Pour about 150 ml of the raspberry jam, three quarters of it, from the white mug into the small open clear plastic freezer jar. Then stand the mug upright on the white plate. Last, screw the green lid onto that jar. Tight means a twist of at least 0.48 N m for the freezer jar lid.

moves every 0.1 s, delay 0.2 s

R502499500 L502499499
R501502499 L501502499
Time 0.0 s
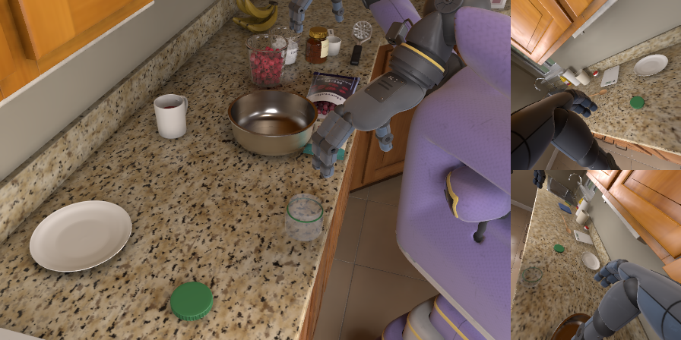C538 R528583479501600500411501454083t517489604i526592607m507592607e574587541 L530588374500600500589500546083t517511604i526408607m507408607e597568328

R500509499e498509499 L500509499e497510499
R500517498e496518498 L500518499e495518497
R500523498e493527498 L500525498e494523495
R501523499e492528498 L501524498e494523495
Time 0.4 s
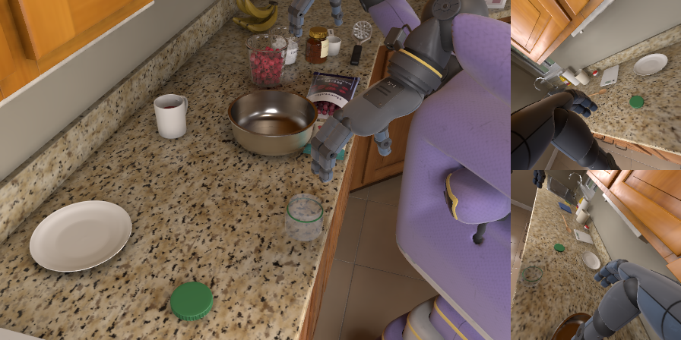C538 R528588479501600500411501454083t517489604i526592607m507592607e573592541 L530593374500600500589500546083t517511604i526408607m507408607e595572327

R502522500e493527498 L502522500e494522496
R503520500e493525498 L503519500e494521497
R503518501e494523498 L503517500e494520497
R504514501e497519498 L503513500e495517498
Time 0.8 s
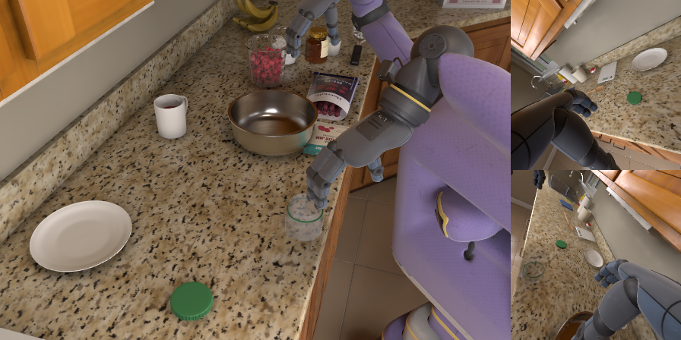C538 R528598479501600500411501454083t517489604i526592607m507592607e570604541 L529603374500600500589500546083t517511604i526408607m507408607e593581325

R504506501e501511497 L504505501e497512500
R504500501e502503498
hold
hold
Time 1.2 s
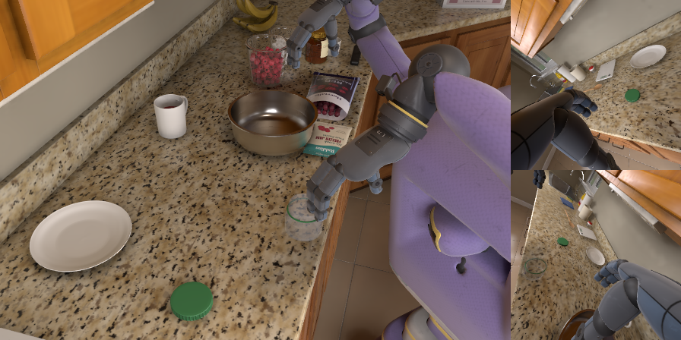C538 R528602479501600500411501454083t517489604i526592607m507592607e570610540 L530607374500600500589500546083t517511604i526408607m507408607e592586325

R501500499
hold
Rt500498499i500502499m500502499
Rt500491496i500509495m500509495
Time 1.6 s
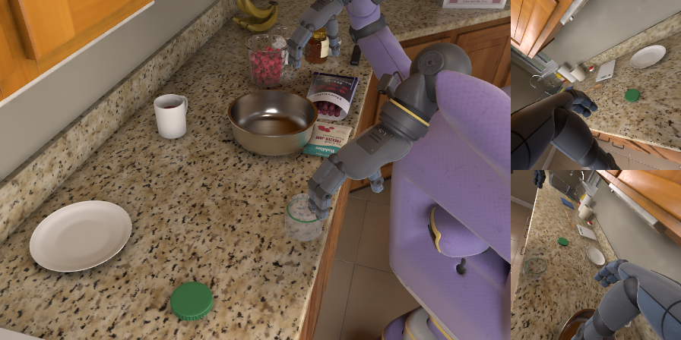C538 R528602479501600500411501454083t517489604i526592607m507592607e570610540 L530607375500600500589500546083t517511604i526408607m507408607e592586325

Rt499486491i500516490m500515491
Rt499484489i500518488m500515490
Rt500487490i500513490m500511492
Rt500493493m500507493
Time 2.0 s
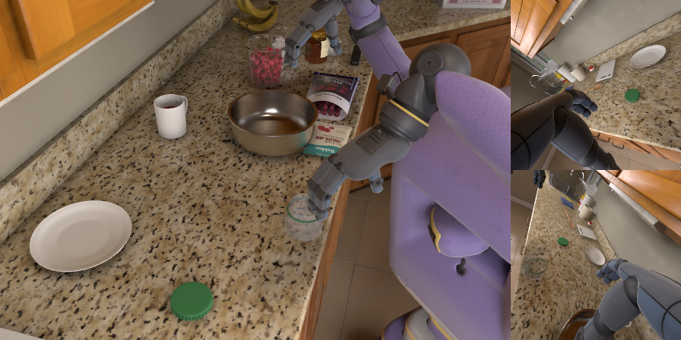C538 R528602479501600500411501454083t516476597i526605599m507605599e570610540 L530607374500600500589500546083t517511604i526408607m507408607e592586325

hold
Rm500502498
Rt501500500m500501500
R500499501499501500500m500500501
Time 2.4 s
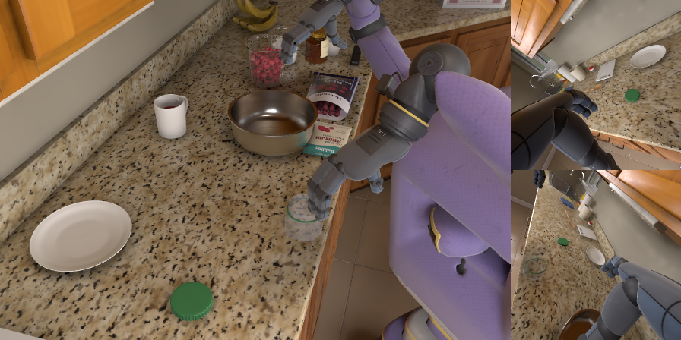C538 R528602479501600500411501454083t516470590i526612592m507612592e570610540 L530607374500600500589500546083t517511604i526408607m507408607e592586325

R497500503498503501500i500499501m500499501e502502501
R493502506496507501500e506504503
R489503510495510501500t500501501i500498501m500498501e509506504
R485505513493513501500t500502502i500498501e507510504
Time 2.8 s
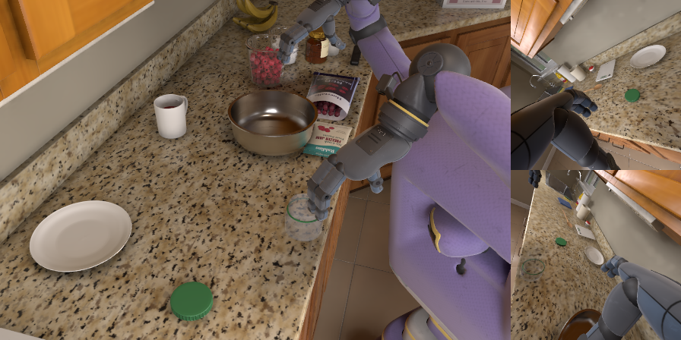C538 R526603481500600497409499459083t517470591i526612593m507612593e571611541 L530607374500600500589500546083t517511604i526408607m507408607e592586325

R481506516491515502500t500500501m500499501e505513504
R480506517490516502500t500502501i500498501e509512505
R480506517490516502500t500499500i500499501e513507504
R480506517491517502500t500502501i500498501m500499500
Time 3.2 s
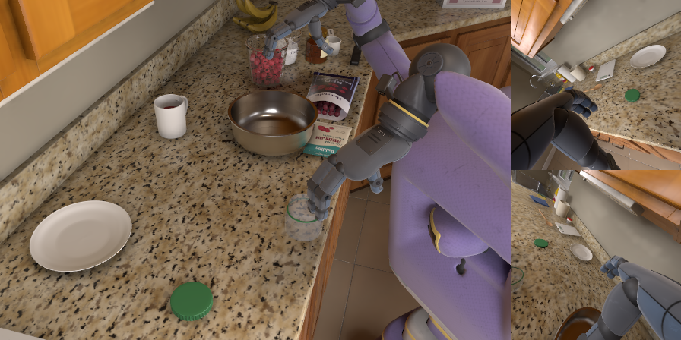C538 R518606486497599484402494479083t517471592i526610594m507610594e575616543 L530607375500600500589500546083t517511604i526408607m507408607e592586325

R479506516491517502500t500499500i500499501m500499501 L502499499
R480506516491516502500t500501500i500498501
R480507517490516502500t500507504i500493503m500497502
R480507516490517502500t500502502i500498502m500498502
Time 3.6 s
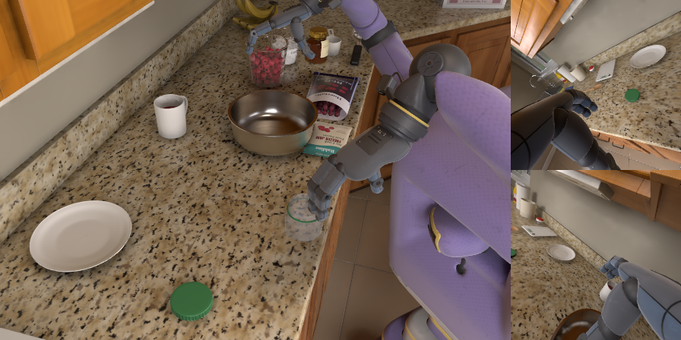C538 R508609493489596473401490504083t517471593i526609595m507609595e581617544 L530607374500600500589500546083t517511604i526408607m507408607e592586325

R480506516491517502500t500504503i500496502m500498501
R480506516491516502500t500497498i500501500m500501500
R480506517491516502500t500501500i500498501m500500501
R477507518491515502500t500507504i500493503m500497502
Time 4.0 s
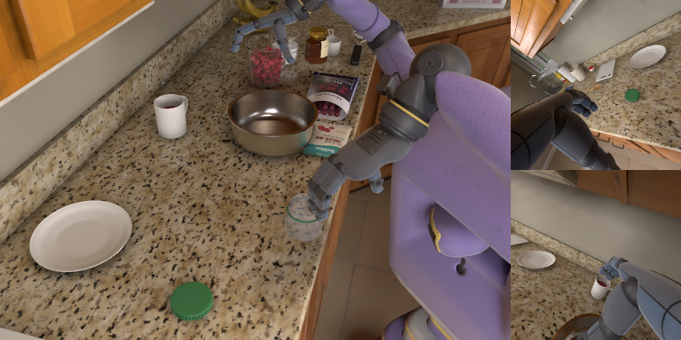C538 R498612500479591463405491530083t517475595i526606597m507606597e584617544 L530607374500600500589500546083t517511604i526408607m507408607e592586325

R474509520492514501500t500502502i500497503m500497503
R469511523493512501500t500501501
R464512525494510501500i500499501m500501500
R461512528495509502500t500497499i500499501m500499501
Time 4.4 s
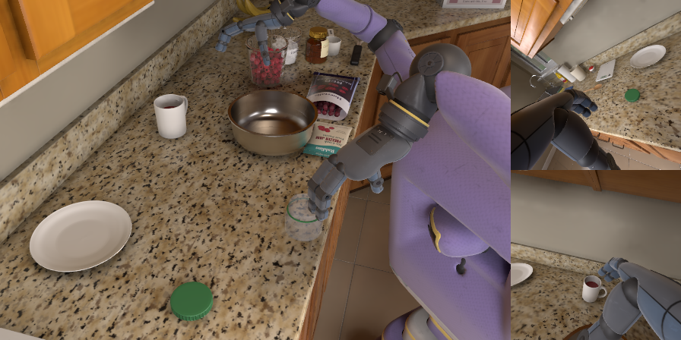C538 R486616509470585457413494550083t517478597i526603599m507603599e582617544 L530607374500600500589500546083t517511604i526408607m507408607e592586325

R460513529495509502500t500502502i500498501
R460513529496508501500t500508504i500492503m500496502
R460514528496508501500t500502501i500497502m500497502
R463517523496507501500t500504502i500498501m500499500
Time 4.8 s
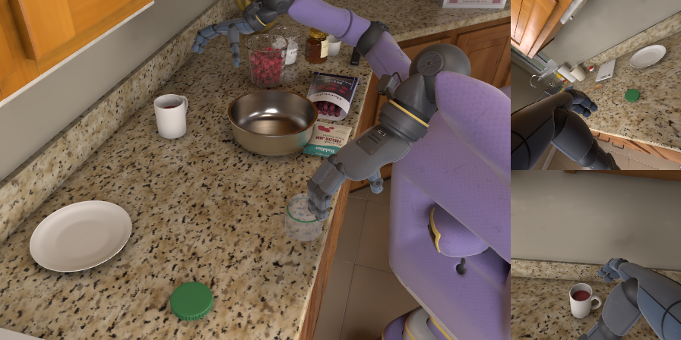C538 R470622519464582455420497560083t517477598i526602600m507602600e575618543 L530607374500600500589500546083t517511604i526408607m507408607e592586325

R469521518497506501500t500507503i500494502m500498501
R477525510498504501500t500500501i500500501m500500501
R484528502t500502501i500497502m500499501
R490526497500501501500t500495498i500501500m500501500
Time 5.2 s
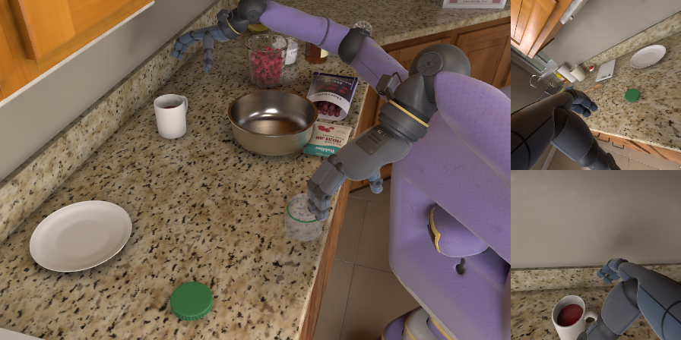C538 R455631529459579454426500567083t517484601i526598602m507598602e563622540 L530607374500600500589500546083t517511604i526408607m507408607e592586324

R495521495t500498499
R499512496
hold
R502499499
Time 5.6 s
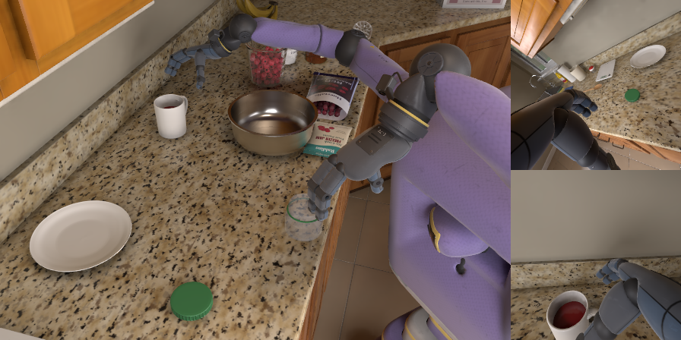C538 R450642527458579455426500568083t517482600i526598603m507598603e561623540 L530607374500600500589500546083t517511604i526408607m507408607e592586324

hold
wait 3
R502496499
R503496499
hold
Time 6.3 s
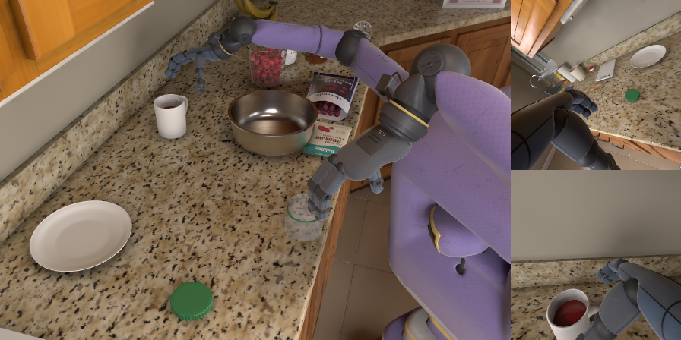C538 R450642527458579455426500568083t517481600i526599602m507599602e561623540 L530607374500600500589500546083t517511604i526408607m507408607e592586324

R502497500
hold
R501498499t500501501i500499501m500499501
R499504497t500504501i500498500m500499500
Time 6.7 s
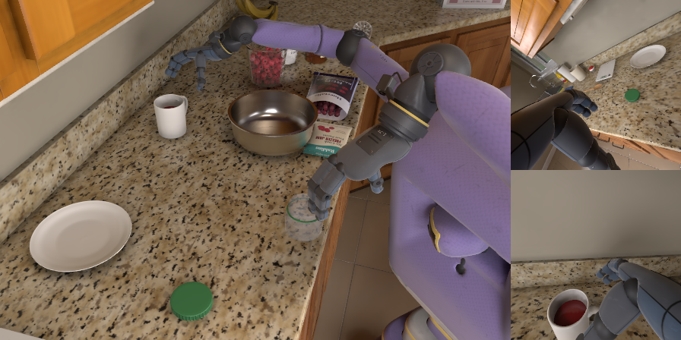C538 R451642527458579455426500568083t517481600i526599602m507599602e562623540 L530607374500600500589500546083t517511604i526408607m507408607e592586324

R496510495t500502501i500498501m500498501
R492518492t500506502i500498501
R489525490t500501500i500500501
R488525489500501500500t500502501i500498501
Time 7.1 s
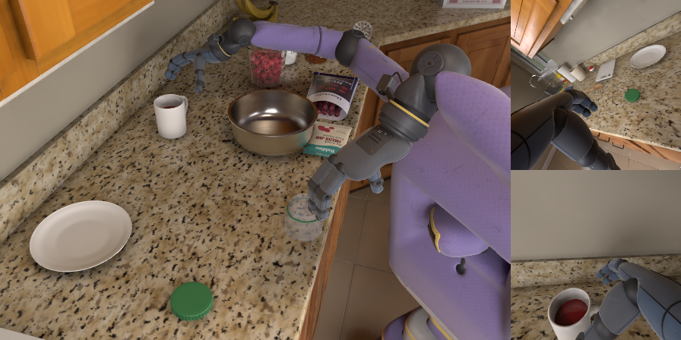C538 R449645526458579455426500568083t517484601i526597603m507597603e560623539 L530607374500600500589500546083t517511604i526408607m507408607e592586324

R490521490t500511503i500491502m500496501
R492517490500500500500t500502502i500497502m500497502
R494514491t500506502i500494502m500497501
R496508494t500494499i500501501m500501501
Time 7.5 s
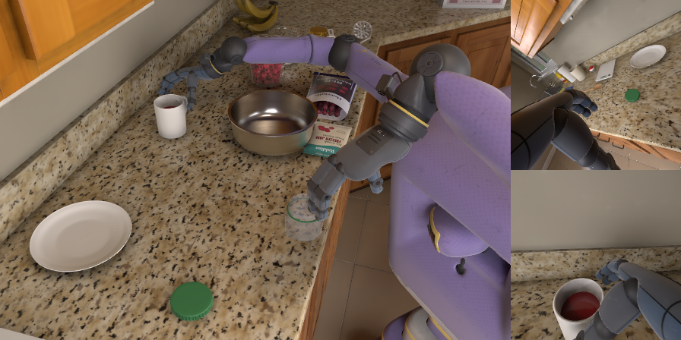C538 R444656522458579455427500568083t517490604i526594604m507594604e555626537 L530607374500600500589500546083t517511604i526408607m507408607e592586324

Rt500497499
hold
Rt500506502i500497501m500497501
Rt500512502i500488501m500488501
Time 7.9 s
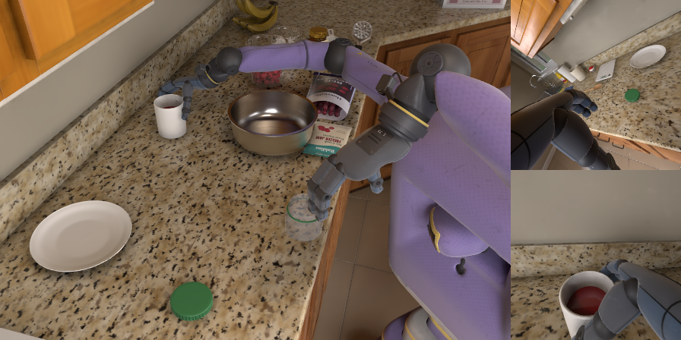C538 R442659520458579455427500568083t517487603i526594606m507594606e554627536 L530607374500600500589500546083t517511604i526408607m507408607e592586324

hold
Rt500503501i500488500m500488500
Rt501507502i500499501m500501501
Rt502522503i500491501m500497501
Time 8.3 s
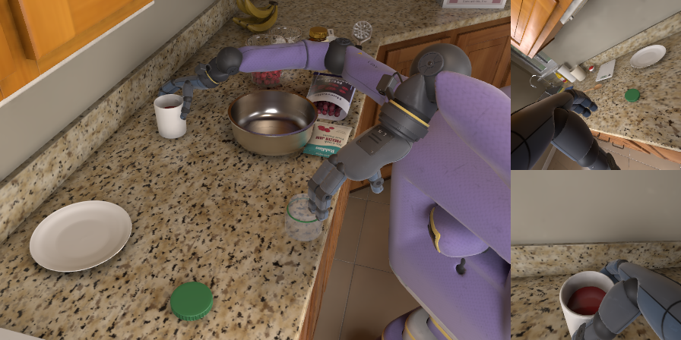C538 R442659520458579455427500568075t516494605i526584607m507584607e554627536 L530607374500600500589500546083t517511604i526408607m507408607e592586324

Rt502537500i500483500m500493501
Rt502535499i500478499m500490500
Rt503534498i500475499m500488501
Rt503532498
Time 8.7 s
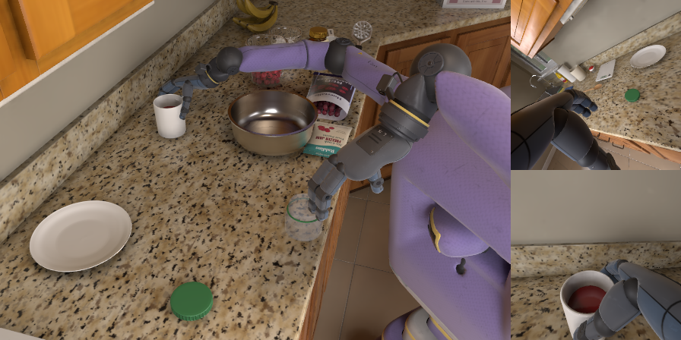C538 R442659520458579455427500568071t515500606i526586607m507586607e554627536 L530607374500600500589500546083t517511604i526408607m507408607e592586324

Rm500487501
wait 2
R502494499
R502488499
R503478499
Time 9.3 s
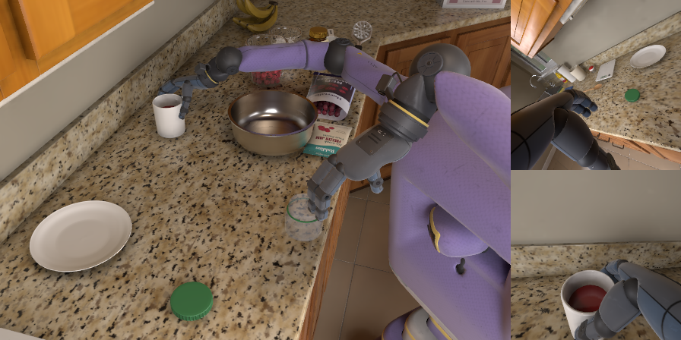C538 R442659520458579455427500568071t515500606i526587607m507587607e554627536 L530607374500600500589500546083t517511604i526408607m507408607e592586324

R504470498500499501500t507531498i500474498m500486500
R507465494500496501500
R510466489500493500500
R515472483500490500500
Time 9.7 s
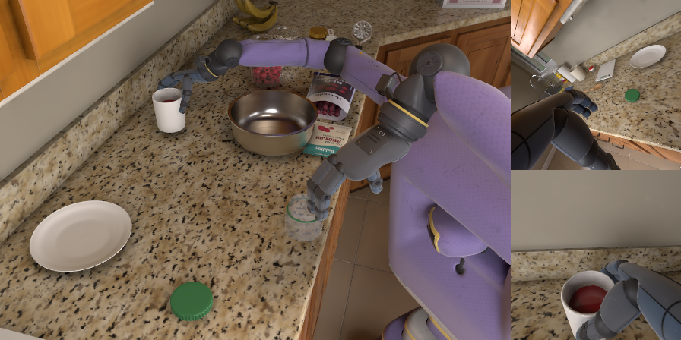C538 R443653519459579455426500568071t513500606i526586607m507586607e554627536 L530607374500600500589500546083t517511604i526408607m507408607e592586324

R519478477500486501500
R522483472500484501500
R523485470500482500500t507532499m499488501
R524487469500481500500
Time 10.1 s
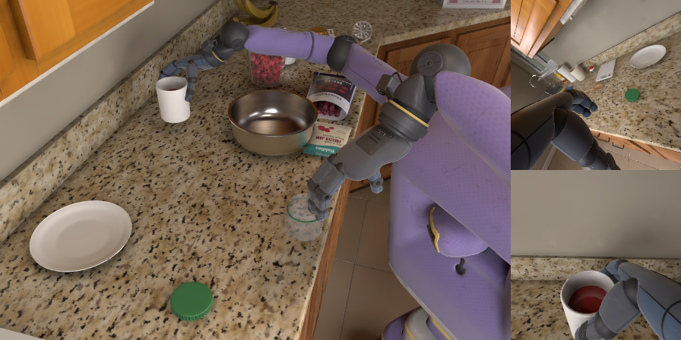C538 R449641511467579448416500554071t515499606i526586607m507586607e557624538 L530607374500600500589500546083t517511604i526408607m507408607e592586324

R524487469500482501500
R524487469500482500500e502502501
R524486469500482500500e499505500
R523487468500481500500
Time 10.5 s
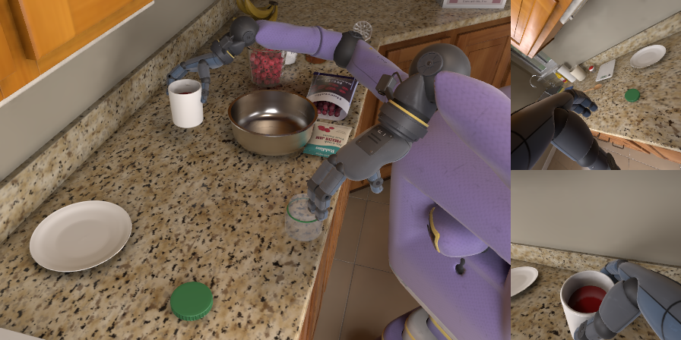C538 R458637499480579442405500532071t516499606i526586607m507586607e560623539 L530607374500600500589500546083t517511604i526408607m507408607e592586324

R523488468501481500500
R524489470502483500500
R525491472504484500500
R524494473507484501500
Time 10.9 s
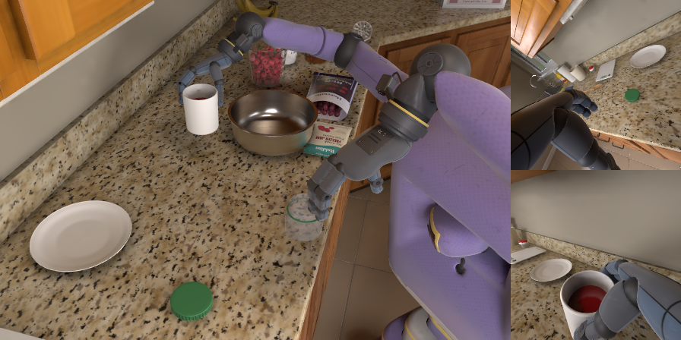C538 R469633484499580440400500502071t516499606i526586607m507586607e559624539 L530607374500600500589500546083t517511604i526408607m507408607e592586324

R524497474509485501500t507533498i499475499m499488501
R524499475510486501500
R525500476511486501500
R525500477512486502500
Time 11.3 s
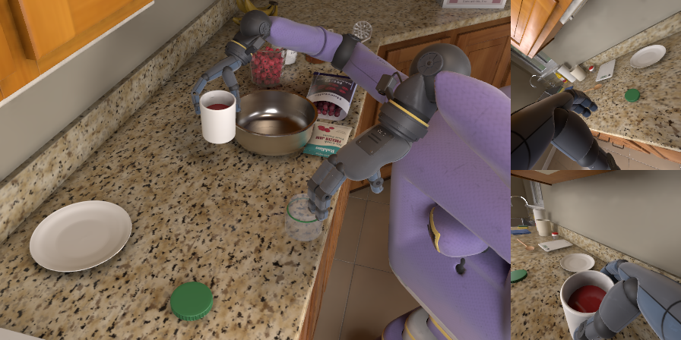C538 R480632473511586450402500479071t517499606i526586607m507586607e556625538 L530607374500600500589500546083t517511604i526408607m507408607e592586324

R525501476512486502500
R524501476512486501500
R525500476512486501500
R525500476512487501500t503532498
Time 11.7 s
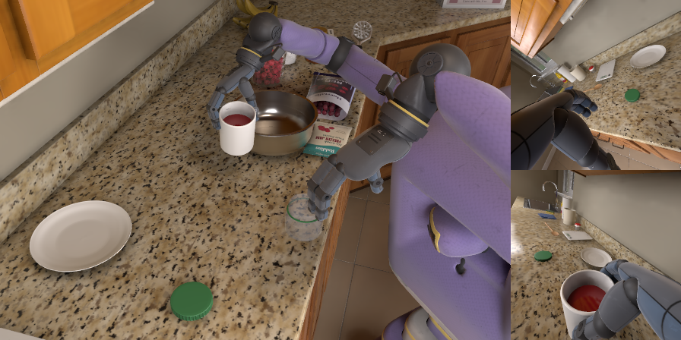C538 R490634464517593468409503460071t518499606i526586607m507586607e551627535 L530607374500600500589500546083t517511604i526408607m507408607e592586324

R525501476511486501500
R525501476511486502500
R525501476512486502500e475502480
R524500477512487501500
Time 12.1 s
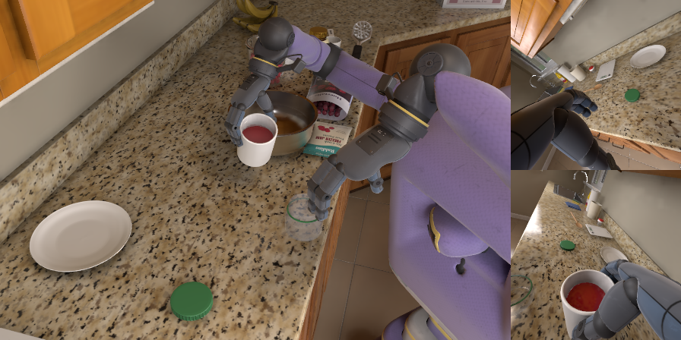C538 R499635456520597486417509445071t518499606i526586607m507586607e544628530 L530607374500600500589500546083t517511604i526408607m507408607e592586325

R522500479510489501500
R518500483508491501500
R514500487506493500500
R509498493503496500500
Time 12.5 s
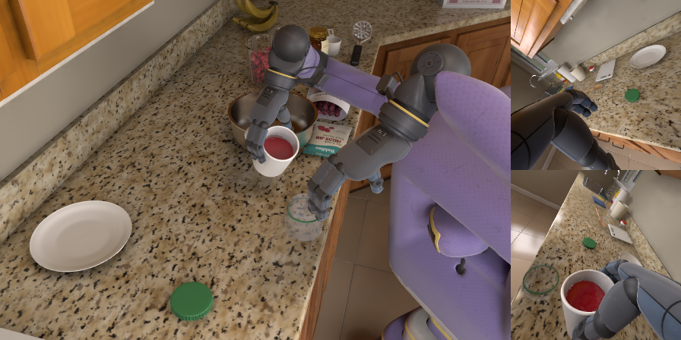C538 R510637446518598508430518431071t518500606i526586607m507586607e533629520 L530607374500600500589500546083t517511604i526408607m507408607e592586325

hold
Rt502531498
hold
hold
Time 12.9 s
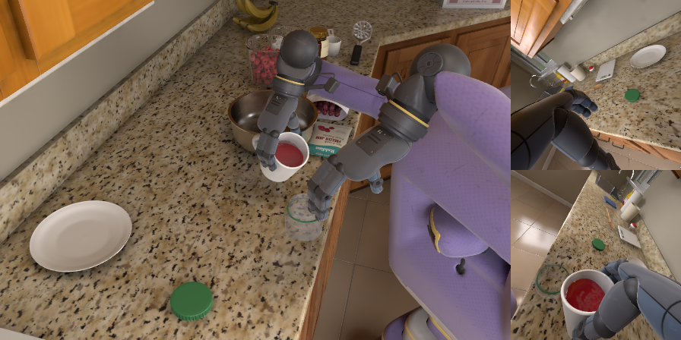C538 R512637444517598513433521429071t518500606i526586607m507586607e531629518 L530607374500600500589500546083t517511604i526408607m507408607e592586325

hold
R501498499
hold
hold
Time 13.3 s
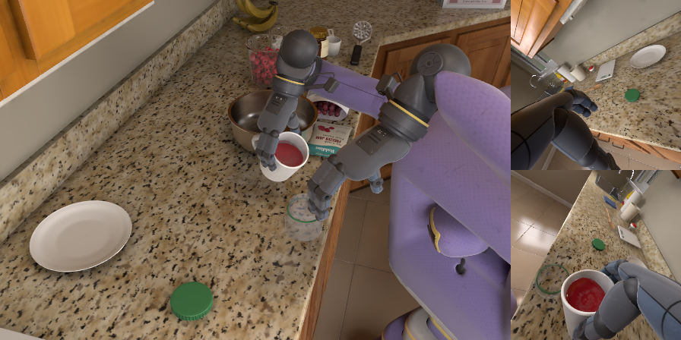C538 R512637444517598512433521429071t517500606i526586607m507586607e531629518 L530607374500600500589500546083t517511604i526408607m507408607e592586325

hold
hold
hold
hold
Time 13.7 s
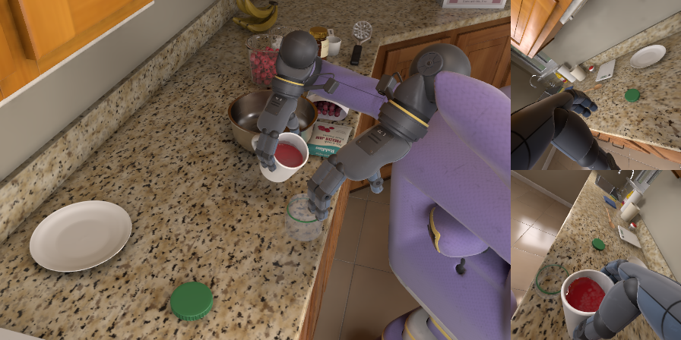C538 R512638444517598512433521429071t517500606i526586607m507586607e531629518 L530607374500600500589500546083t517511604i526408607m507408607e592586325

hold
hold
R502497499501500501500
hold
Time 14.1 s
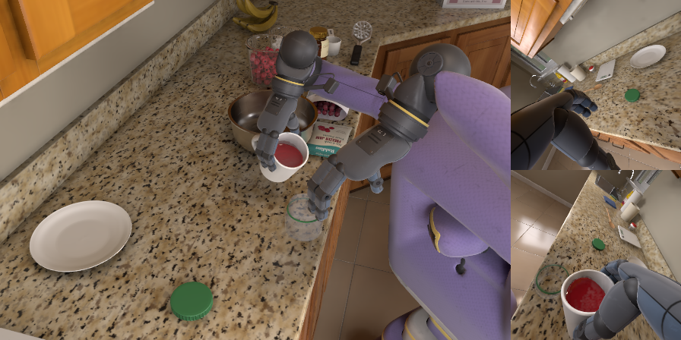C538 R512638444517598512433521429071t517500606i526586607m507586607e531629518 L530607374500600500589500546083t517511604i526408607m507408607e592586325

hold
R501497500t502531498
hold
R502497500500500500500
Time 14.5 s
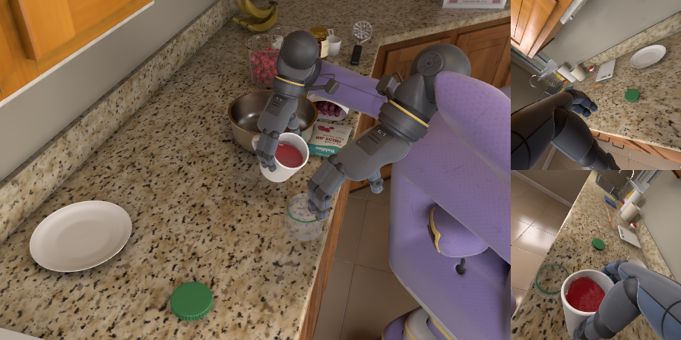C538 R512638443516598513433521429071t517500606i526586607m507586607e531629518 L530607374500600500589500546083t517511604i526408607m507408607e592586325

hold
hold
hold
R501497499
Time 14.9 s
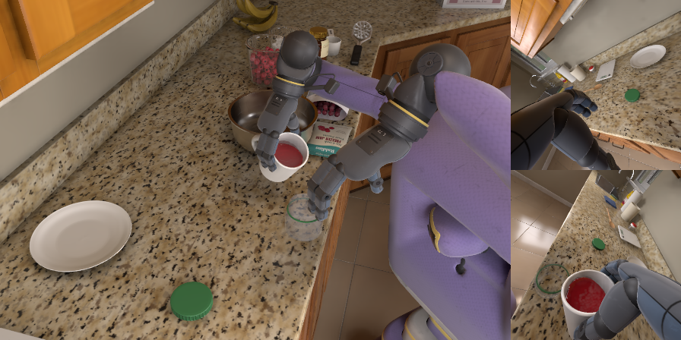C538 R512638444517598513433521429071t516500606i526586607m507586607e531629518 L530607374500600500589500546083t517511604i526408607m507408607e592586325

hold
hold
hold
hold
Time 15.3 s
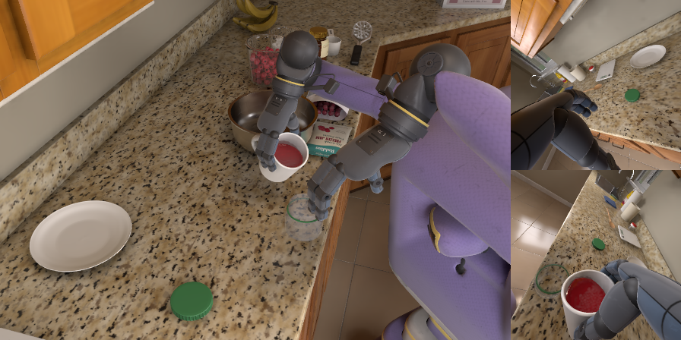C538 R512638444517598513433521429071t516500606i526586607m507586607e531629518 L530607374500600500589500546083t517511604i526408607m507408607e592586325

hold
hold
hold
hold
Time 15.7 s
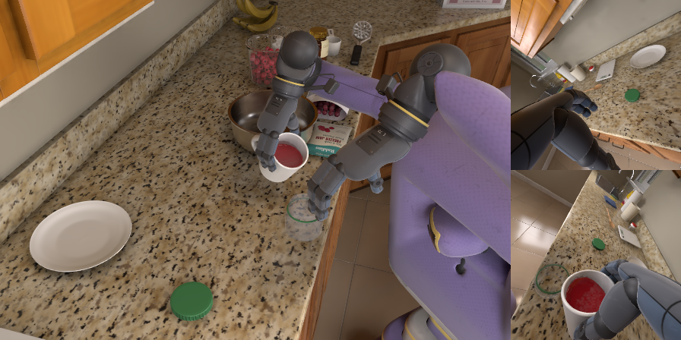C538 R512638444517598513433521429071t516500606i526586607m507586607e531629518 L530607374500600500589500546083t517511604i526408607m507408607e592586325

hold
hold
hold
hold
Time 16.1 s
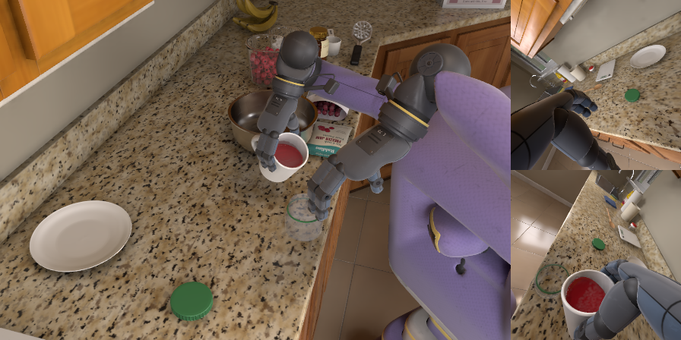C538 R512638444517598513433521429071t516500606i526586607m507586607e531629518 L530607374500600500589500546083t517511604i526408607m507408607e592586325

hold
hold
hold
hold
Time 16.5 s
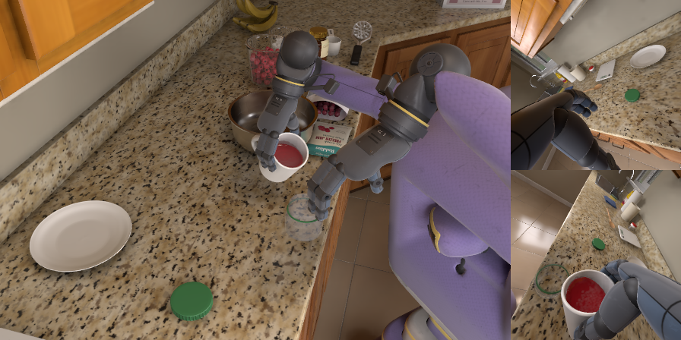C538 R512638444517598513433521429071t516500606i526586607m507586607e531629518 L530607374500600500589500546083t517511604i526408607m507408607e592586325

hold
hold
hold
hold
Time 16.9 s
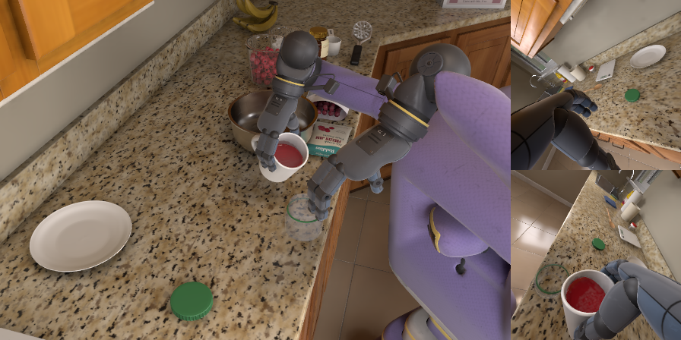C538 R512638444517598513433521429071t516500606i526586607m507586607e531629518 L530607374500600500589500546083t517511604i526408607m507408607e592586325

hold
hold
hold
hold
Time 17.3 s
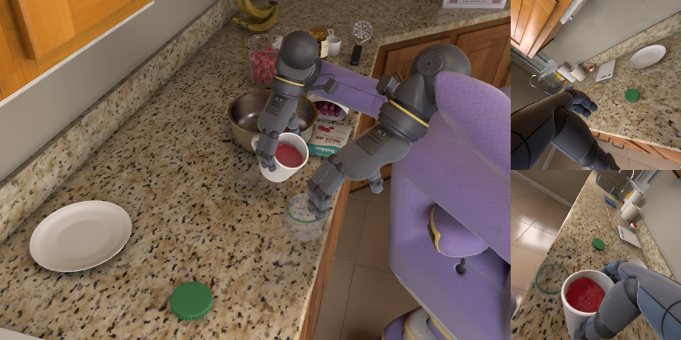C538 R512638444517598513433521429071t516500606i526586607m507586607e531629518 L530607374500600500589500546083t517511604i526408607m507408607e592586325

hold
hold
hold
hold
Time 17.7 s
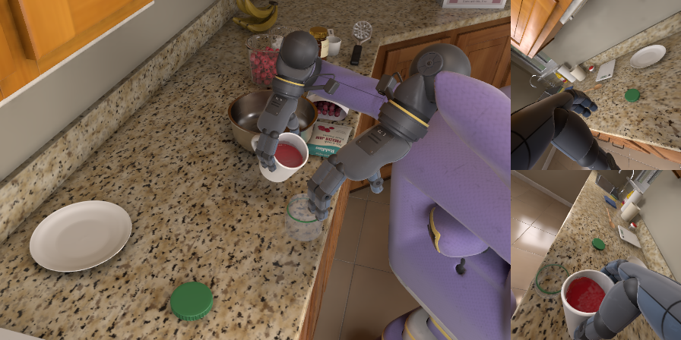C538 R512638444517598513433521429071t516500606i526586607m507586607e531629518 L530607374500600500589500546083t517511604i526408607m507408607e592586325

hold
hold
hold
hold
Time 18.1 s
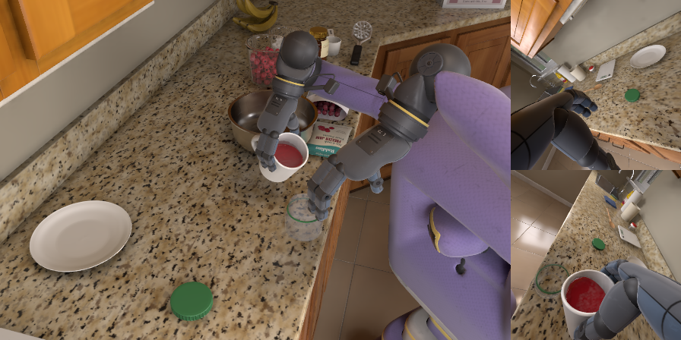C538 R512638444517598513433521429071t516500606i526586607m507586607e531629518 L530607374500600500589500546083t517511604i526408607m507408607e592586325

hold
hold
hold
R503499497503499503500
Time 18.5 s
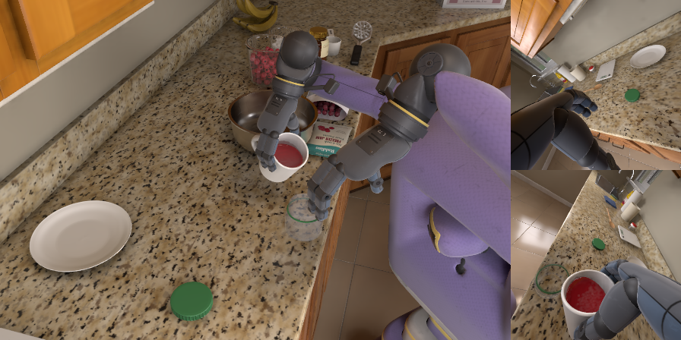C538 R512638444517598513433521429071t516500606i526586607m507586607e531629518 L530607374500600500589500546083t517511604i526408607m507408607e592586325

R505501494507499505500t504530499m500487501
R508503490511499508500
R509505487514498511500e483494477
R510506486516498512500e484486476
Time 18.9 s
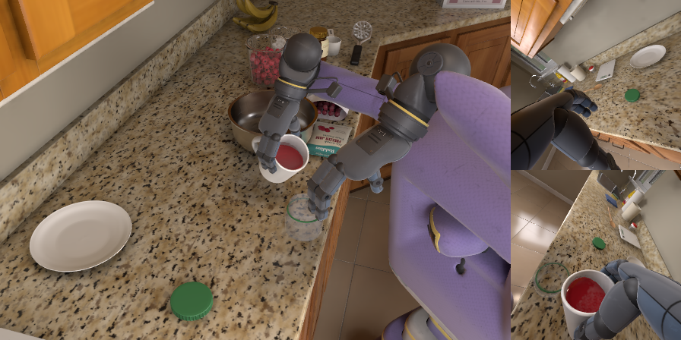C538 R513639442512597520433522429071t517500606i526586607m507586607e528629513 L530607374500600500589500546083t517511604i526408607m507408607e592586325

R510506487516498511500e486482476
R509504488516499511500e487480475
R508502490516499510500e490475473
R507500491517499510500e492471473
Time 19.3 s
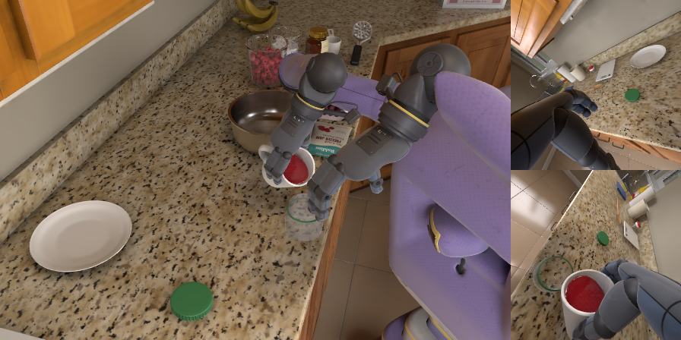C538 R516643438495591541431527433071t518499606i526586607m507586607e522622503 L530607374500600500589500546083t517511604i526408607m507408607e592586325

R507500491517500510500e496465472 Le499502500
R506499490517500510500e500459470
R507497490517500510500e503458467
R507496491517500510500t500531498m500488500e506460465
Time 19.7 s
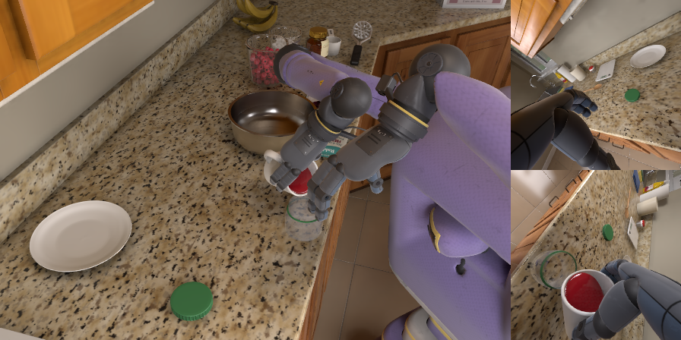C538 R518644435482576562427531440071t519499606i526586607m507586607e520607492 L530607374500600500589500546083t517511604i526408607m507408607e592586325

R507497491517500510500e508463463
R507496490516500510500e511466459
R508496489516500510500e514468457
R508496490516500509500e516473457
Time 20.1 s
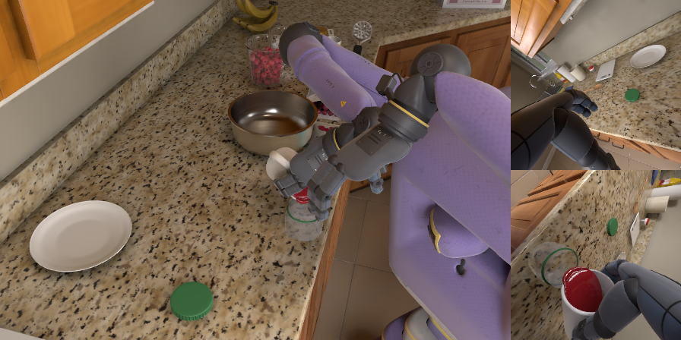C538 R519643432472555578422534448071t518499606i526586607m507586607e524591476 L530607374500600500589500546083t517511604i526408607m507408607e592586325

R506497491514500508500e515479462
R504497495508500505500e510488477
R503497499503500502500
hold
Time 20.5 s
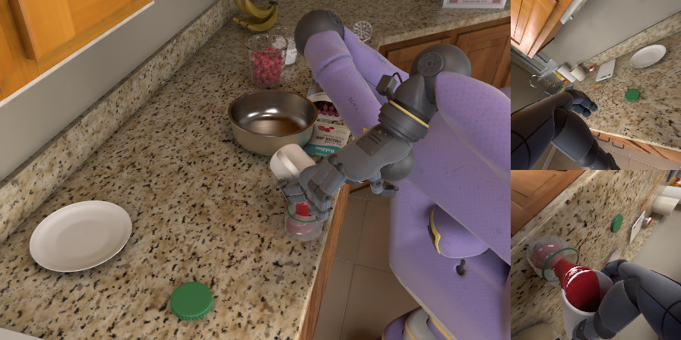C538 R522641428466534588417534455071t518499606i526586607m507586607e530582461 L530607374500600500589500546083t517511604i526408607m507408607e592586325

R501498500
Rt499531499
hold
hold
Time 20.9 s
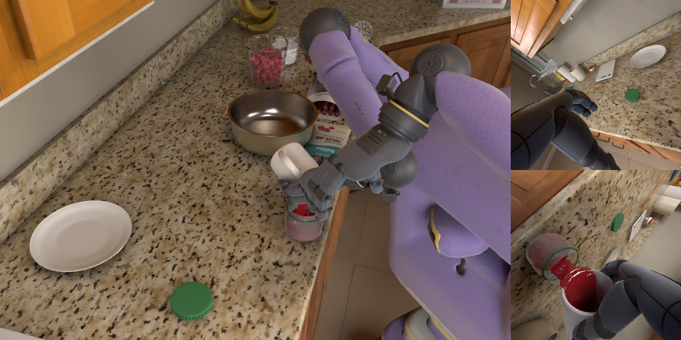C538 R522641428466533588417534455071t518499606i526586607m507586607e530581461 L530607374500600500589500546083t517511604i526408607m507408607e592586325

hold
hold
hold
hold
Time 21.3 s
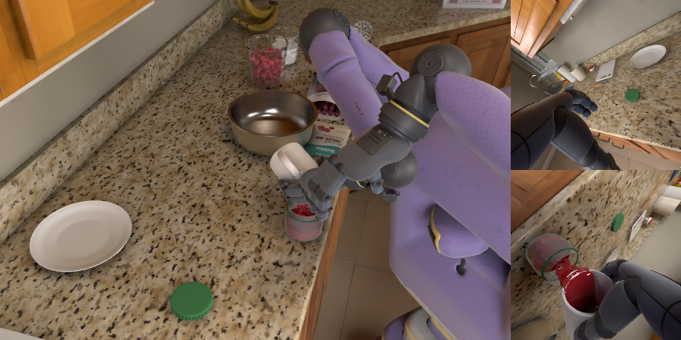C538 R522641428466533588417534455071t516500606i526586607m507586607e530582461 L530607374500600500589500546083t517511604i526408607m507408607e592586325

hold
hold
hold
hold
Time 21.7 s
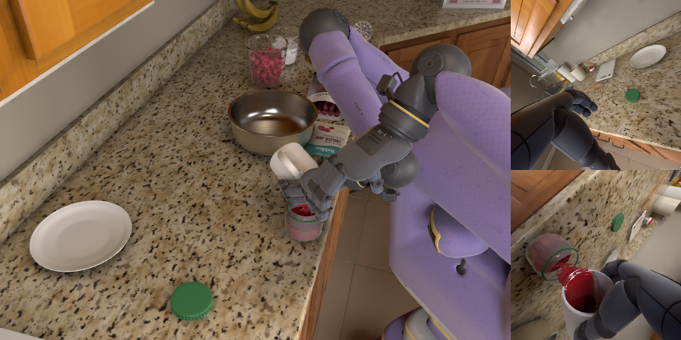C538 R522641428466533588417534455071t516500606i526586607m507586607e530582461 L530607374500600500589500546083t517511604i526408607m507408607e592586325

hold
hold
hold
hold
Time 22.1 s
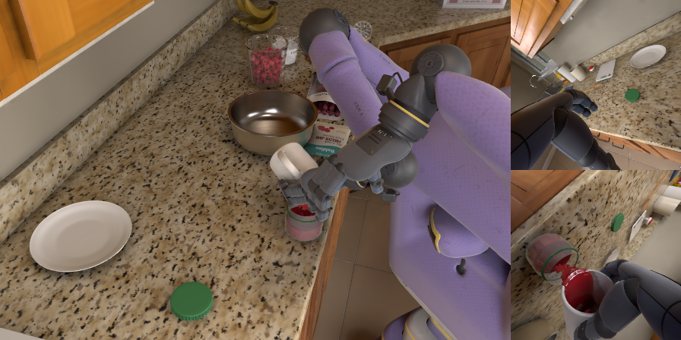C538 R522641428466533588417534455071t516500606i526586607m507586607e530582461 L530607374500600500589500546083t517511604i526408607m507408607e592586325

hold
Rt502530498
hold
hold
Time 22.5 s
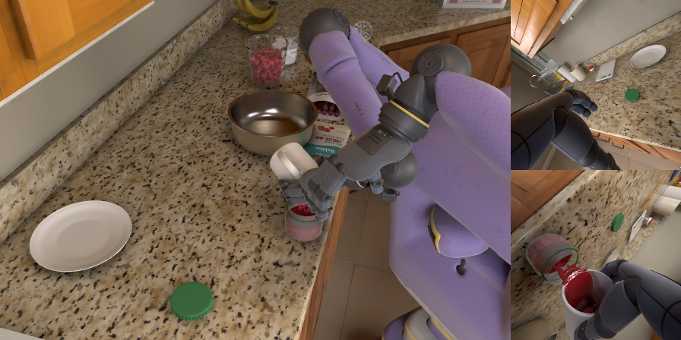C538 R522641428466533588417534455071t516500606i526586607m507586607e530582461 L530607374500600500589500546083t517511604i526408607m507408607e592586325

hold
hold
R502498501498500499500e501498504
R501499501495500497500e502496510
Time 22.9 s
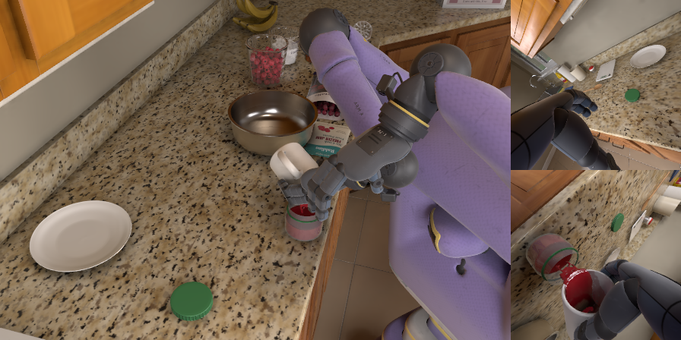C538 R522641428466533588417534455071t516500606i526586607m507586607e530582461 L530607374500600500589500546083t517511604i526408607m507408607e592586325

R500499503491499495500
R499499504487499493500
R499499505485499491500
R499499506484499490500
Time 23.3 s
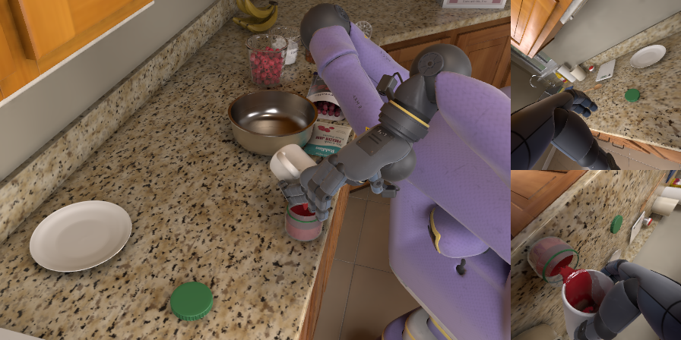C538 R521642429468543584420534451071t516500606i526586607m507586607e530581469 L530607374500600500589500546083t517511604i526408607m507408607e592586325

R499498505483499491500
R498496504483499491500
R499494504484499491500
R499493504484500490500
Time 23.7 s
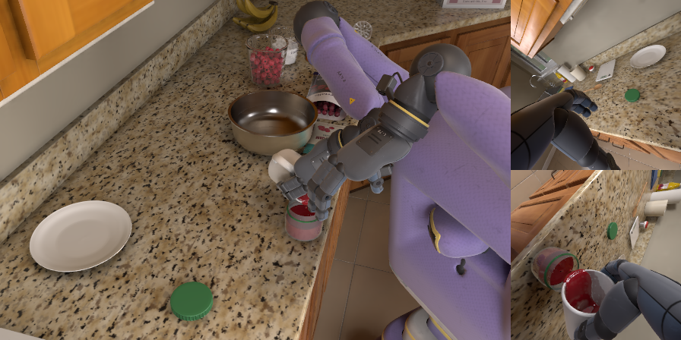C538 R520643431475567570425533442071t516500606i526586607m507586607e529587487 L530607374500600500589500546083t517511604i526408607m507408607e592586325

R499493504484500490500t503530499i500474499e505516534
R499492504484500491500e506517533
R499490504483500491500e507519532
R498488505483500491500
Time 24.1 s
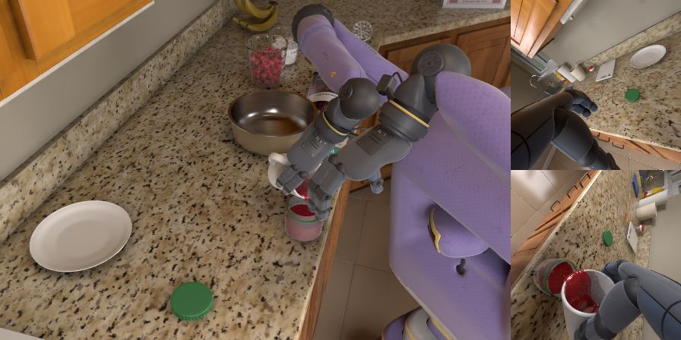C538 R520642432486585551430529434071t516499606i526586607m507586607e531594502 L530607374500600500589500546083t517511604i526408607m507408607e592586325

R498488506484500491500
R498488506484500490500
R497487506484500490500
R496487506484501491500
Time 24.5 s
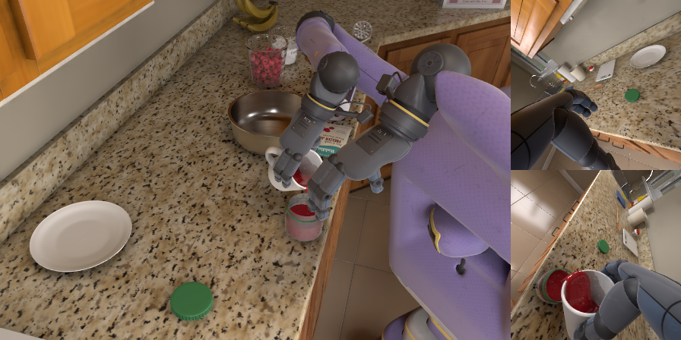C538 R519639434498595532433522429071t516499606i526586607m507586607e533601512 L530607375500600500589500546083t517511604i526408607m507408607e592586325

R493489505485503492500
R488491503486505494500
R477495499488509497500
R468498496491513499500
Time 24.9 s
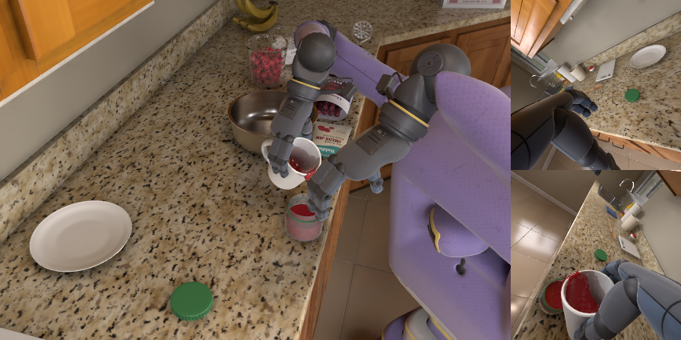C538 R517635435512599508435514426071t516499606i526586607m507586607e537610521 L530607374500600500589500546083t517511604i526408607m507408607e592586325

R462499494494517501500e495497495
R459500494495518502500e493494491
R458499494495519502500e491496490
R458500494494519502500e490494487
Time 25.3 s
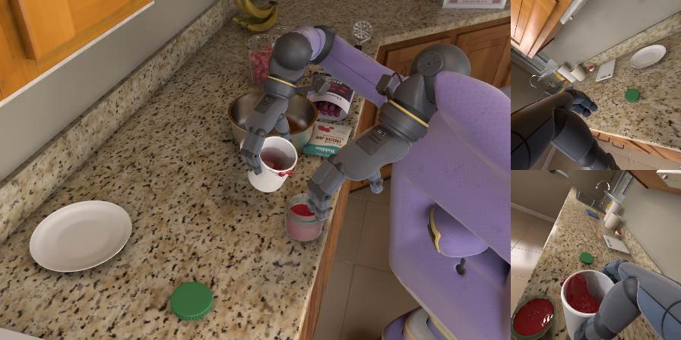C538 R501634433514599490420505440071t516499606i526586607m507586607e536612521 L530607374500600500589500546083t517511604i526408607m507408607e592586325

R458500493494518502500t505530499m499488501
R459500493495518502500
R459500493495519502500
R459500493494519502500
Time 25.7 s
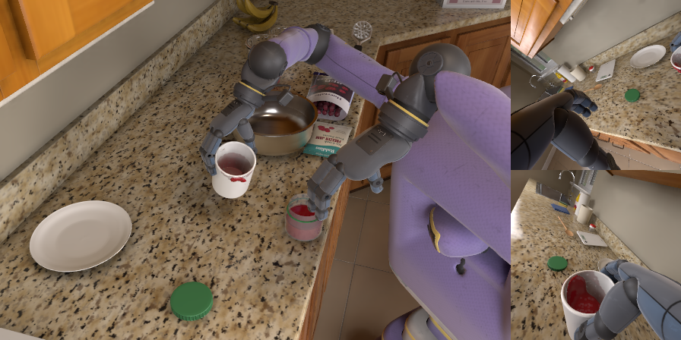C538 R485635431509598480408500460071t515499606i526585607m507585607e534610517 L530607374500600500589500546083t517511604i526408607m507408607e592586325

R459500493494519502500
R459500494494519502500e486495476
R459499493495518503500e486494473
R459499493495518502500e486494470
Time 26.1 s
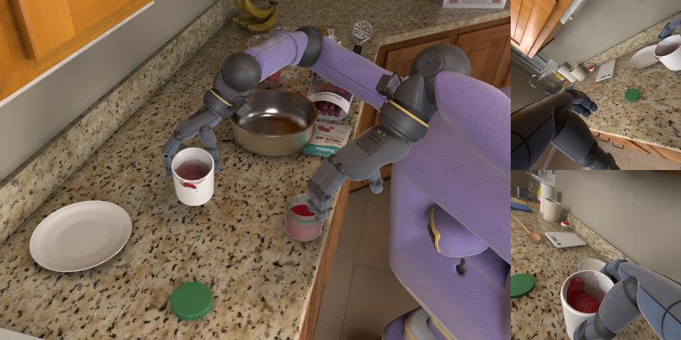C538 R464637427499595470400496491071t516499606i526585607m507585607e527608506 L530607374500600500589500546083t517511604i526408607m507408607e592586325

R459500493494519502500e484497466
R459500493494519502500e485499464
R459500493494518502500e485502461
R460500493495518502500e487503458
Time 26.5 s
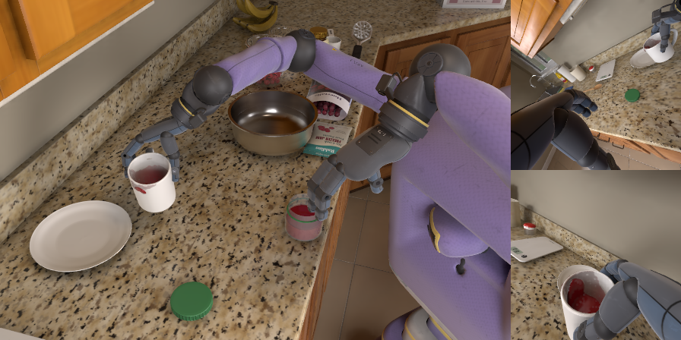C538 R445638424487593464402494519071t516499606i526585607m507585607e521607493 L530607374500600500589500546083t517511604i526408607m507408607e592586325

R462499493495518502500e488505455
R464499493495517502500e489509449
R470500494496514502500e492511452
R477502496497511502500e495512457
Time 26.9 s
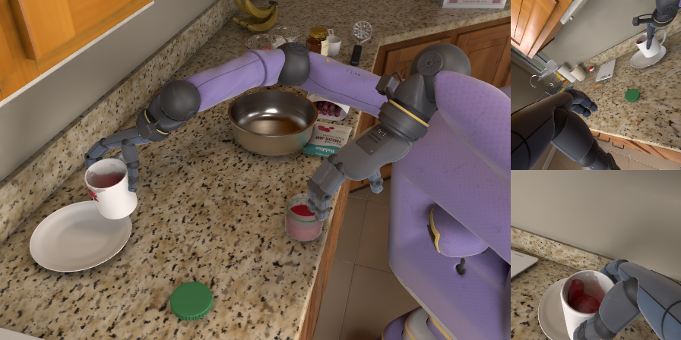C538 R426639421476589462410495544071t516499606i526585607m507585607e516609475 L530607374500600500589500546083t517511604i526408607m507408607e592586325

R482503497498509502500e497514457
R485506497498508501500e500516454
R489515497498507501500
R493523498499505501500
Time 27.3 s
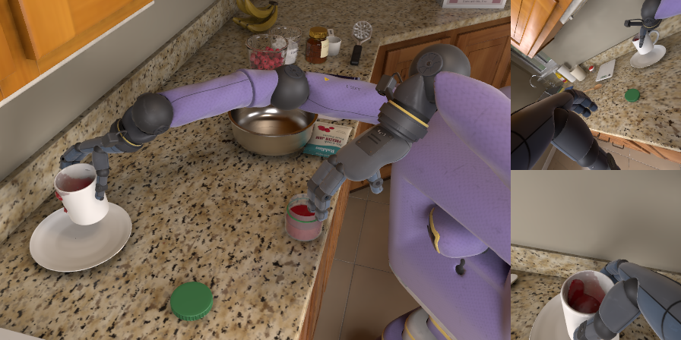C538 R415641419468587463419495558071t516499606i526585607m507585607e515613458 L530607374500600500589500546083t517511604i526408607m507408607e592585325

R498524500
R503518502
R504508503
hold
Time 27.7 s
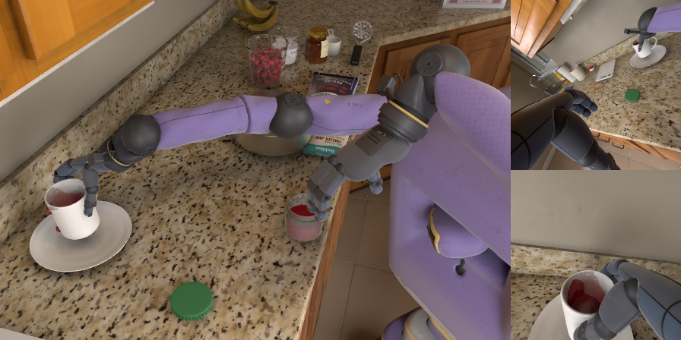C538 R411650417466586463422496563071t516499606i526585607m507585607e515620450 L530607374500600500589500546083t517511604i526408607m507408607e592586325

R505498499
hold
hold
hold
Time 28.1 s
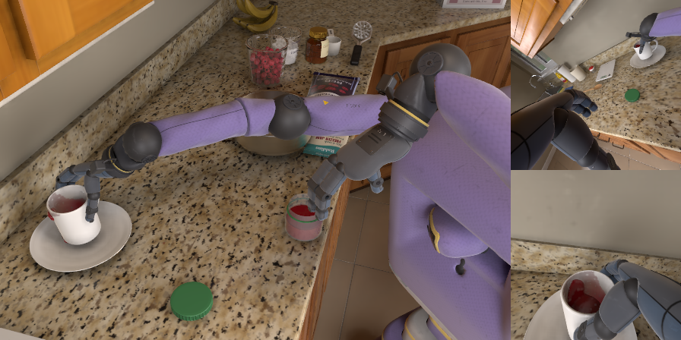C538 R411653418466586463422496563071t516499606i526585607m507585607e515621452 L530607374500600500589500546083t517511604i526408607m507408607e592586325

R504497501499500500500t506531499m499488500
hold
R505497501
hold
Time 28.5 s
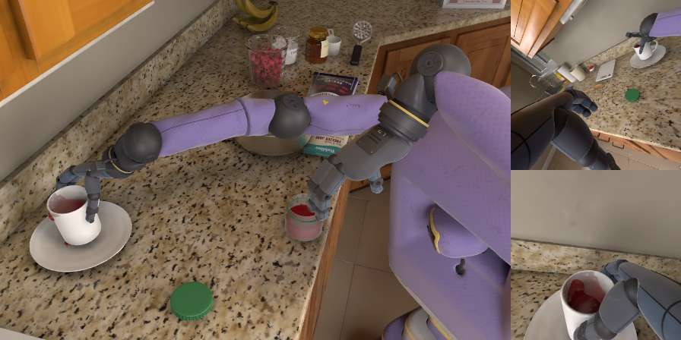C538 R411653418466586462422497563071t516499606i526585607m507585607e515621452 L530607374500600500589500546083t517511604i526408607m507408607e592586325

R504497502499500502500
R505500502496500504500
R506502503495500504500
R506502503495500503500
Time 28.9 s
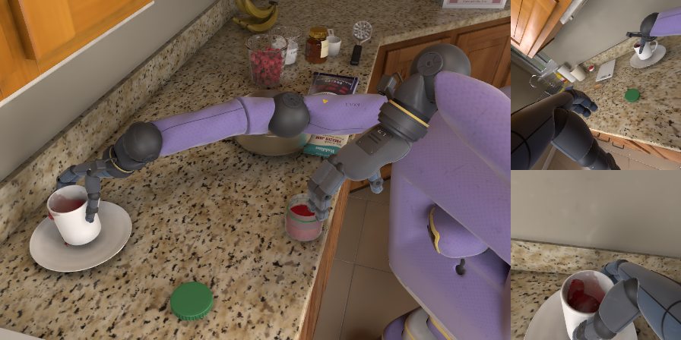C538 R411653418464585461422496563071t517499606i526585607m507585607e514620457 L530607374500600500589500546083t517511604i526408607m507408607e592586325

R505502501497500502500
R504503500
R503503500
R503503500
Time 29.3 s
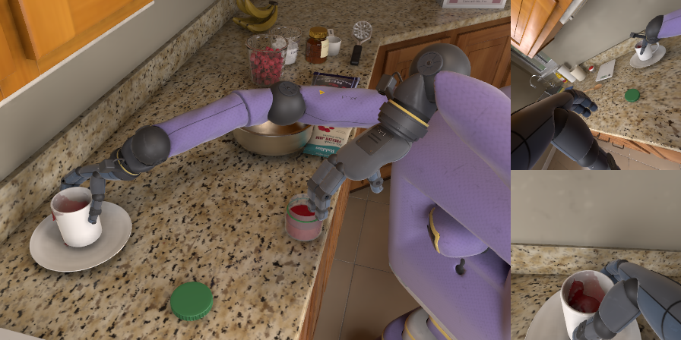C538 R412656419461581456423497563071t517499606i526585607m507585607e513620463 L530607374500600500589500546083t517511604i526408607m507408607e592586325

R503503500
R503503500
R503497500
Rt502531499i500475499m500489500
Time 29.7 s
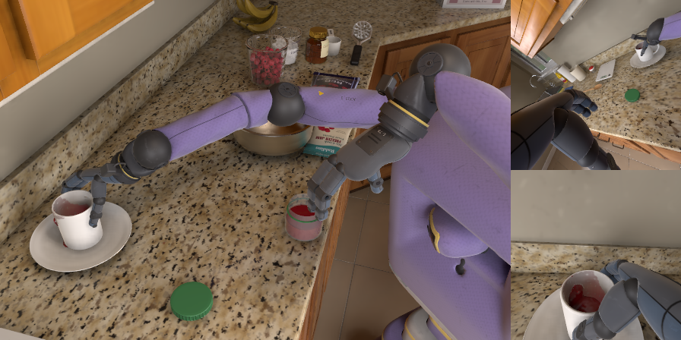C538 R412657419461581456422497563071t518499606i526585607m507585607e513621463 L530607374500600500589500546083t517511604i526408607m507408607e592586325

hold
hold
hold
hold
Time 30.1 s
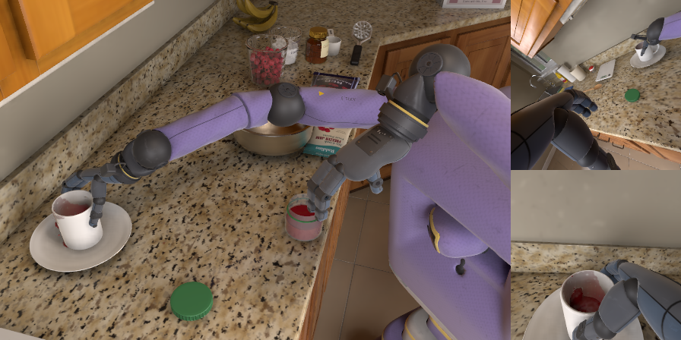C538 R412657419461581456422497563071t517499606i526585607m507585607e513621463 L530607374500600500589500546083t517511604i526408607m507408607e592586325

R503498500t502519501i500485500m500493500
Rt500503500i500497500m500499500
Rt500498500i500502500m500502500
Rt500496500i500504500m500504500
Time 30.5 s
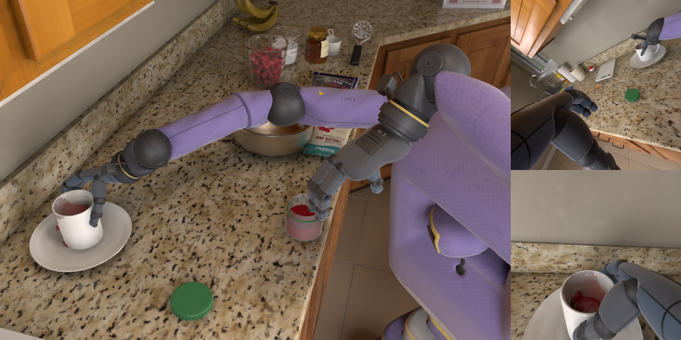C538 R412657419461581456423497563071t517498606i526585607m507585607e513621463 L530607374500600500589500546083t517511604i526408607m507408607e592586325

Rt500493499i500506499m500505499
Rt500492498i500507498
Rt501493498i500504499
Rt500497499i500501500m500501500
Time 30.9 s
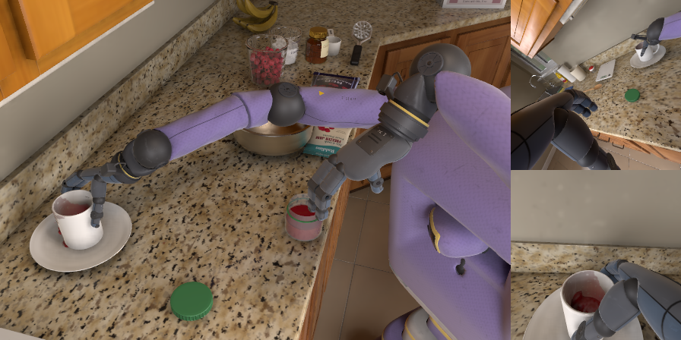C538 R412657419461581456422497563083t517492605i526590607m507590607e513621463 L530607374500600500589500546083t517511604i526408607m507408607e592586325

hold
hold
Rt500501500
hold
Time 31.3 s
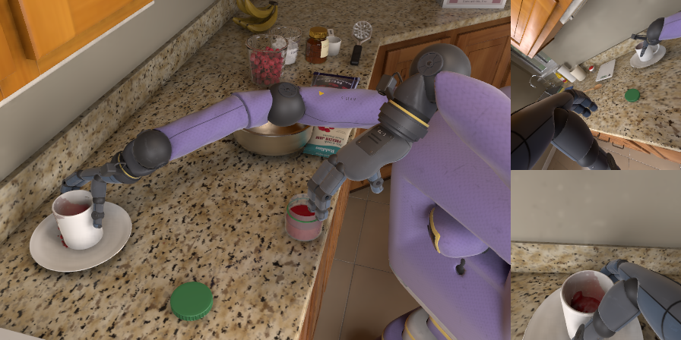C538 R412657419461581456422497563083t517488604i526592606m507592606e513621463 L530607374500600500589500546083t517511604i526408607m507408607e592586325

R504498500
hold
R503497501
hold
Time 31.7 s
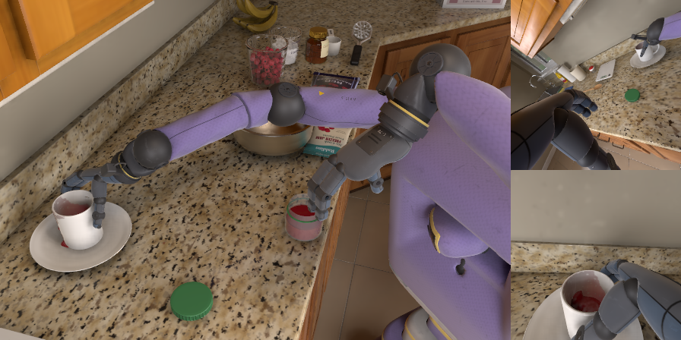C538 R413657419461581456422497563083t517489604i526592606m507592606e513620464 L530607374500600500589500546083t517511604i526408607m507408607e592586325

hold
hold
hold
hold
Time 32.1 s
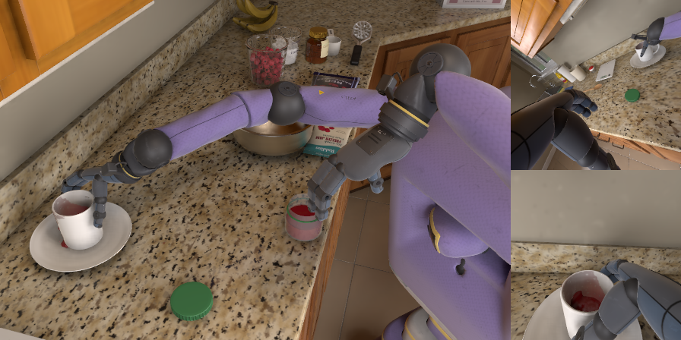C538 R413657419461581456422497563083t517489604i526592606m507592606e513620464 L530607374500600500589500546083t517511604i526408607m507408607e592586325

hold
hold
hold
hold
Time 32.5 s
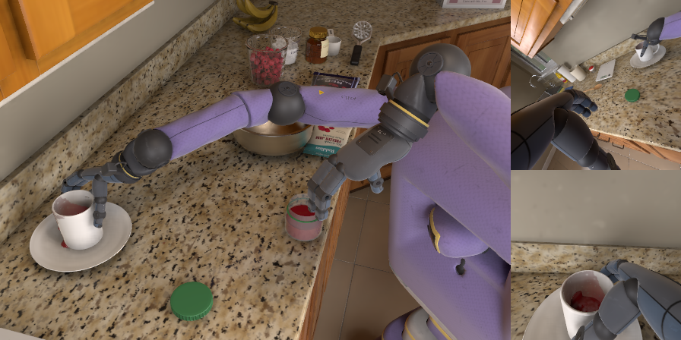C538 R413657419461581456422497563083t517489604i526592606m507592606e513620464 L530607374500600500589500546083t517511604i526408607m507408607e592586325

hold
hold
hold
hold
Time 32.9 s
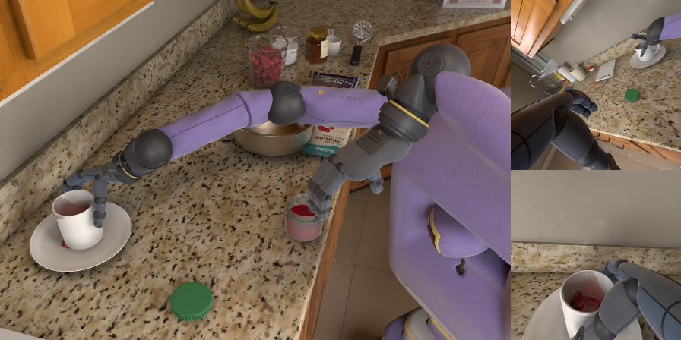C538 R413657419461581457422497563083t517489604i526592606m507592606e513620464 L530607374500600500589500546083t517511604i526408607m507408607e592586325

hold
hold
hold
hold
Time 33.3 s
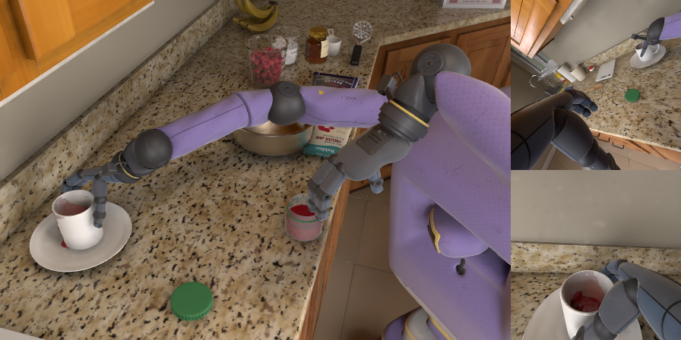C538 R413657419461581457422497563083t517489604i526592606m507592606e513620464 L530607374500600500589500546083t517511604i526408607m507408607e592586325

hold
hold
hold
hold
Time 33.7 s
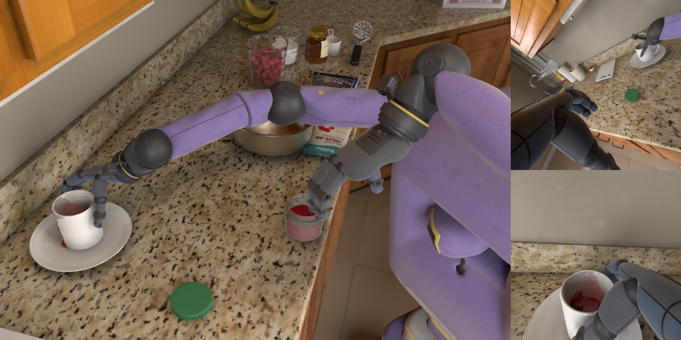C538 R413657419461581457422497563083t517489604i526592606m507592606e513620464 L530607374500600500589500546083t517511604i526408607m507408607e592586325

hold
hold
hold
hold
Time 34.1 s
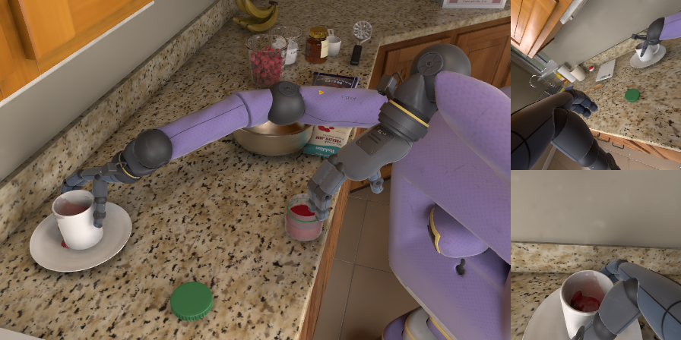C538 R413657419461581457422497563083t517489604i526592606m507592606e513620464 L530607374500600500589500546083t517511604i526408607m507408607e592586325

hold
hold
hold
hold
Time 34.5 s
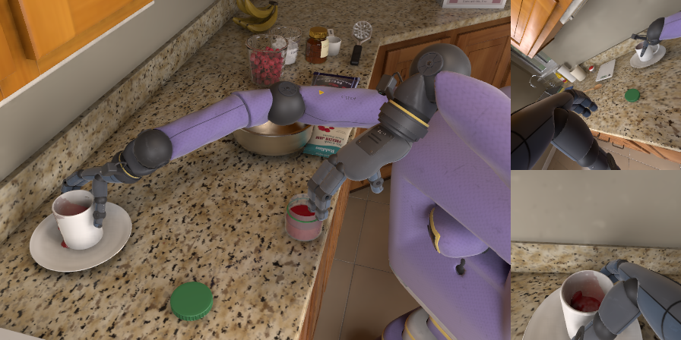C538 R413657419461581457422497563083t517489604i526592606m507592606e513620464 L530607374500600500589500546083t517511604i526408607m507408607e592586325

hold
hold
hold
hold
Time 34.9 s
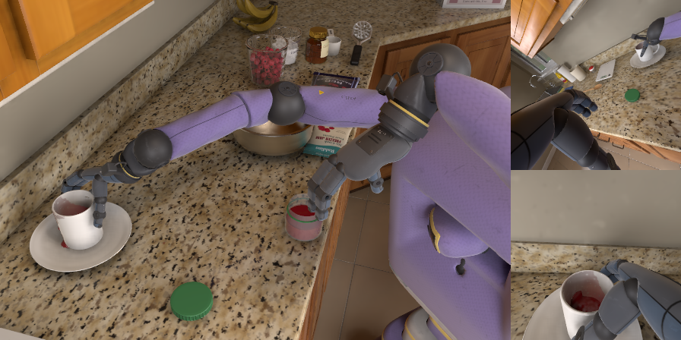C538 R413657419461581457422497563083t517489604i526592606m507592606e513620464 L530607374500600500589500546083t517511604i526408607m507408607e592586325

hold
hold
hold
hold
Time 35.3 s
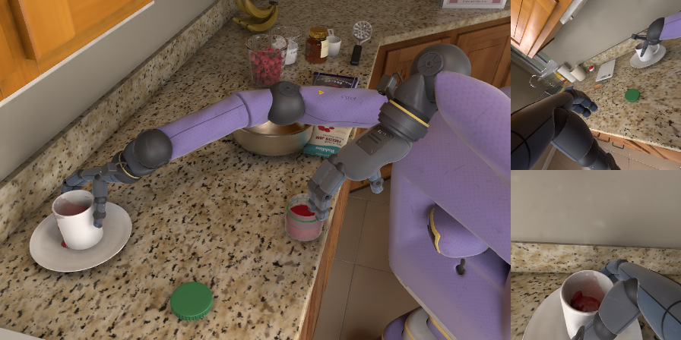C538 R413657419461581456422497563083t517489604i526592606m507592606e513620464 L530607374500600500589500546083t517511604i526408607m507408607e592586325

hold
hold
hold
hold
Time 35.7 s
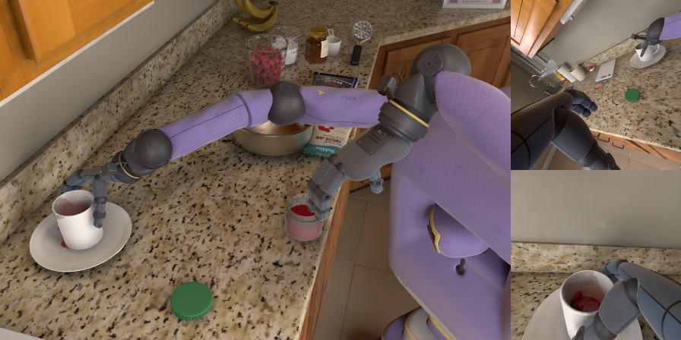C538 R413657419461581457422497563083t517489604i526592606m507592606e513620464 L530607374500600500589500546083t517511604i526408607m507408607e592586325

hold
hold
hold
hold
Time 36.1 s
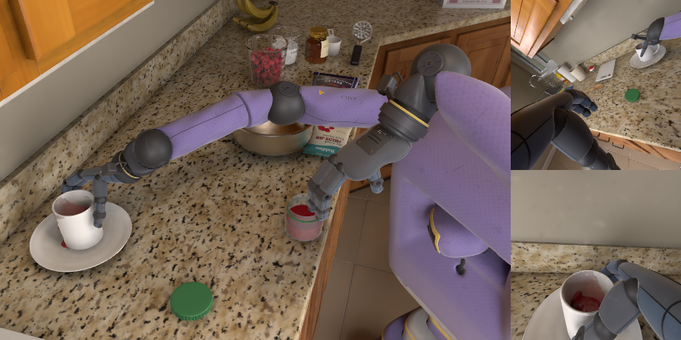C538 R413657419461581457422497563083t517489604i526592606m507592606e513620464 L530607374500600500589500546083t517511604i526408607m507408607e592586325

hold
hold
hold
hold
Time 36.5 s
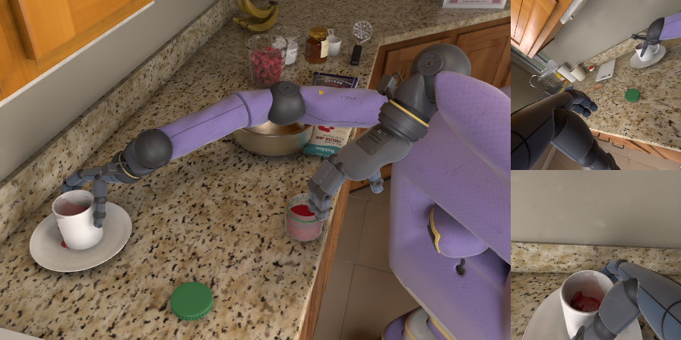C538 R413657419461581457422497563083t517489604i526592606m507592606e513620464 L530607374500600500589500546083t517511604i526408607m507408607e592586325

hold
hold
hold
hold
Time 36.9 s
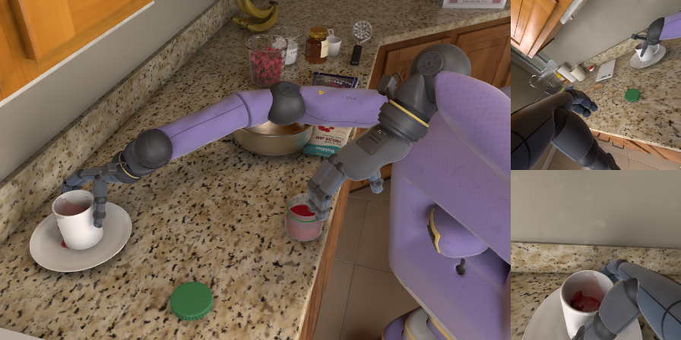C538 R413657419461581457422497563083t517489604i526592606m507592606e513620464 L530607374500600500589500546083t517511604i526408607m507408607e592586325

hold
hold
hold
hold
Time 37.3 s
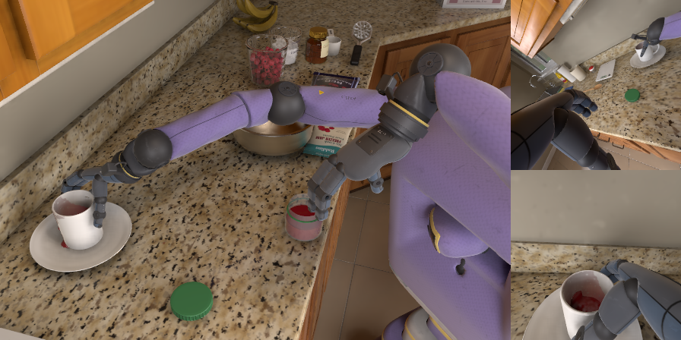C538 R413657419461581457422497563083t517489604i526592606m507592606e513620464 L530607374500600500589500546083t517511604i526408607m507408607e592586325

hold
hold
hold
hold
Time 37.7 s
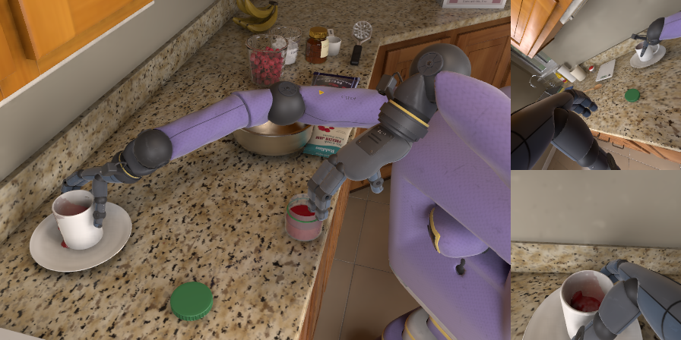C538 R413657419461581457422497563083t517489604i526592606m507592606e513620464 L530607374500600500589500546083t517511604i526408607m507408607e592586325

hold
hold
hold
hold
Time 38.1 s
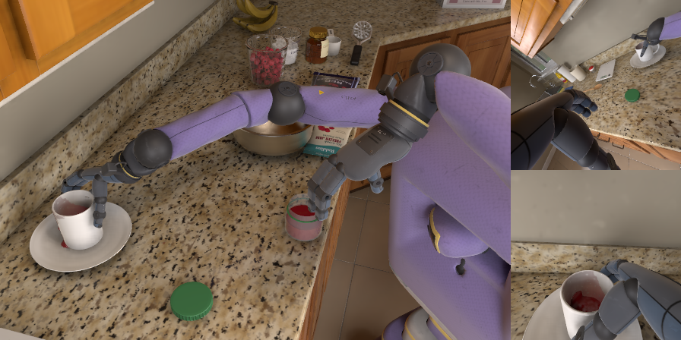C538 R413657419461581457422497563083t517489604i526592606m507592606e513620464 L530607374500600500589500546083t517511604i526408607m507408607e592586325

hold
hold
hold
hold
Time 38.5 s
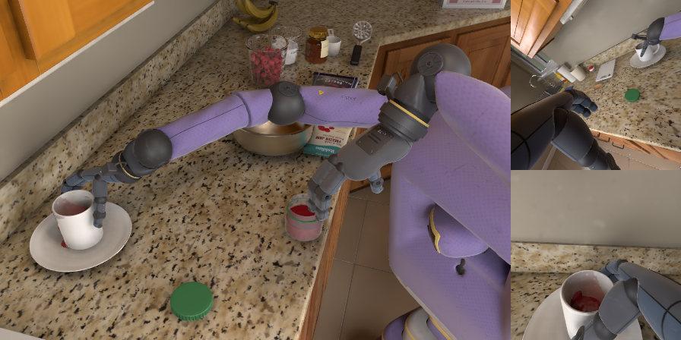C538 R413657419461581456422497563083t517489604i526592606m507592606e513620464 L530607374500600500589500546083t517511604i526408607m507408607e592586325

hold
hold
hold
hold
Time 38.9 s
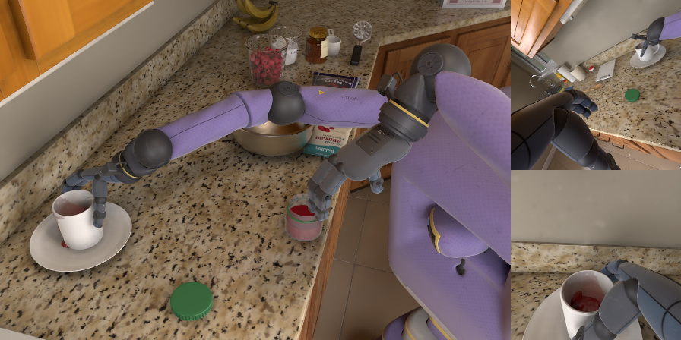C538 R413657419461581457422497563083t517489604i526592606m507592606e513620464 L530607374500600500589500546083t517511604i526408607m507408607e592586325

hold
hold
hold
hold
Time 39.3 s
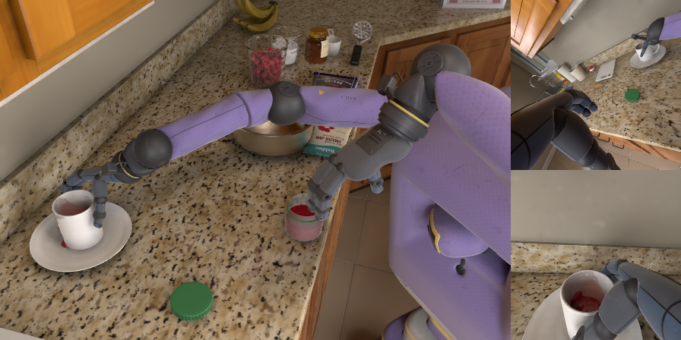C538 R413657419461581457422497563083t517489604i526592606m507592606e513620464 L530607374500600500589500546083t517511604i526408607m507408607e592586325

hold
hold
hold
hold
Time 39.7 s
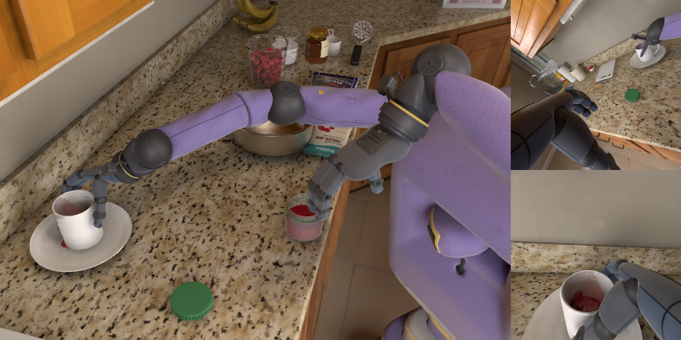C538 R413657419461581457422497563083t517489604i526592606m507592606e513620464 L530607374500600500589500546083t517511604i526408607m507408607e592586325

hold
hold
hold
hold
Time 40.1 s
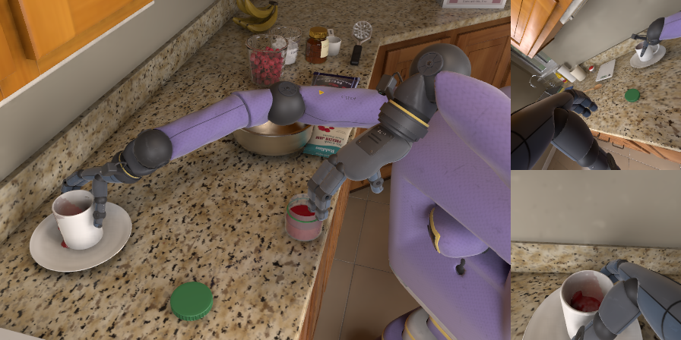C538 R413657419461581457422497563083t517489604i526592606m507592606e513620464 L530607374500600500589500546083t517511604i526408607m507408607e592586325

hold
hold
hold
hold
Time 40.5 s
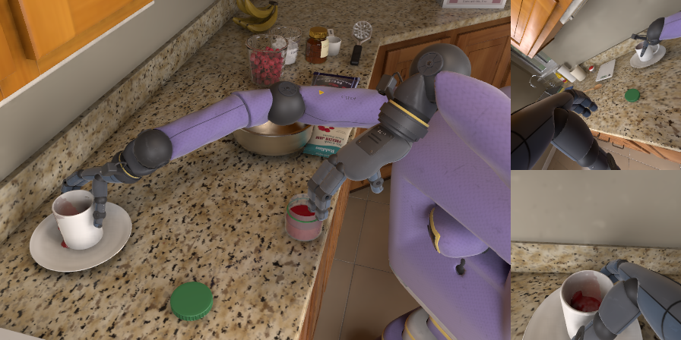C538 R413657419461581457422497563083t517489604i526592606m507592606e513620464 L530607374500600500589500546083t517511604i526408607m507408607e592586325

R505494502t500499500i500502499m500502499
R507488504t500498500
R509480508t500495497i500505497m500505497
R512474510t500495497
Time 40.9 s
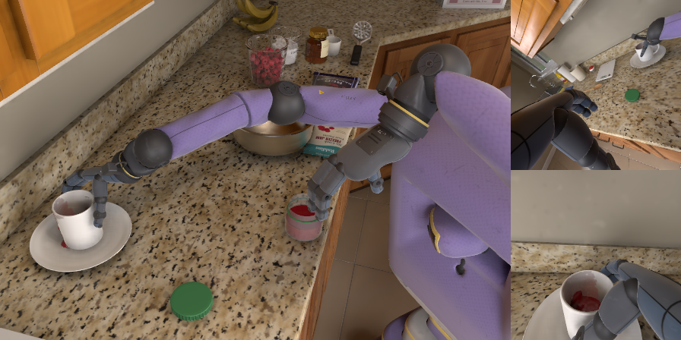C538 R413656419461581457422497563083t517488604i526593606m507593606e513619466 L530607374500600500589500546083t517511604i526408607m507408607e592586325

R515469512500499500500t500496498
R517468510501497500500t500498499
R517474505503494500500
R517482499505491500500e504489511
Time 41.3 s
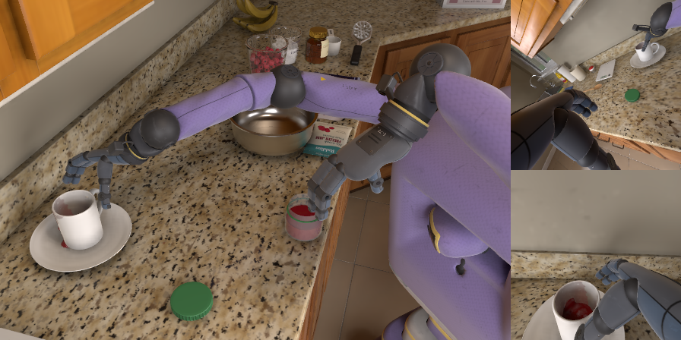C538 R418645424462581456422497562083t517483601i526597603m507597603e515612476 L530607374500600500589500546083t517511604i526408607m507408607e592586325

R517491493506488500500t500500499
R517497487507485500500
R517502485509483500500
R517502483509483500500
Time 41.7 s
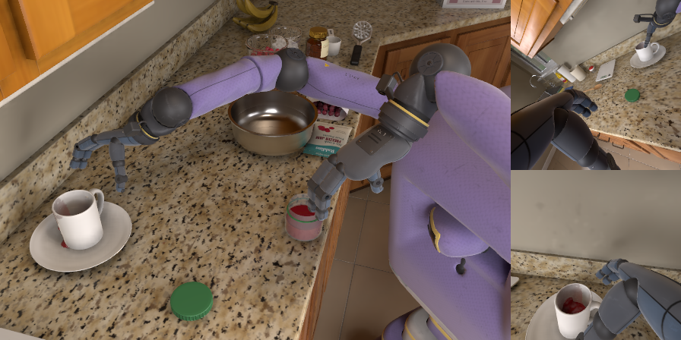C538 R424639423468585457414492550083t517483601i526598603m507598603e517609481 L530607374500600500589500546083t517511604i526408607m507408607e592586325

R518502483508483499500
R518502483508483499500
R517503483509483500500
R517503483509483500500e499498495
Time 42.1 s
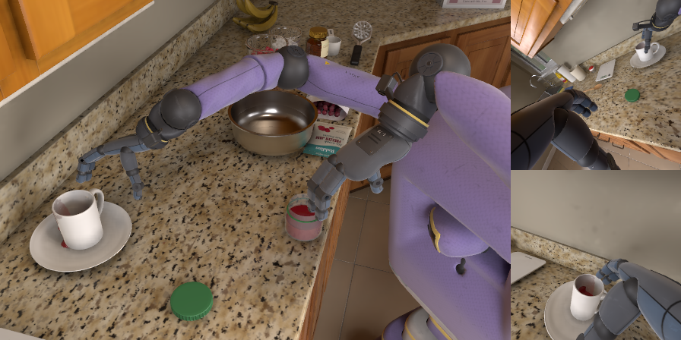C538 R431641417478589461405488528083t517483601i526598603m507598603e517609483 L530607374500600500589500546083t517511604i526408607m507408607e592586325

R517503483509482500500e498499494
R517502483509483500500e498500493
R518503482508483500500e497501492
R518501482508483500500e498500491
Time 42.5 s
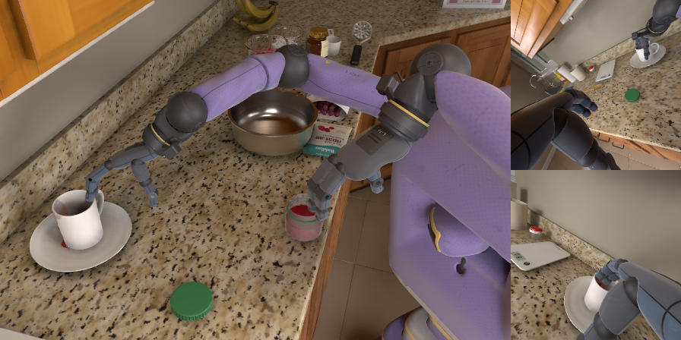C538 R438643410488595470401487498083t517483601i526598603m507598603e517609482 L530607374500600500589500546083t517511604i526408607m507408607e592586325

R518502483509483500500e498500490
R517503483509483499500e499501489
R517503483508483499500
R518503483508483500500
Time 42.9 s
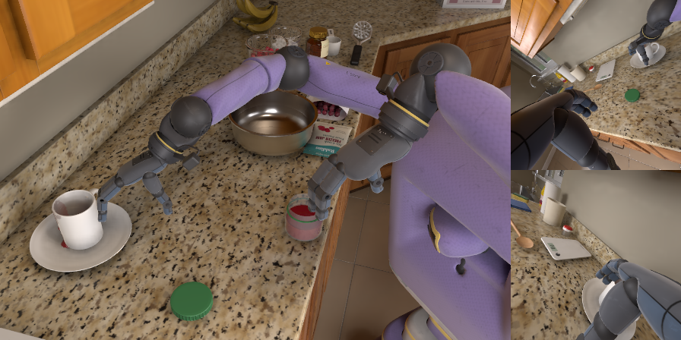C538 R446645403494598480405489472083t517483601i526598603m507598603e517608479 L530607374500600500589500546083t517511604i526408607m507408607e592586325

R518503483509483500500
R518504482509483500500
R519507482507485500500
R520511482506488500500
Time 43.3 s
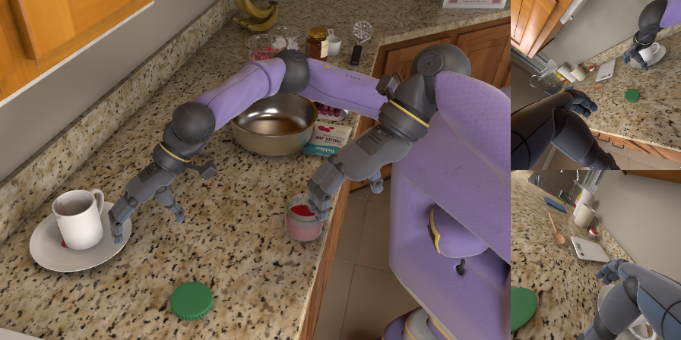C538 R453647396499600492415495447083t517483601i526598603m507598603e516609474 L530607374500600500589500546083t517511604i526408607m507408607e592586325

R521517480504492500500t500503502i500497501m500499501
R522521479502495500500t500500501i500499500m500501500e499502488
R522524479501498500500t500504502i500497501m500499501e499503488
R521523481t500500499i500501500m500501500
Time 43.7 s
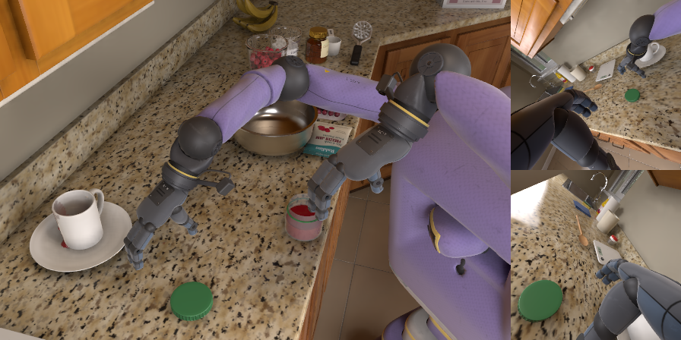C538 R460652389500600499424499435083t517483601i526597603m507597603e515610471 L530607374500600500589500546083t517511604i526408607m507408607e592586325

R518520484
R514514488
R509507494t500499500
R504502498
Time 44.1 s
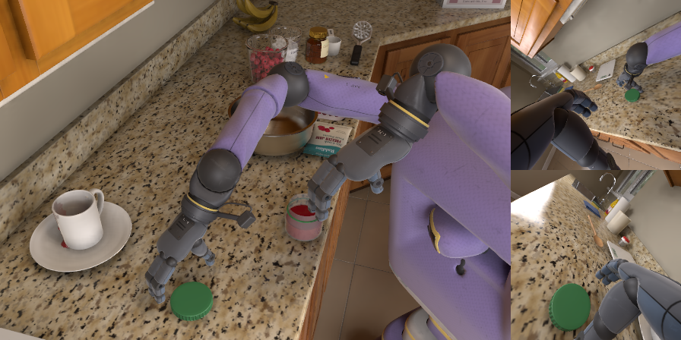C538 R469663380500600500425499434083t517485601i526597604m507597604e515612466 L530607374500600500589500546083t517511604i526408607m507408607e592586325

hold
hold
R501498500
hold
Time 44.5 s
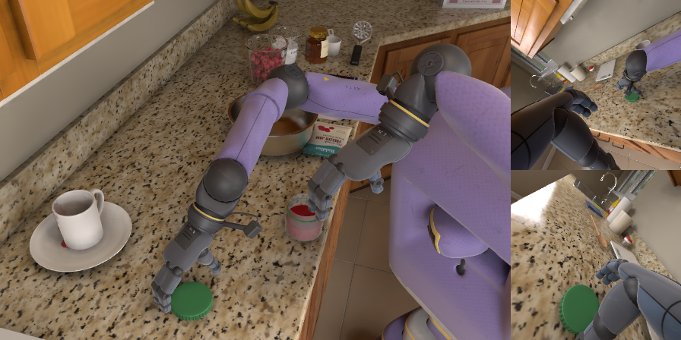C538 R470665379500600500425500434083t517484601i526597604m507597604e515612466 L530607374500600500589500546083t517511604i526408607m507408607e592586325

R500498500
hold
hold
hold
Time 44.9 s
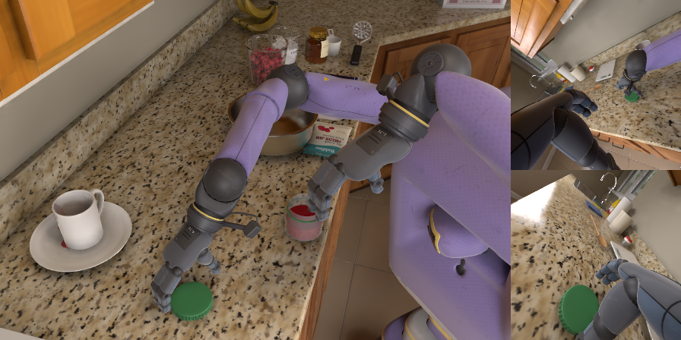C538 R470665379500600500425500434083t517484601i526597604m507597604e515612466 L530607374500600500589500546083t517511604i526408607m507408607e592586325

R501500500t500502501i500497501m500498501
R501502500t500509503i500492502m500496501
R501504500t500503501i500497501m500498501
R501504500t500509503i500493502m500496501
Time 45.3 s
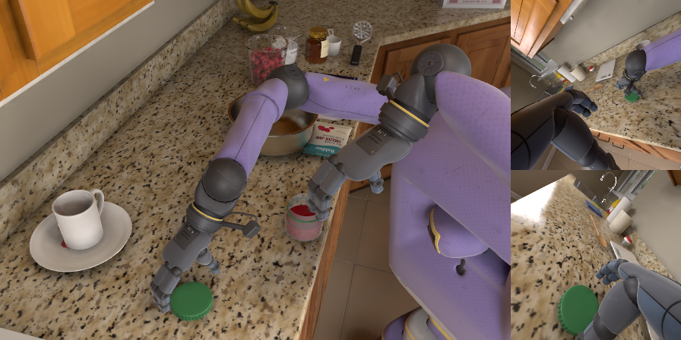C538 R469665379500600500425500434083t517485602i526596604m507596604e515612466 L530607374500600500589500546083t517511604i526408607m507408607e592586325

R502505499t500499500i500499500m500501500
R502505499t500496499i500502500m500502500
R501504499
R501504500
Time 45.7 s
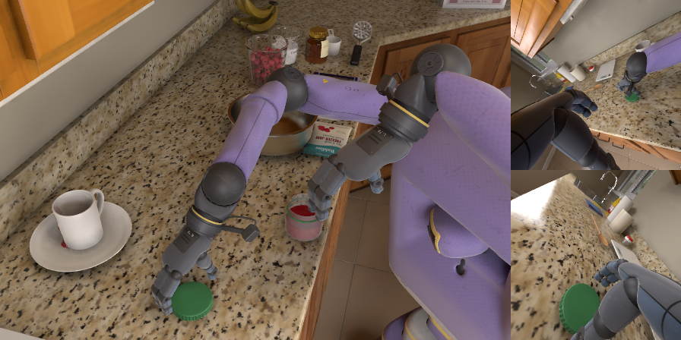C538 R469668379500600500425500434083t517491604i526592606m507592606e514614465 L530607374500600500589500546083t517511604i526408607m507408607e592586325

R501504500
R501504500
R501504500
R502504500t500501500
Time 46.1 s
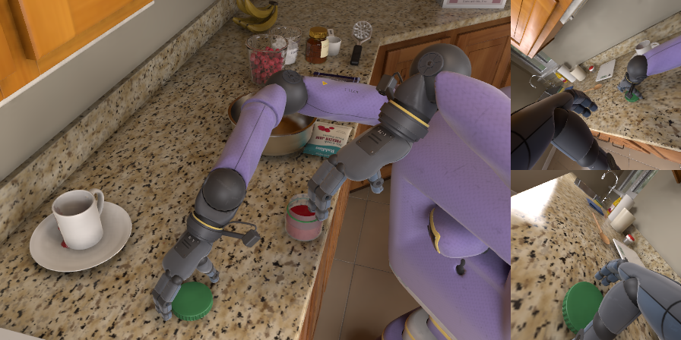C538 R469670379500600500425500434083t517486603i526595605m507595605e514615465 L530607374500600500589500546083t517511604i526408607m507408607e592586325

R502504500
R501504500
R501504500
R502504500t500499500i500499500m500499500
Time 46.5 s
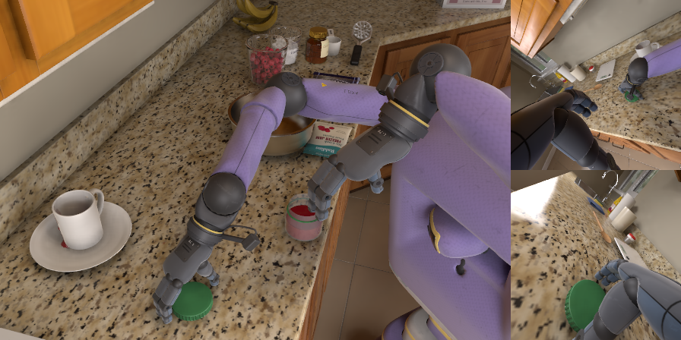C538 R469673379500600500425500434083t517487603i526595605m507595605e514616465 L530607374500600500589500546083t517511604i526408607m507408607e592586325

R502504500
R502498500
hold
hold
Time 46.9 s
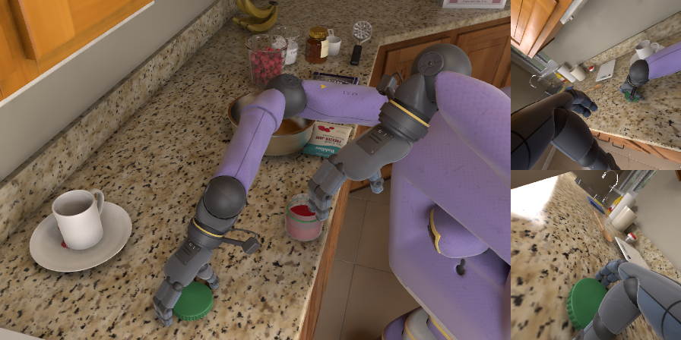C538 R469674379499600499425499434083t517486603i526595605m507595605e514617465 L530607374500600500589500546083t517511604i526408607m507408607e592586325

Rt500501500
hold
hold
R501497501t500501501i500497501m500497501
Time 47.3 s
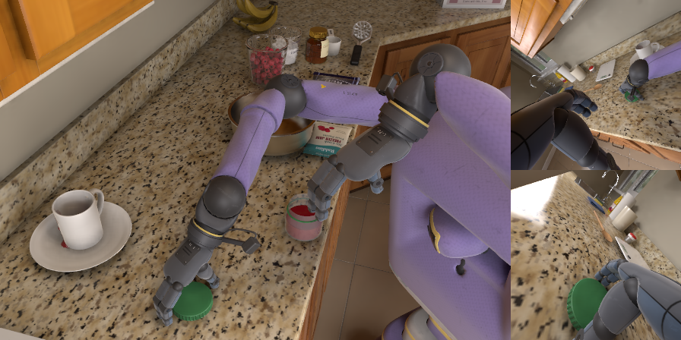C538 R469674379500600500425499434083t517487603i526594605m507594605e514617465 L530607374500600500589500546083t517511604i526408607m507408607e592586325

R501496501t500504502i500496501m500498501
Rt500517503i500487502m500493501
Rt501531504i500478502m500488502
Rt500500501i500495500m500495500
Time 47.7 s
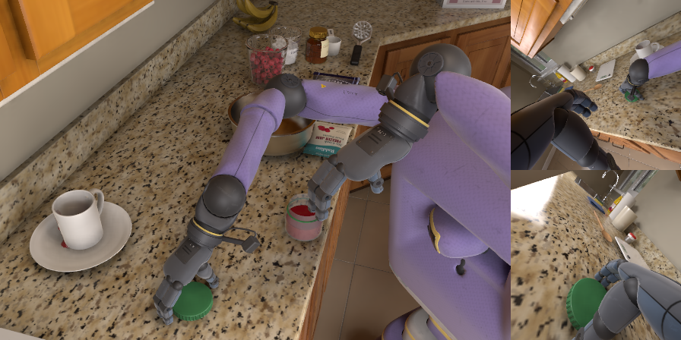C538 R469673379500600500425500434083t517489604i526592606m507592606e514616465 L530607374500600500589500546083t517511604i526408607m507408607e592586325

Rt500497500i500502500m500501500
Rt500511501i500493500m500497500
Rt501527500i500483500m500491501
Rt502536497i500475498m500487500
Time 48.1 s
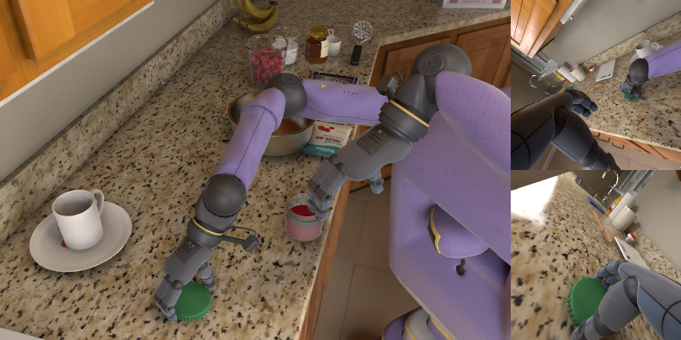C538 R469673379500600500425500434074t517496606i526586607m507586607e514616465 L530607374500600500589500546083t517511604i526408607m507408607e592586325

hold
Ri500475498m500487500
hold
hold
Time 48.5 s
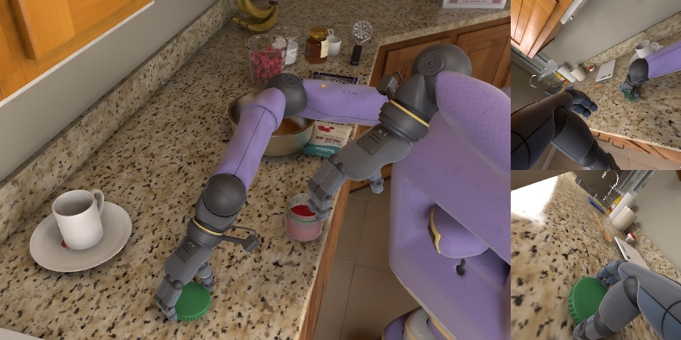C538 R469673379500600500425500434067t516501606i526584607m507584607e514616465 L530607374500600500589500546083t517511604i526408607m507408607e592586325

R502497500 L502497500
R502491500e500509500 L503491500e501494501
R502482500e501511500 L503484501e504487503
R502476502e503506499 L504477502500500501500e505481504
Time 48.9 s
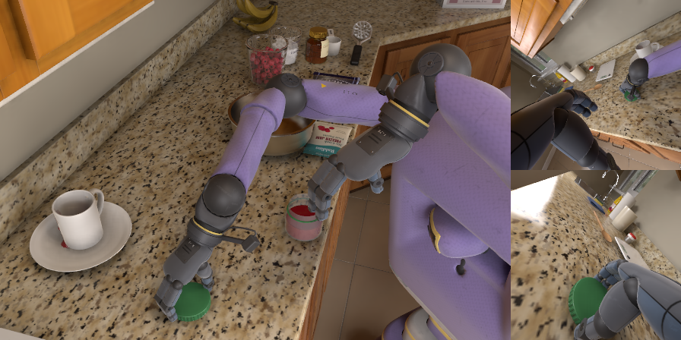C538 R469672379500600500425500434067t516501606i526584607m507584607e514617465 L530606374500600500589499546083t517511604i526408607m507408607e592585325

R502473501e505501496 L503474501e505479505
R501470500e506496494 L501471500e506477506
R502475500e506494493 L501475499e505479505
R501479500e506492494 L501478499e504481504
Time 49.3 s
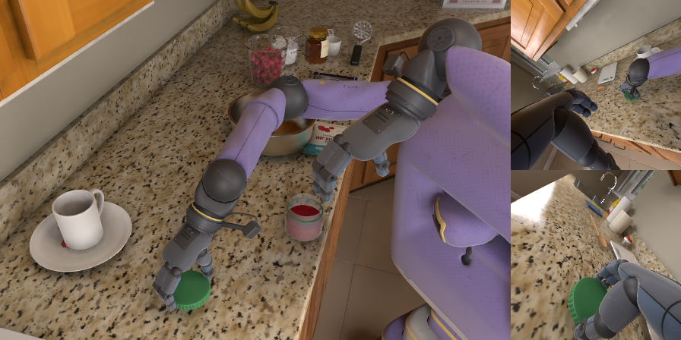C538 R470661379500600499425499434067t516501606i526584607m507584607e516617465 L531596375500600500589500546083t517511604i526408607m507408607e595575327

R501479500e506492493 L501479499e503482503
R502479500e507491493 L501479500e503481503
R502478500e507489492 L502478500e504480504
R501478500e507489492 L501478500e503481504
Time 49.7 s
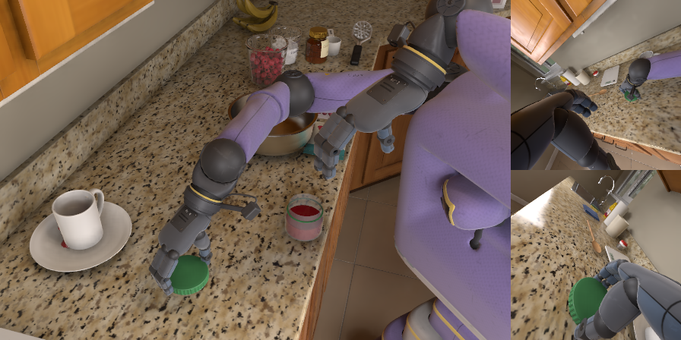C538 R470652379500600499425499434067t516501606i526584607m507584607e518613464 L531587375500600500589500546083t517511604i526408607m507408607e597566329

R501479500e507490491 L501478499e503481504
R501480500e507491491 L501480499e503481503
R501481500e507492490 L501482499e502482503
R501485500501501500500e508494489 L500485499e501484502
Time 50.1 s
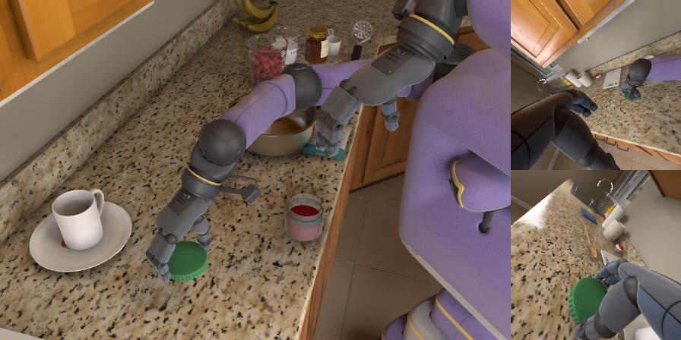C538 R469643379500600499425499434067t516501606i526584607m507584607e521609462 L531577375500600500589500546083t517511604i526408607m507408607e599557330

Re507500490 L500491499500500500500e500490501
hold
hold
L501499500500500500500
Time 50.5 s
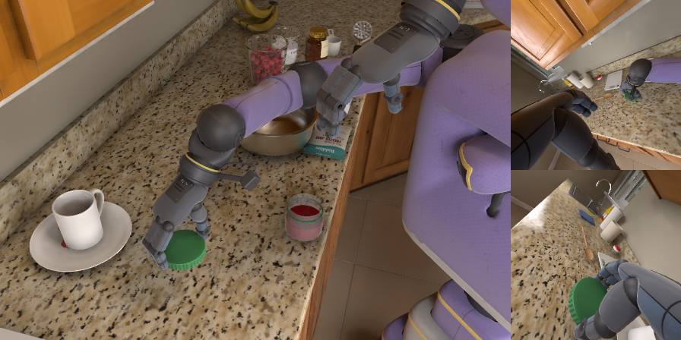C538 R469639379500600500425500434067t516501606i526584607m507584607e524608459 L530573374500600500589500546083t517511604i526408607m507408607e600552331

hold
hold
Lt500502499i500499499m500499499
L502498500t500507497i500493496m500493496
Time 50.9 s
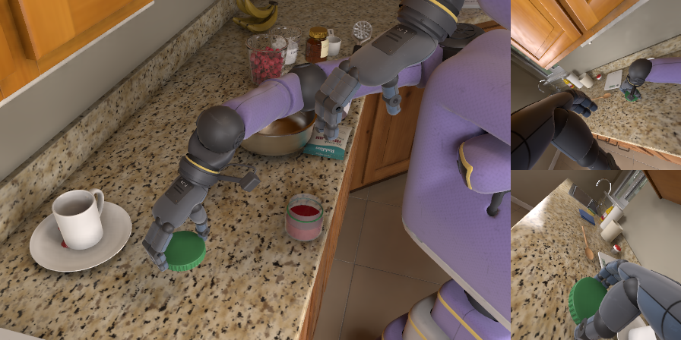C538 R469639379500600500425500434067t516501606i526584607m507584607e524608459 L530573374500600500589500546083t517511604i526408607m507408607e600553331

Rt504532497 Lt499513493i500486491m500487492
Lt500516489i500485490m500486491
Lt498513489i500485489m500486490
Lt498508492m500490492
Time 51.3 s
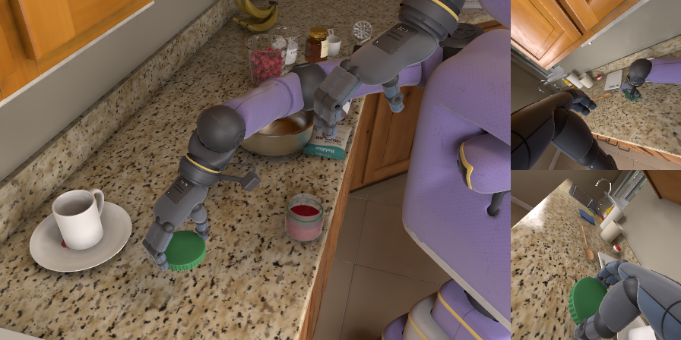C538 R469639379500600500425500434067t517501606i526584607m507584607e524608459 L530573374500600500589500546083t516520600i526399601m507399601e600552331

hold
Lt502502498m500498498
hold
R503499501500499500500t499531497 L502501500501500500500t502500500i500501501m500501501
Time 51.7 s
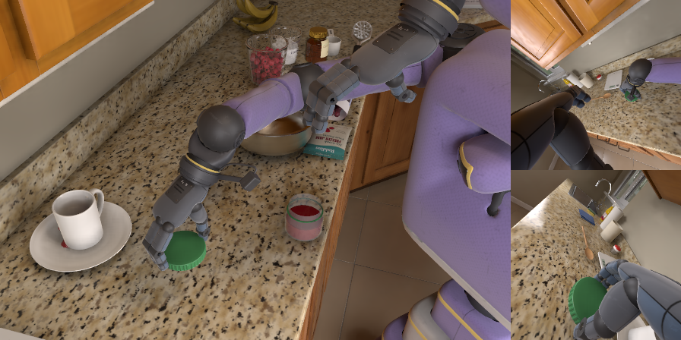C538 R469639379500600500425500434067t517501606i526584607m507584607e524608459 L530573374500600500589500546083t515530591i526388592m507388592e600552331

R506499504500497500500 L503505499503501501500
R510499508500494500500 L503511497506502501500t500498502i500502501
R514499511500490500500t496531497i500477498 L503518495509503502500t500494504i500505502m500503501
R518500515500487500500 L504526494512505503500t500499501i500502501m500501500
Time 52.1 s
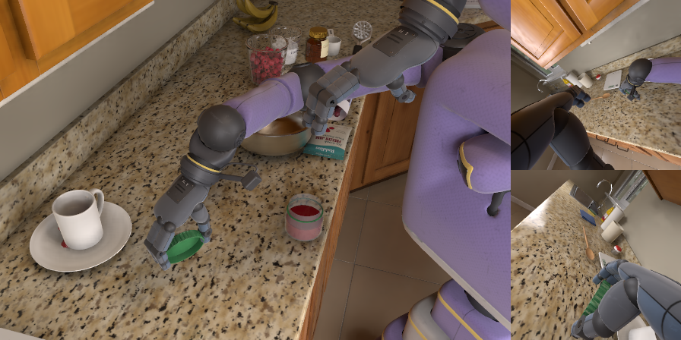C538 R470639380500600500426500433066t521502606i526583607m507583607e523608460 L530574374500600502589499546083t517530590i526388593m507388593e600553329

R521501518500485500500 L505532493515506503500t500494505i500506504m500503502
R524502521500483500500 L505536493516506503500t500501500i500499500m500498500
R525501521500482500500 L505537493517506503500t500495504i500505503m500502502
R525501522500482500500t496531497m501488500 L505537493517506503500t500502499i500501502m500501502
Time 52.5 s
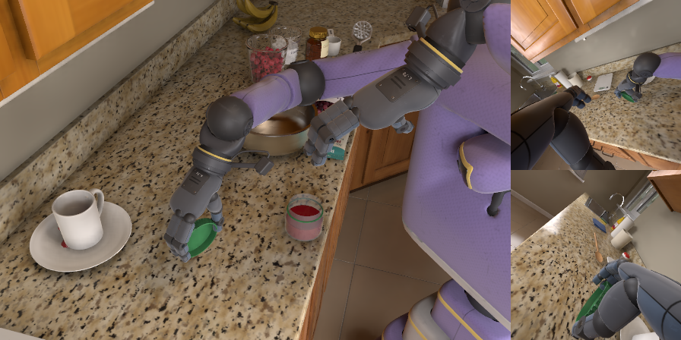C538 R477640386500600500439500421066t520502606i526583607m507584607e523612470 L531585372497598519592496539083t517527593i526390594m507390594e601563317

R525501522500482499500 L505537493517506504500t500498501i500504502m500502501
R524501522500482499500 L504537493517506504500t500491505i500509504m500504502
R524502521500482500500 L504537494517506503500t500499500i500501500m500501500
R524502521500482500500 L502538498517506503500t500496502i500505502m500502501
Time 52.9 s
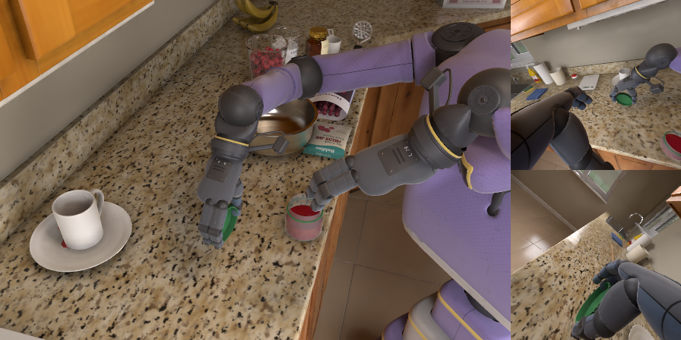C538 R488641396500600500465500406066t519502606i526583607m507584607e525615486 L533603370494589546596492528083t517525595i526393596m507393596e608585300

R525501522500482500500t497531497m501488500 L499538503517506504500t500504498i500499501m500499501
R525501522501482500500m501488500 L496537510517507504500t500501500i500500501m500499500
R525501522501483500500t496531497m501488500 L493537516517506504500t500494503i500506502m500502501
R524502522500483499500m501488500 L491538520517506503500t500499501i500502502m500502502
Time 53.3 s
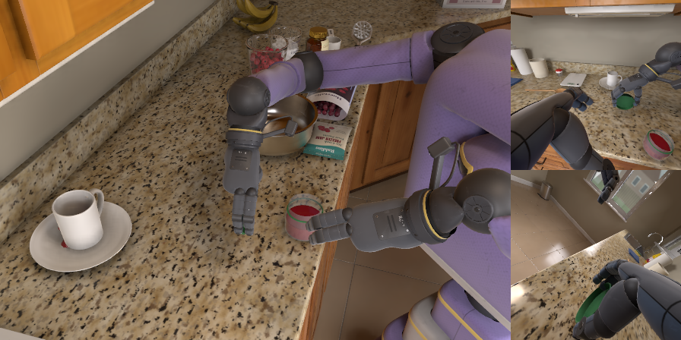C538 R498642406500600499492499400066t518502606i526584607m507584607e528617495 L532620370495574567598491517083t517522597i526396598m507396598e613604295

R524501522500482499500m502488500 L489538522517506503500t500495502i500505502m500502501
R524501521500483500500t498531497m502488500 L489537523517506504500t500503499i500501502m500501502
R522501519500484500500m502488500 L489537524517506504500t500498501i500501501m500499500
R519501517500486500500m502488500 L490537524515505504500t500492503i500507502m500502501
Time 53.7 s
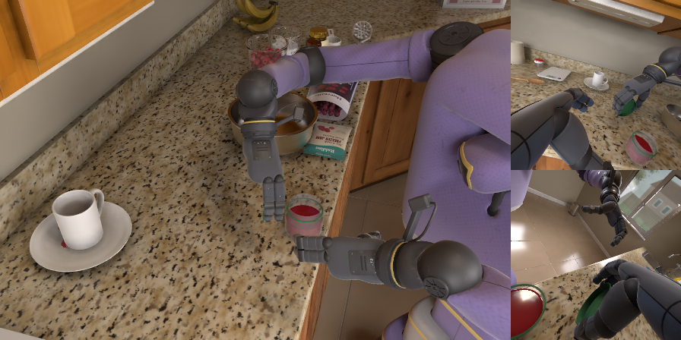C538 R508644415500600500518500402066t517502606i526584607m507584607e531617503 L528636379499555583600493506083t517519599i526398600m507398600e612622301

R515501513501489500500m502488500 L491535525513504503500t500500501i500499500m500499500
R510500508501493500500m502488500 L494531528511504503500t500497502i500504502m500502501
R505499503m502488500 L497528531507503502500t500505499i500499501m500499501
Rm502488500 L500524531504501502500t500498501i500503501m500501500
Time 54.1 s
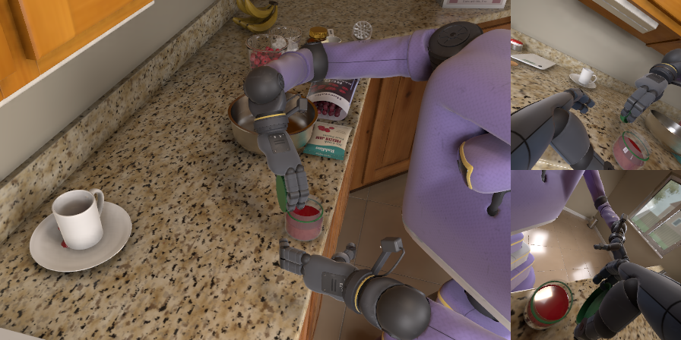C538 R515645422500600500536500407066t517502606i526584607m507584607e533617508 L523652390503536593600498497083t517516601i526400601m507400601e610640315

R502498500m502488500 L502519530t500489503i500509502m500504501
Rm502488500 L503515527t500502499i500499500m500499500
Rm502488500 L503511522i500498500m500498500
Rm502488500 L503507514
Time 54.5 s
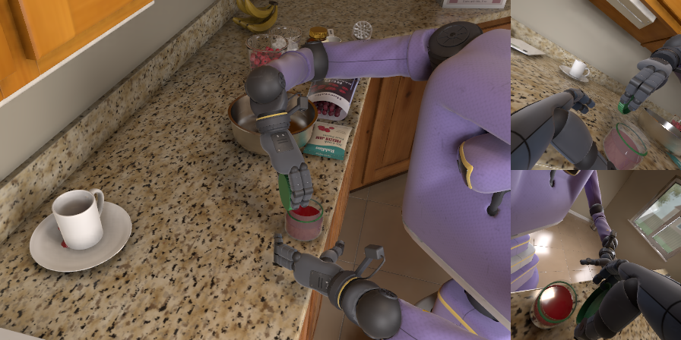C538 R515645422500600500537500407066t517502606i526584607m507584607e533617508 L522662403504530595600500495083t517512603i526404602m507404602e609648325

Rm502488500
Rm502488500
Rm502488500
Rm502488500
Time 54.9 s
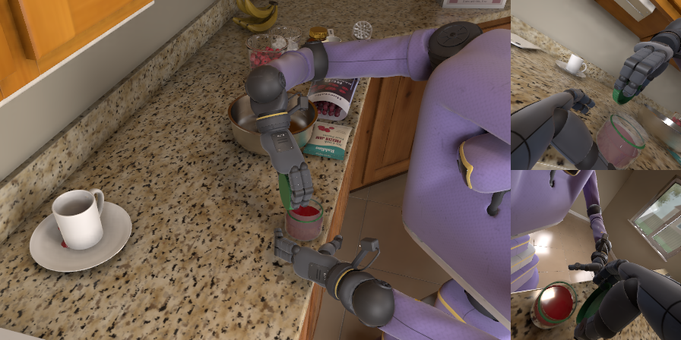C538 R515644422500600500537500407066t517502606i526584607m507584607e533617508 L523665408504531595600500495083t517519600i526400602m507400602e608648328

Rm502488500 L501499500
Rm502488500
Rm502488500
R502499499m502488500
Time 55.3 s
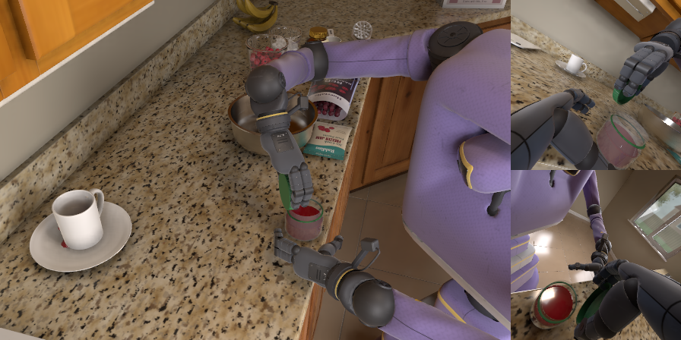C538 R515644422500600500537500407066t517502606i526584607m507584607e533617508 L523665408504531595600500495083t517519600i526400602m507400602e608649328

Rm502488500
Rm502488500
Rm502488500
R500499500m502488500
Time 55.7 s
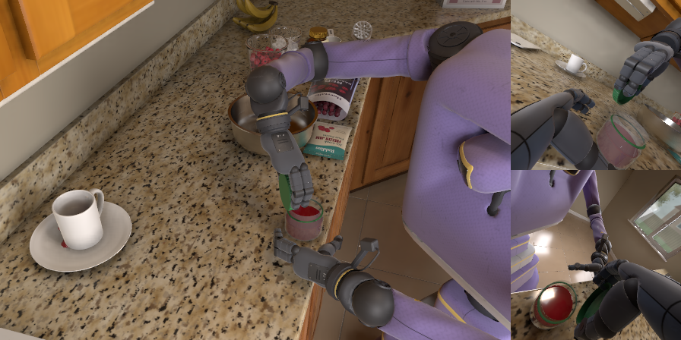C538 R515645422500600500537500407066t517502606i526584607m507584607e533617508 L523665408504531595600500495083t517519600i526400602m507400602e608649328

R495499500499500502500m502488500
R488498501499500504500m502488500
R477498501498500508500m502488500
R467498501497500511500m502488500
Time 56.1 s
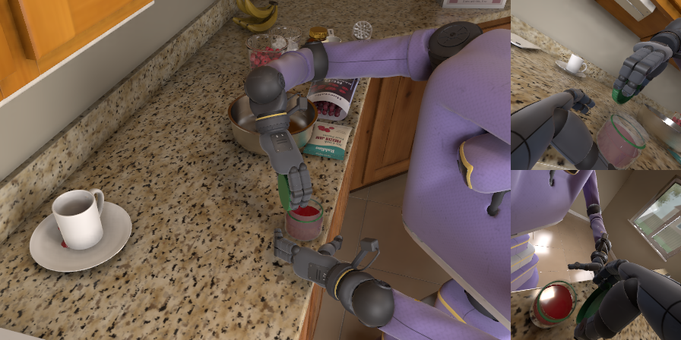C538 R513645422498600499537500407066t517502606i526584607m507584607e533617507 L523665408504531595600500495083t517519600i526400602m507400602e608649328

R463500502497500513500m502488500
R462503502497500514500m502488500e497498496
R468507501497500514500m502488500 L502498500
R475511501497500514500m502488500
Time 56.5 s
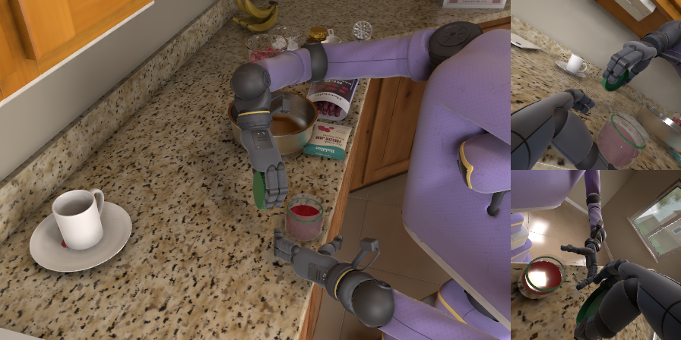C538 R499645423483598495537502407066t517502606i526584607m507584607e532617506 L523665408504531595600500495083t517519600i526400602m507400602e608649328

R482516501497500514500m502488500
R485519502496500514500m502488500
R487520501496500514500m502488500
R487519501497500514500m502488500
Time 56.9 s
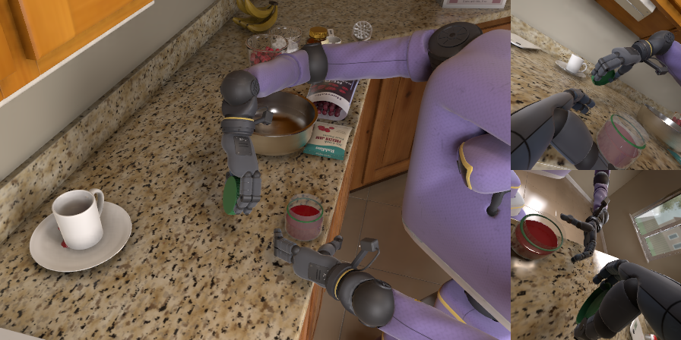C538 R487651423463593490536504407066t517502606i526584607m507584607e534619508 L523665408504531595600500495083t517519600i526400602m507400602e608649328

R487519501497500514500m502488500
R487519501497500513500m502488500
R489516500497500511500m502488500
R492511499498500508500m502488500
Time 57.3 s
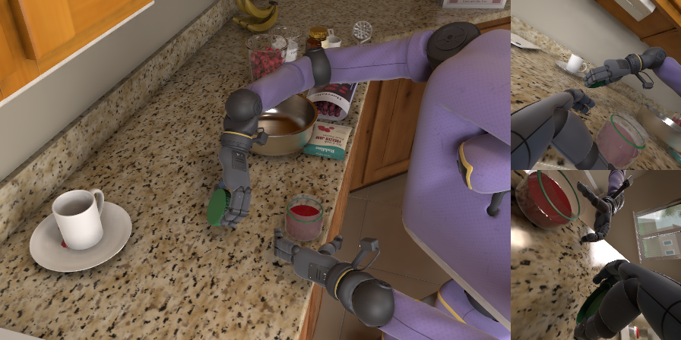C538 R480660424446583485535506407066t517502606i526584607m507584607e537623510 L523665408504531595600500495083t517519600i526400602m507400602e608649328

R497505499499500505500m502488500
R500501500m502488500
Rm502488500
Rm502488500
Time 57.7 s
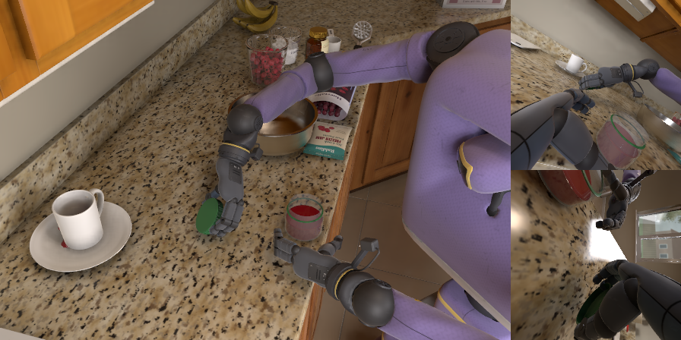C538 R477665423438576483535507406066t517502606i526584607m507584607e538625510 L523665408504531595600500495083t517519600i526400602m507400602e608649328

Rt498528498i500479499m502490501
R502500499t497521500i500485500m502492501
R502503499t497516500i500488500m502494500
R502505500500501499500t497512500i500490500m502495500
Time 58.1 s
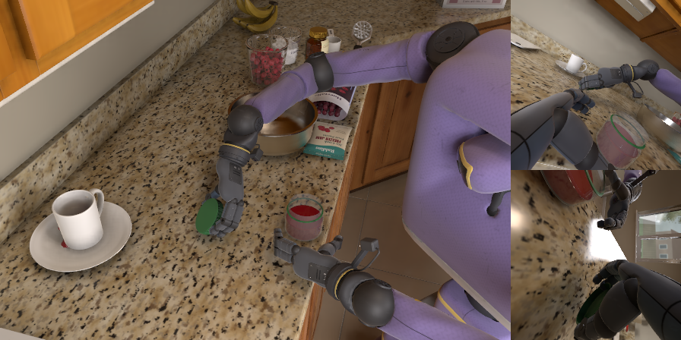C538 R477665424438576483535507406067t517502606i526584607m507584607e538625510 L523665408504531595600500495083t517519600i526400602m507400602e608649328

R501504500t498510500i500492500m502497500
R502504500501500497500t498508500i500493500m502497500
R502504500502500495500t499507500i500494500m502498500
R503502499502500492500i500495500m502498500
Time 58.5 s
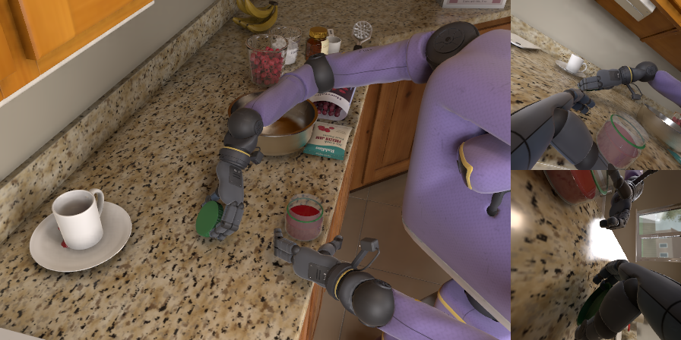C538 R477667424439577484534507406068t515500606i526584607m507584607e538626510 L523665408504531595600500495083t517519600i526400602m507400602e608649328

R503501500503500488500t500507501m502498501
R504501500504500486500m502498500
R503500500504500485500t501507501i500496500m501498500
R503500499504500484500t501506501m501498501
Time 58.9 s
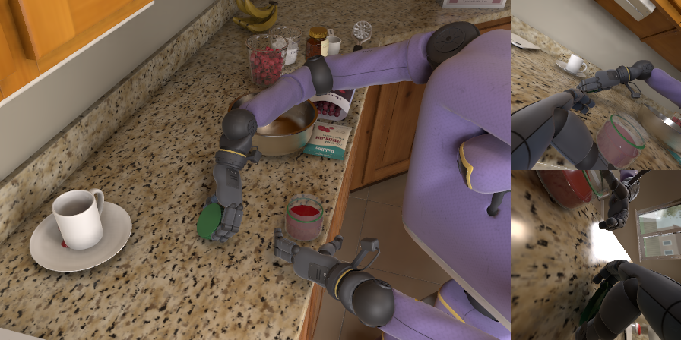C538 R478669424450586487535506406069t514499606i526584607m507584607e536626506 L523665408504531595600500495083t517519600i526400602m507400602e608649328

R503500500504500485500m501498501
R503500500504500485500m501498501
R503501500503500485500t500507500i500495500m501497500
R502501499503500485500m501497500
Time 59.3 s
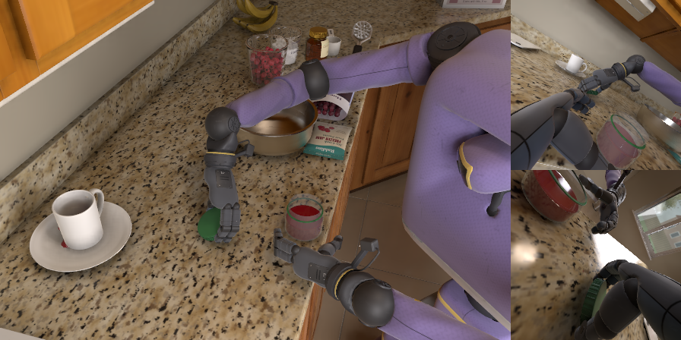C538 R479670424471595493536504407069t515500606i526584607m507584607e532625498 L523665408504531595600500495083t517519600i526400602m507400602e608649328

R502502500504500485500t501507500m501497500
R502502499504500486500
R502503499503500490500
R502503500502500495500
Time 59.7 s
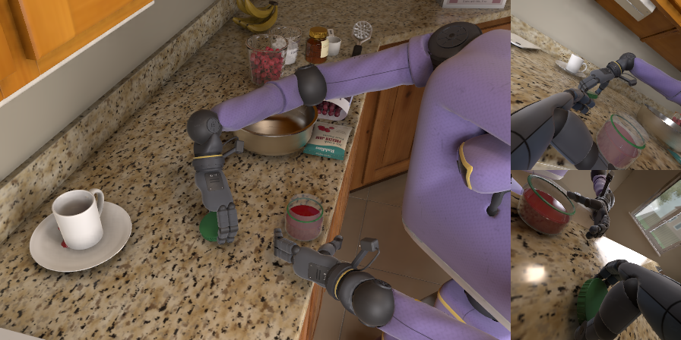C538 R480671424493600498537501407069t516500605i526584607m507584607e529625489 L523665408504531595600500495083t517519600i526400602m507400602e608649328

R502504501
R502505500
R502498500
hold
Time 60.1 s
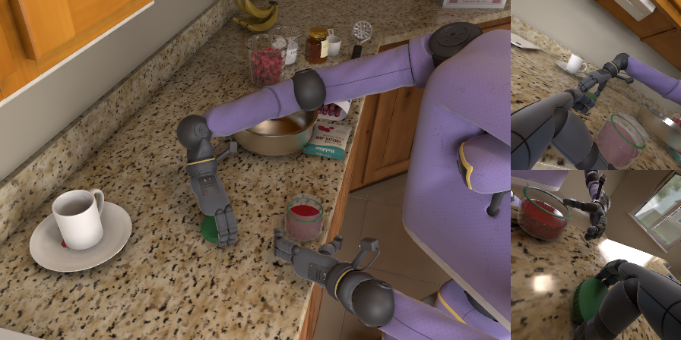C538 R480673424500600500537500407069t516500605i526584606m507584606e528625486 L523665408504531595600500495083t517519600i526400602m507400602e608648328

hold
R501499500
R501499500500500500500
hold
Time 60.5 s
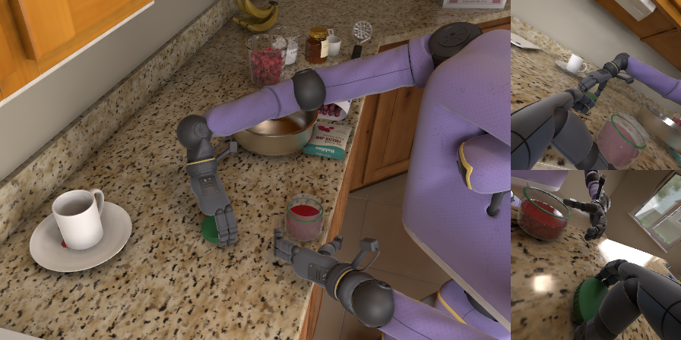C538 R480673424500600500537500407069t516499605i526584606m507584606e528625487 L523665408504531595600500495083t517519600i526400602m507400602e608649328

hold
hold
hold
R502498500t500503500i500498500m500499500
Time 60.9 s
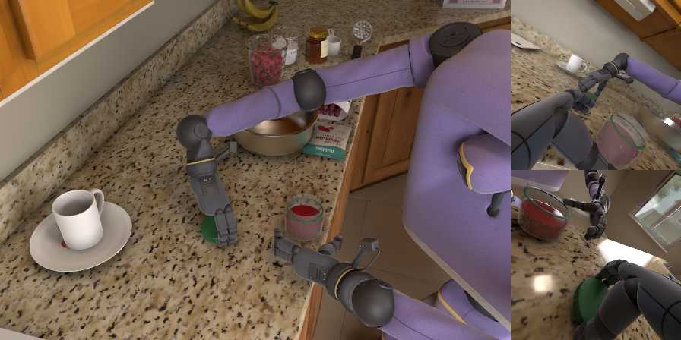C538 R480673424500600500537500407069t516500605i526584606m507584606e528625486 L523665408504531595600500495083t517519600i526400602m507400602e608649328

R502497500t500499500i500501500m500501500
Rt500498500i500503500m500503500
Rt500496500i500504500m500504500
Rt501491499i500507500m500508500
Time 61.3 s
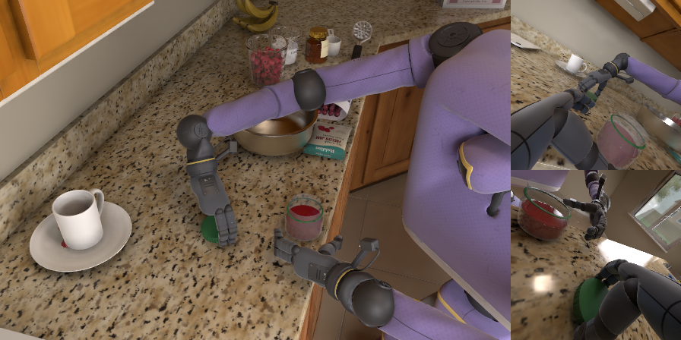C538 R480672424500600500537500407071t516498605i526585606m507585606e528625486 L523665408504531595600500495083t517519600i526400602m507400602e608649328

Ri500504500m500505500
Rt501495499m500502500
Rt500499500
hold
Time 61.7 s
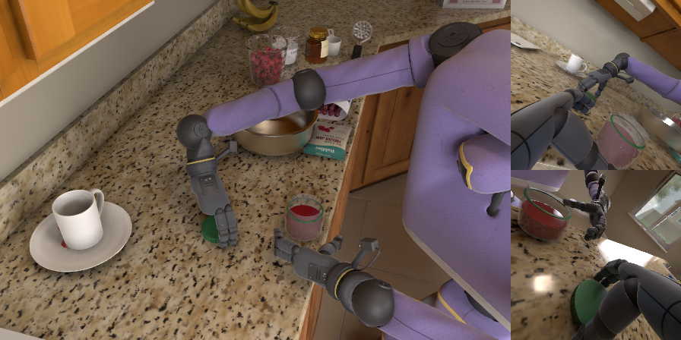C538 R480672424500600500537500407083t517490604i526591606m507591606e528625486 L523665408504531595600500495083t517519600i526400602m507400602e608649328

hold
hold
R501498499
R499498498
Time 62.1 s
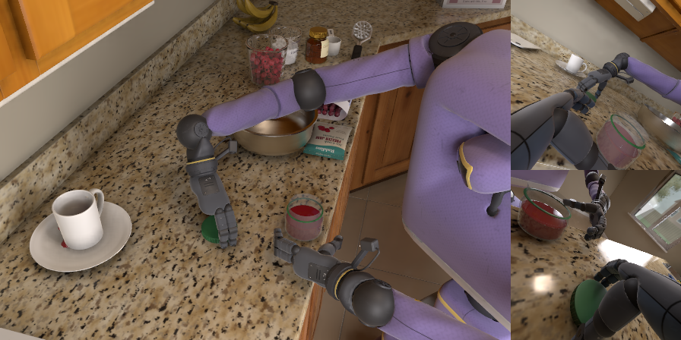C538 R480672424500600500537500407083t517490604i526591606m507591606e528625486 L523665408504531595600500495083t517519600i526400602m507400602e608649328

R497498498
R498499498
hold
hold
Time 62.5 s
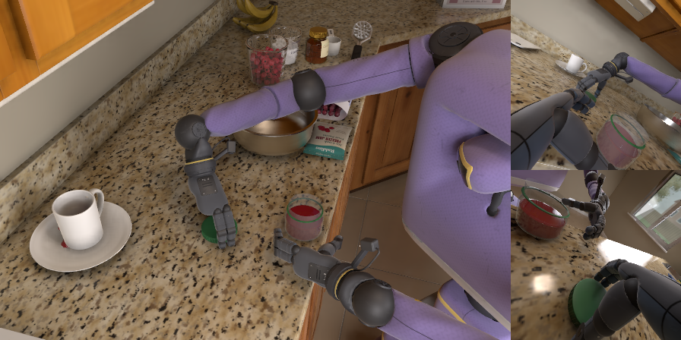C538 R479672424500600500537500407083t517490604i526591606m507591606e528624484 L523665408504531595600500495083t517519600i526400602m507400602e608649328

Rt500505501i500494500m500494500
Rt500511501i500488500m500488500
Rt500508501i500488500m500488500
Rt500505500i500495500m500495500
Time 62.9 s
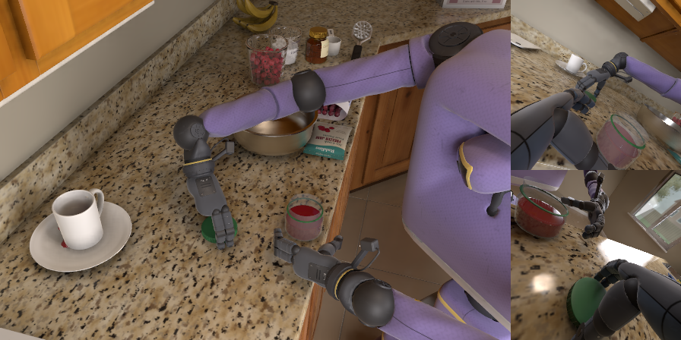C538 R479672424500600500537500407080t517492605i526588606m507588606e528624484 L523665408504531595600500495083t517519600i526400602m507400602e608649328

Rt500502500i500499500m500499500
Rt501516502i500492500m500496500
Rt501528501i500482499m500490500
Rt502537498i500475497m500486500
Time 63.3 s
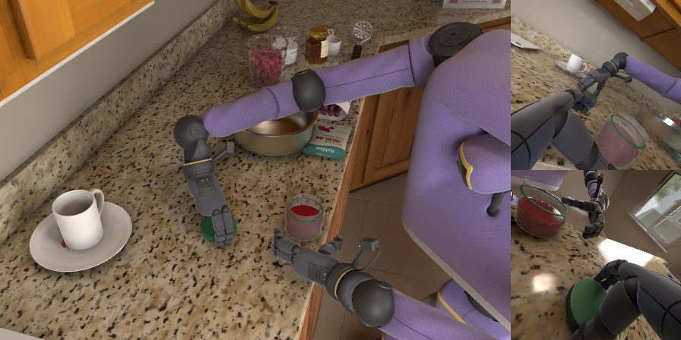C538 R479672424500600500537500407071t516496605i526582606m507582606e528624484 L523665408504531595600500495083t517519600i526400602m507400602e608649328

hold
Ri500474497m500485500
Rt505535498
hold
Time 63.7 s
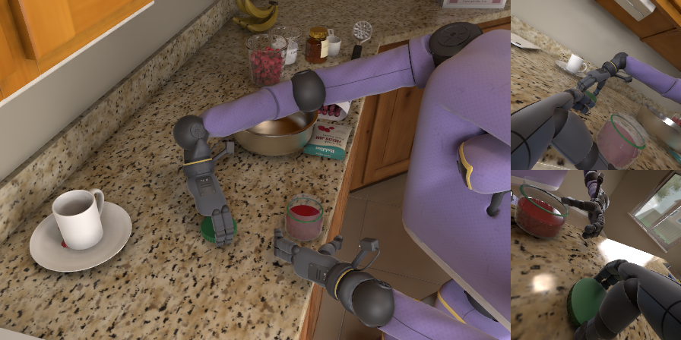C538 R479672424500600500537500407067t514499606i526582606m507582606e528624484 L523665408504531595600500495083t517519600i526400602m507400602e608649328

hold
R502493500
R502488500
R501480500
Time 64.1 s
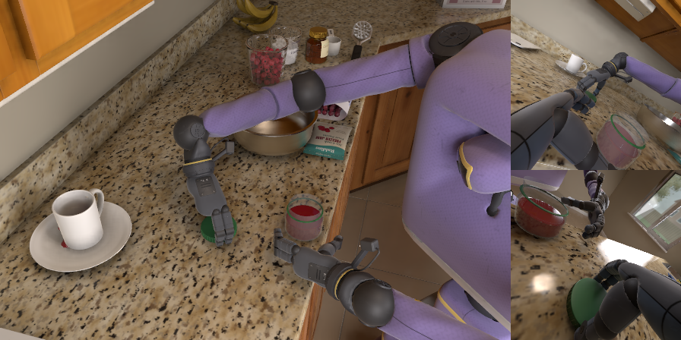C538 R479672424500600500537500407067t515499606i526582607m507582607e528624485 L523665408504531595600500495083t517519600i526400602m507400602e608649328

R502474499
R506469499
R512466499
R519467499t506535497i500475497
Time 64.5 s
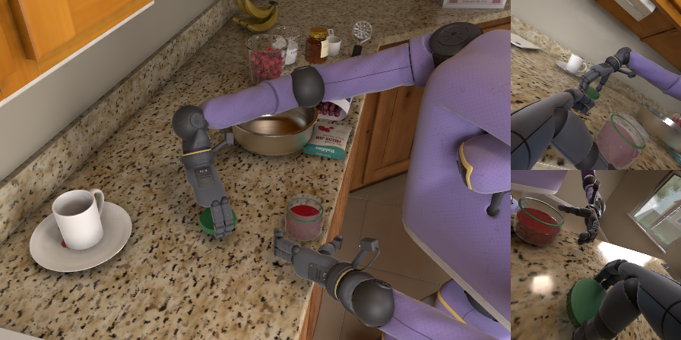C538 R479664424500600500537500407067t515499606i526581607m507581607e527621487 L523665408504531595600500495083t517519600i526400602m507400602e608649328

R527471498
R534476498
R539480497e507496523
R542485497
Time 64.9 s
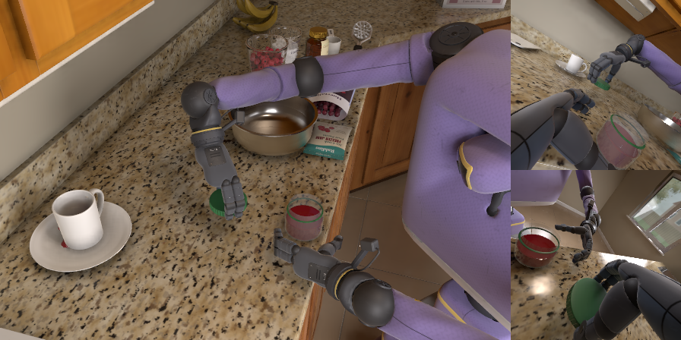C538 R488651423500600500537500407067t517499606i526582607m507582607e528619495 L523665408504531595600500495083t517519600i526400602m507400602e608649328

R542488497
R539491497
R535493497
R528496498
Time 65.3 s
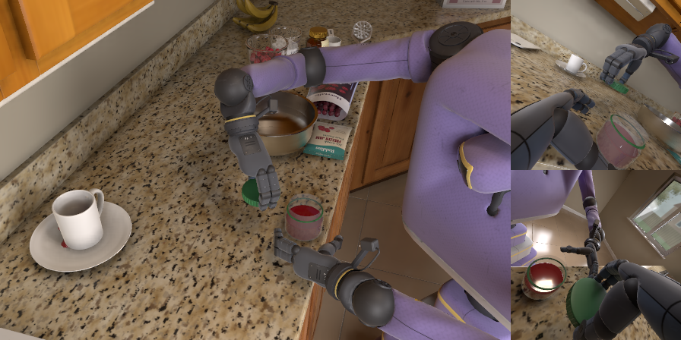C538 R503646423500600500537500407067t517499606i526582607m507582607e531618502 L523665408504531595600500495083t517519600i526400602m507400602e608649328

R521497499
R512498499
R505499499
R502499499
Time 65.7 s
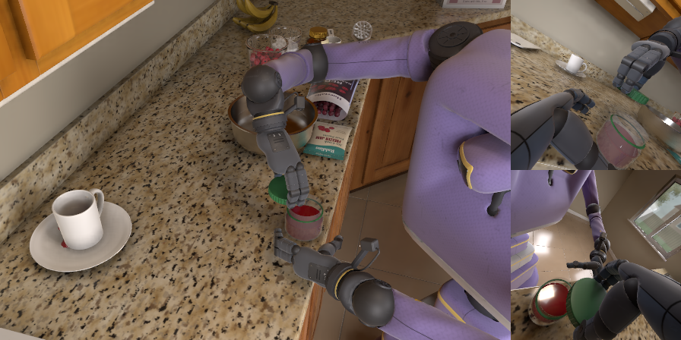C538 R515644422500600500537500407067t517499606i526582607m507582607e533618507 L523665408504531595600500495083t517519600i526400602m507400602e608649328

hold
R502499500
R507503502
R512507503
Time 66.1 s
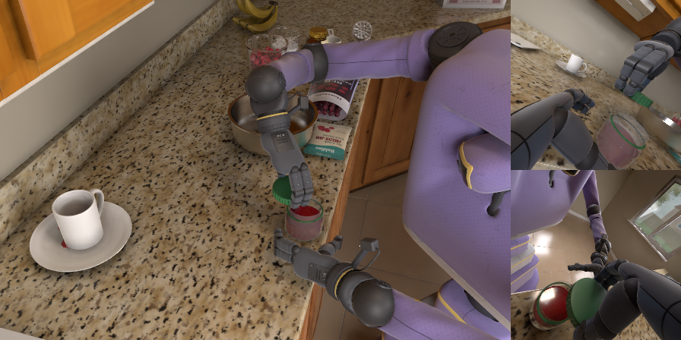C538 R515644422500600500537500407067t517499606i526582607m507582607e533618507 L523665408504531595600500495083t517519600i526400602m507400602e608649328

R517513505500501501500
R520517506
R516517505
R509514502
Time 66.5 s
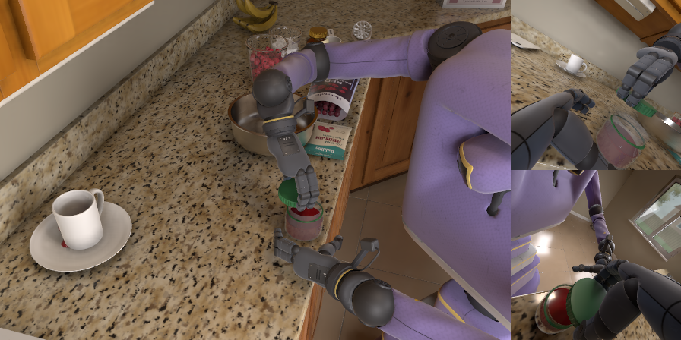C538 R520649424500600500536500407067t517499606i526582607m507582607e536619512 L523665408504531595600500495083t517519600i526400602m507400602e608649328

R504508501
R502502500
hold
hold
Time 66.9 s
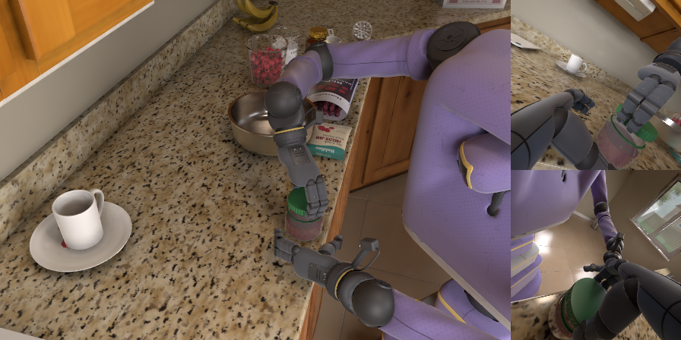C538 R524654425500600500536500407067t517499606i526582607m507582607e538620514 L523665408504531595600500495083t517519600i526400602m507400602e608649328

R501499499
R500500499500499500500
R500502499t503535497
R501503500
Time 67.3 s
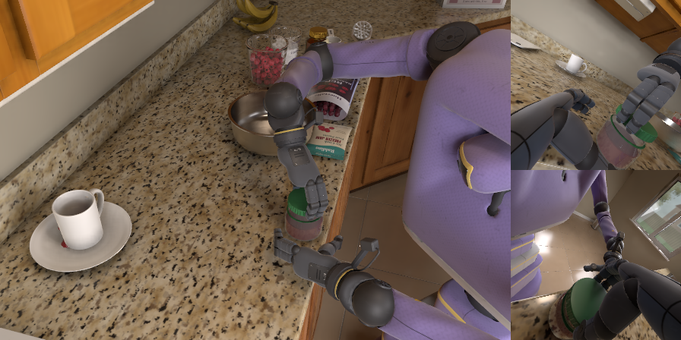C538 R523654425500600500536500407067t517499606i526582607m507582607e538620513 L523665408504531595600500495083t517519600i526400602m507400602e608649328

R501503500
R501504500
R501504499
R502504499
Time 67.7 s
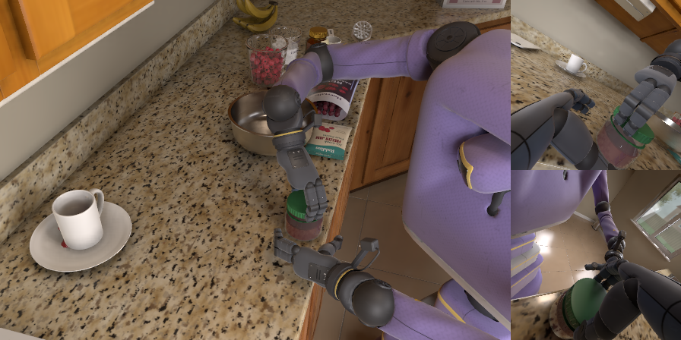C538 R523656425500600500537500407067t516499606i526582607m507582607e538621513 L523665408504531595600500495083t517519600i526400602m507400602e608649328

R502505500
R501498500
R501498500
hold
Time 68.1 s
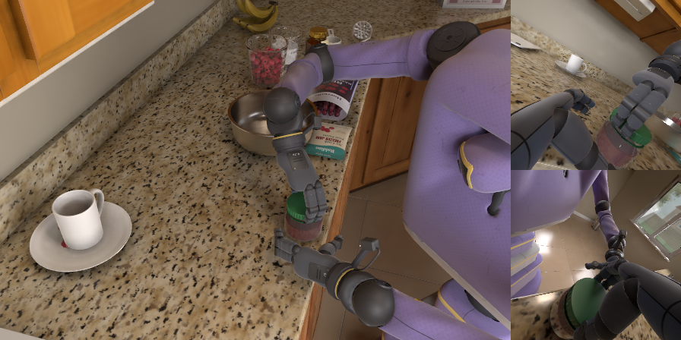C538 R523657425500600499537499407067t516499606i526581607m507581607e538621513 L523665408504531595600500495083t517519600i526400602m507400602e608649328

hold
hold
hold
hold
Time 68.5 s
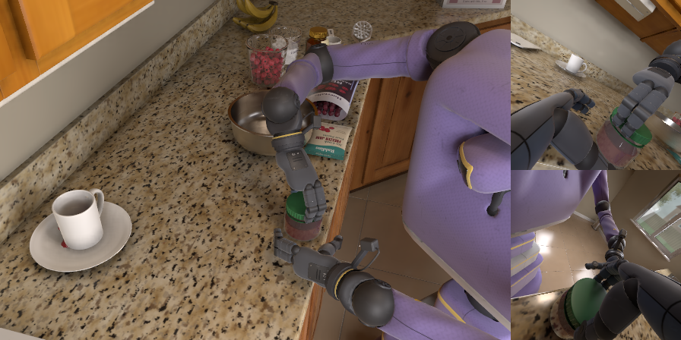C538 R523657425500600500537500407067t516499606i526581607m507581607e538621513 L523665408504531595600500495083t517519600i526400602m507400602e608649328

R502500499
R502501499
R502502500
hold
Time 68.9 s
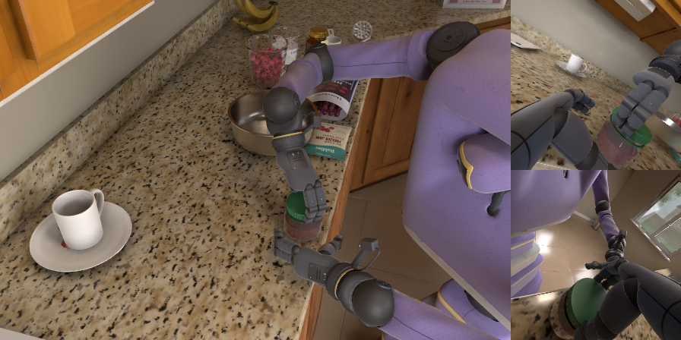C538 R523657425500600500537500407067t516499606i526581607m507581607e538621513 L523665408504531595600500495083t517519600i526400602m507400602e608649328

hold
R502501499t506535498
R502500499
R502500500
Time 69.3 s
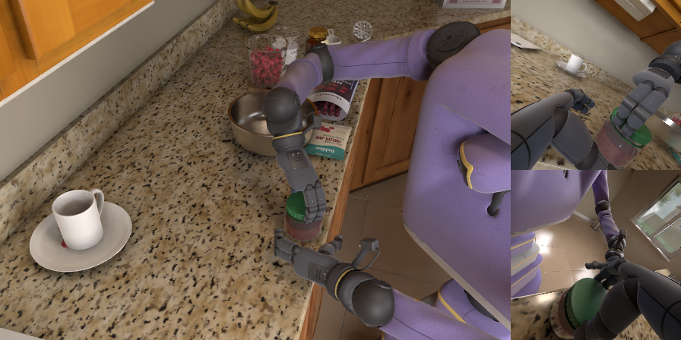C538 R523657425500600499537499407067t516499606i526581607m507581607e538621513 L523665408504531595600500495083t517519600i526400602m507400602e608649328

R502499499
R501498500
R500499500
R501498501
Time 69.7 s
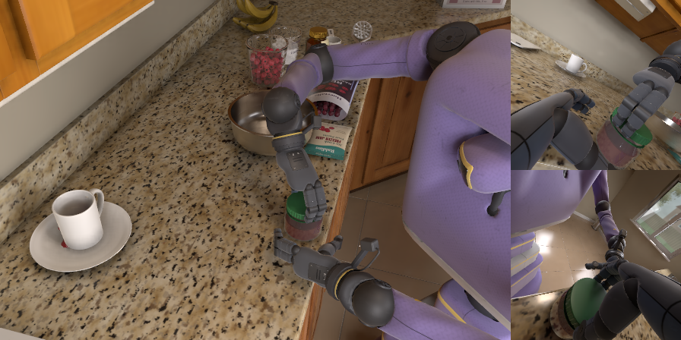C538 R523657425500600500537500407067t517498606i526581607m507581607e538621513 L523665408504531595600500495083t517519600i526400602m507400602e608649328

hold
R502499500
R502500500
R502502500
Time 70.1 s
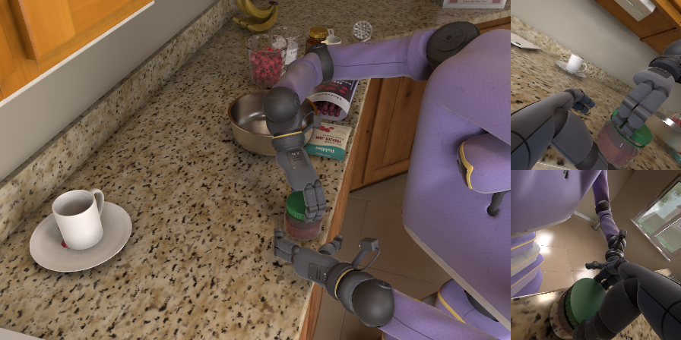C538 R523657425500600500537500407067t517498606i526581607m507581607e538621513 L523665408504531595600500495083t517519600i526400602m507400602e608649328

R502503500
R502503499
R502502499
R503500499t503536497m500487499
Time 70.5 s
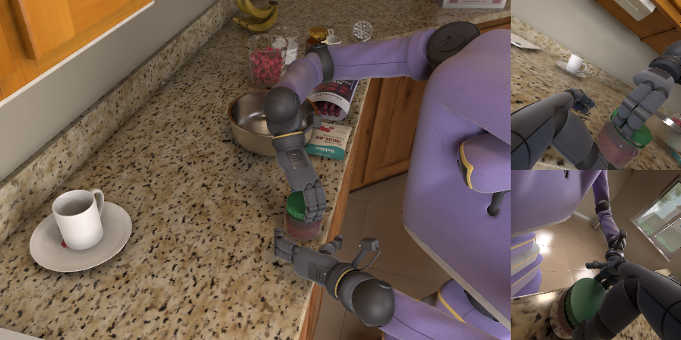C538 R523657425500600499537499407067t517498606i526581607m507581607e538621514 L523665408504531595600500495083t517519600i526400602m507400602e608648328

R504500499
R504500498
R503499498
R502499498
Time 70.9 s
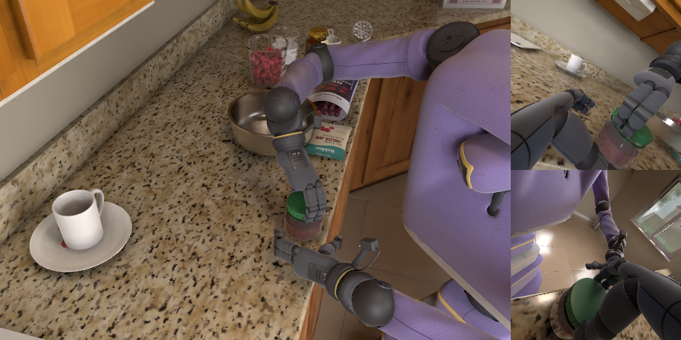C538 R523657425500600500537500407067t516498606i526581607m507581607e538621514 L523665408504531595600500495083t517519600i526400602m507400602e608649328

R501499498
R500498498
R500499499
R501500499
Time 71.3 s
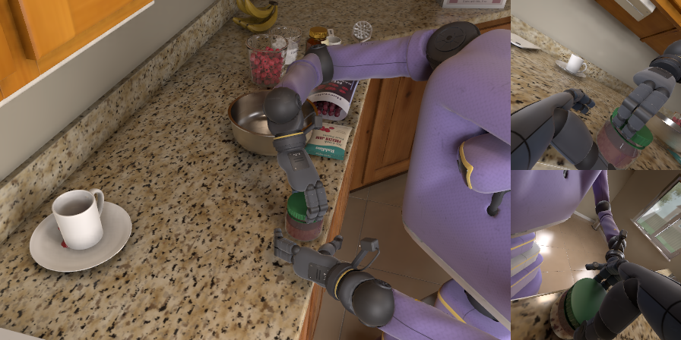C538 R523657425500600500537500407067t516499606i526581607m507581607e538622513 L523665408504531595600500495083t517519600i526400602m507400602e608649328

R501501499
R502502499
R502502500
hold
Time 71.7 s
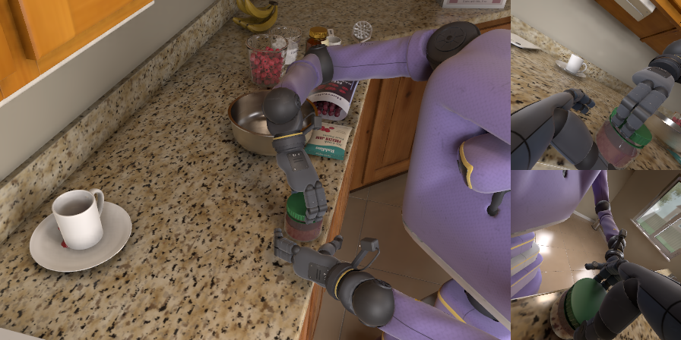C538 R523657424500600500537500407067t516499606i526581607m507581607e538622513 L523665408504531595600500495083t517519600i526400602m507400602e608648328

R500501500
R500500500
hold
R500499501
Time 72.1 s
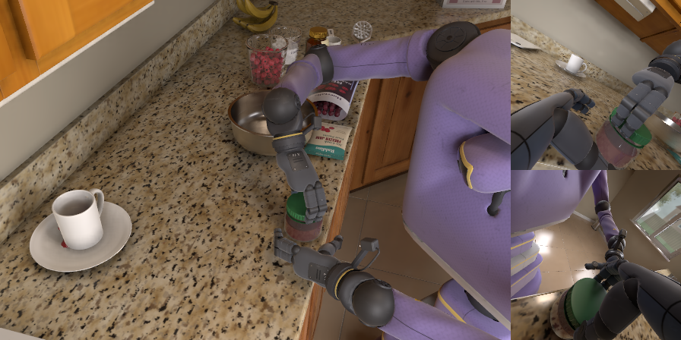C538 R523657424500600499537499407067t516499606i526581607m507581607e538622513 L523665408504531595600500495083t517519600i526400602m507400602e608649328

R499499501t505535497
R499499501
R500498502
R501498502
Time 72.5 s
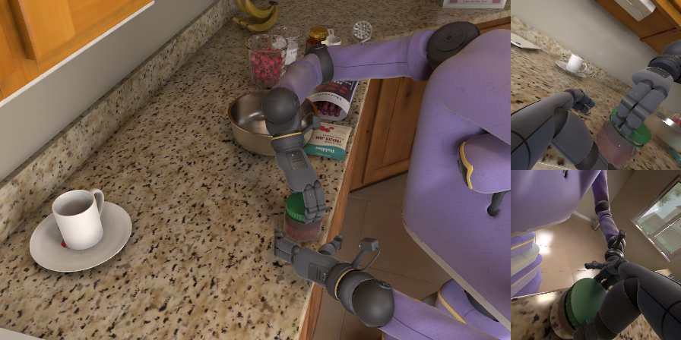C538 R522657425500600500537499407067t516499606i526581607m507581607e538622513 L523665408504531595600500495083t517519600i526400602m507400602e608649328

R502500501
R502501500
R502502500
R503503499
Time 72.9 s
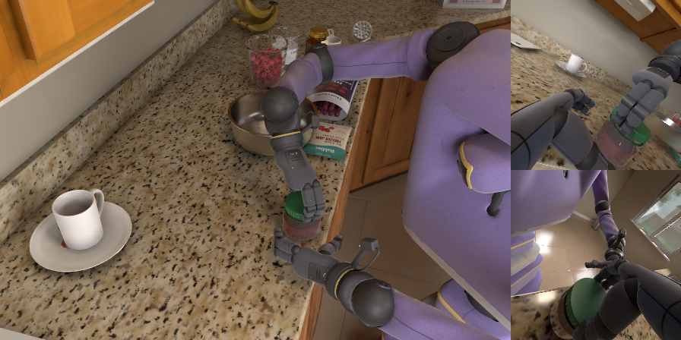C538 R522657425500600500537500407067t517499606i526581607m507581607e538621513 L523665408504531595600500495083t517519600i526400602m507400602e608648328

hold
R504501499
R504500500
R503501500
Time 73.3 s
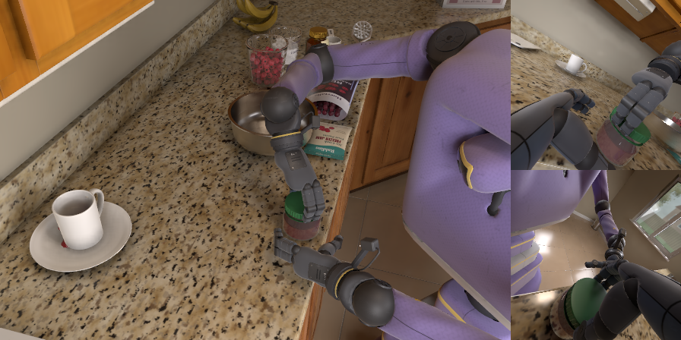C538 R522657425500600499536499407067t517498606i526581606m507581606e538621513 L523665408504531595600500495083t517519600i526400602m507400602e608649328

R502501501
R502502500
R502502500
hold
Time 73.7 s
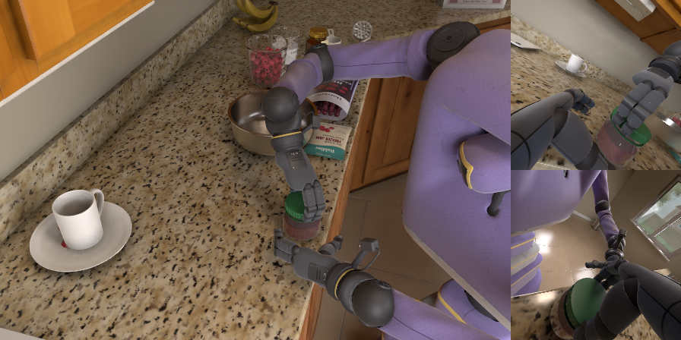C538 R522657426500600499537499407067t516498606i526581606m507581606e538621514 L523665408504531595600500495083t517519600i526400602m507400602e608649328

R504501501
R506501500
R505501500
R505500500
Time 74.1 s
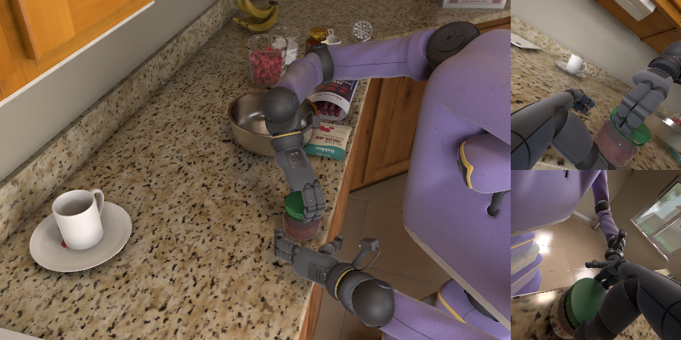C538 R523657426500600499536499407067t516498606i526581606m507581606e539621514 L523665408504531595600500495083t517519600i526400602m507400602e608649328

hold
hold
R503499499
R503499498
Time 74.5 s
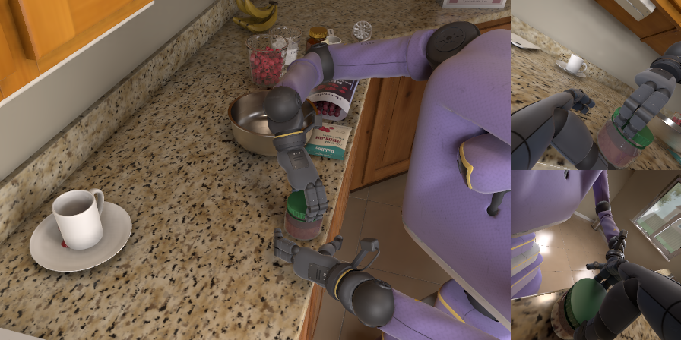C538 R524657426500600499537500407067t516498606i526581606m507581606e539621514 L523665408504531595600500495083t517519600i526400602m507400602e608649328

R503500498
R502501499
hold
R501502499
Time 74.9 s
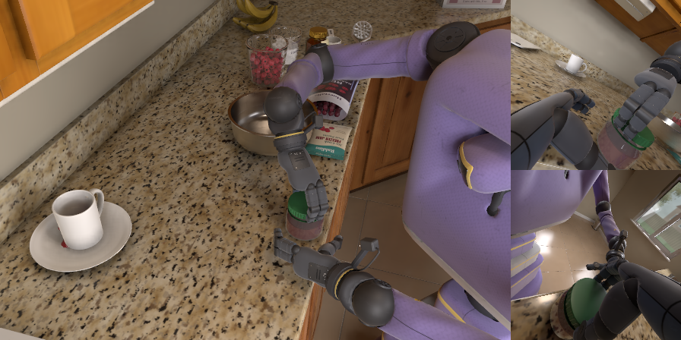C538 R524657425500600500537500407067t516498606i526581606m507581606e538621514 L523665408504531595600500495083t517519600i526400602m507400602e608649328

hold
R501500499
hold
hold
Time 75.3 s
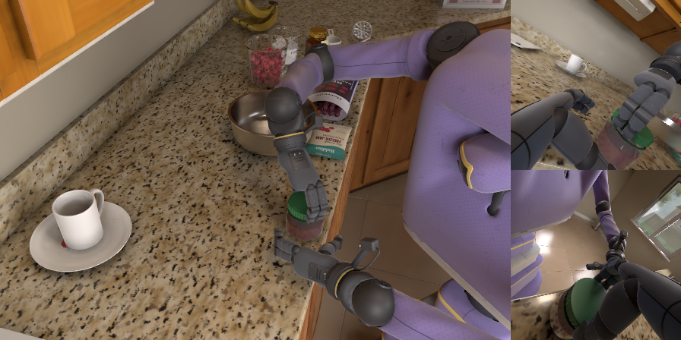C538 R524657425500600500537500407067t517498606i526581606m507581606e538622514 L523665408504531595600500495083t517519600i526400602m507400602e608649328

R502501500
hold
R501502500
R501502499
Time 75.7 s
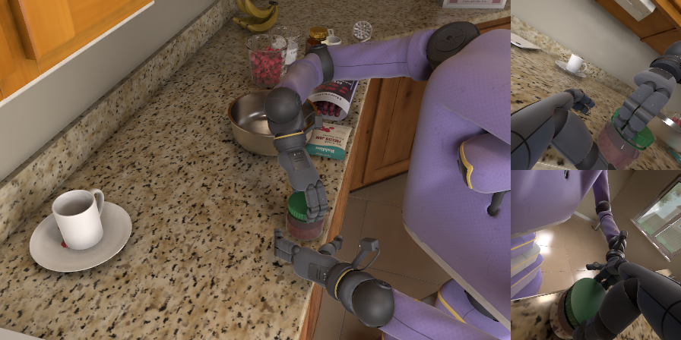C538 R524657425500600500537500407067t517498606i526581606m507581606e538622514 L523665408504531595600500495083t517519600i526400602m507400602e608649328

R501501497
R501500499
R501501501
hold
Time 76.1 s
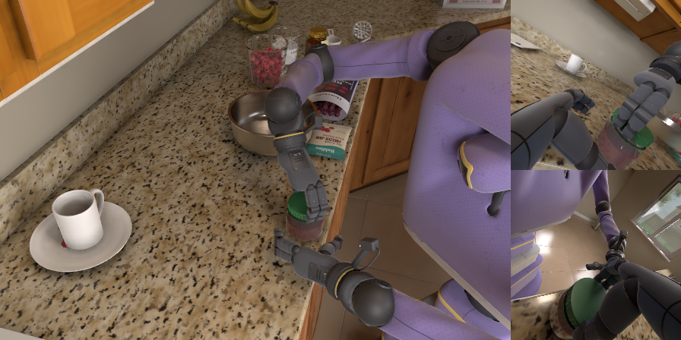C538 R524657425500600500537500407067t517498606i526581606m507581606e538622513 L523665408504531595600500495083t517519600i526400602m507400602e608649328

hold
R501502500
hold
R500500498
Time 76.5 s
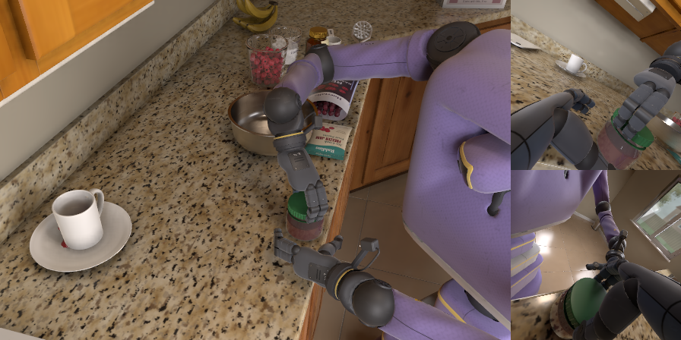C538 R524657425500600499537499407067t517498606i526581606m507581606e538622514 L523665408504531595600500495083t517519600i526400602m507400602e608649328

R500500499
R501501500
R501502500
R501503500
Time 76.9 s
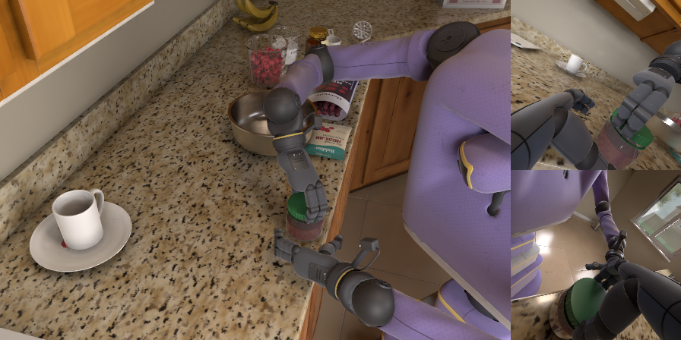C538 R524657425500600500537499407067t517498606i526581606m507581606e538622513 L523665408504531595600500495083t517519600i526400602m507400602e608649328

hold
R500502499
R499501499
R500501500
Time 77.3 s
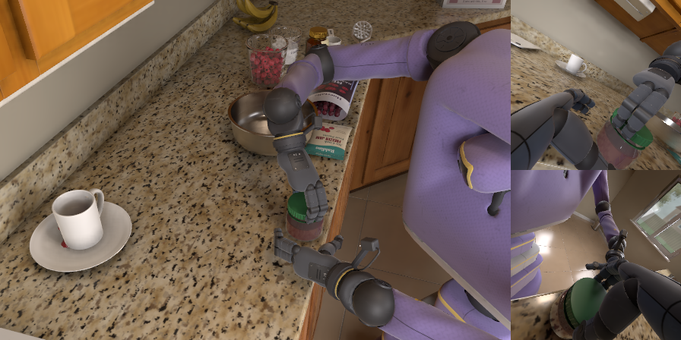C538 R524657425500600499537499407067t517498606i526581606m507581606e538622513 L523665408504531595600500495083t517519600i526400602m507400602e608649328

hold
hold
R501502500
hold
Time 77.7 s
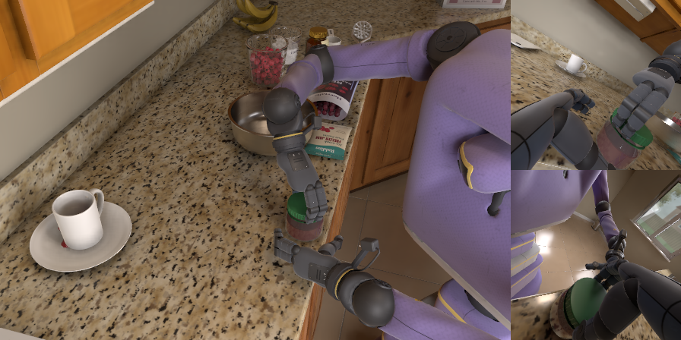C538 R523657425500600499537499407067t517498606i526581606m507581606e538622513 L523665408504531595600500495083t517519600i526400602m507400602e608649328

R499500500
R498500499
R498500498
R498499499
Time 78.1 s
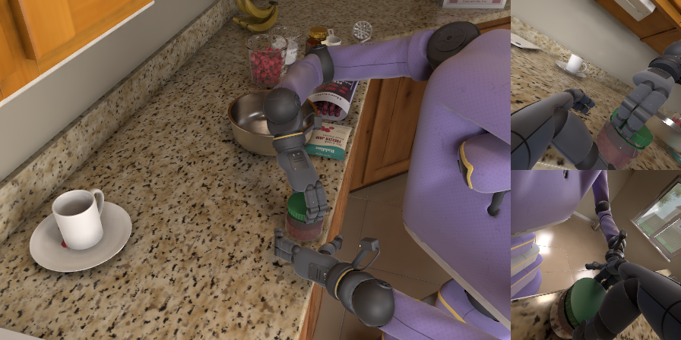C538 R523657425500600499537499407067t517498606i526581606m507581606e538622513 L523665408504531595600500495083t517519600i526400602m507400602e608649328

R499499501
hold
R500498501
Rt502535497
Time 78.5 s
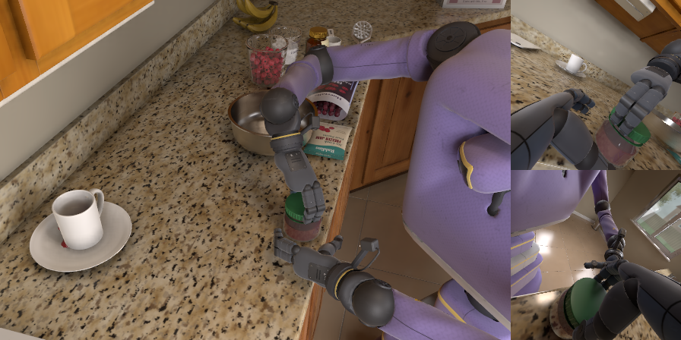C538 R522657425500600500537500407067t517498606i526581606m507581606e538622512 L523665408504531595600500495083t517519600i526400602m507400602e608649328

R501500499
R502501499
R502503499
R502503500
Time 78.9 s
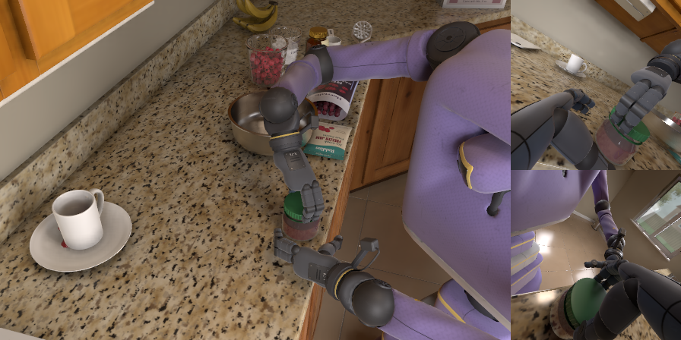C538 R522657425500600500537500407067t516498605i526581606m507581606e538622513 L523665408504531595600500495083t517519600i526400602m507400602e608648328

R503502499
R504501500t505535497
R503500501
R503500501
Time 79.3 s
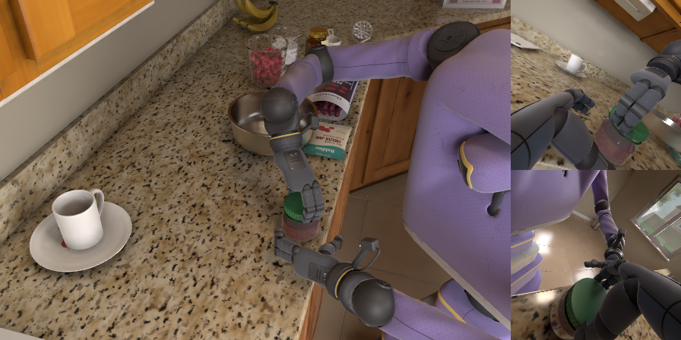C538 R522657425500600499537499407067t515498605i526581606m507581606e538622513 L523665408504531595600500495083t517519600i526400602m507400602e608649328

R504500501
R504499502
R503500502
R501501501
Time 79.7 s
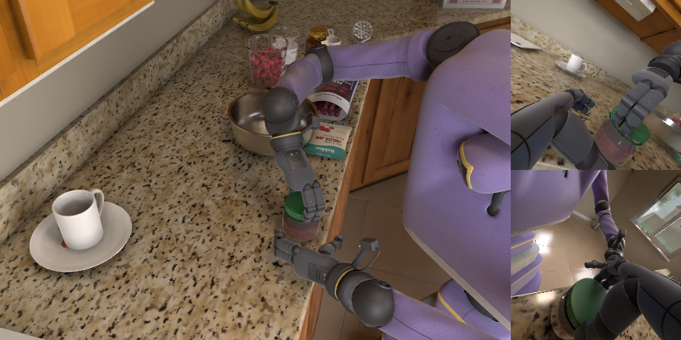C538 R522657425500600499537499407067t515499605i526581606m507581606e538622513 L523665408504531595600500495083t517519600i526400602m507400602e608649328

R501502500t506535498
hold
hold
R502501499
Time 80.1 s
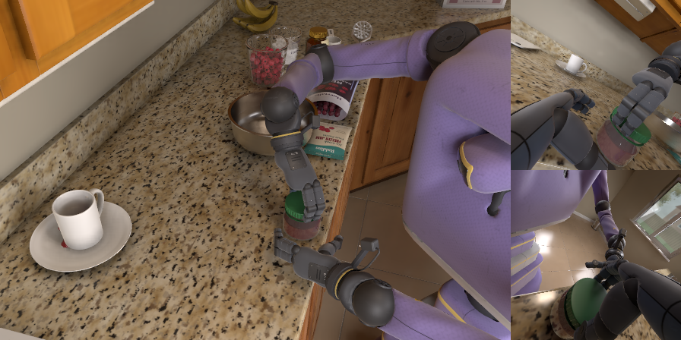C538 R522657426500600499537499407067t516498605i526581606m507581606e538622514 L523665408504531595600500495083t517519600i526400602m507400602e608648328

R502499500
R503500501
R503499501
R504499501
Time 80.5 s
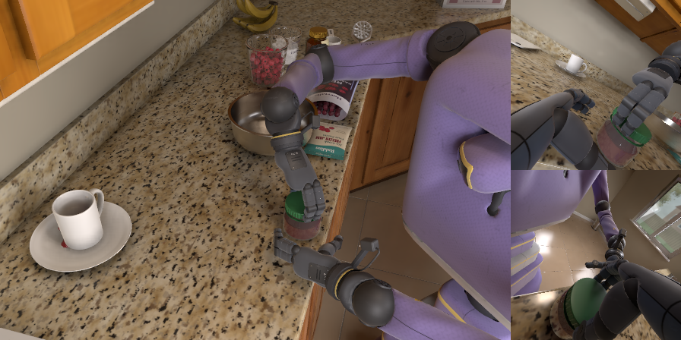C538 R522657426500600499537499407067t517498606i526581606m507581606e538622514 L523665408504531595600500495083t517519600i526400602m507400602e608649328

hold
R503499500
R503498500
R502499500
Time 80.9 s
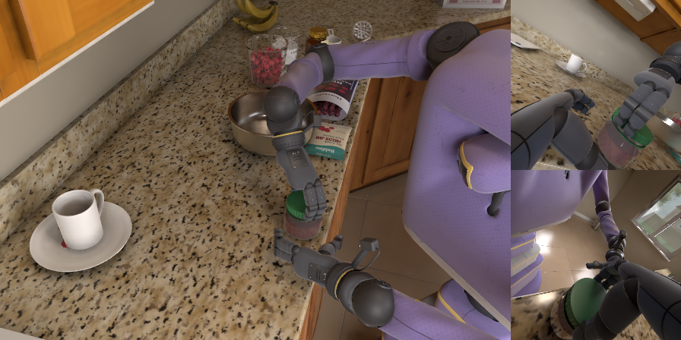C538 R523657426500600500537500407067t517498606i526581606m507581606e539621514 L523665408504531595600500495083t517519600i526400602m507400602e608649328

R501501499
hold
R502502499
R501502498
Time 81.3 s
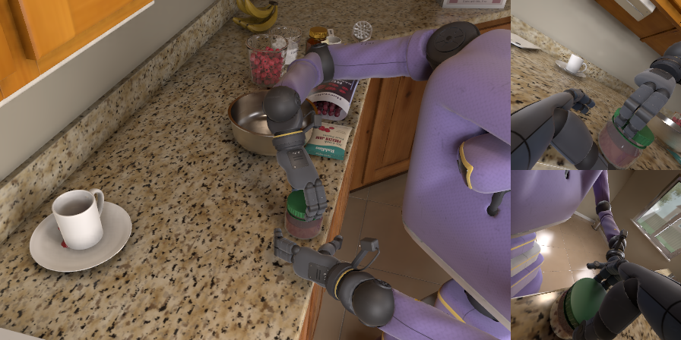C538 R523657426500600500537500407067t517498606i526581606m507581606e539621514 L523665408504531595600500495083t517519600i526400602m507400602e608648328

R502501498
R503500498
Rt503536497
R503499498
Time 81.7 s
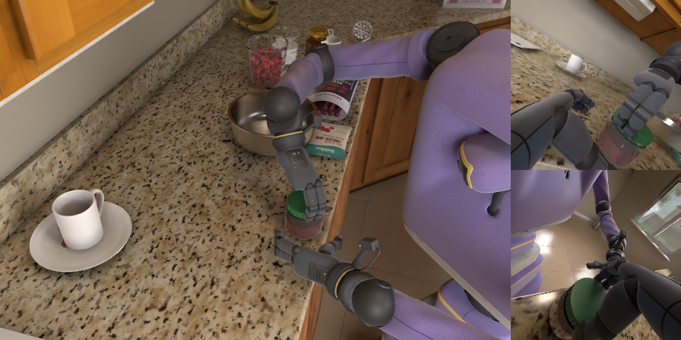C538 R523657426500600500537500407067t517498606i526581606m507581606e539622514 L523665408504531595600500495083t517519600i526400602m507400602e608649328

R504498498
R503499498
R502498498
R502498498
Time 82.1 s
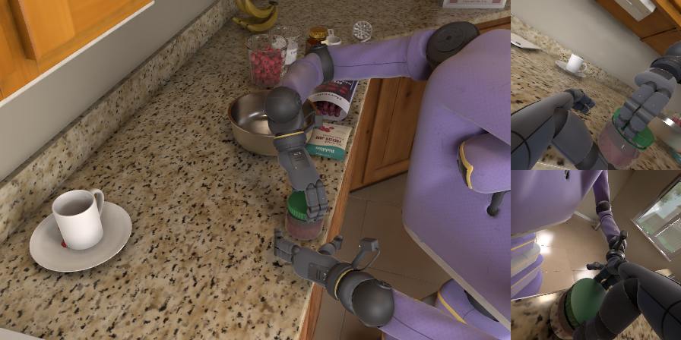C538 R524657425500600500537500407067t516498606i526581606m507581606e538622514 L523665408504531595600500495083t517519600i526400602m507400602e608649328

R502499498
R501501499
R501502500
R502503500
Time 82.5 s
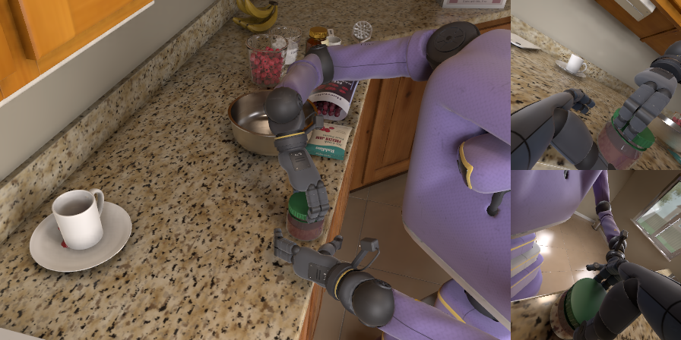C538 R524657425500600500537500407067t516498606i526581606m507581606e538622513 L523665408504531595600500495083t517519600i526400602m507400602e608648328

R501502501
R501501501
R501500499
hold
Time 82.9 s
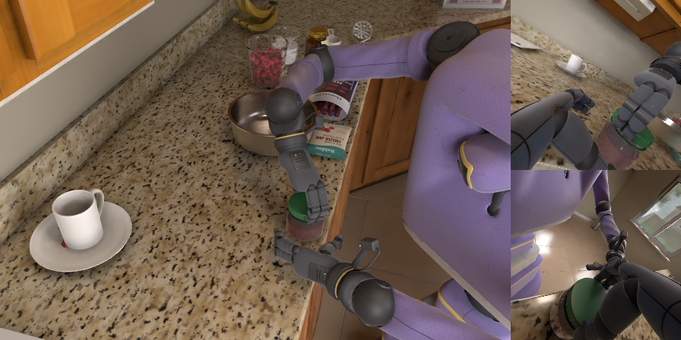C538 R524657425500600499537499407067t516498606i526581606m507581606e538622514 L523665408504531595600500495083t517519600i526400602m507400602e608649328

R501500500
R501499499
hold
R500498498
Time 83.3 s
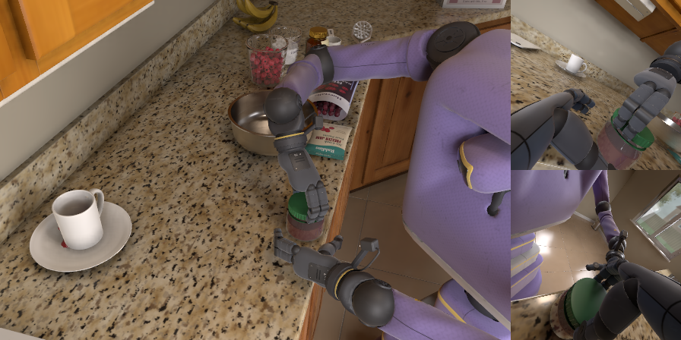C538 R524657425500600499537499407067t516498606i526581606m507581606e538622513 L523665408504531595600500495083t517519600i526400602m507400602e608649328

R500498497
R500500498
R501501499
R502502500
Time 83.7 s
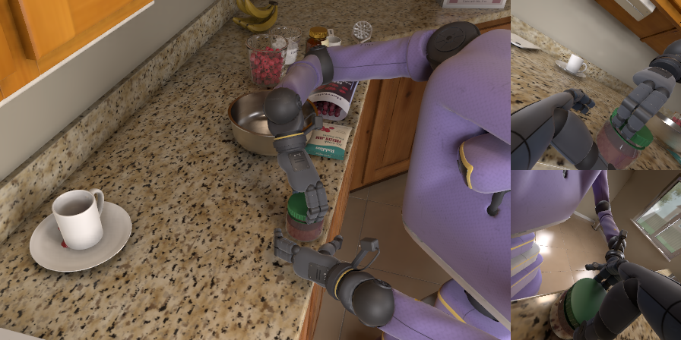C538 R524657424500600500537500407067t516498606i526581606m507581606e538622513 L523665408504531595600500495083t517519600i526400602m507400602e608649328

R502503500
R502502501
R502501500
R502500499
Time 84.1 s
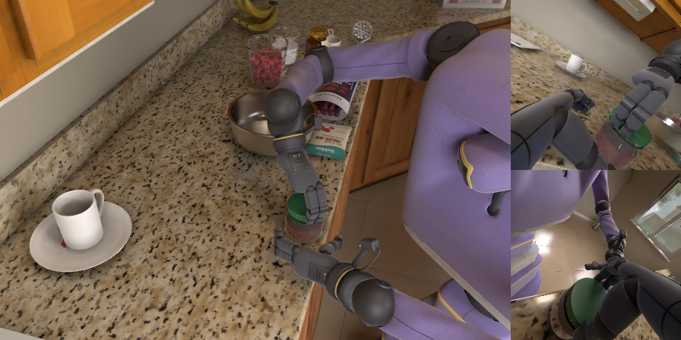C538 R523657424500600499537499407067t516498606i526581606m507581606e538622513 L523665408504531595600500495083t517519600i526400602m507400602e608649328

R501500499
R501501499
R502502500
hold
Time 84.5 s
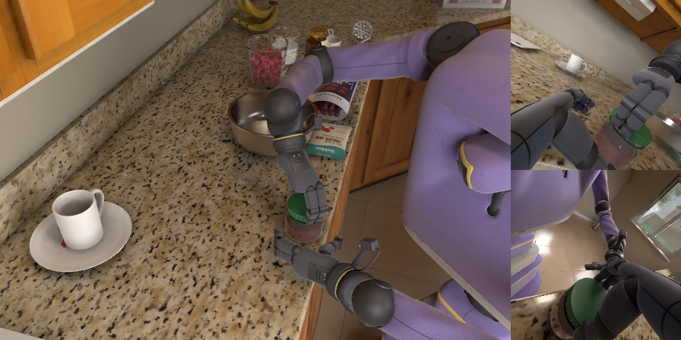C538 R523657424500600499537499407067t516498606i526581606m507581606e538622512 L523665408504531595600500495083t517519600i526400602m507400602e608649328

R501502500
R500501499
hold
hold
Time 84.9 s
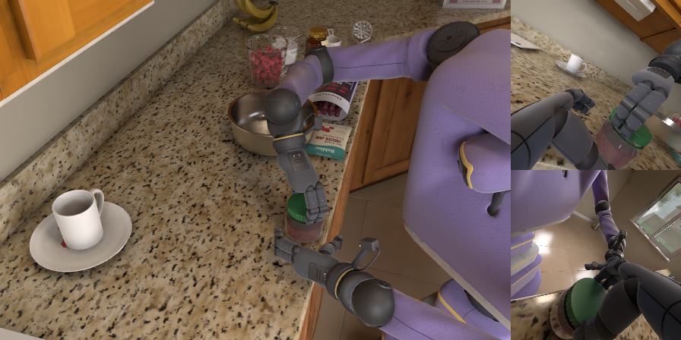C538 R523657424500600499537499407067t516498606i526581606m507581606e538622513 L523665408504531595600500495083t517519600i526400602m507400602e608649328

R499499500
hold
hold
hold
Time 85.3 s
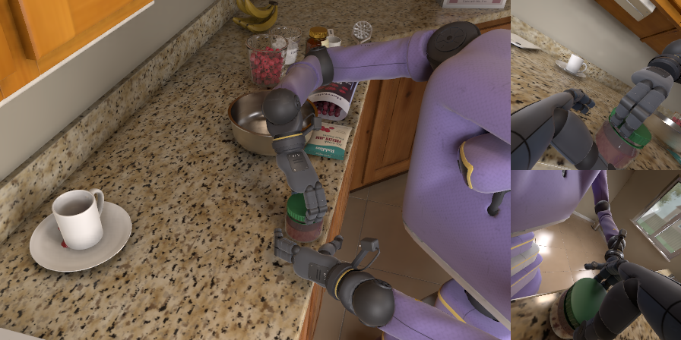C538 R523657424500600500537500407067t516498606i526581606m507581606e538622512 L523665408504531595600500495083t517519600i526400602m507400602e608649328

L501501507
L500505515t500498501i500501501m500501501
L501508522t500493503i500505502m500502501
L501509525t500496502i500504502m500504502
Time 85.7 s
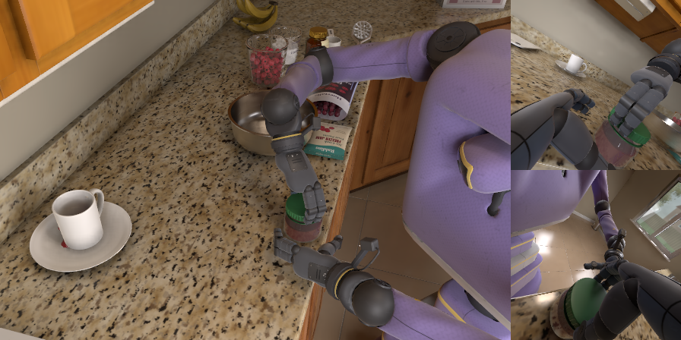C538 R523657424500600500537500407067t516498606i526581606m507581606e538622512 L523665410504531595600500495083t517519600i526400602m507400602e607649330

L501507523t500492503i500506502m500503501
L502504519t500501500i500501501m500501501
L502502510t500492502i500508502m500504501
Lt500503499i500499500m500499500
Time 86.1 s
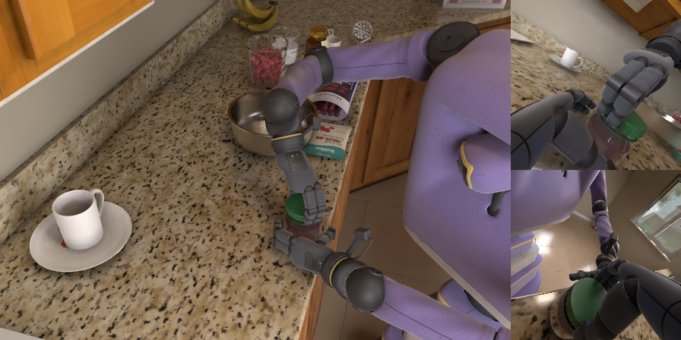C538 R523657424500600500537500407067t516498606i526581606m507581606e538622512 L522669419505531595600500495083t517514602i526404604m507404604e606650336

Li500499500m500499500
Lt500501501i500503502m500503502
Lt500490503i500511502m500511502
Lt500488503
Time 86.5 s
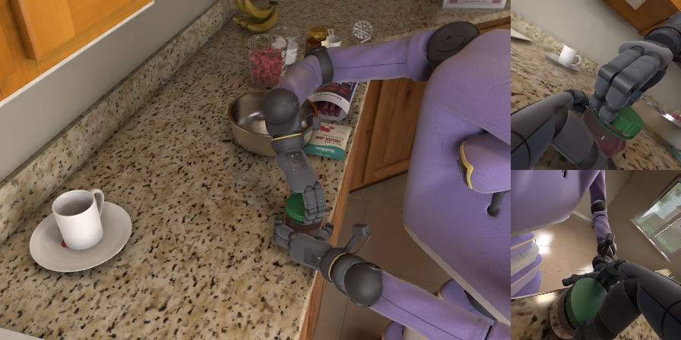C538 R523657424500600500537500407067t516498606i526581606m507581606e538622512 L522670422504531595600500495083t517514603i526405605m507405605e605651338

Lt500488501i500512500m500512500
Lt500494502i500504501m500502501
Lt501480504i500512501m500506501
Lt502466504i500521500m500511501
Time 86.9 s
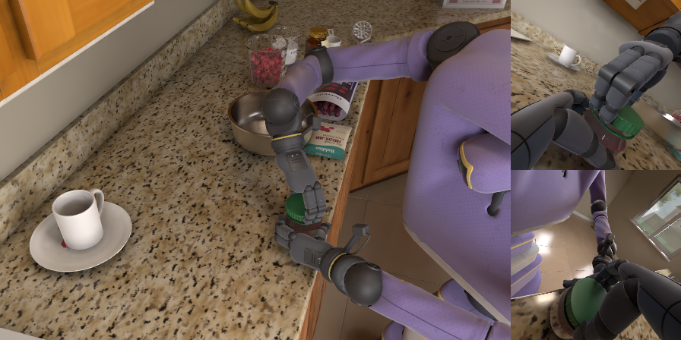C538 R523657424500600500537500407067t516498606i526581606m507581606e538622512 L522670422504531595600500495081t516509603i526413606m507413606e605651338

Lt502466502i500525499m500513501
Lt501469500i500527498m500516500
hold
Li500527498
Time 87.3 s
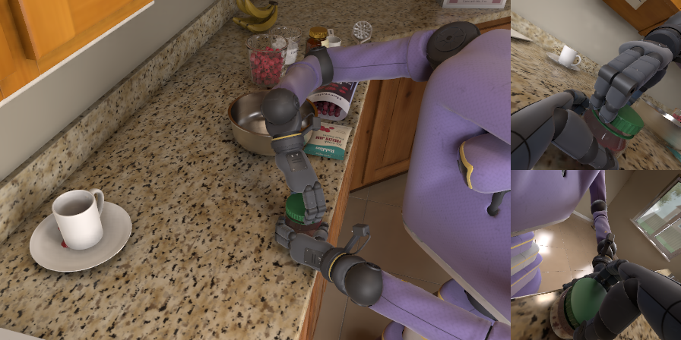C538 R523657424500600500537500407067t516498606i526581606m507581606e538622512 L522670422504531595600500495072t517501607i526414607m507414607e605651338

hold
hold
hold
L502498500
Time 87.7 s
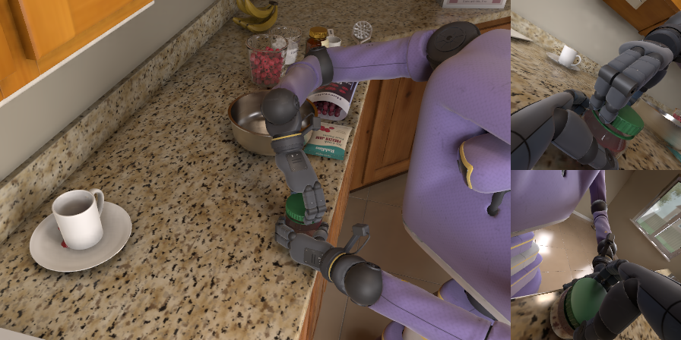C538 R523657424500600500537500407067t516498606i526581606m507581606e538622512 L522670422504531595600500495071t516501607i526414607m507414607e605650338

L503497500
hold
L503497500
hold
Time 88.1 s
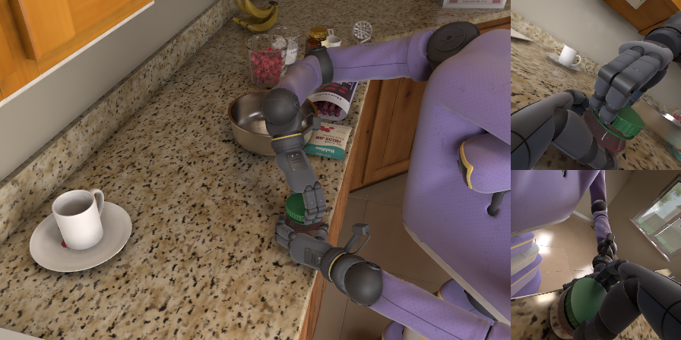C538 R523657424500600500537500407067t517498606i526581606m507581606e538622512 L522670422504531595600500496071t516501607i526414607m507414607e605650338

hold
R500499500500513500500
R500500500500527500500
R500500501500535501500 L503497500
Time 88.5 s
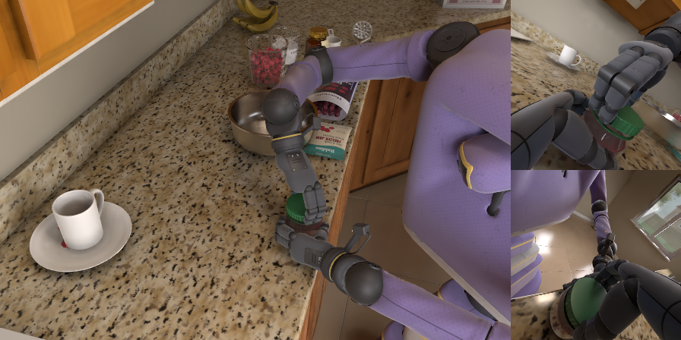C538 R523657424500600500535500406067t517498606i526581606m507581606e538622513 L522670422504531595600500495071t516501607i526414607m507414607e605650337

R500500500500539501500 Lt503470500
R500500500500541500500e508503508
R500500500500541500500
R500500500500542501500
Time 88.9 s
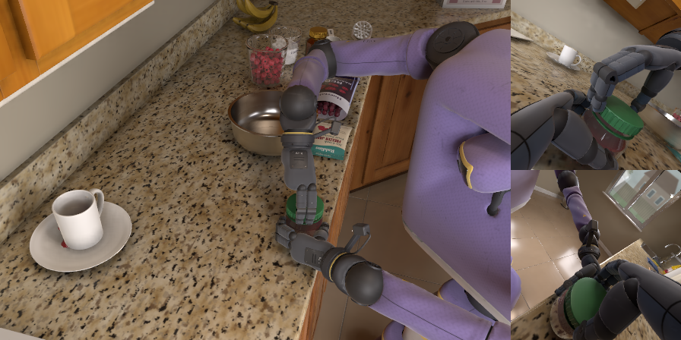C538 R523657424500600500484500401067t517498606i526581606m507581606e542621519 L523670422505531595600500495071t516501607i526414607m507414607e605650337

R500500499500545501500
R500500499499549500500
R500500499499551500500
R500500500500551501500
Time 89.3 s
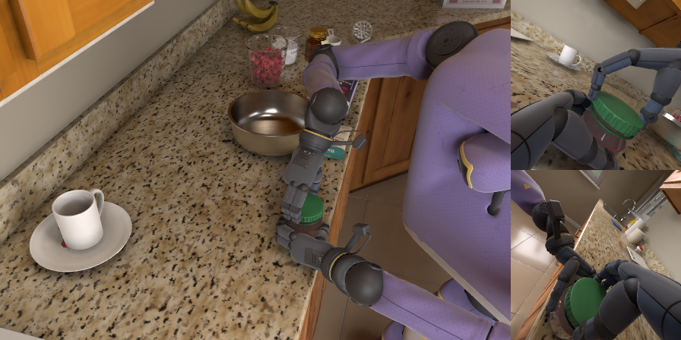C538 R523657424500600500429500429067t516498605i526581606m507581606e541627514 L523670421504531595600499496071t516501607i526414607m507414607e605650337

R500500500500542501500t506535498i500477498
R500500499500529501500
R500500499500521501500t506534499i500478498m499489500e491500481
R500500499500518500500e480476488
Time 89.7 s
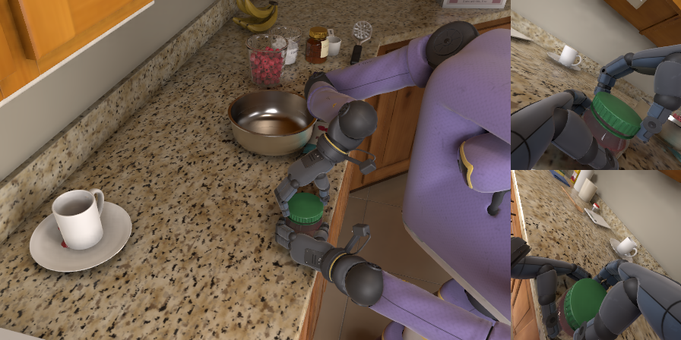C538 R523657424500600500401500486067t516498605i526580607m507580607e539637499 L522670421504531595600499496071t517501607i526414607m507414607e605650337

R500500499500518500500t506535498e474458491
R500500499500519500500t507537497i500478497e474452489
R501500499499521500500e478453483
R500500499499525500500e481455478
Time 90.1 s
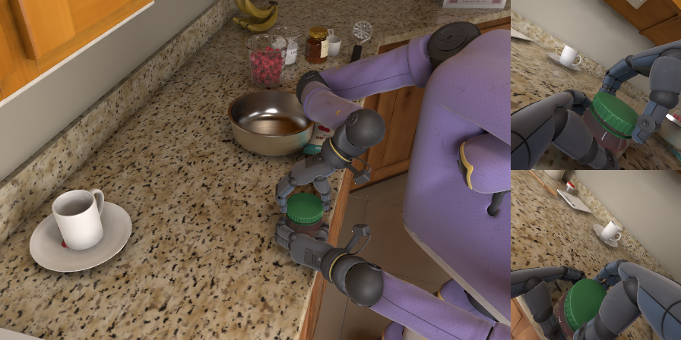C538 R523657424500600500401500512067t515497605i526580607m507580607e530623494 L522670421504531595600499496071t517501607i526414607m507414607e605650337

R500500499500527500500e484459476
R500500499500527500500t508535498m499489499e489466474 Lt502471500
R500500499500531500500e492472474
R500500499499534500500t508534499i499479498m499489500e495478474
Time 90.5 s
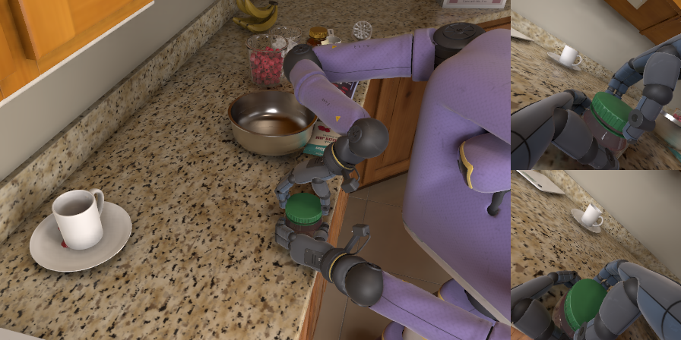C538 R523657424500600500411500545067t515497605i526580607m507580607e523606485 L522670421504531595600499496071t517501607i526414607m507414607e605650337

R500500499499524500500
Re499495493
Rt509536497i499477497m499489499
Lt500472500
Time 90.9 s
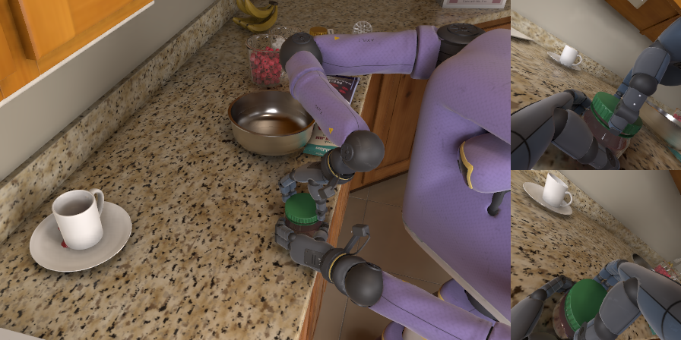C538 R523657424499600500433500574067t515497605i526580607m507580607e522600478 L522670421504531595600499496071t518501607i526414607m507414607e605650337

R501499500500500500500
hold
Rt509536497i499476497m499488499
hold
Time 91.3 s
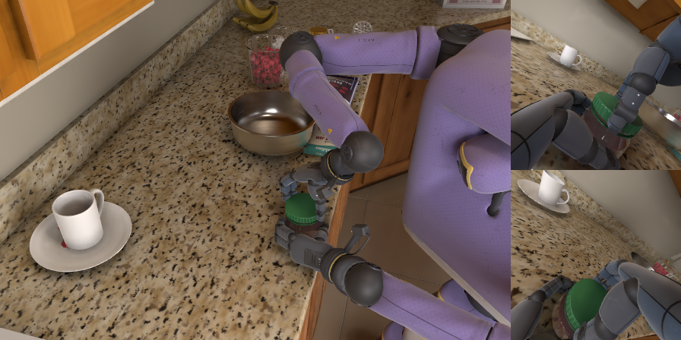C538 R523657425499600501433499574067t516498605i526580607m507580607e522600478 L522670421504531595600499496071t517501607i526414607m507414607e605650337

Rt507533499i499479498m499489500
Rt503515501i500490500m500495500
Rt499500500i500501500m500501500
R500499499t500498500i500503500m500503500
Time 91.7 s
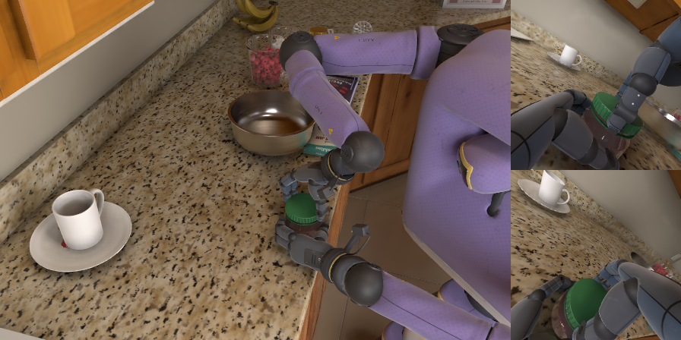C538 R523657425500600501432499574067t517497605i526580607m507580607e522600478 L522670421504531595600499496071t517501607i526414607m507414607e605650337

Rt500496500i500505500m500505500
Rt502493499i500511500m500510500
Rt502494499i500509500
Ri500505500m500505500
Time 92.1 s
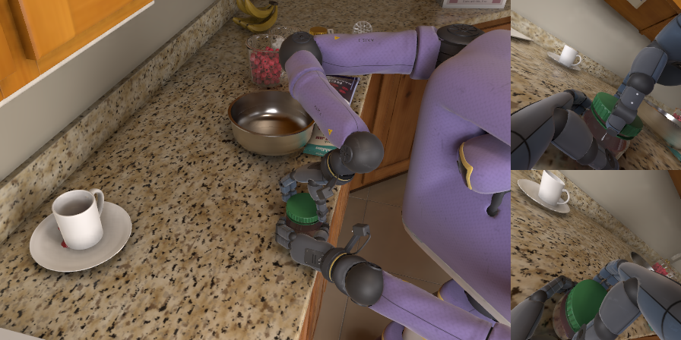C538 R523657425499600500433499574076t515493605i526584607m507584607e522600478 L523670422505531595600500495071t516502606i526415607m507415607e605650337

Ri500504499m500504499
R501499499500486500500t500498499e500491506
R500499499500466500500i500503499m500503499
R500499500500453500500e504486531
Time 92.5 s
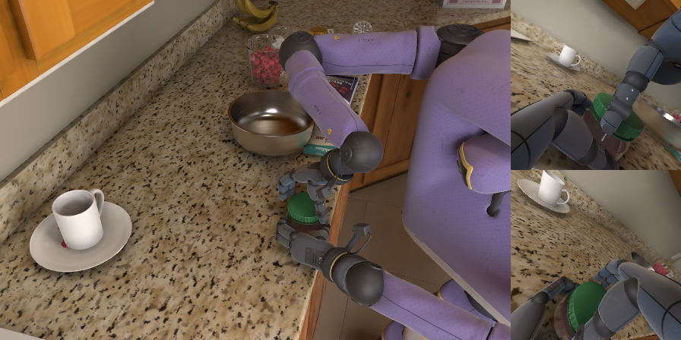C538 R523657424500600500431500573083t517488604i526592606m507592606e522598478 L523670422504531595600500495071t515502606i526416607m507416607e605650337

R501499500500449500500
R501498500500449500500
R501498500500449501500e516494547
R501499500501449501500
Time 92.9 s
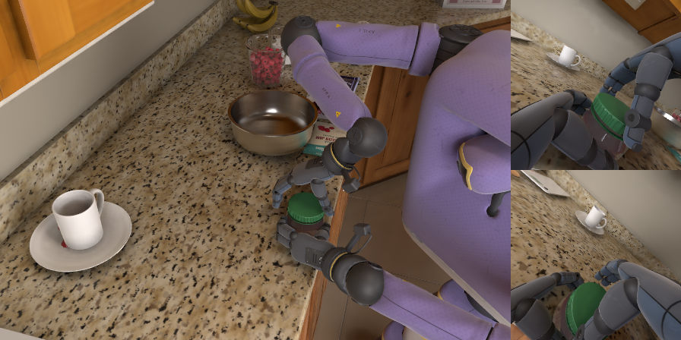C538 R522658424500600500401500513083t517486603i526594606m507594606e525594494 L523670422504531595600500495071t515502606i526416607m507416607e605650337

R502499499501449501500t500501500
R501499499500454500500e519497535
R501498499500459500500
R501498499500463500500 Lt504471501m500514501
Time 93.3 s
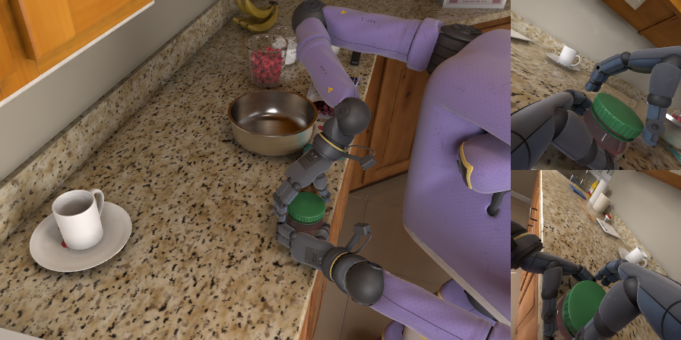C538 R523658424500600500418500443083t517487603i526594606m507594606e533592512 L523670422504531595600500495071t515502606i526416607m507416607e605650337

R502499499500467500500
R502498499500471501500e501490502
R502498499500472501500
R501498499500473500500t500501501i500499500m500499500
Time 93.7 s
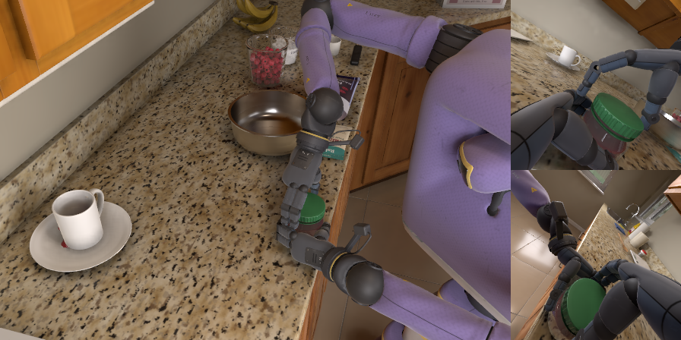C538 R523658424500600500457500410083t517487603i526594606m507594606e536590517 L523670422504531595600500495071t515503606i526416607m507416607e605650337

R501499499500474500500t500504501i500495501m500497501
R501499500500474501500t500502501i500498501m500498501e496508495
R502499500500474501500t500505501i500495501m500497501e496517496
R503499500500477500500t500510503i500492502m500496501e496519496
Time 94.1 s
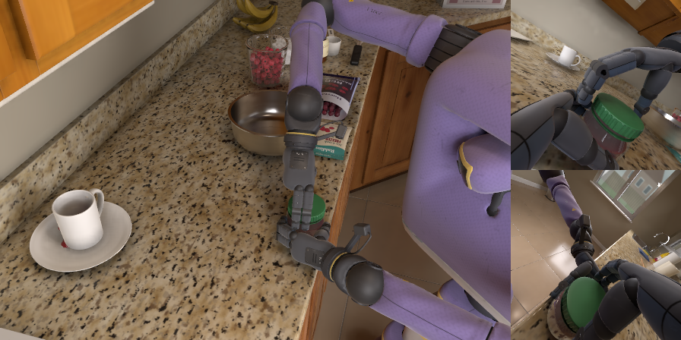C538 R522657424500600500495500400083t517489604i526592606m507592606e535589515 L523670422504531595600500495071t516503606i526416607m507416607e605650337

R503498499500486500500t500499500i500501500m500501500
Lt505470501
hold
hold
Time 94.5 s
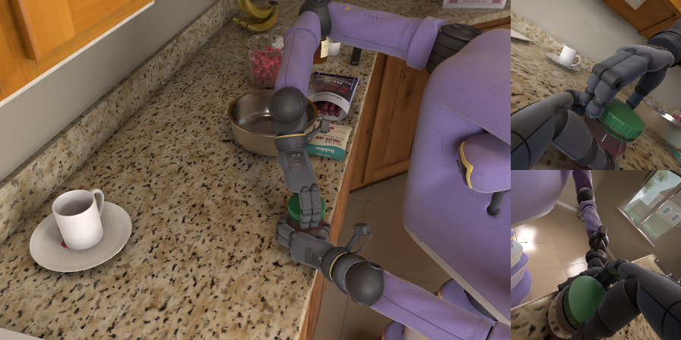C538 R523658424500600499521499402081t517493605i526590607m507590607e534593514 L523670422504531595600500495071t516503606i526416607m507416607e605650337

hold
Rt500505501i500494500m500494500
Rt500511501i500488500m500488500
Ri500488500m500488500
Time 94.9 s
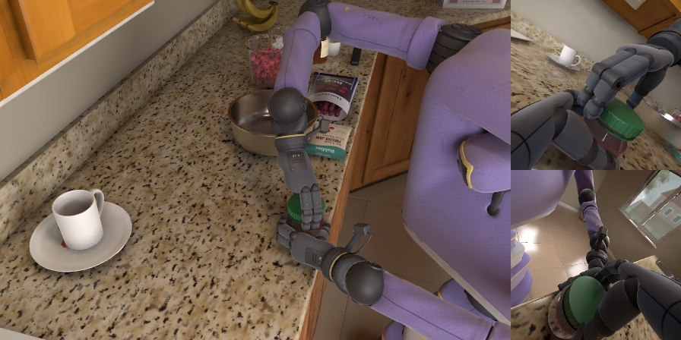C538 R523658424500600500521500402083t517489604i526592607m507592607e534593514 L523670422504531595600500495071t517503606i526416607m507416607e605650337

Ri500495500m500495500
Rt500499500i500501500m500495500
Rt500508501i500495500m500498500
R501498500500499500500t500522501i500486500m500492500
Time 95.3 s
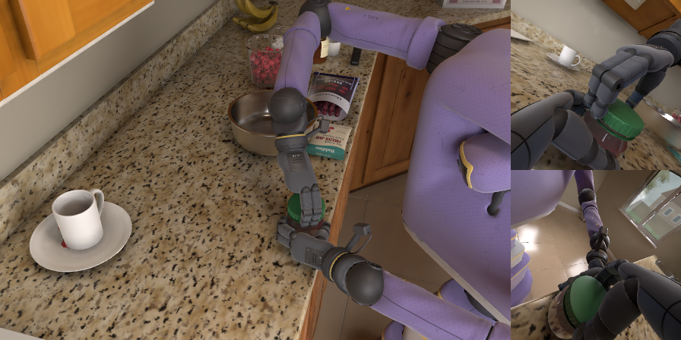C538 R523658424500600500521500402070t517497605i526583607m507583607e534593514 L523670422504531595600500495071t517503606i526416607m507416607e605650337

Rt501535498i500478498m500488500
Rt502537497i500475497m500487500
Lt502471501
Ri500475497m500487500
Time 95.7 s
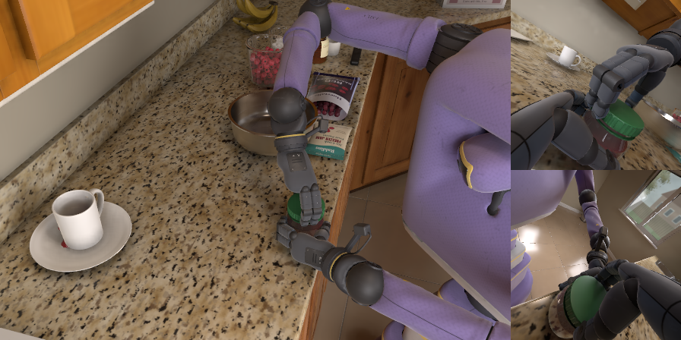C538 R522657424500600499522499402067t516499606i526582607m507582607e534593514 L523670422504531595600500496071t517503606i526416607m507416607e605650337

hold
hold
R502499499500512501500
R502499499500524500500
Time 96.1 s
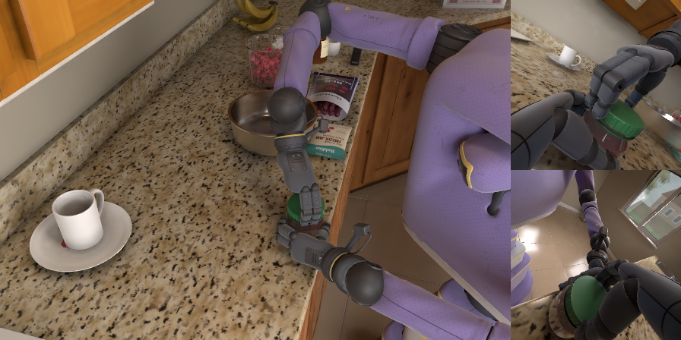C538 R522657424500600500522499402066t515500606i526582607m507582607e534593514 L523670422504531595600500496071t517503606i526416607m507416607e605650337

R502498500500529500500t506535497
R501499500500529500500e504504506
R501499499500528500500
R501499499500529500500
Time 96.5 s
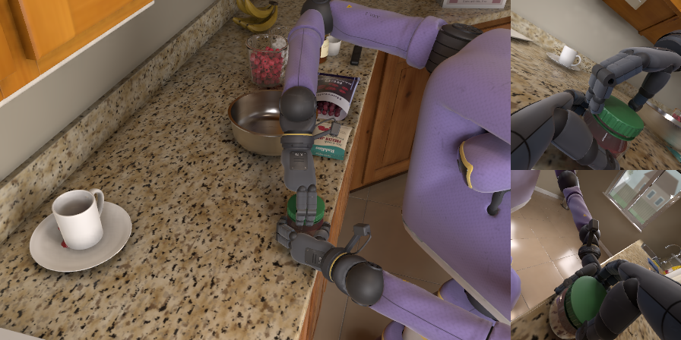C538 R523658424500600500489500401066t514500606i526581607m507581607e536593518 L523670422504531595600500495071t517503606i526416607m507416607e605650337

R501499499499531500500
R501498499499534500500t507536496
R501498499499535500500
R501499498499534500500
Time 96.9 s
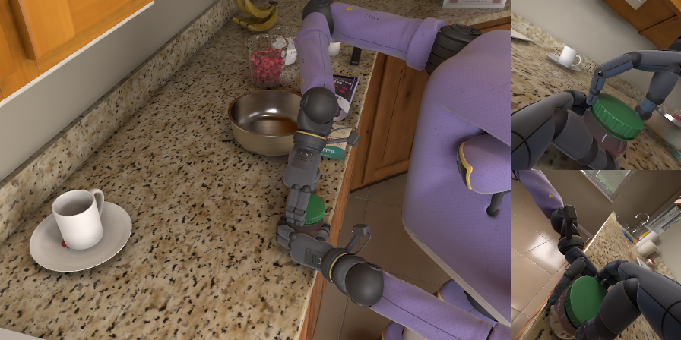C538 R523658424500600500448500414066t514500606i526581607m507581607e536596517 L523670421504531595600500495071t516503606i526416607m507416607e605650337

R501499498499534500500
R500499499500534500500
R500499499500533501500t509537496m499488499
R500499499500533501500
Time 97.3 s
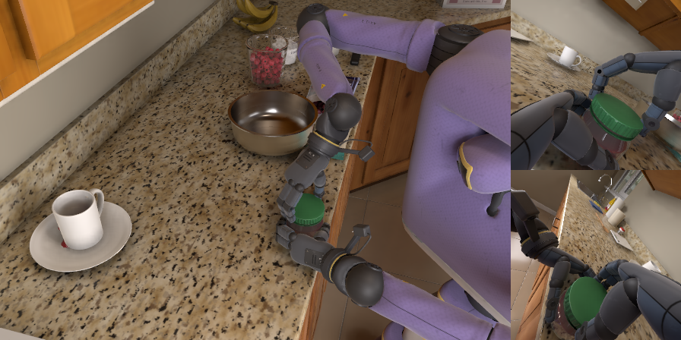C538 R523658424501600500414500449066t514499605i526581607m507580607e531598509 L522670421504531595600500496071t516503606i526416607m507416607e605650337

R501499498500533500500
R500499499500534500500t510536497i499478497m499489500e487503467
R500499499500532500500
R500500499501524501500t514534498i499479498m499490500
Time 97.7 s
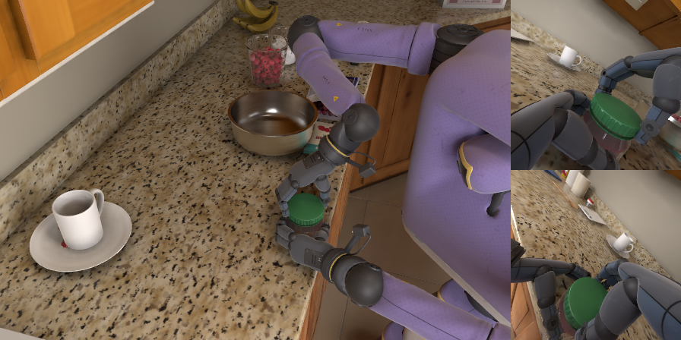C538 R523658424501600499400500494066t512499605i526580607m507580607e526601497 L522669421504531595600500495071t517503606i526416607m507416607e605650337

R501499500500491500500t516534498i499480498m499491500 L502499499
R501499501t518534498i499480498m499491500 L501499499
Ri499479497m499490499
Rt509534497i499479497
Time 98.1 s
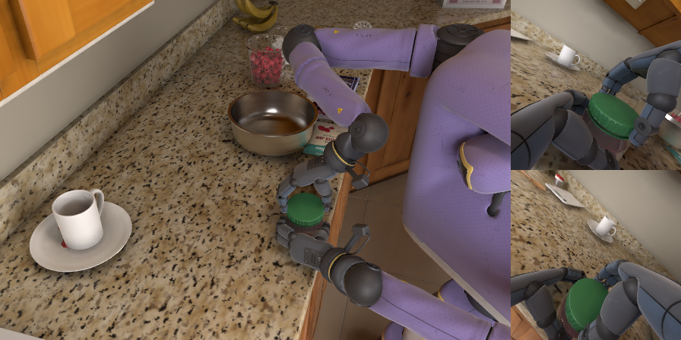C538 R523657424500600499400500503066t516498605i526580607m507580607e526601497 L522669421506531595600499494072t517503606i526416607m507416607e605650337

hold
R501499499501502500500t508536496i499478497m500488499
R501499500501505500500
R501499499500508500500t508534497i499478498m500489500
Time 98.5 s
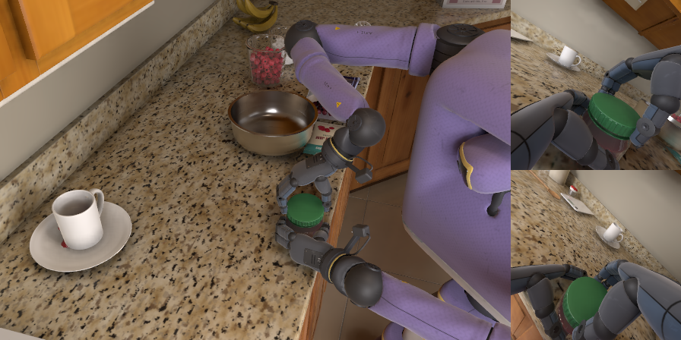C538 R523657424500600499400500502066t518499605i526581607m507581607e526601496 L522669421505531595600500495072t517503606i526416607m507416607e605650337

R501499499500509500500i499479498
R501499500500507500500t511533498i499480498
Ri499480498m500490500 L502499500500499500500
R500499500501503499500t514532498i499480498
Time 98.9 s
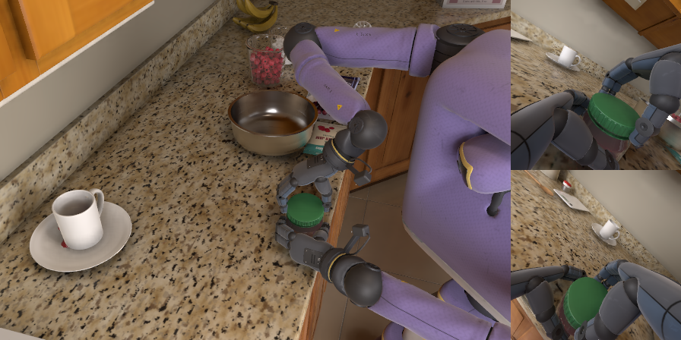C538 R523657424500600499401500511066t514499605i526581607m507581607e525602494 L522669421506531595600500494072t516503606i526416607m507416607e605650337

L502499500
Rt514533497i499479498m500489500
R502499500500500500500 L502498500500500500500
Rt515533497i499479498
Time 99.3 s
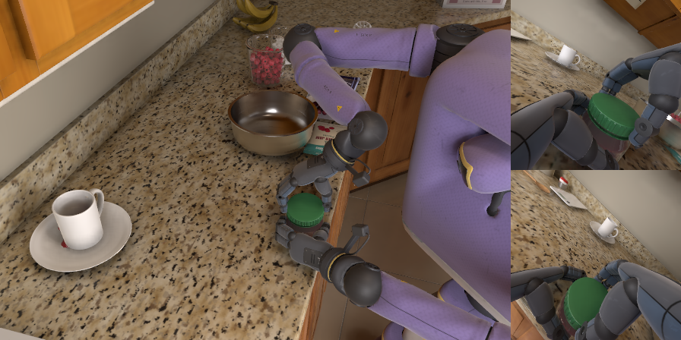C538 R523657424500600499401501512066t514499605i526581607m507581607e525602494 L522669421506531595600499494072t516503606i526416607m507416607e605650337

R501499500i499479498
Ri499479498 L501499500
Rt512531498i499480498m500490500 Lt504474501i500524498
Rt506515501i499490500m500495500 Lt502487502i500512501m500506501
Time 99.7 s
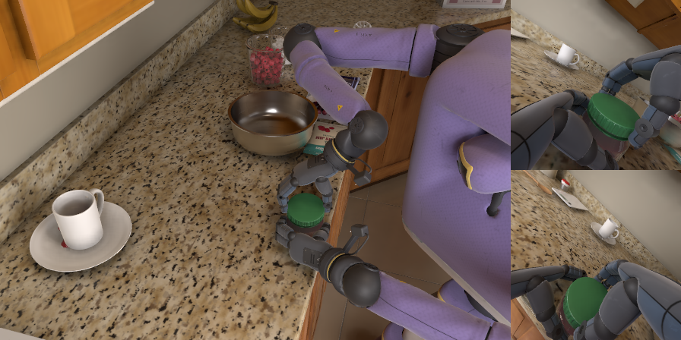C538 R524657424500600499401500510066t516499605i526581607m507581607e525602494 L523669421508531595600499492071t515503606i526416607m507416607e605650338

Rt500499500i500501500m500501500 Lt499500500i500499500m500499500
Rt500498500i500502500m500502500 Lt500502500i500497500m500497500
Rt501496500i500504500m500504500 Lt500503499i500496500m500496500
Rt502491499i500511500m500510500 Lt501506498i500494499m500494499
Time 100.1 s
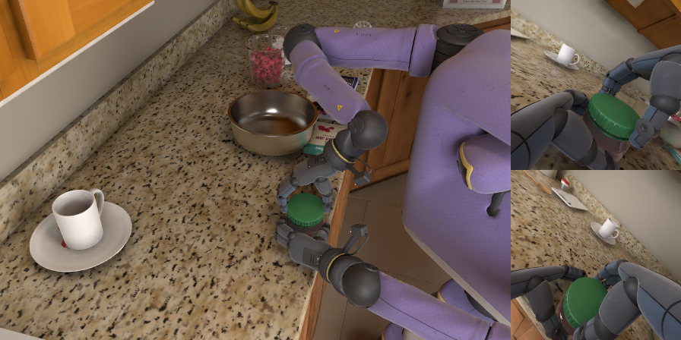C538 R523657424500600498401500511069t515497605i526582607m507582607e525602494 L522669421507531595600499493075t515505606i526414607m507415607e605650338

Ri500511499 Lt502506498i500493499
Rt501495499i500507500 Lt502505499m500496499
Rt500499500i500502500 Lt502502499i500498499
hold
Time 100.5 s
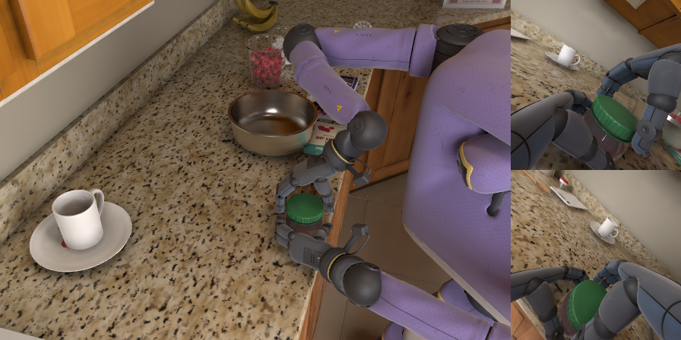C538 R523657424500600499401501512083t516490604i526590607m507590607e525602494 L522669421506531595600499494083t515510604i526409607m507409607e605650337

Ri500501499m500501499 Li500499499m500499499
R501496500t500497498i500503498m500503498 L502498498t500504498i500496498m500496498
R501492500500502500500t500498499i500501500m500501500 L502497495500499501500t500503499i500498499m500498499
R501485500t500495498i500504498m500504498 L501495488t500506497i500495497m500495497
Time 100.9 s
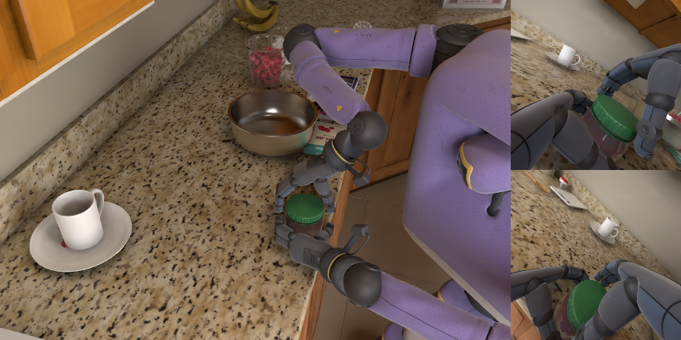C538 R523657424501600499401501512083t517489604i526593606m507593606e525602494 L522669421506531595600499494083t517512603i526407606m507407606e605650337

R501477500t500498499i500501499m500501499 L501492480500499500500t500504498i500498499m500498499
R501469500t500497498i500503498m500503498 L500488472t500504498i500496498m500496498
R502463499e500477500 L499484466
R502463499i500502499m500502499e501471499 L499479464
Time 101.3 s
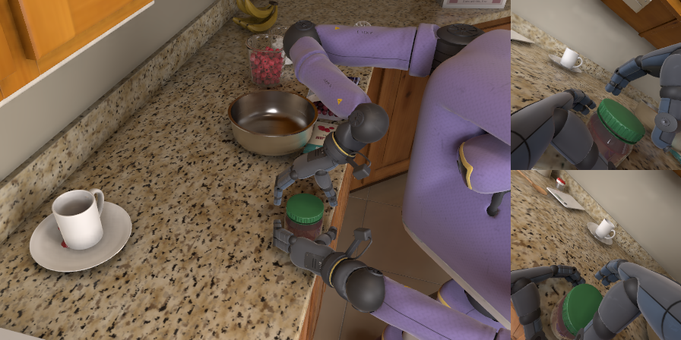C538 R523652424501600499401501513083t517485602i526596605m507596605e525599494 L522668416505531595600500495083t517517601i526402603m507402603e606650334

R502467499e502471499 L500475465i500499499m500499499
R502478500e502479501 L500475471
R501489500 L500477478
L501483486
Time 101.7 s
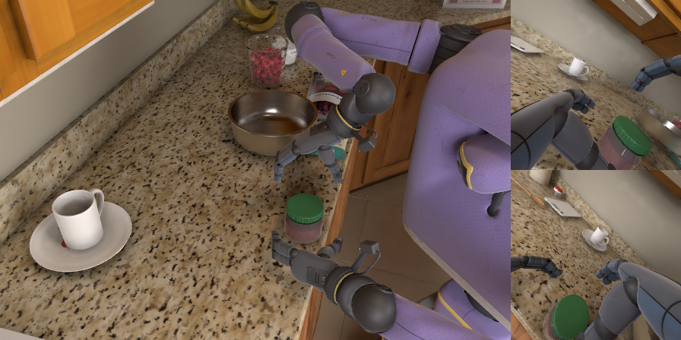C538 R523636424500600499401500513083t517483601i526598603m507598603e526586494 L521659400505531595600499495083t517519600i526400602m507400602e609645322

R501499500
hold
hold
hold
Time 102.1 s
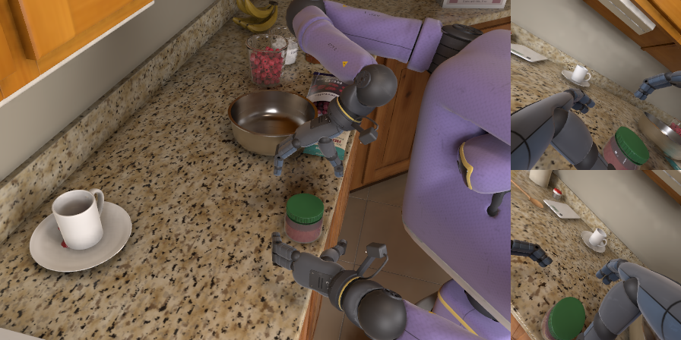C538 R523635424500600499401501514083t517483601i526598603m507598603e526586494 L521653395505531595600499495083t517519600i526400602m507400602e609643319

hold
hold
hold
hold
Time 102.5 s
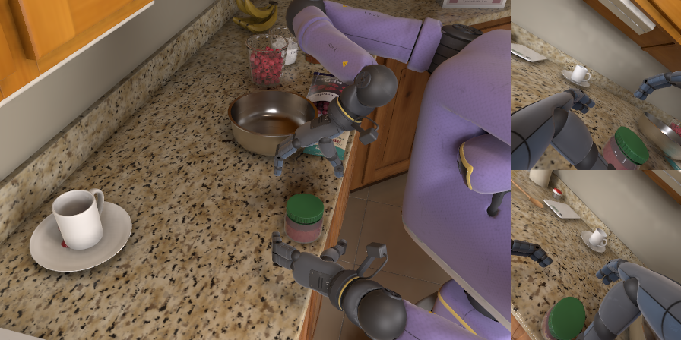C538 R523635424500600499401501513083t517483601i526598603m507598603e526586494 L521654395505531595600499495083t517519600i526400602m507400602e609643319

hold
hold
hold
hold
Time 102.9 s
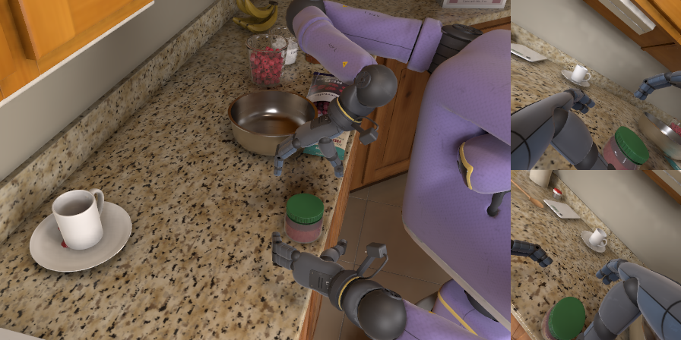C538 R523635424500600499401501513083t517483601i526598603m507598603e526586494 L521654395505531595600499495083t517519600i526400602m507400602e609643319

L501498500
hold
hold
hold
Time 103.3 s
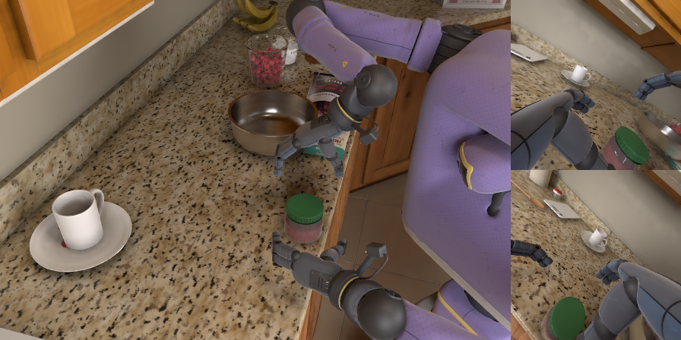C538 R523635424500600499401501513083t517483601i526598603m507598603e526586494 L521654395505531595600499495083t517519600i526400602m507400602e609643319

hold
hold
hold
hold
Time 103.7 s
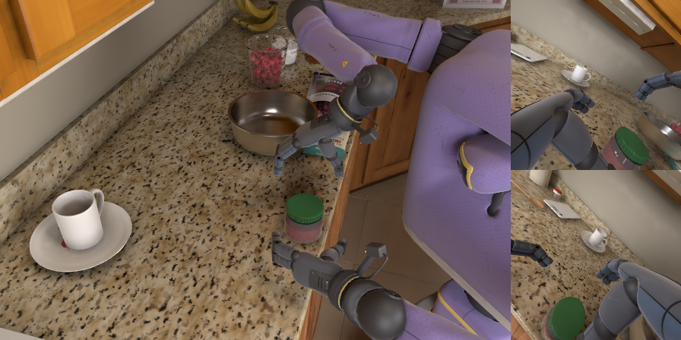C538 R523635424500600499401501513083t517483601i526598603m507598603e526586494 L521653395505531595600499495083t517519600i526400602m507400602e609643319

hold
L501499500
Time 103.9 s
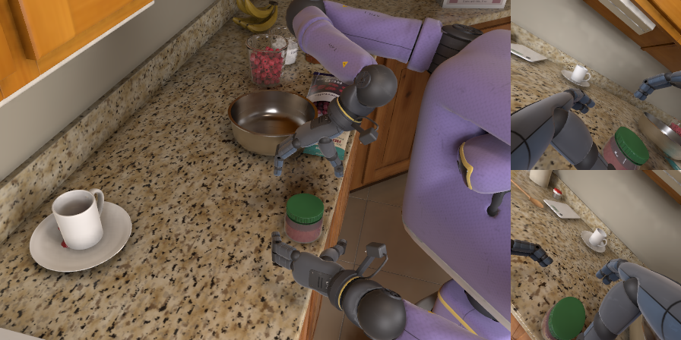C538 R523635424500600499401501513083t517483601i526598603m507598603e526586494 L521653395505531595600499495083t517519600i526400602m507400602e609643319

done
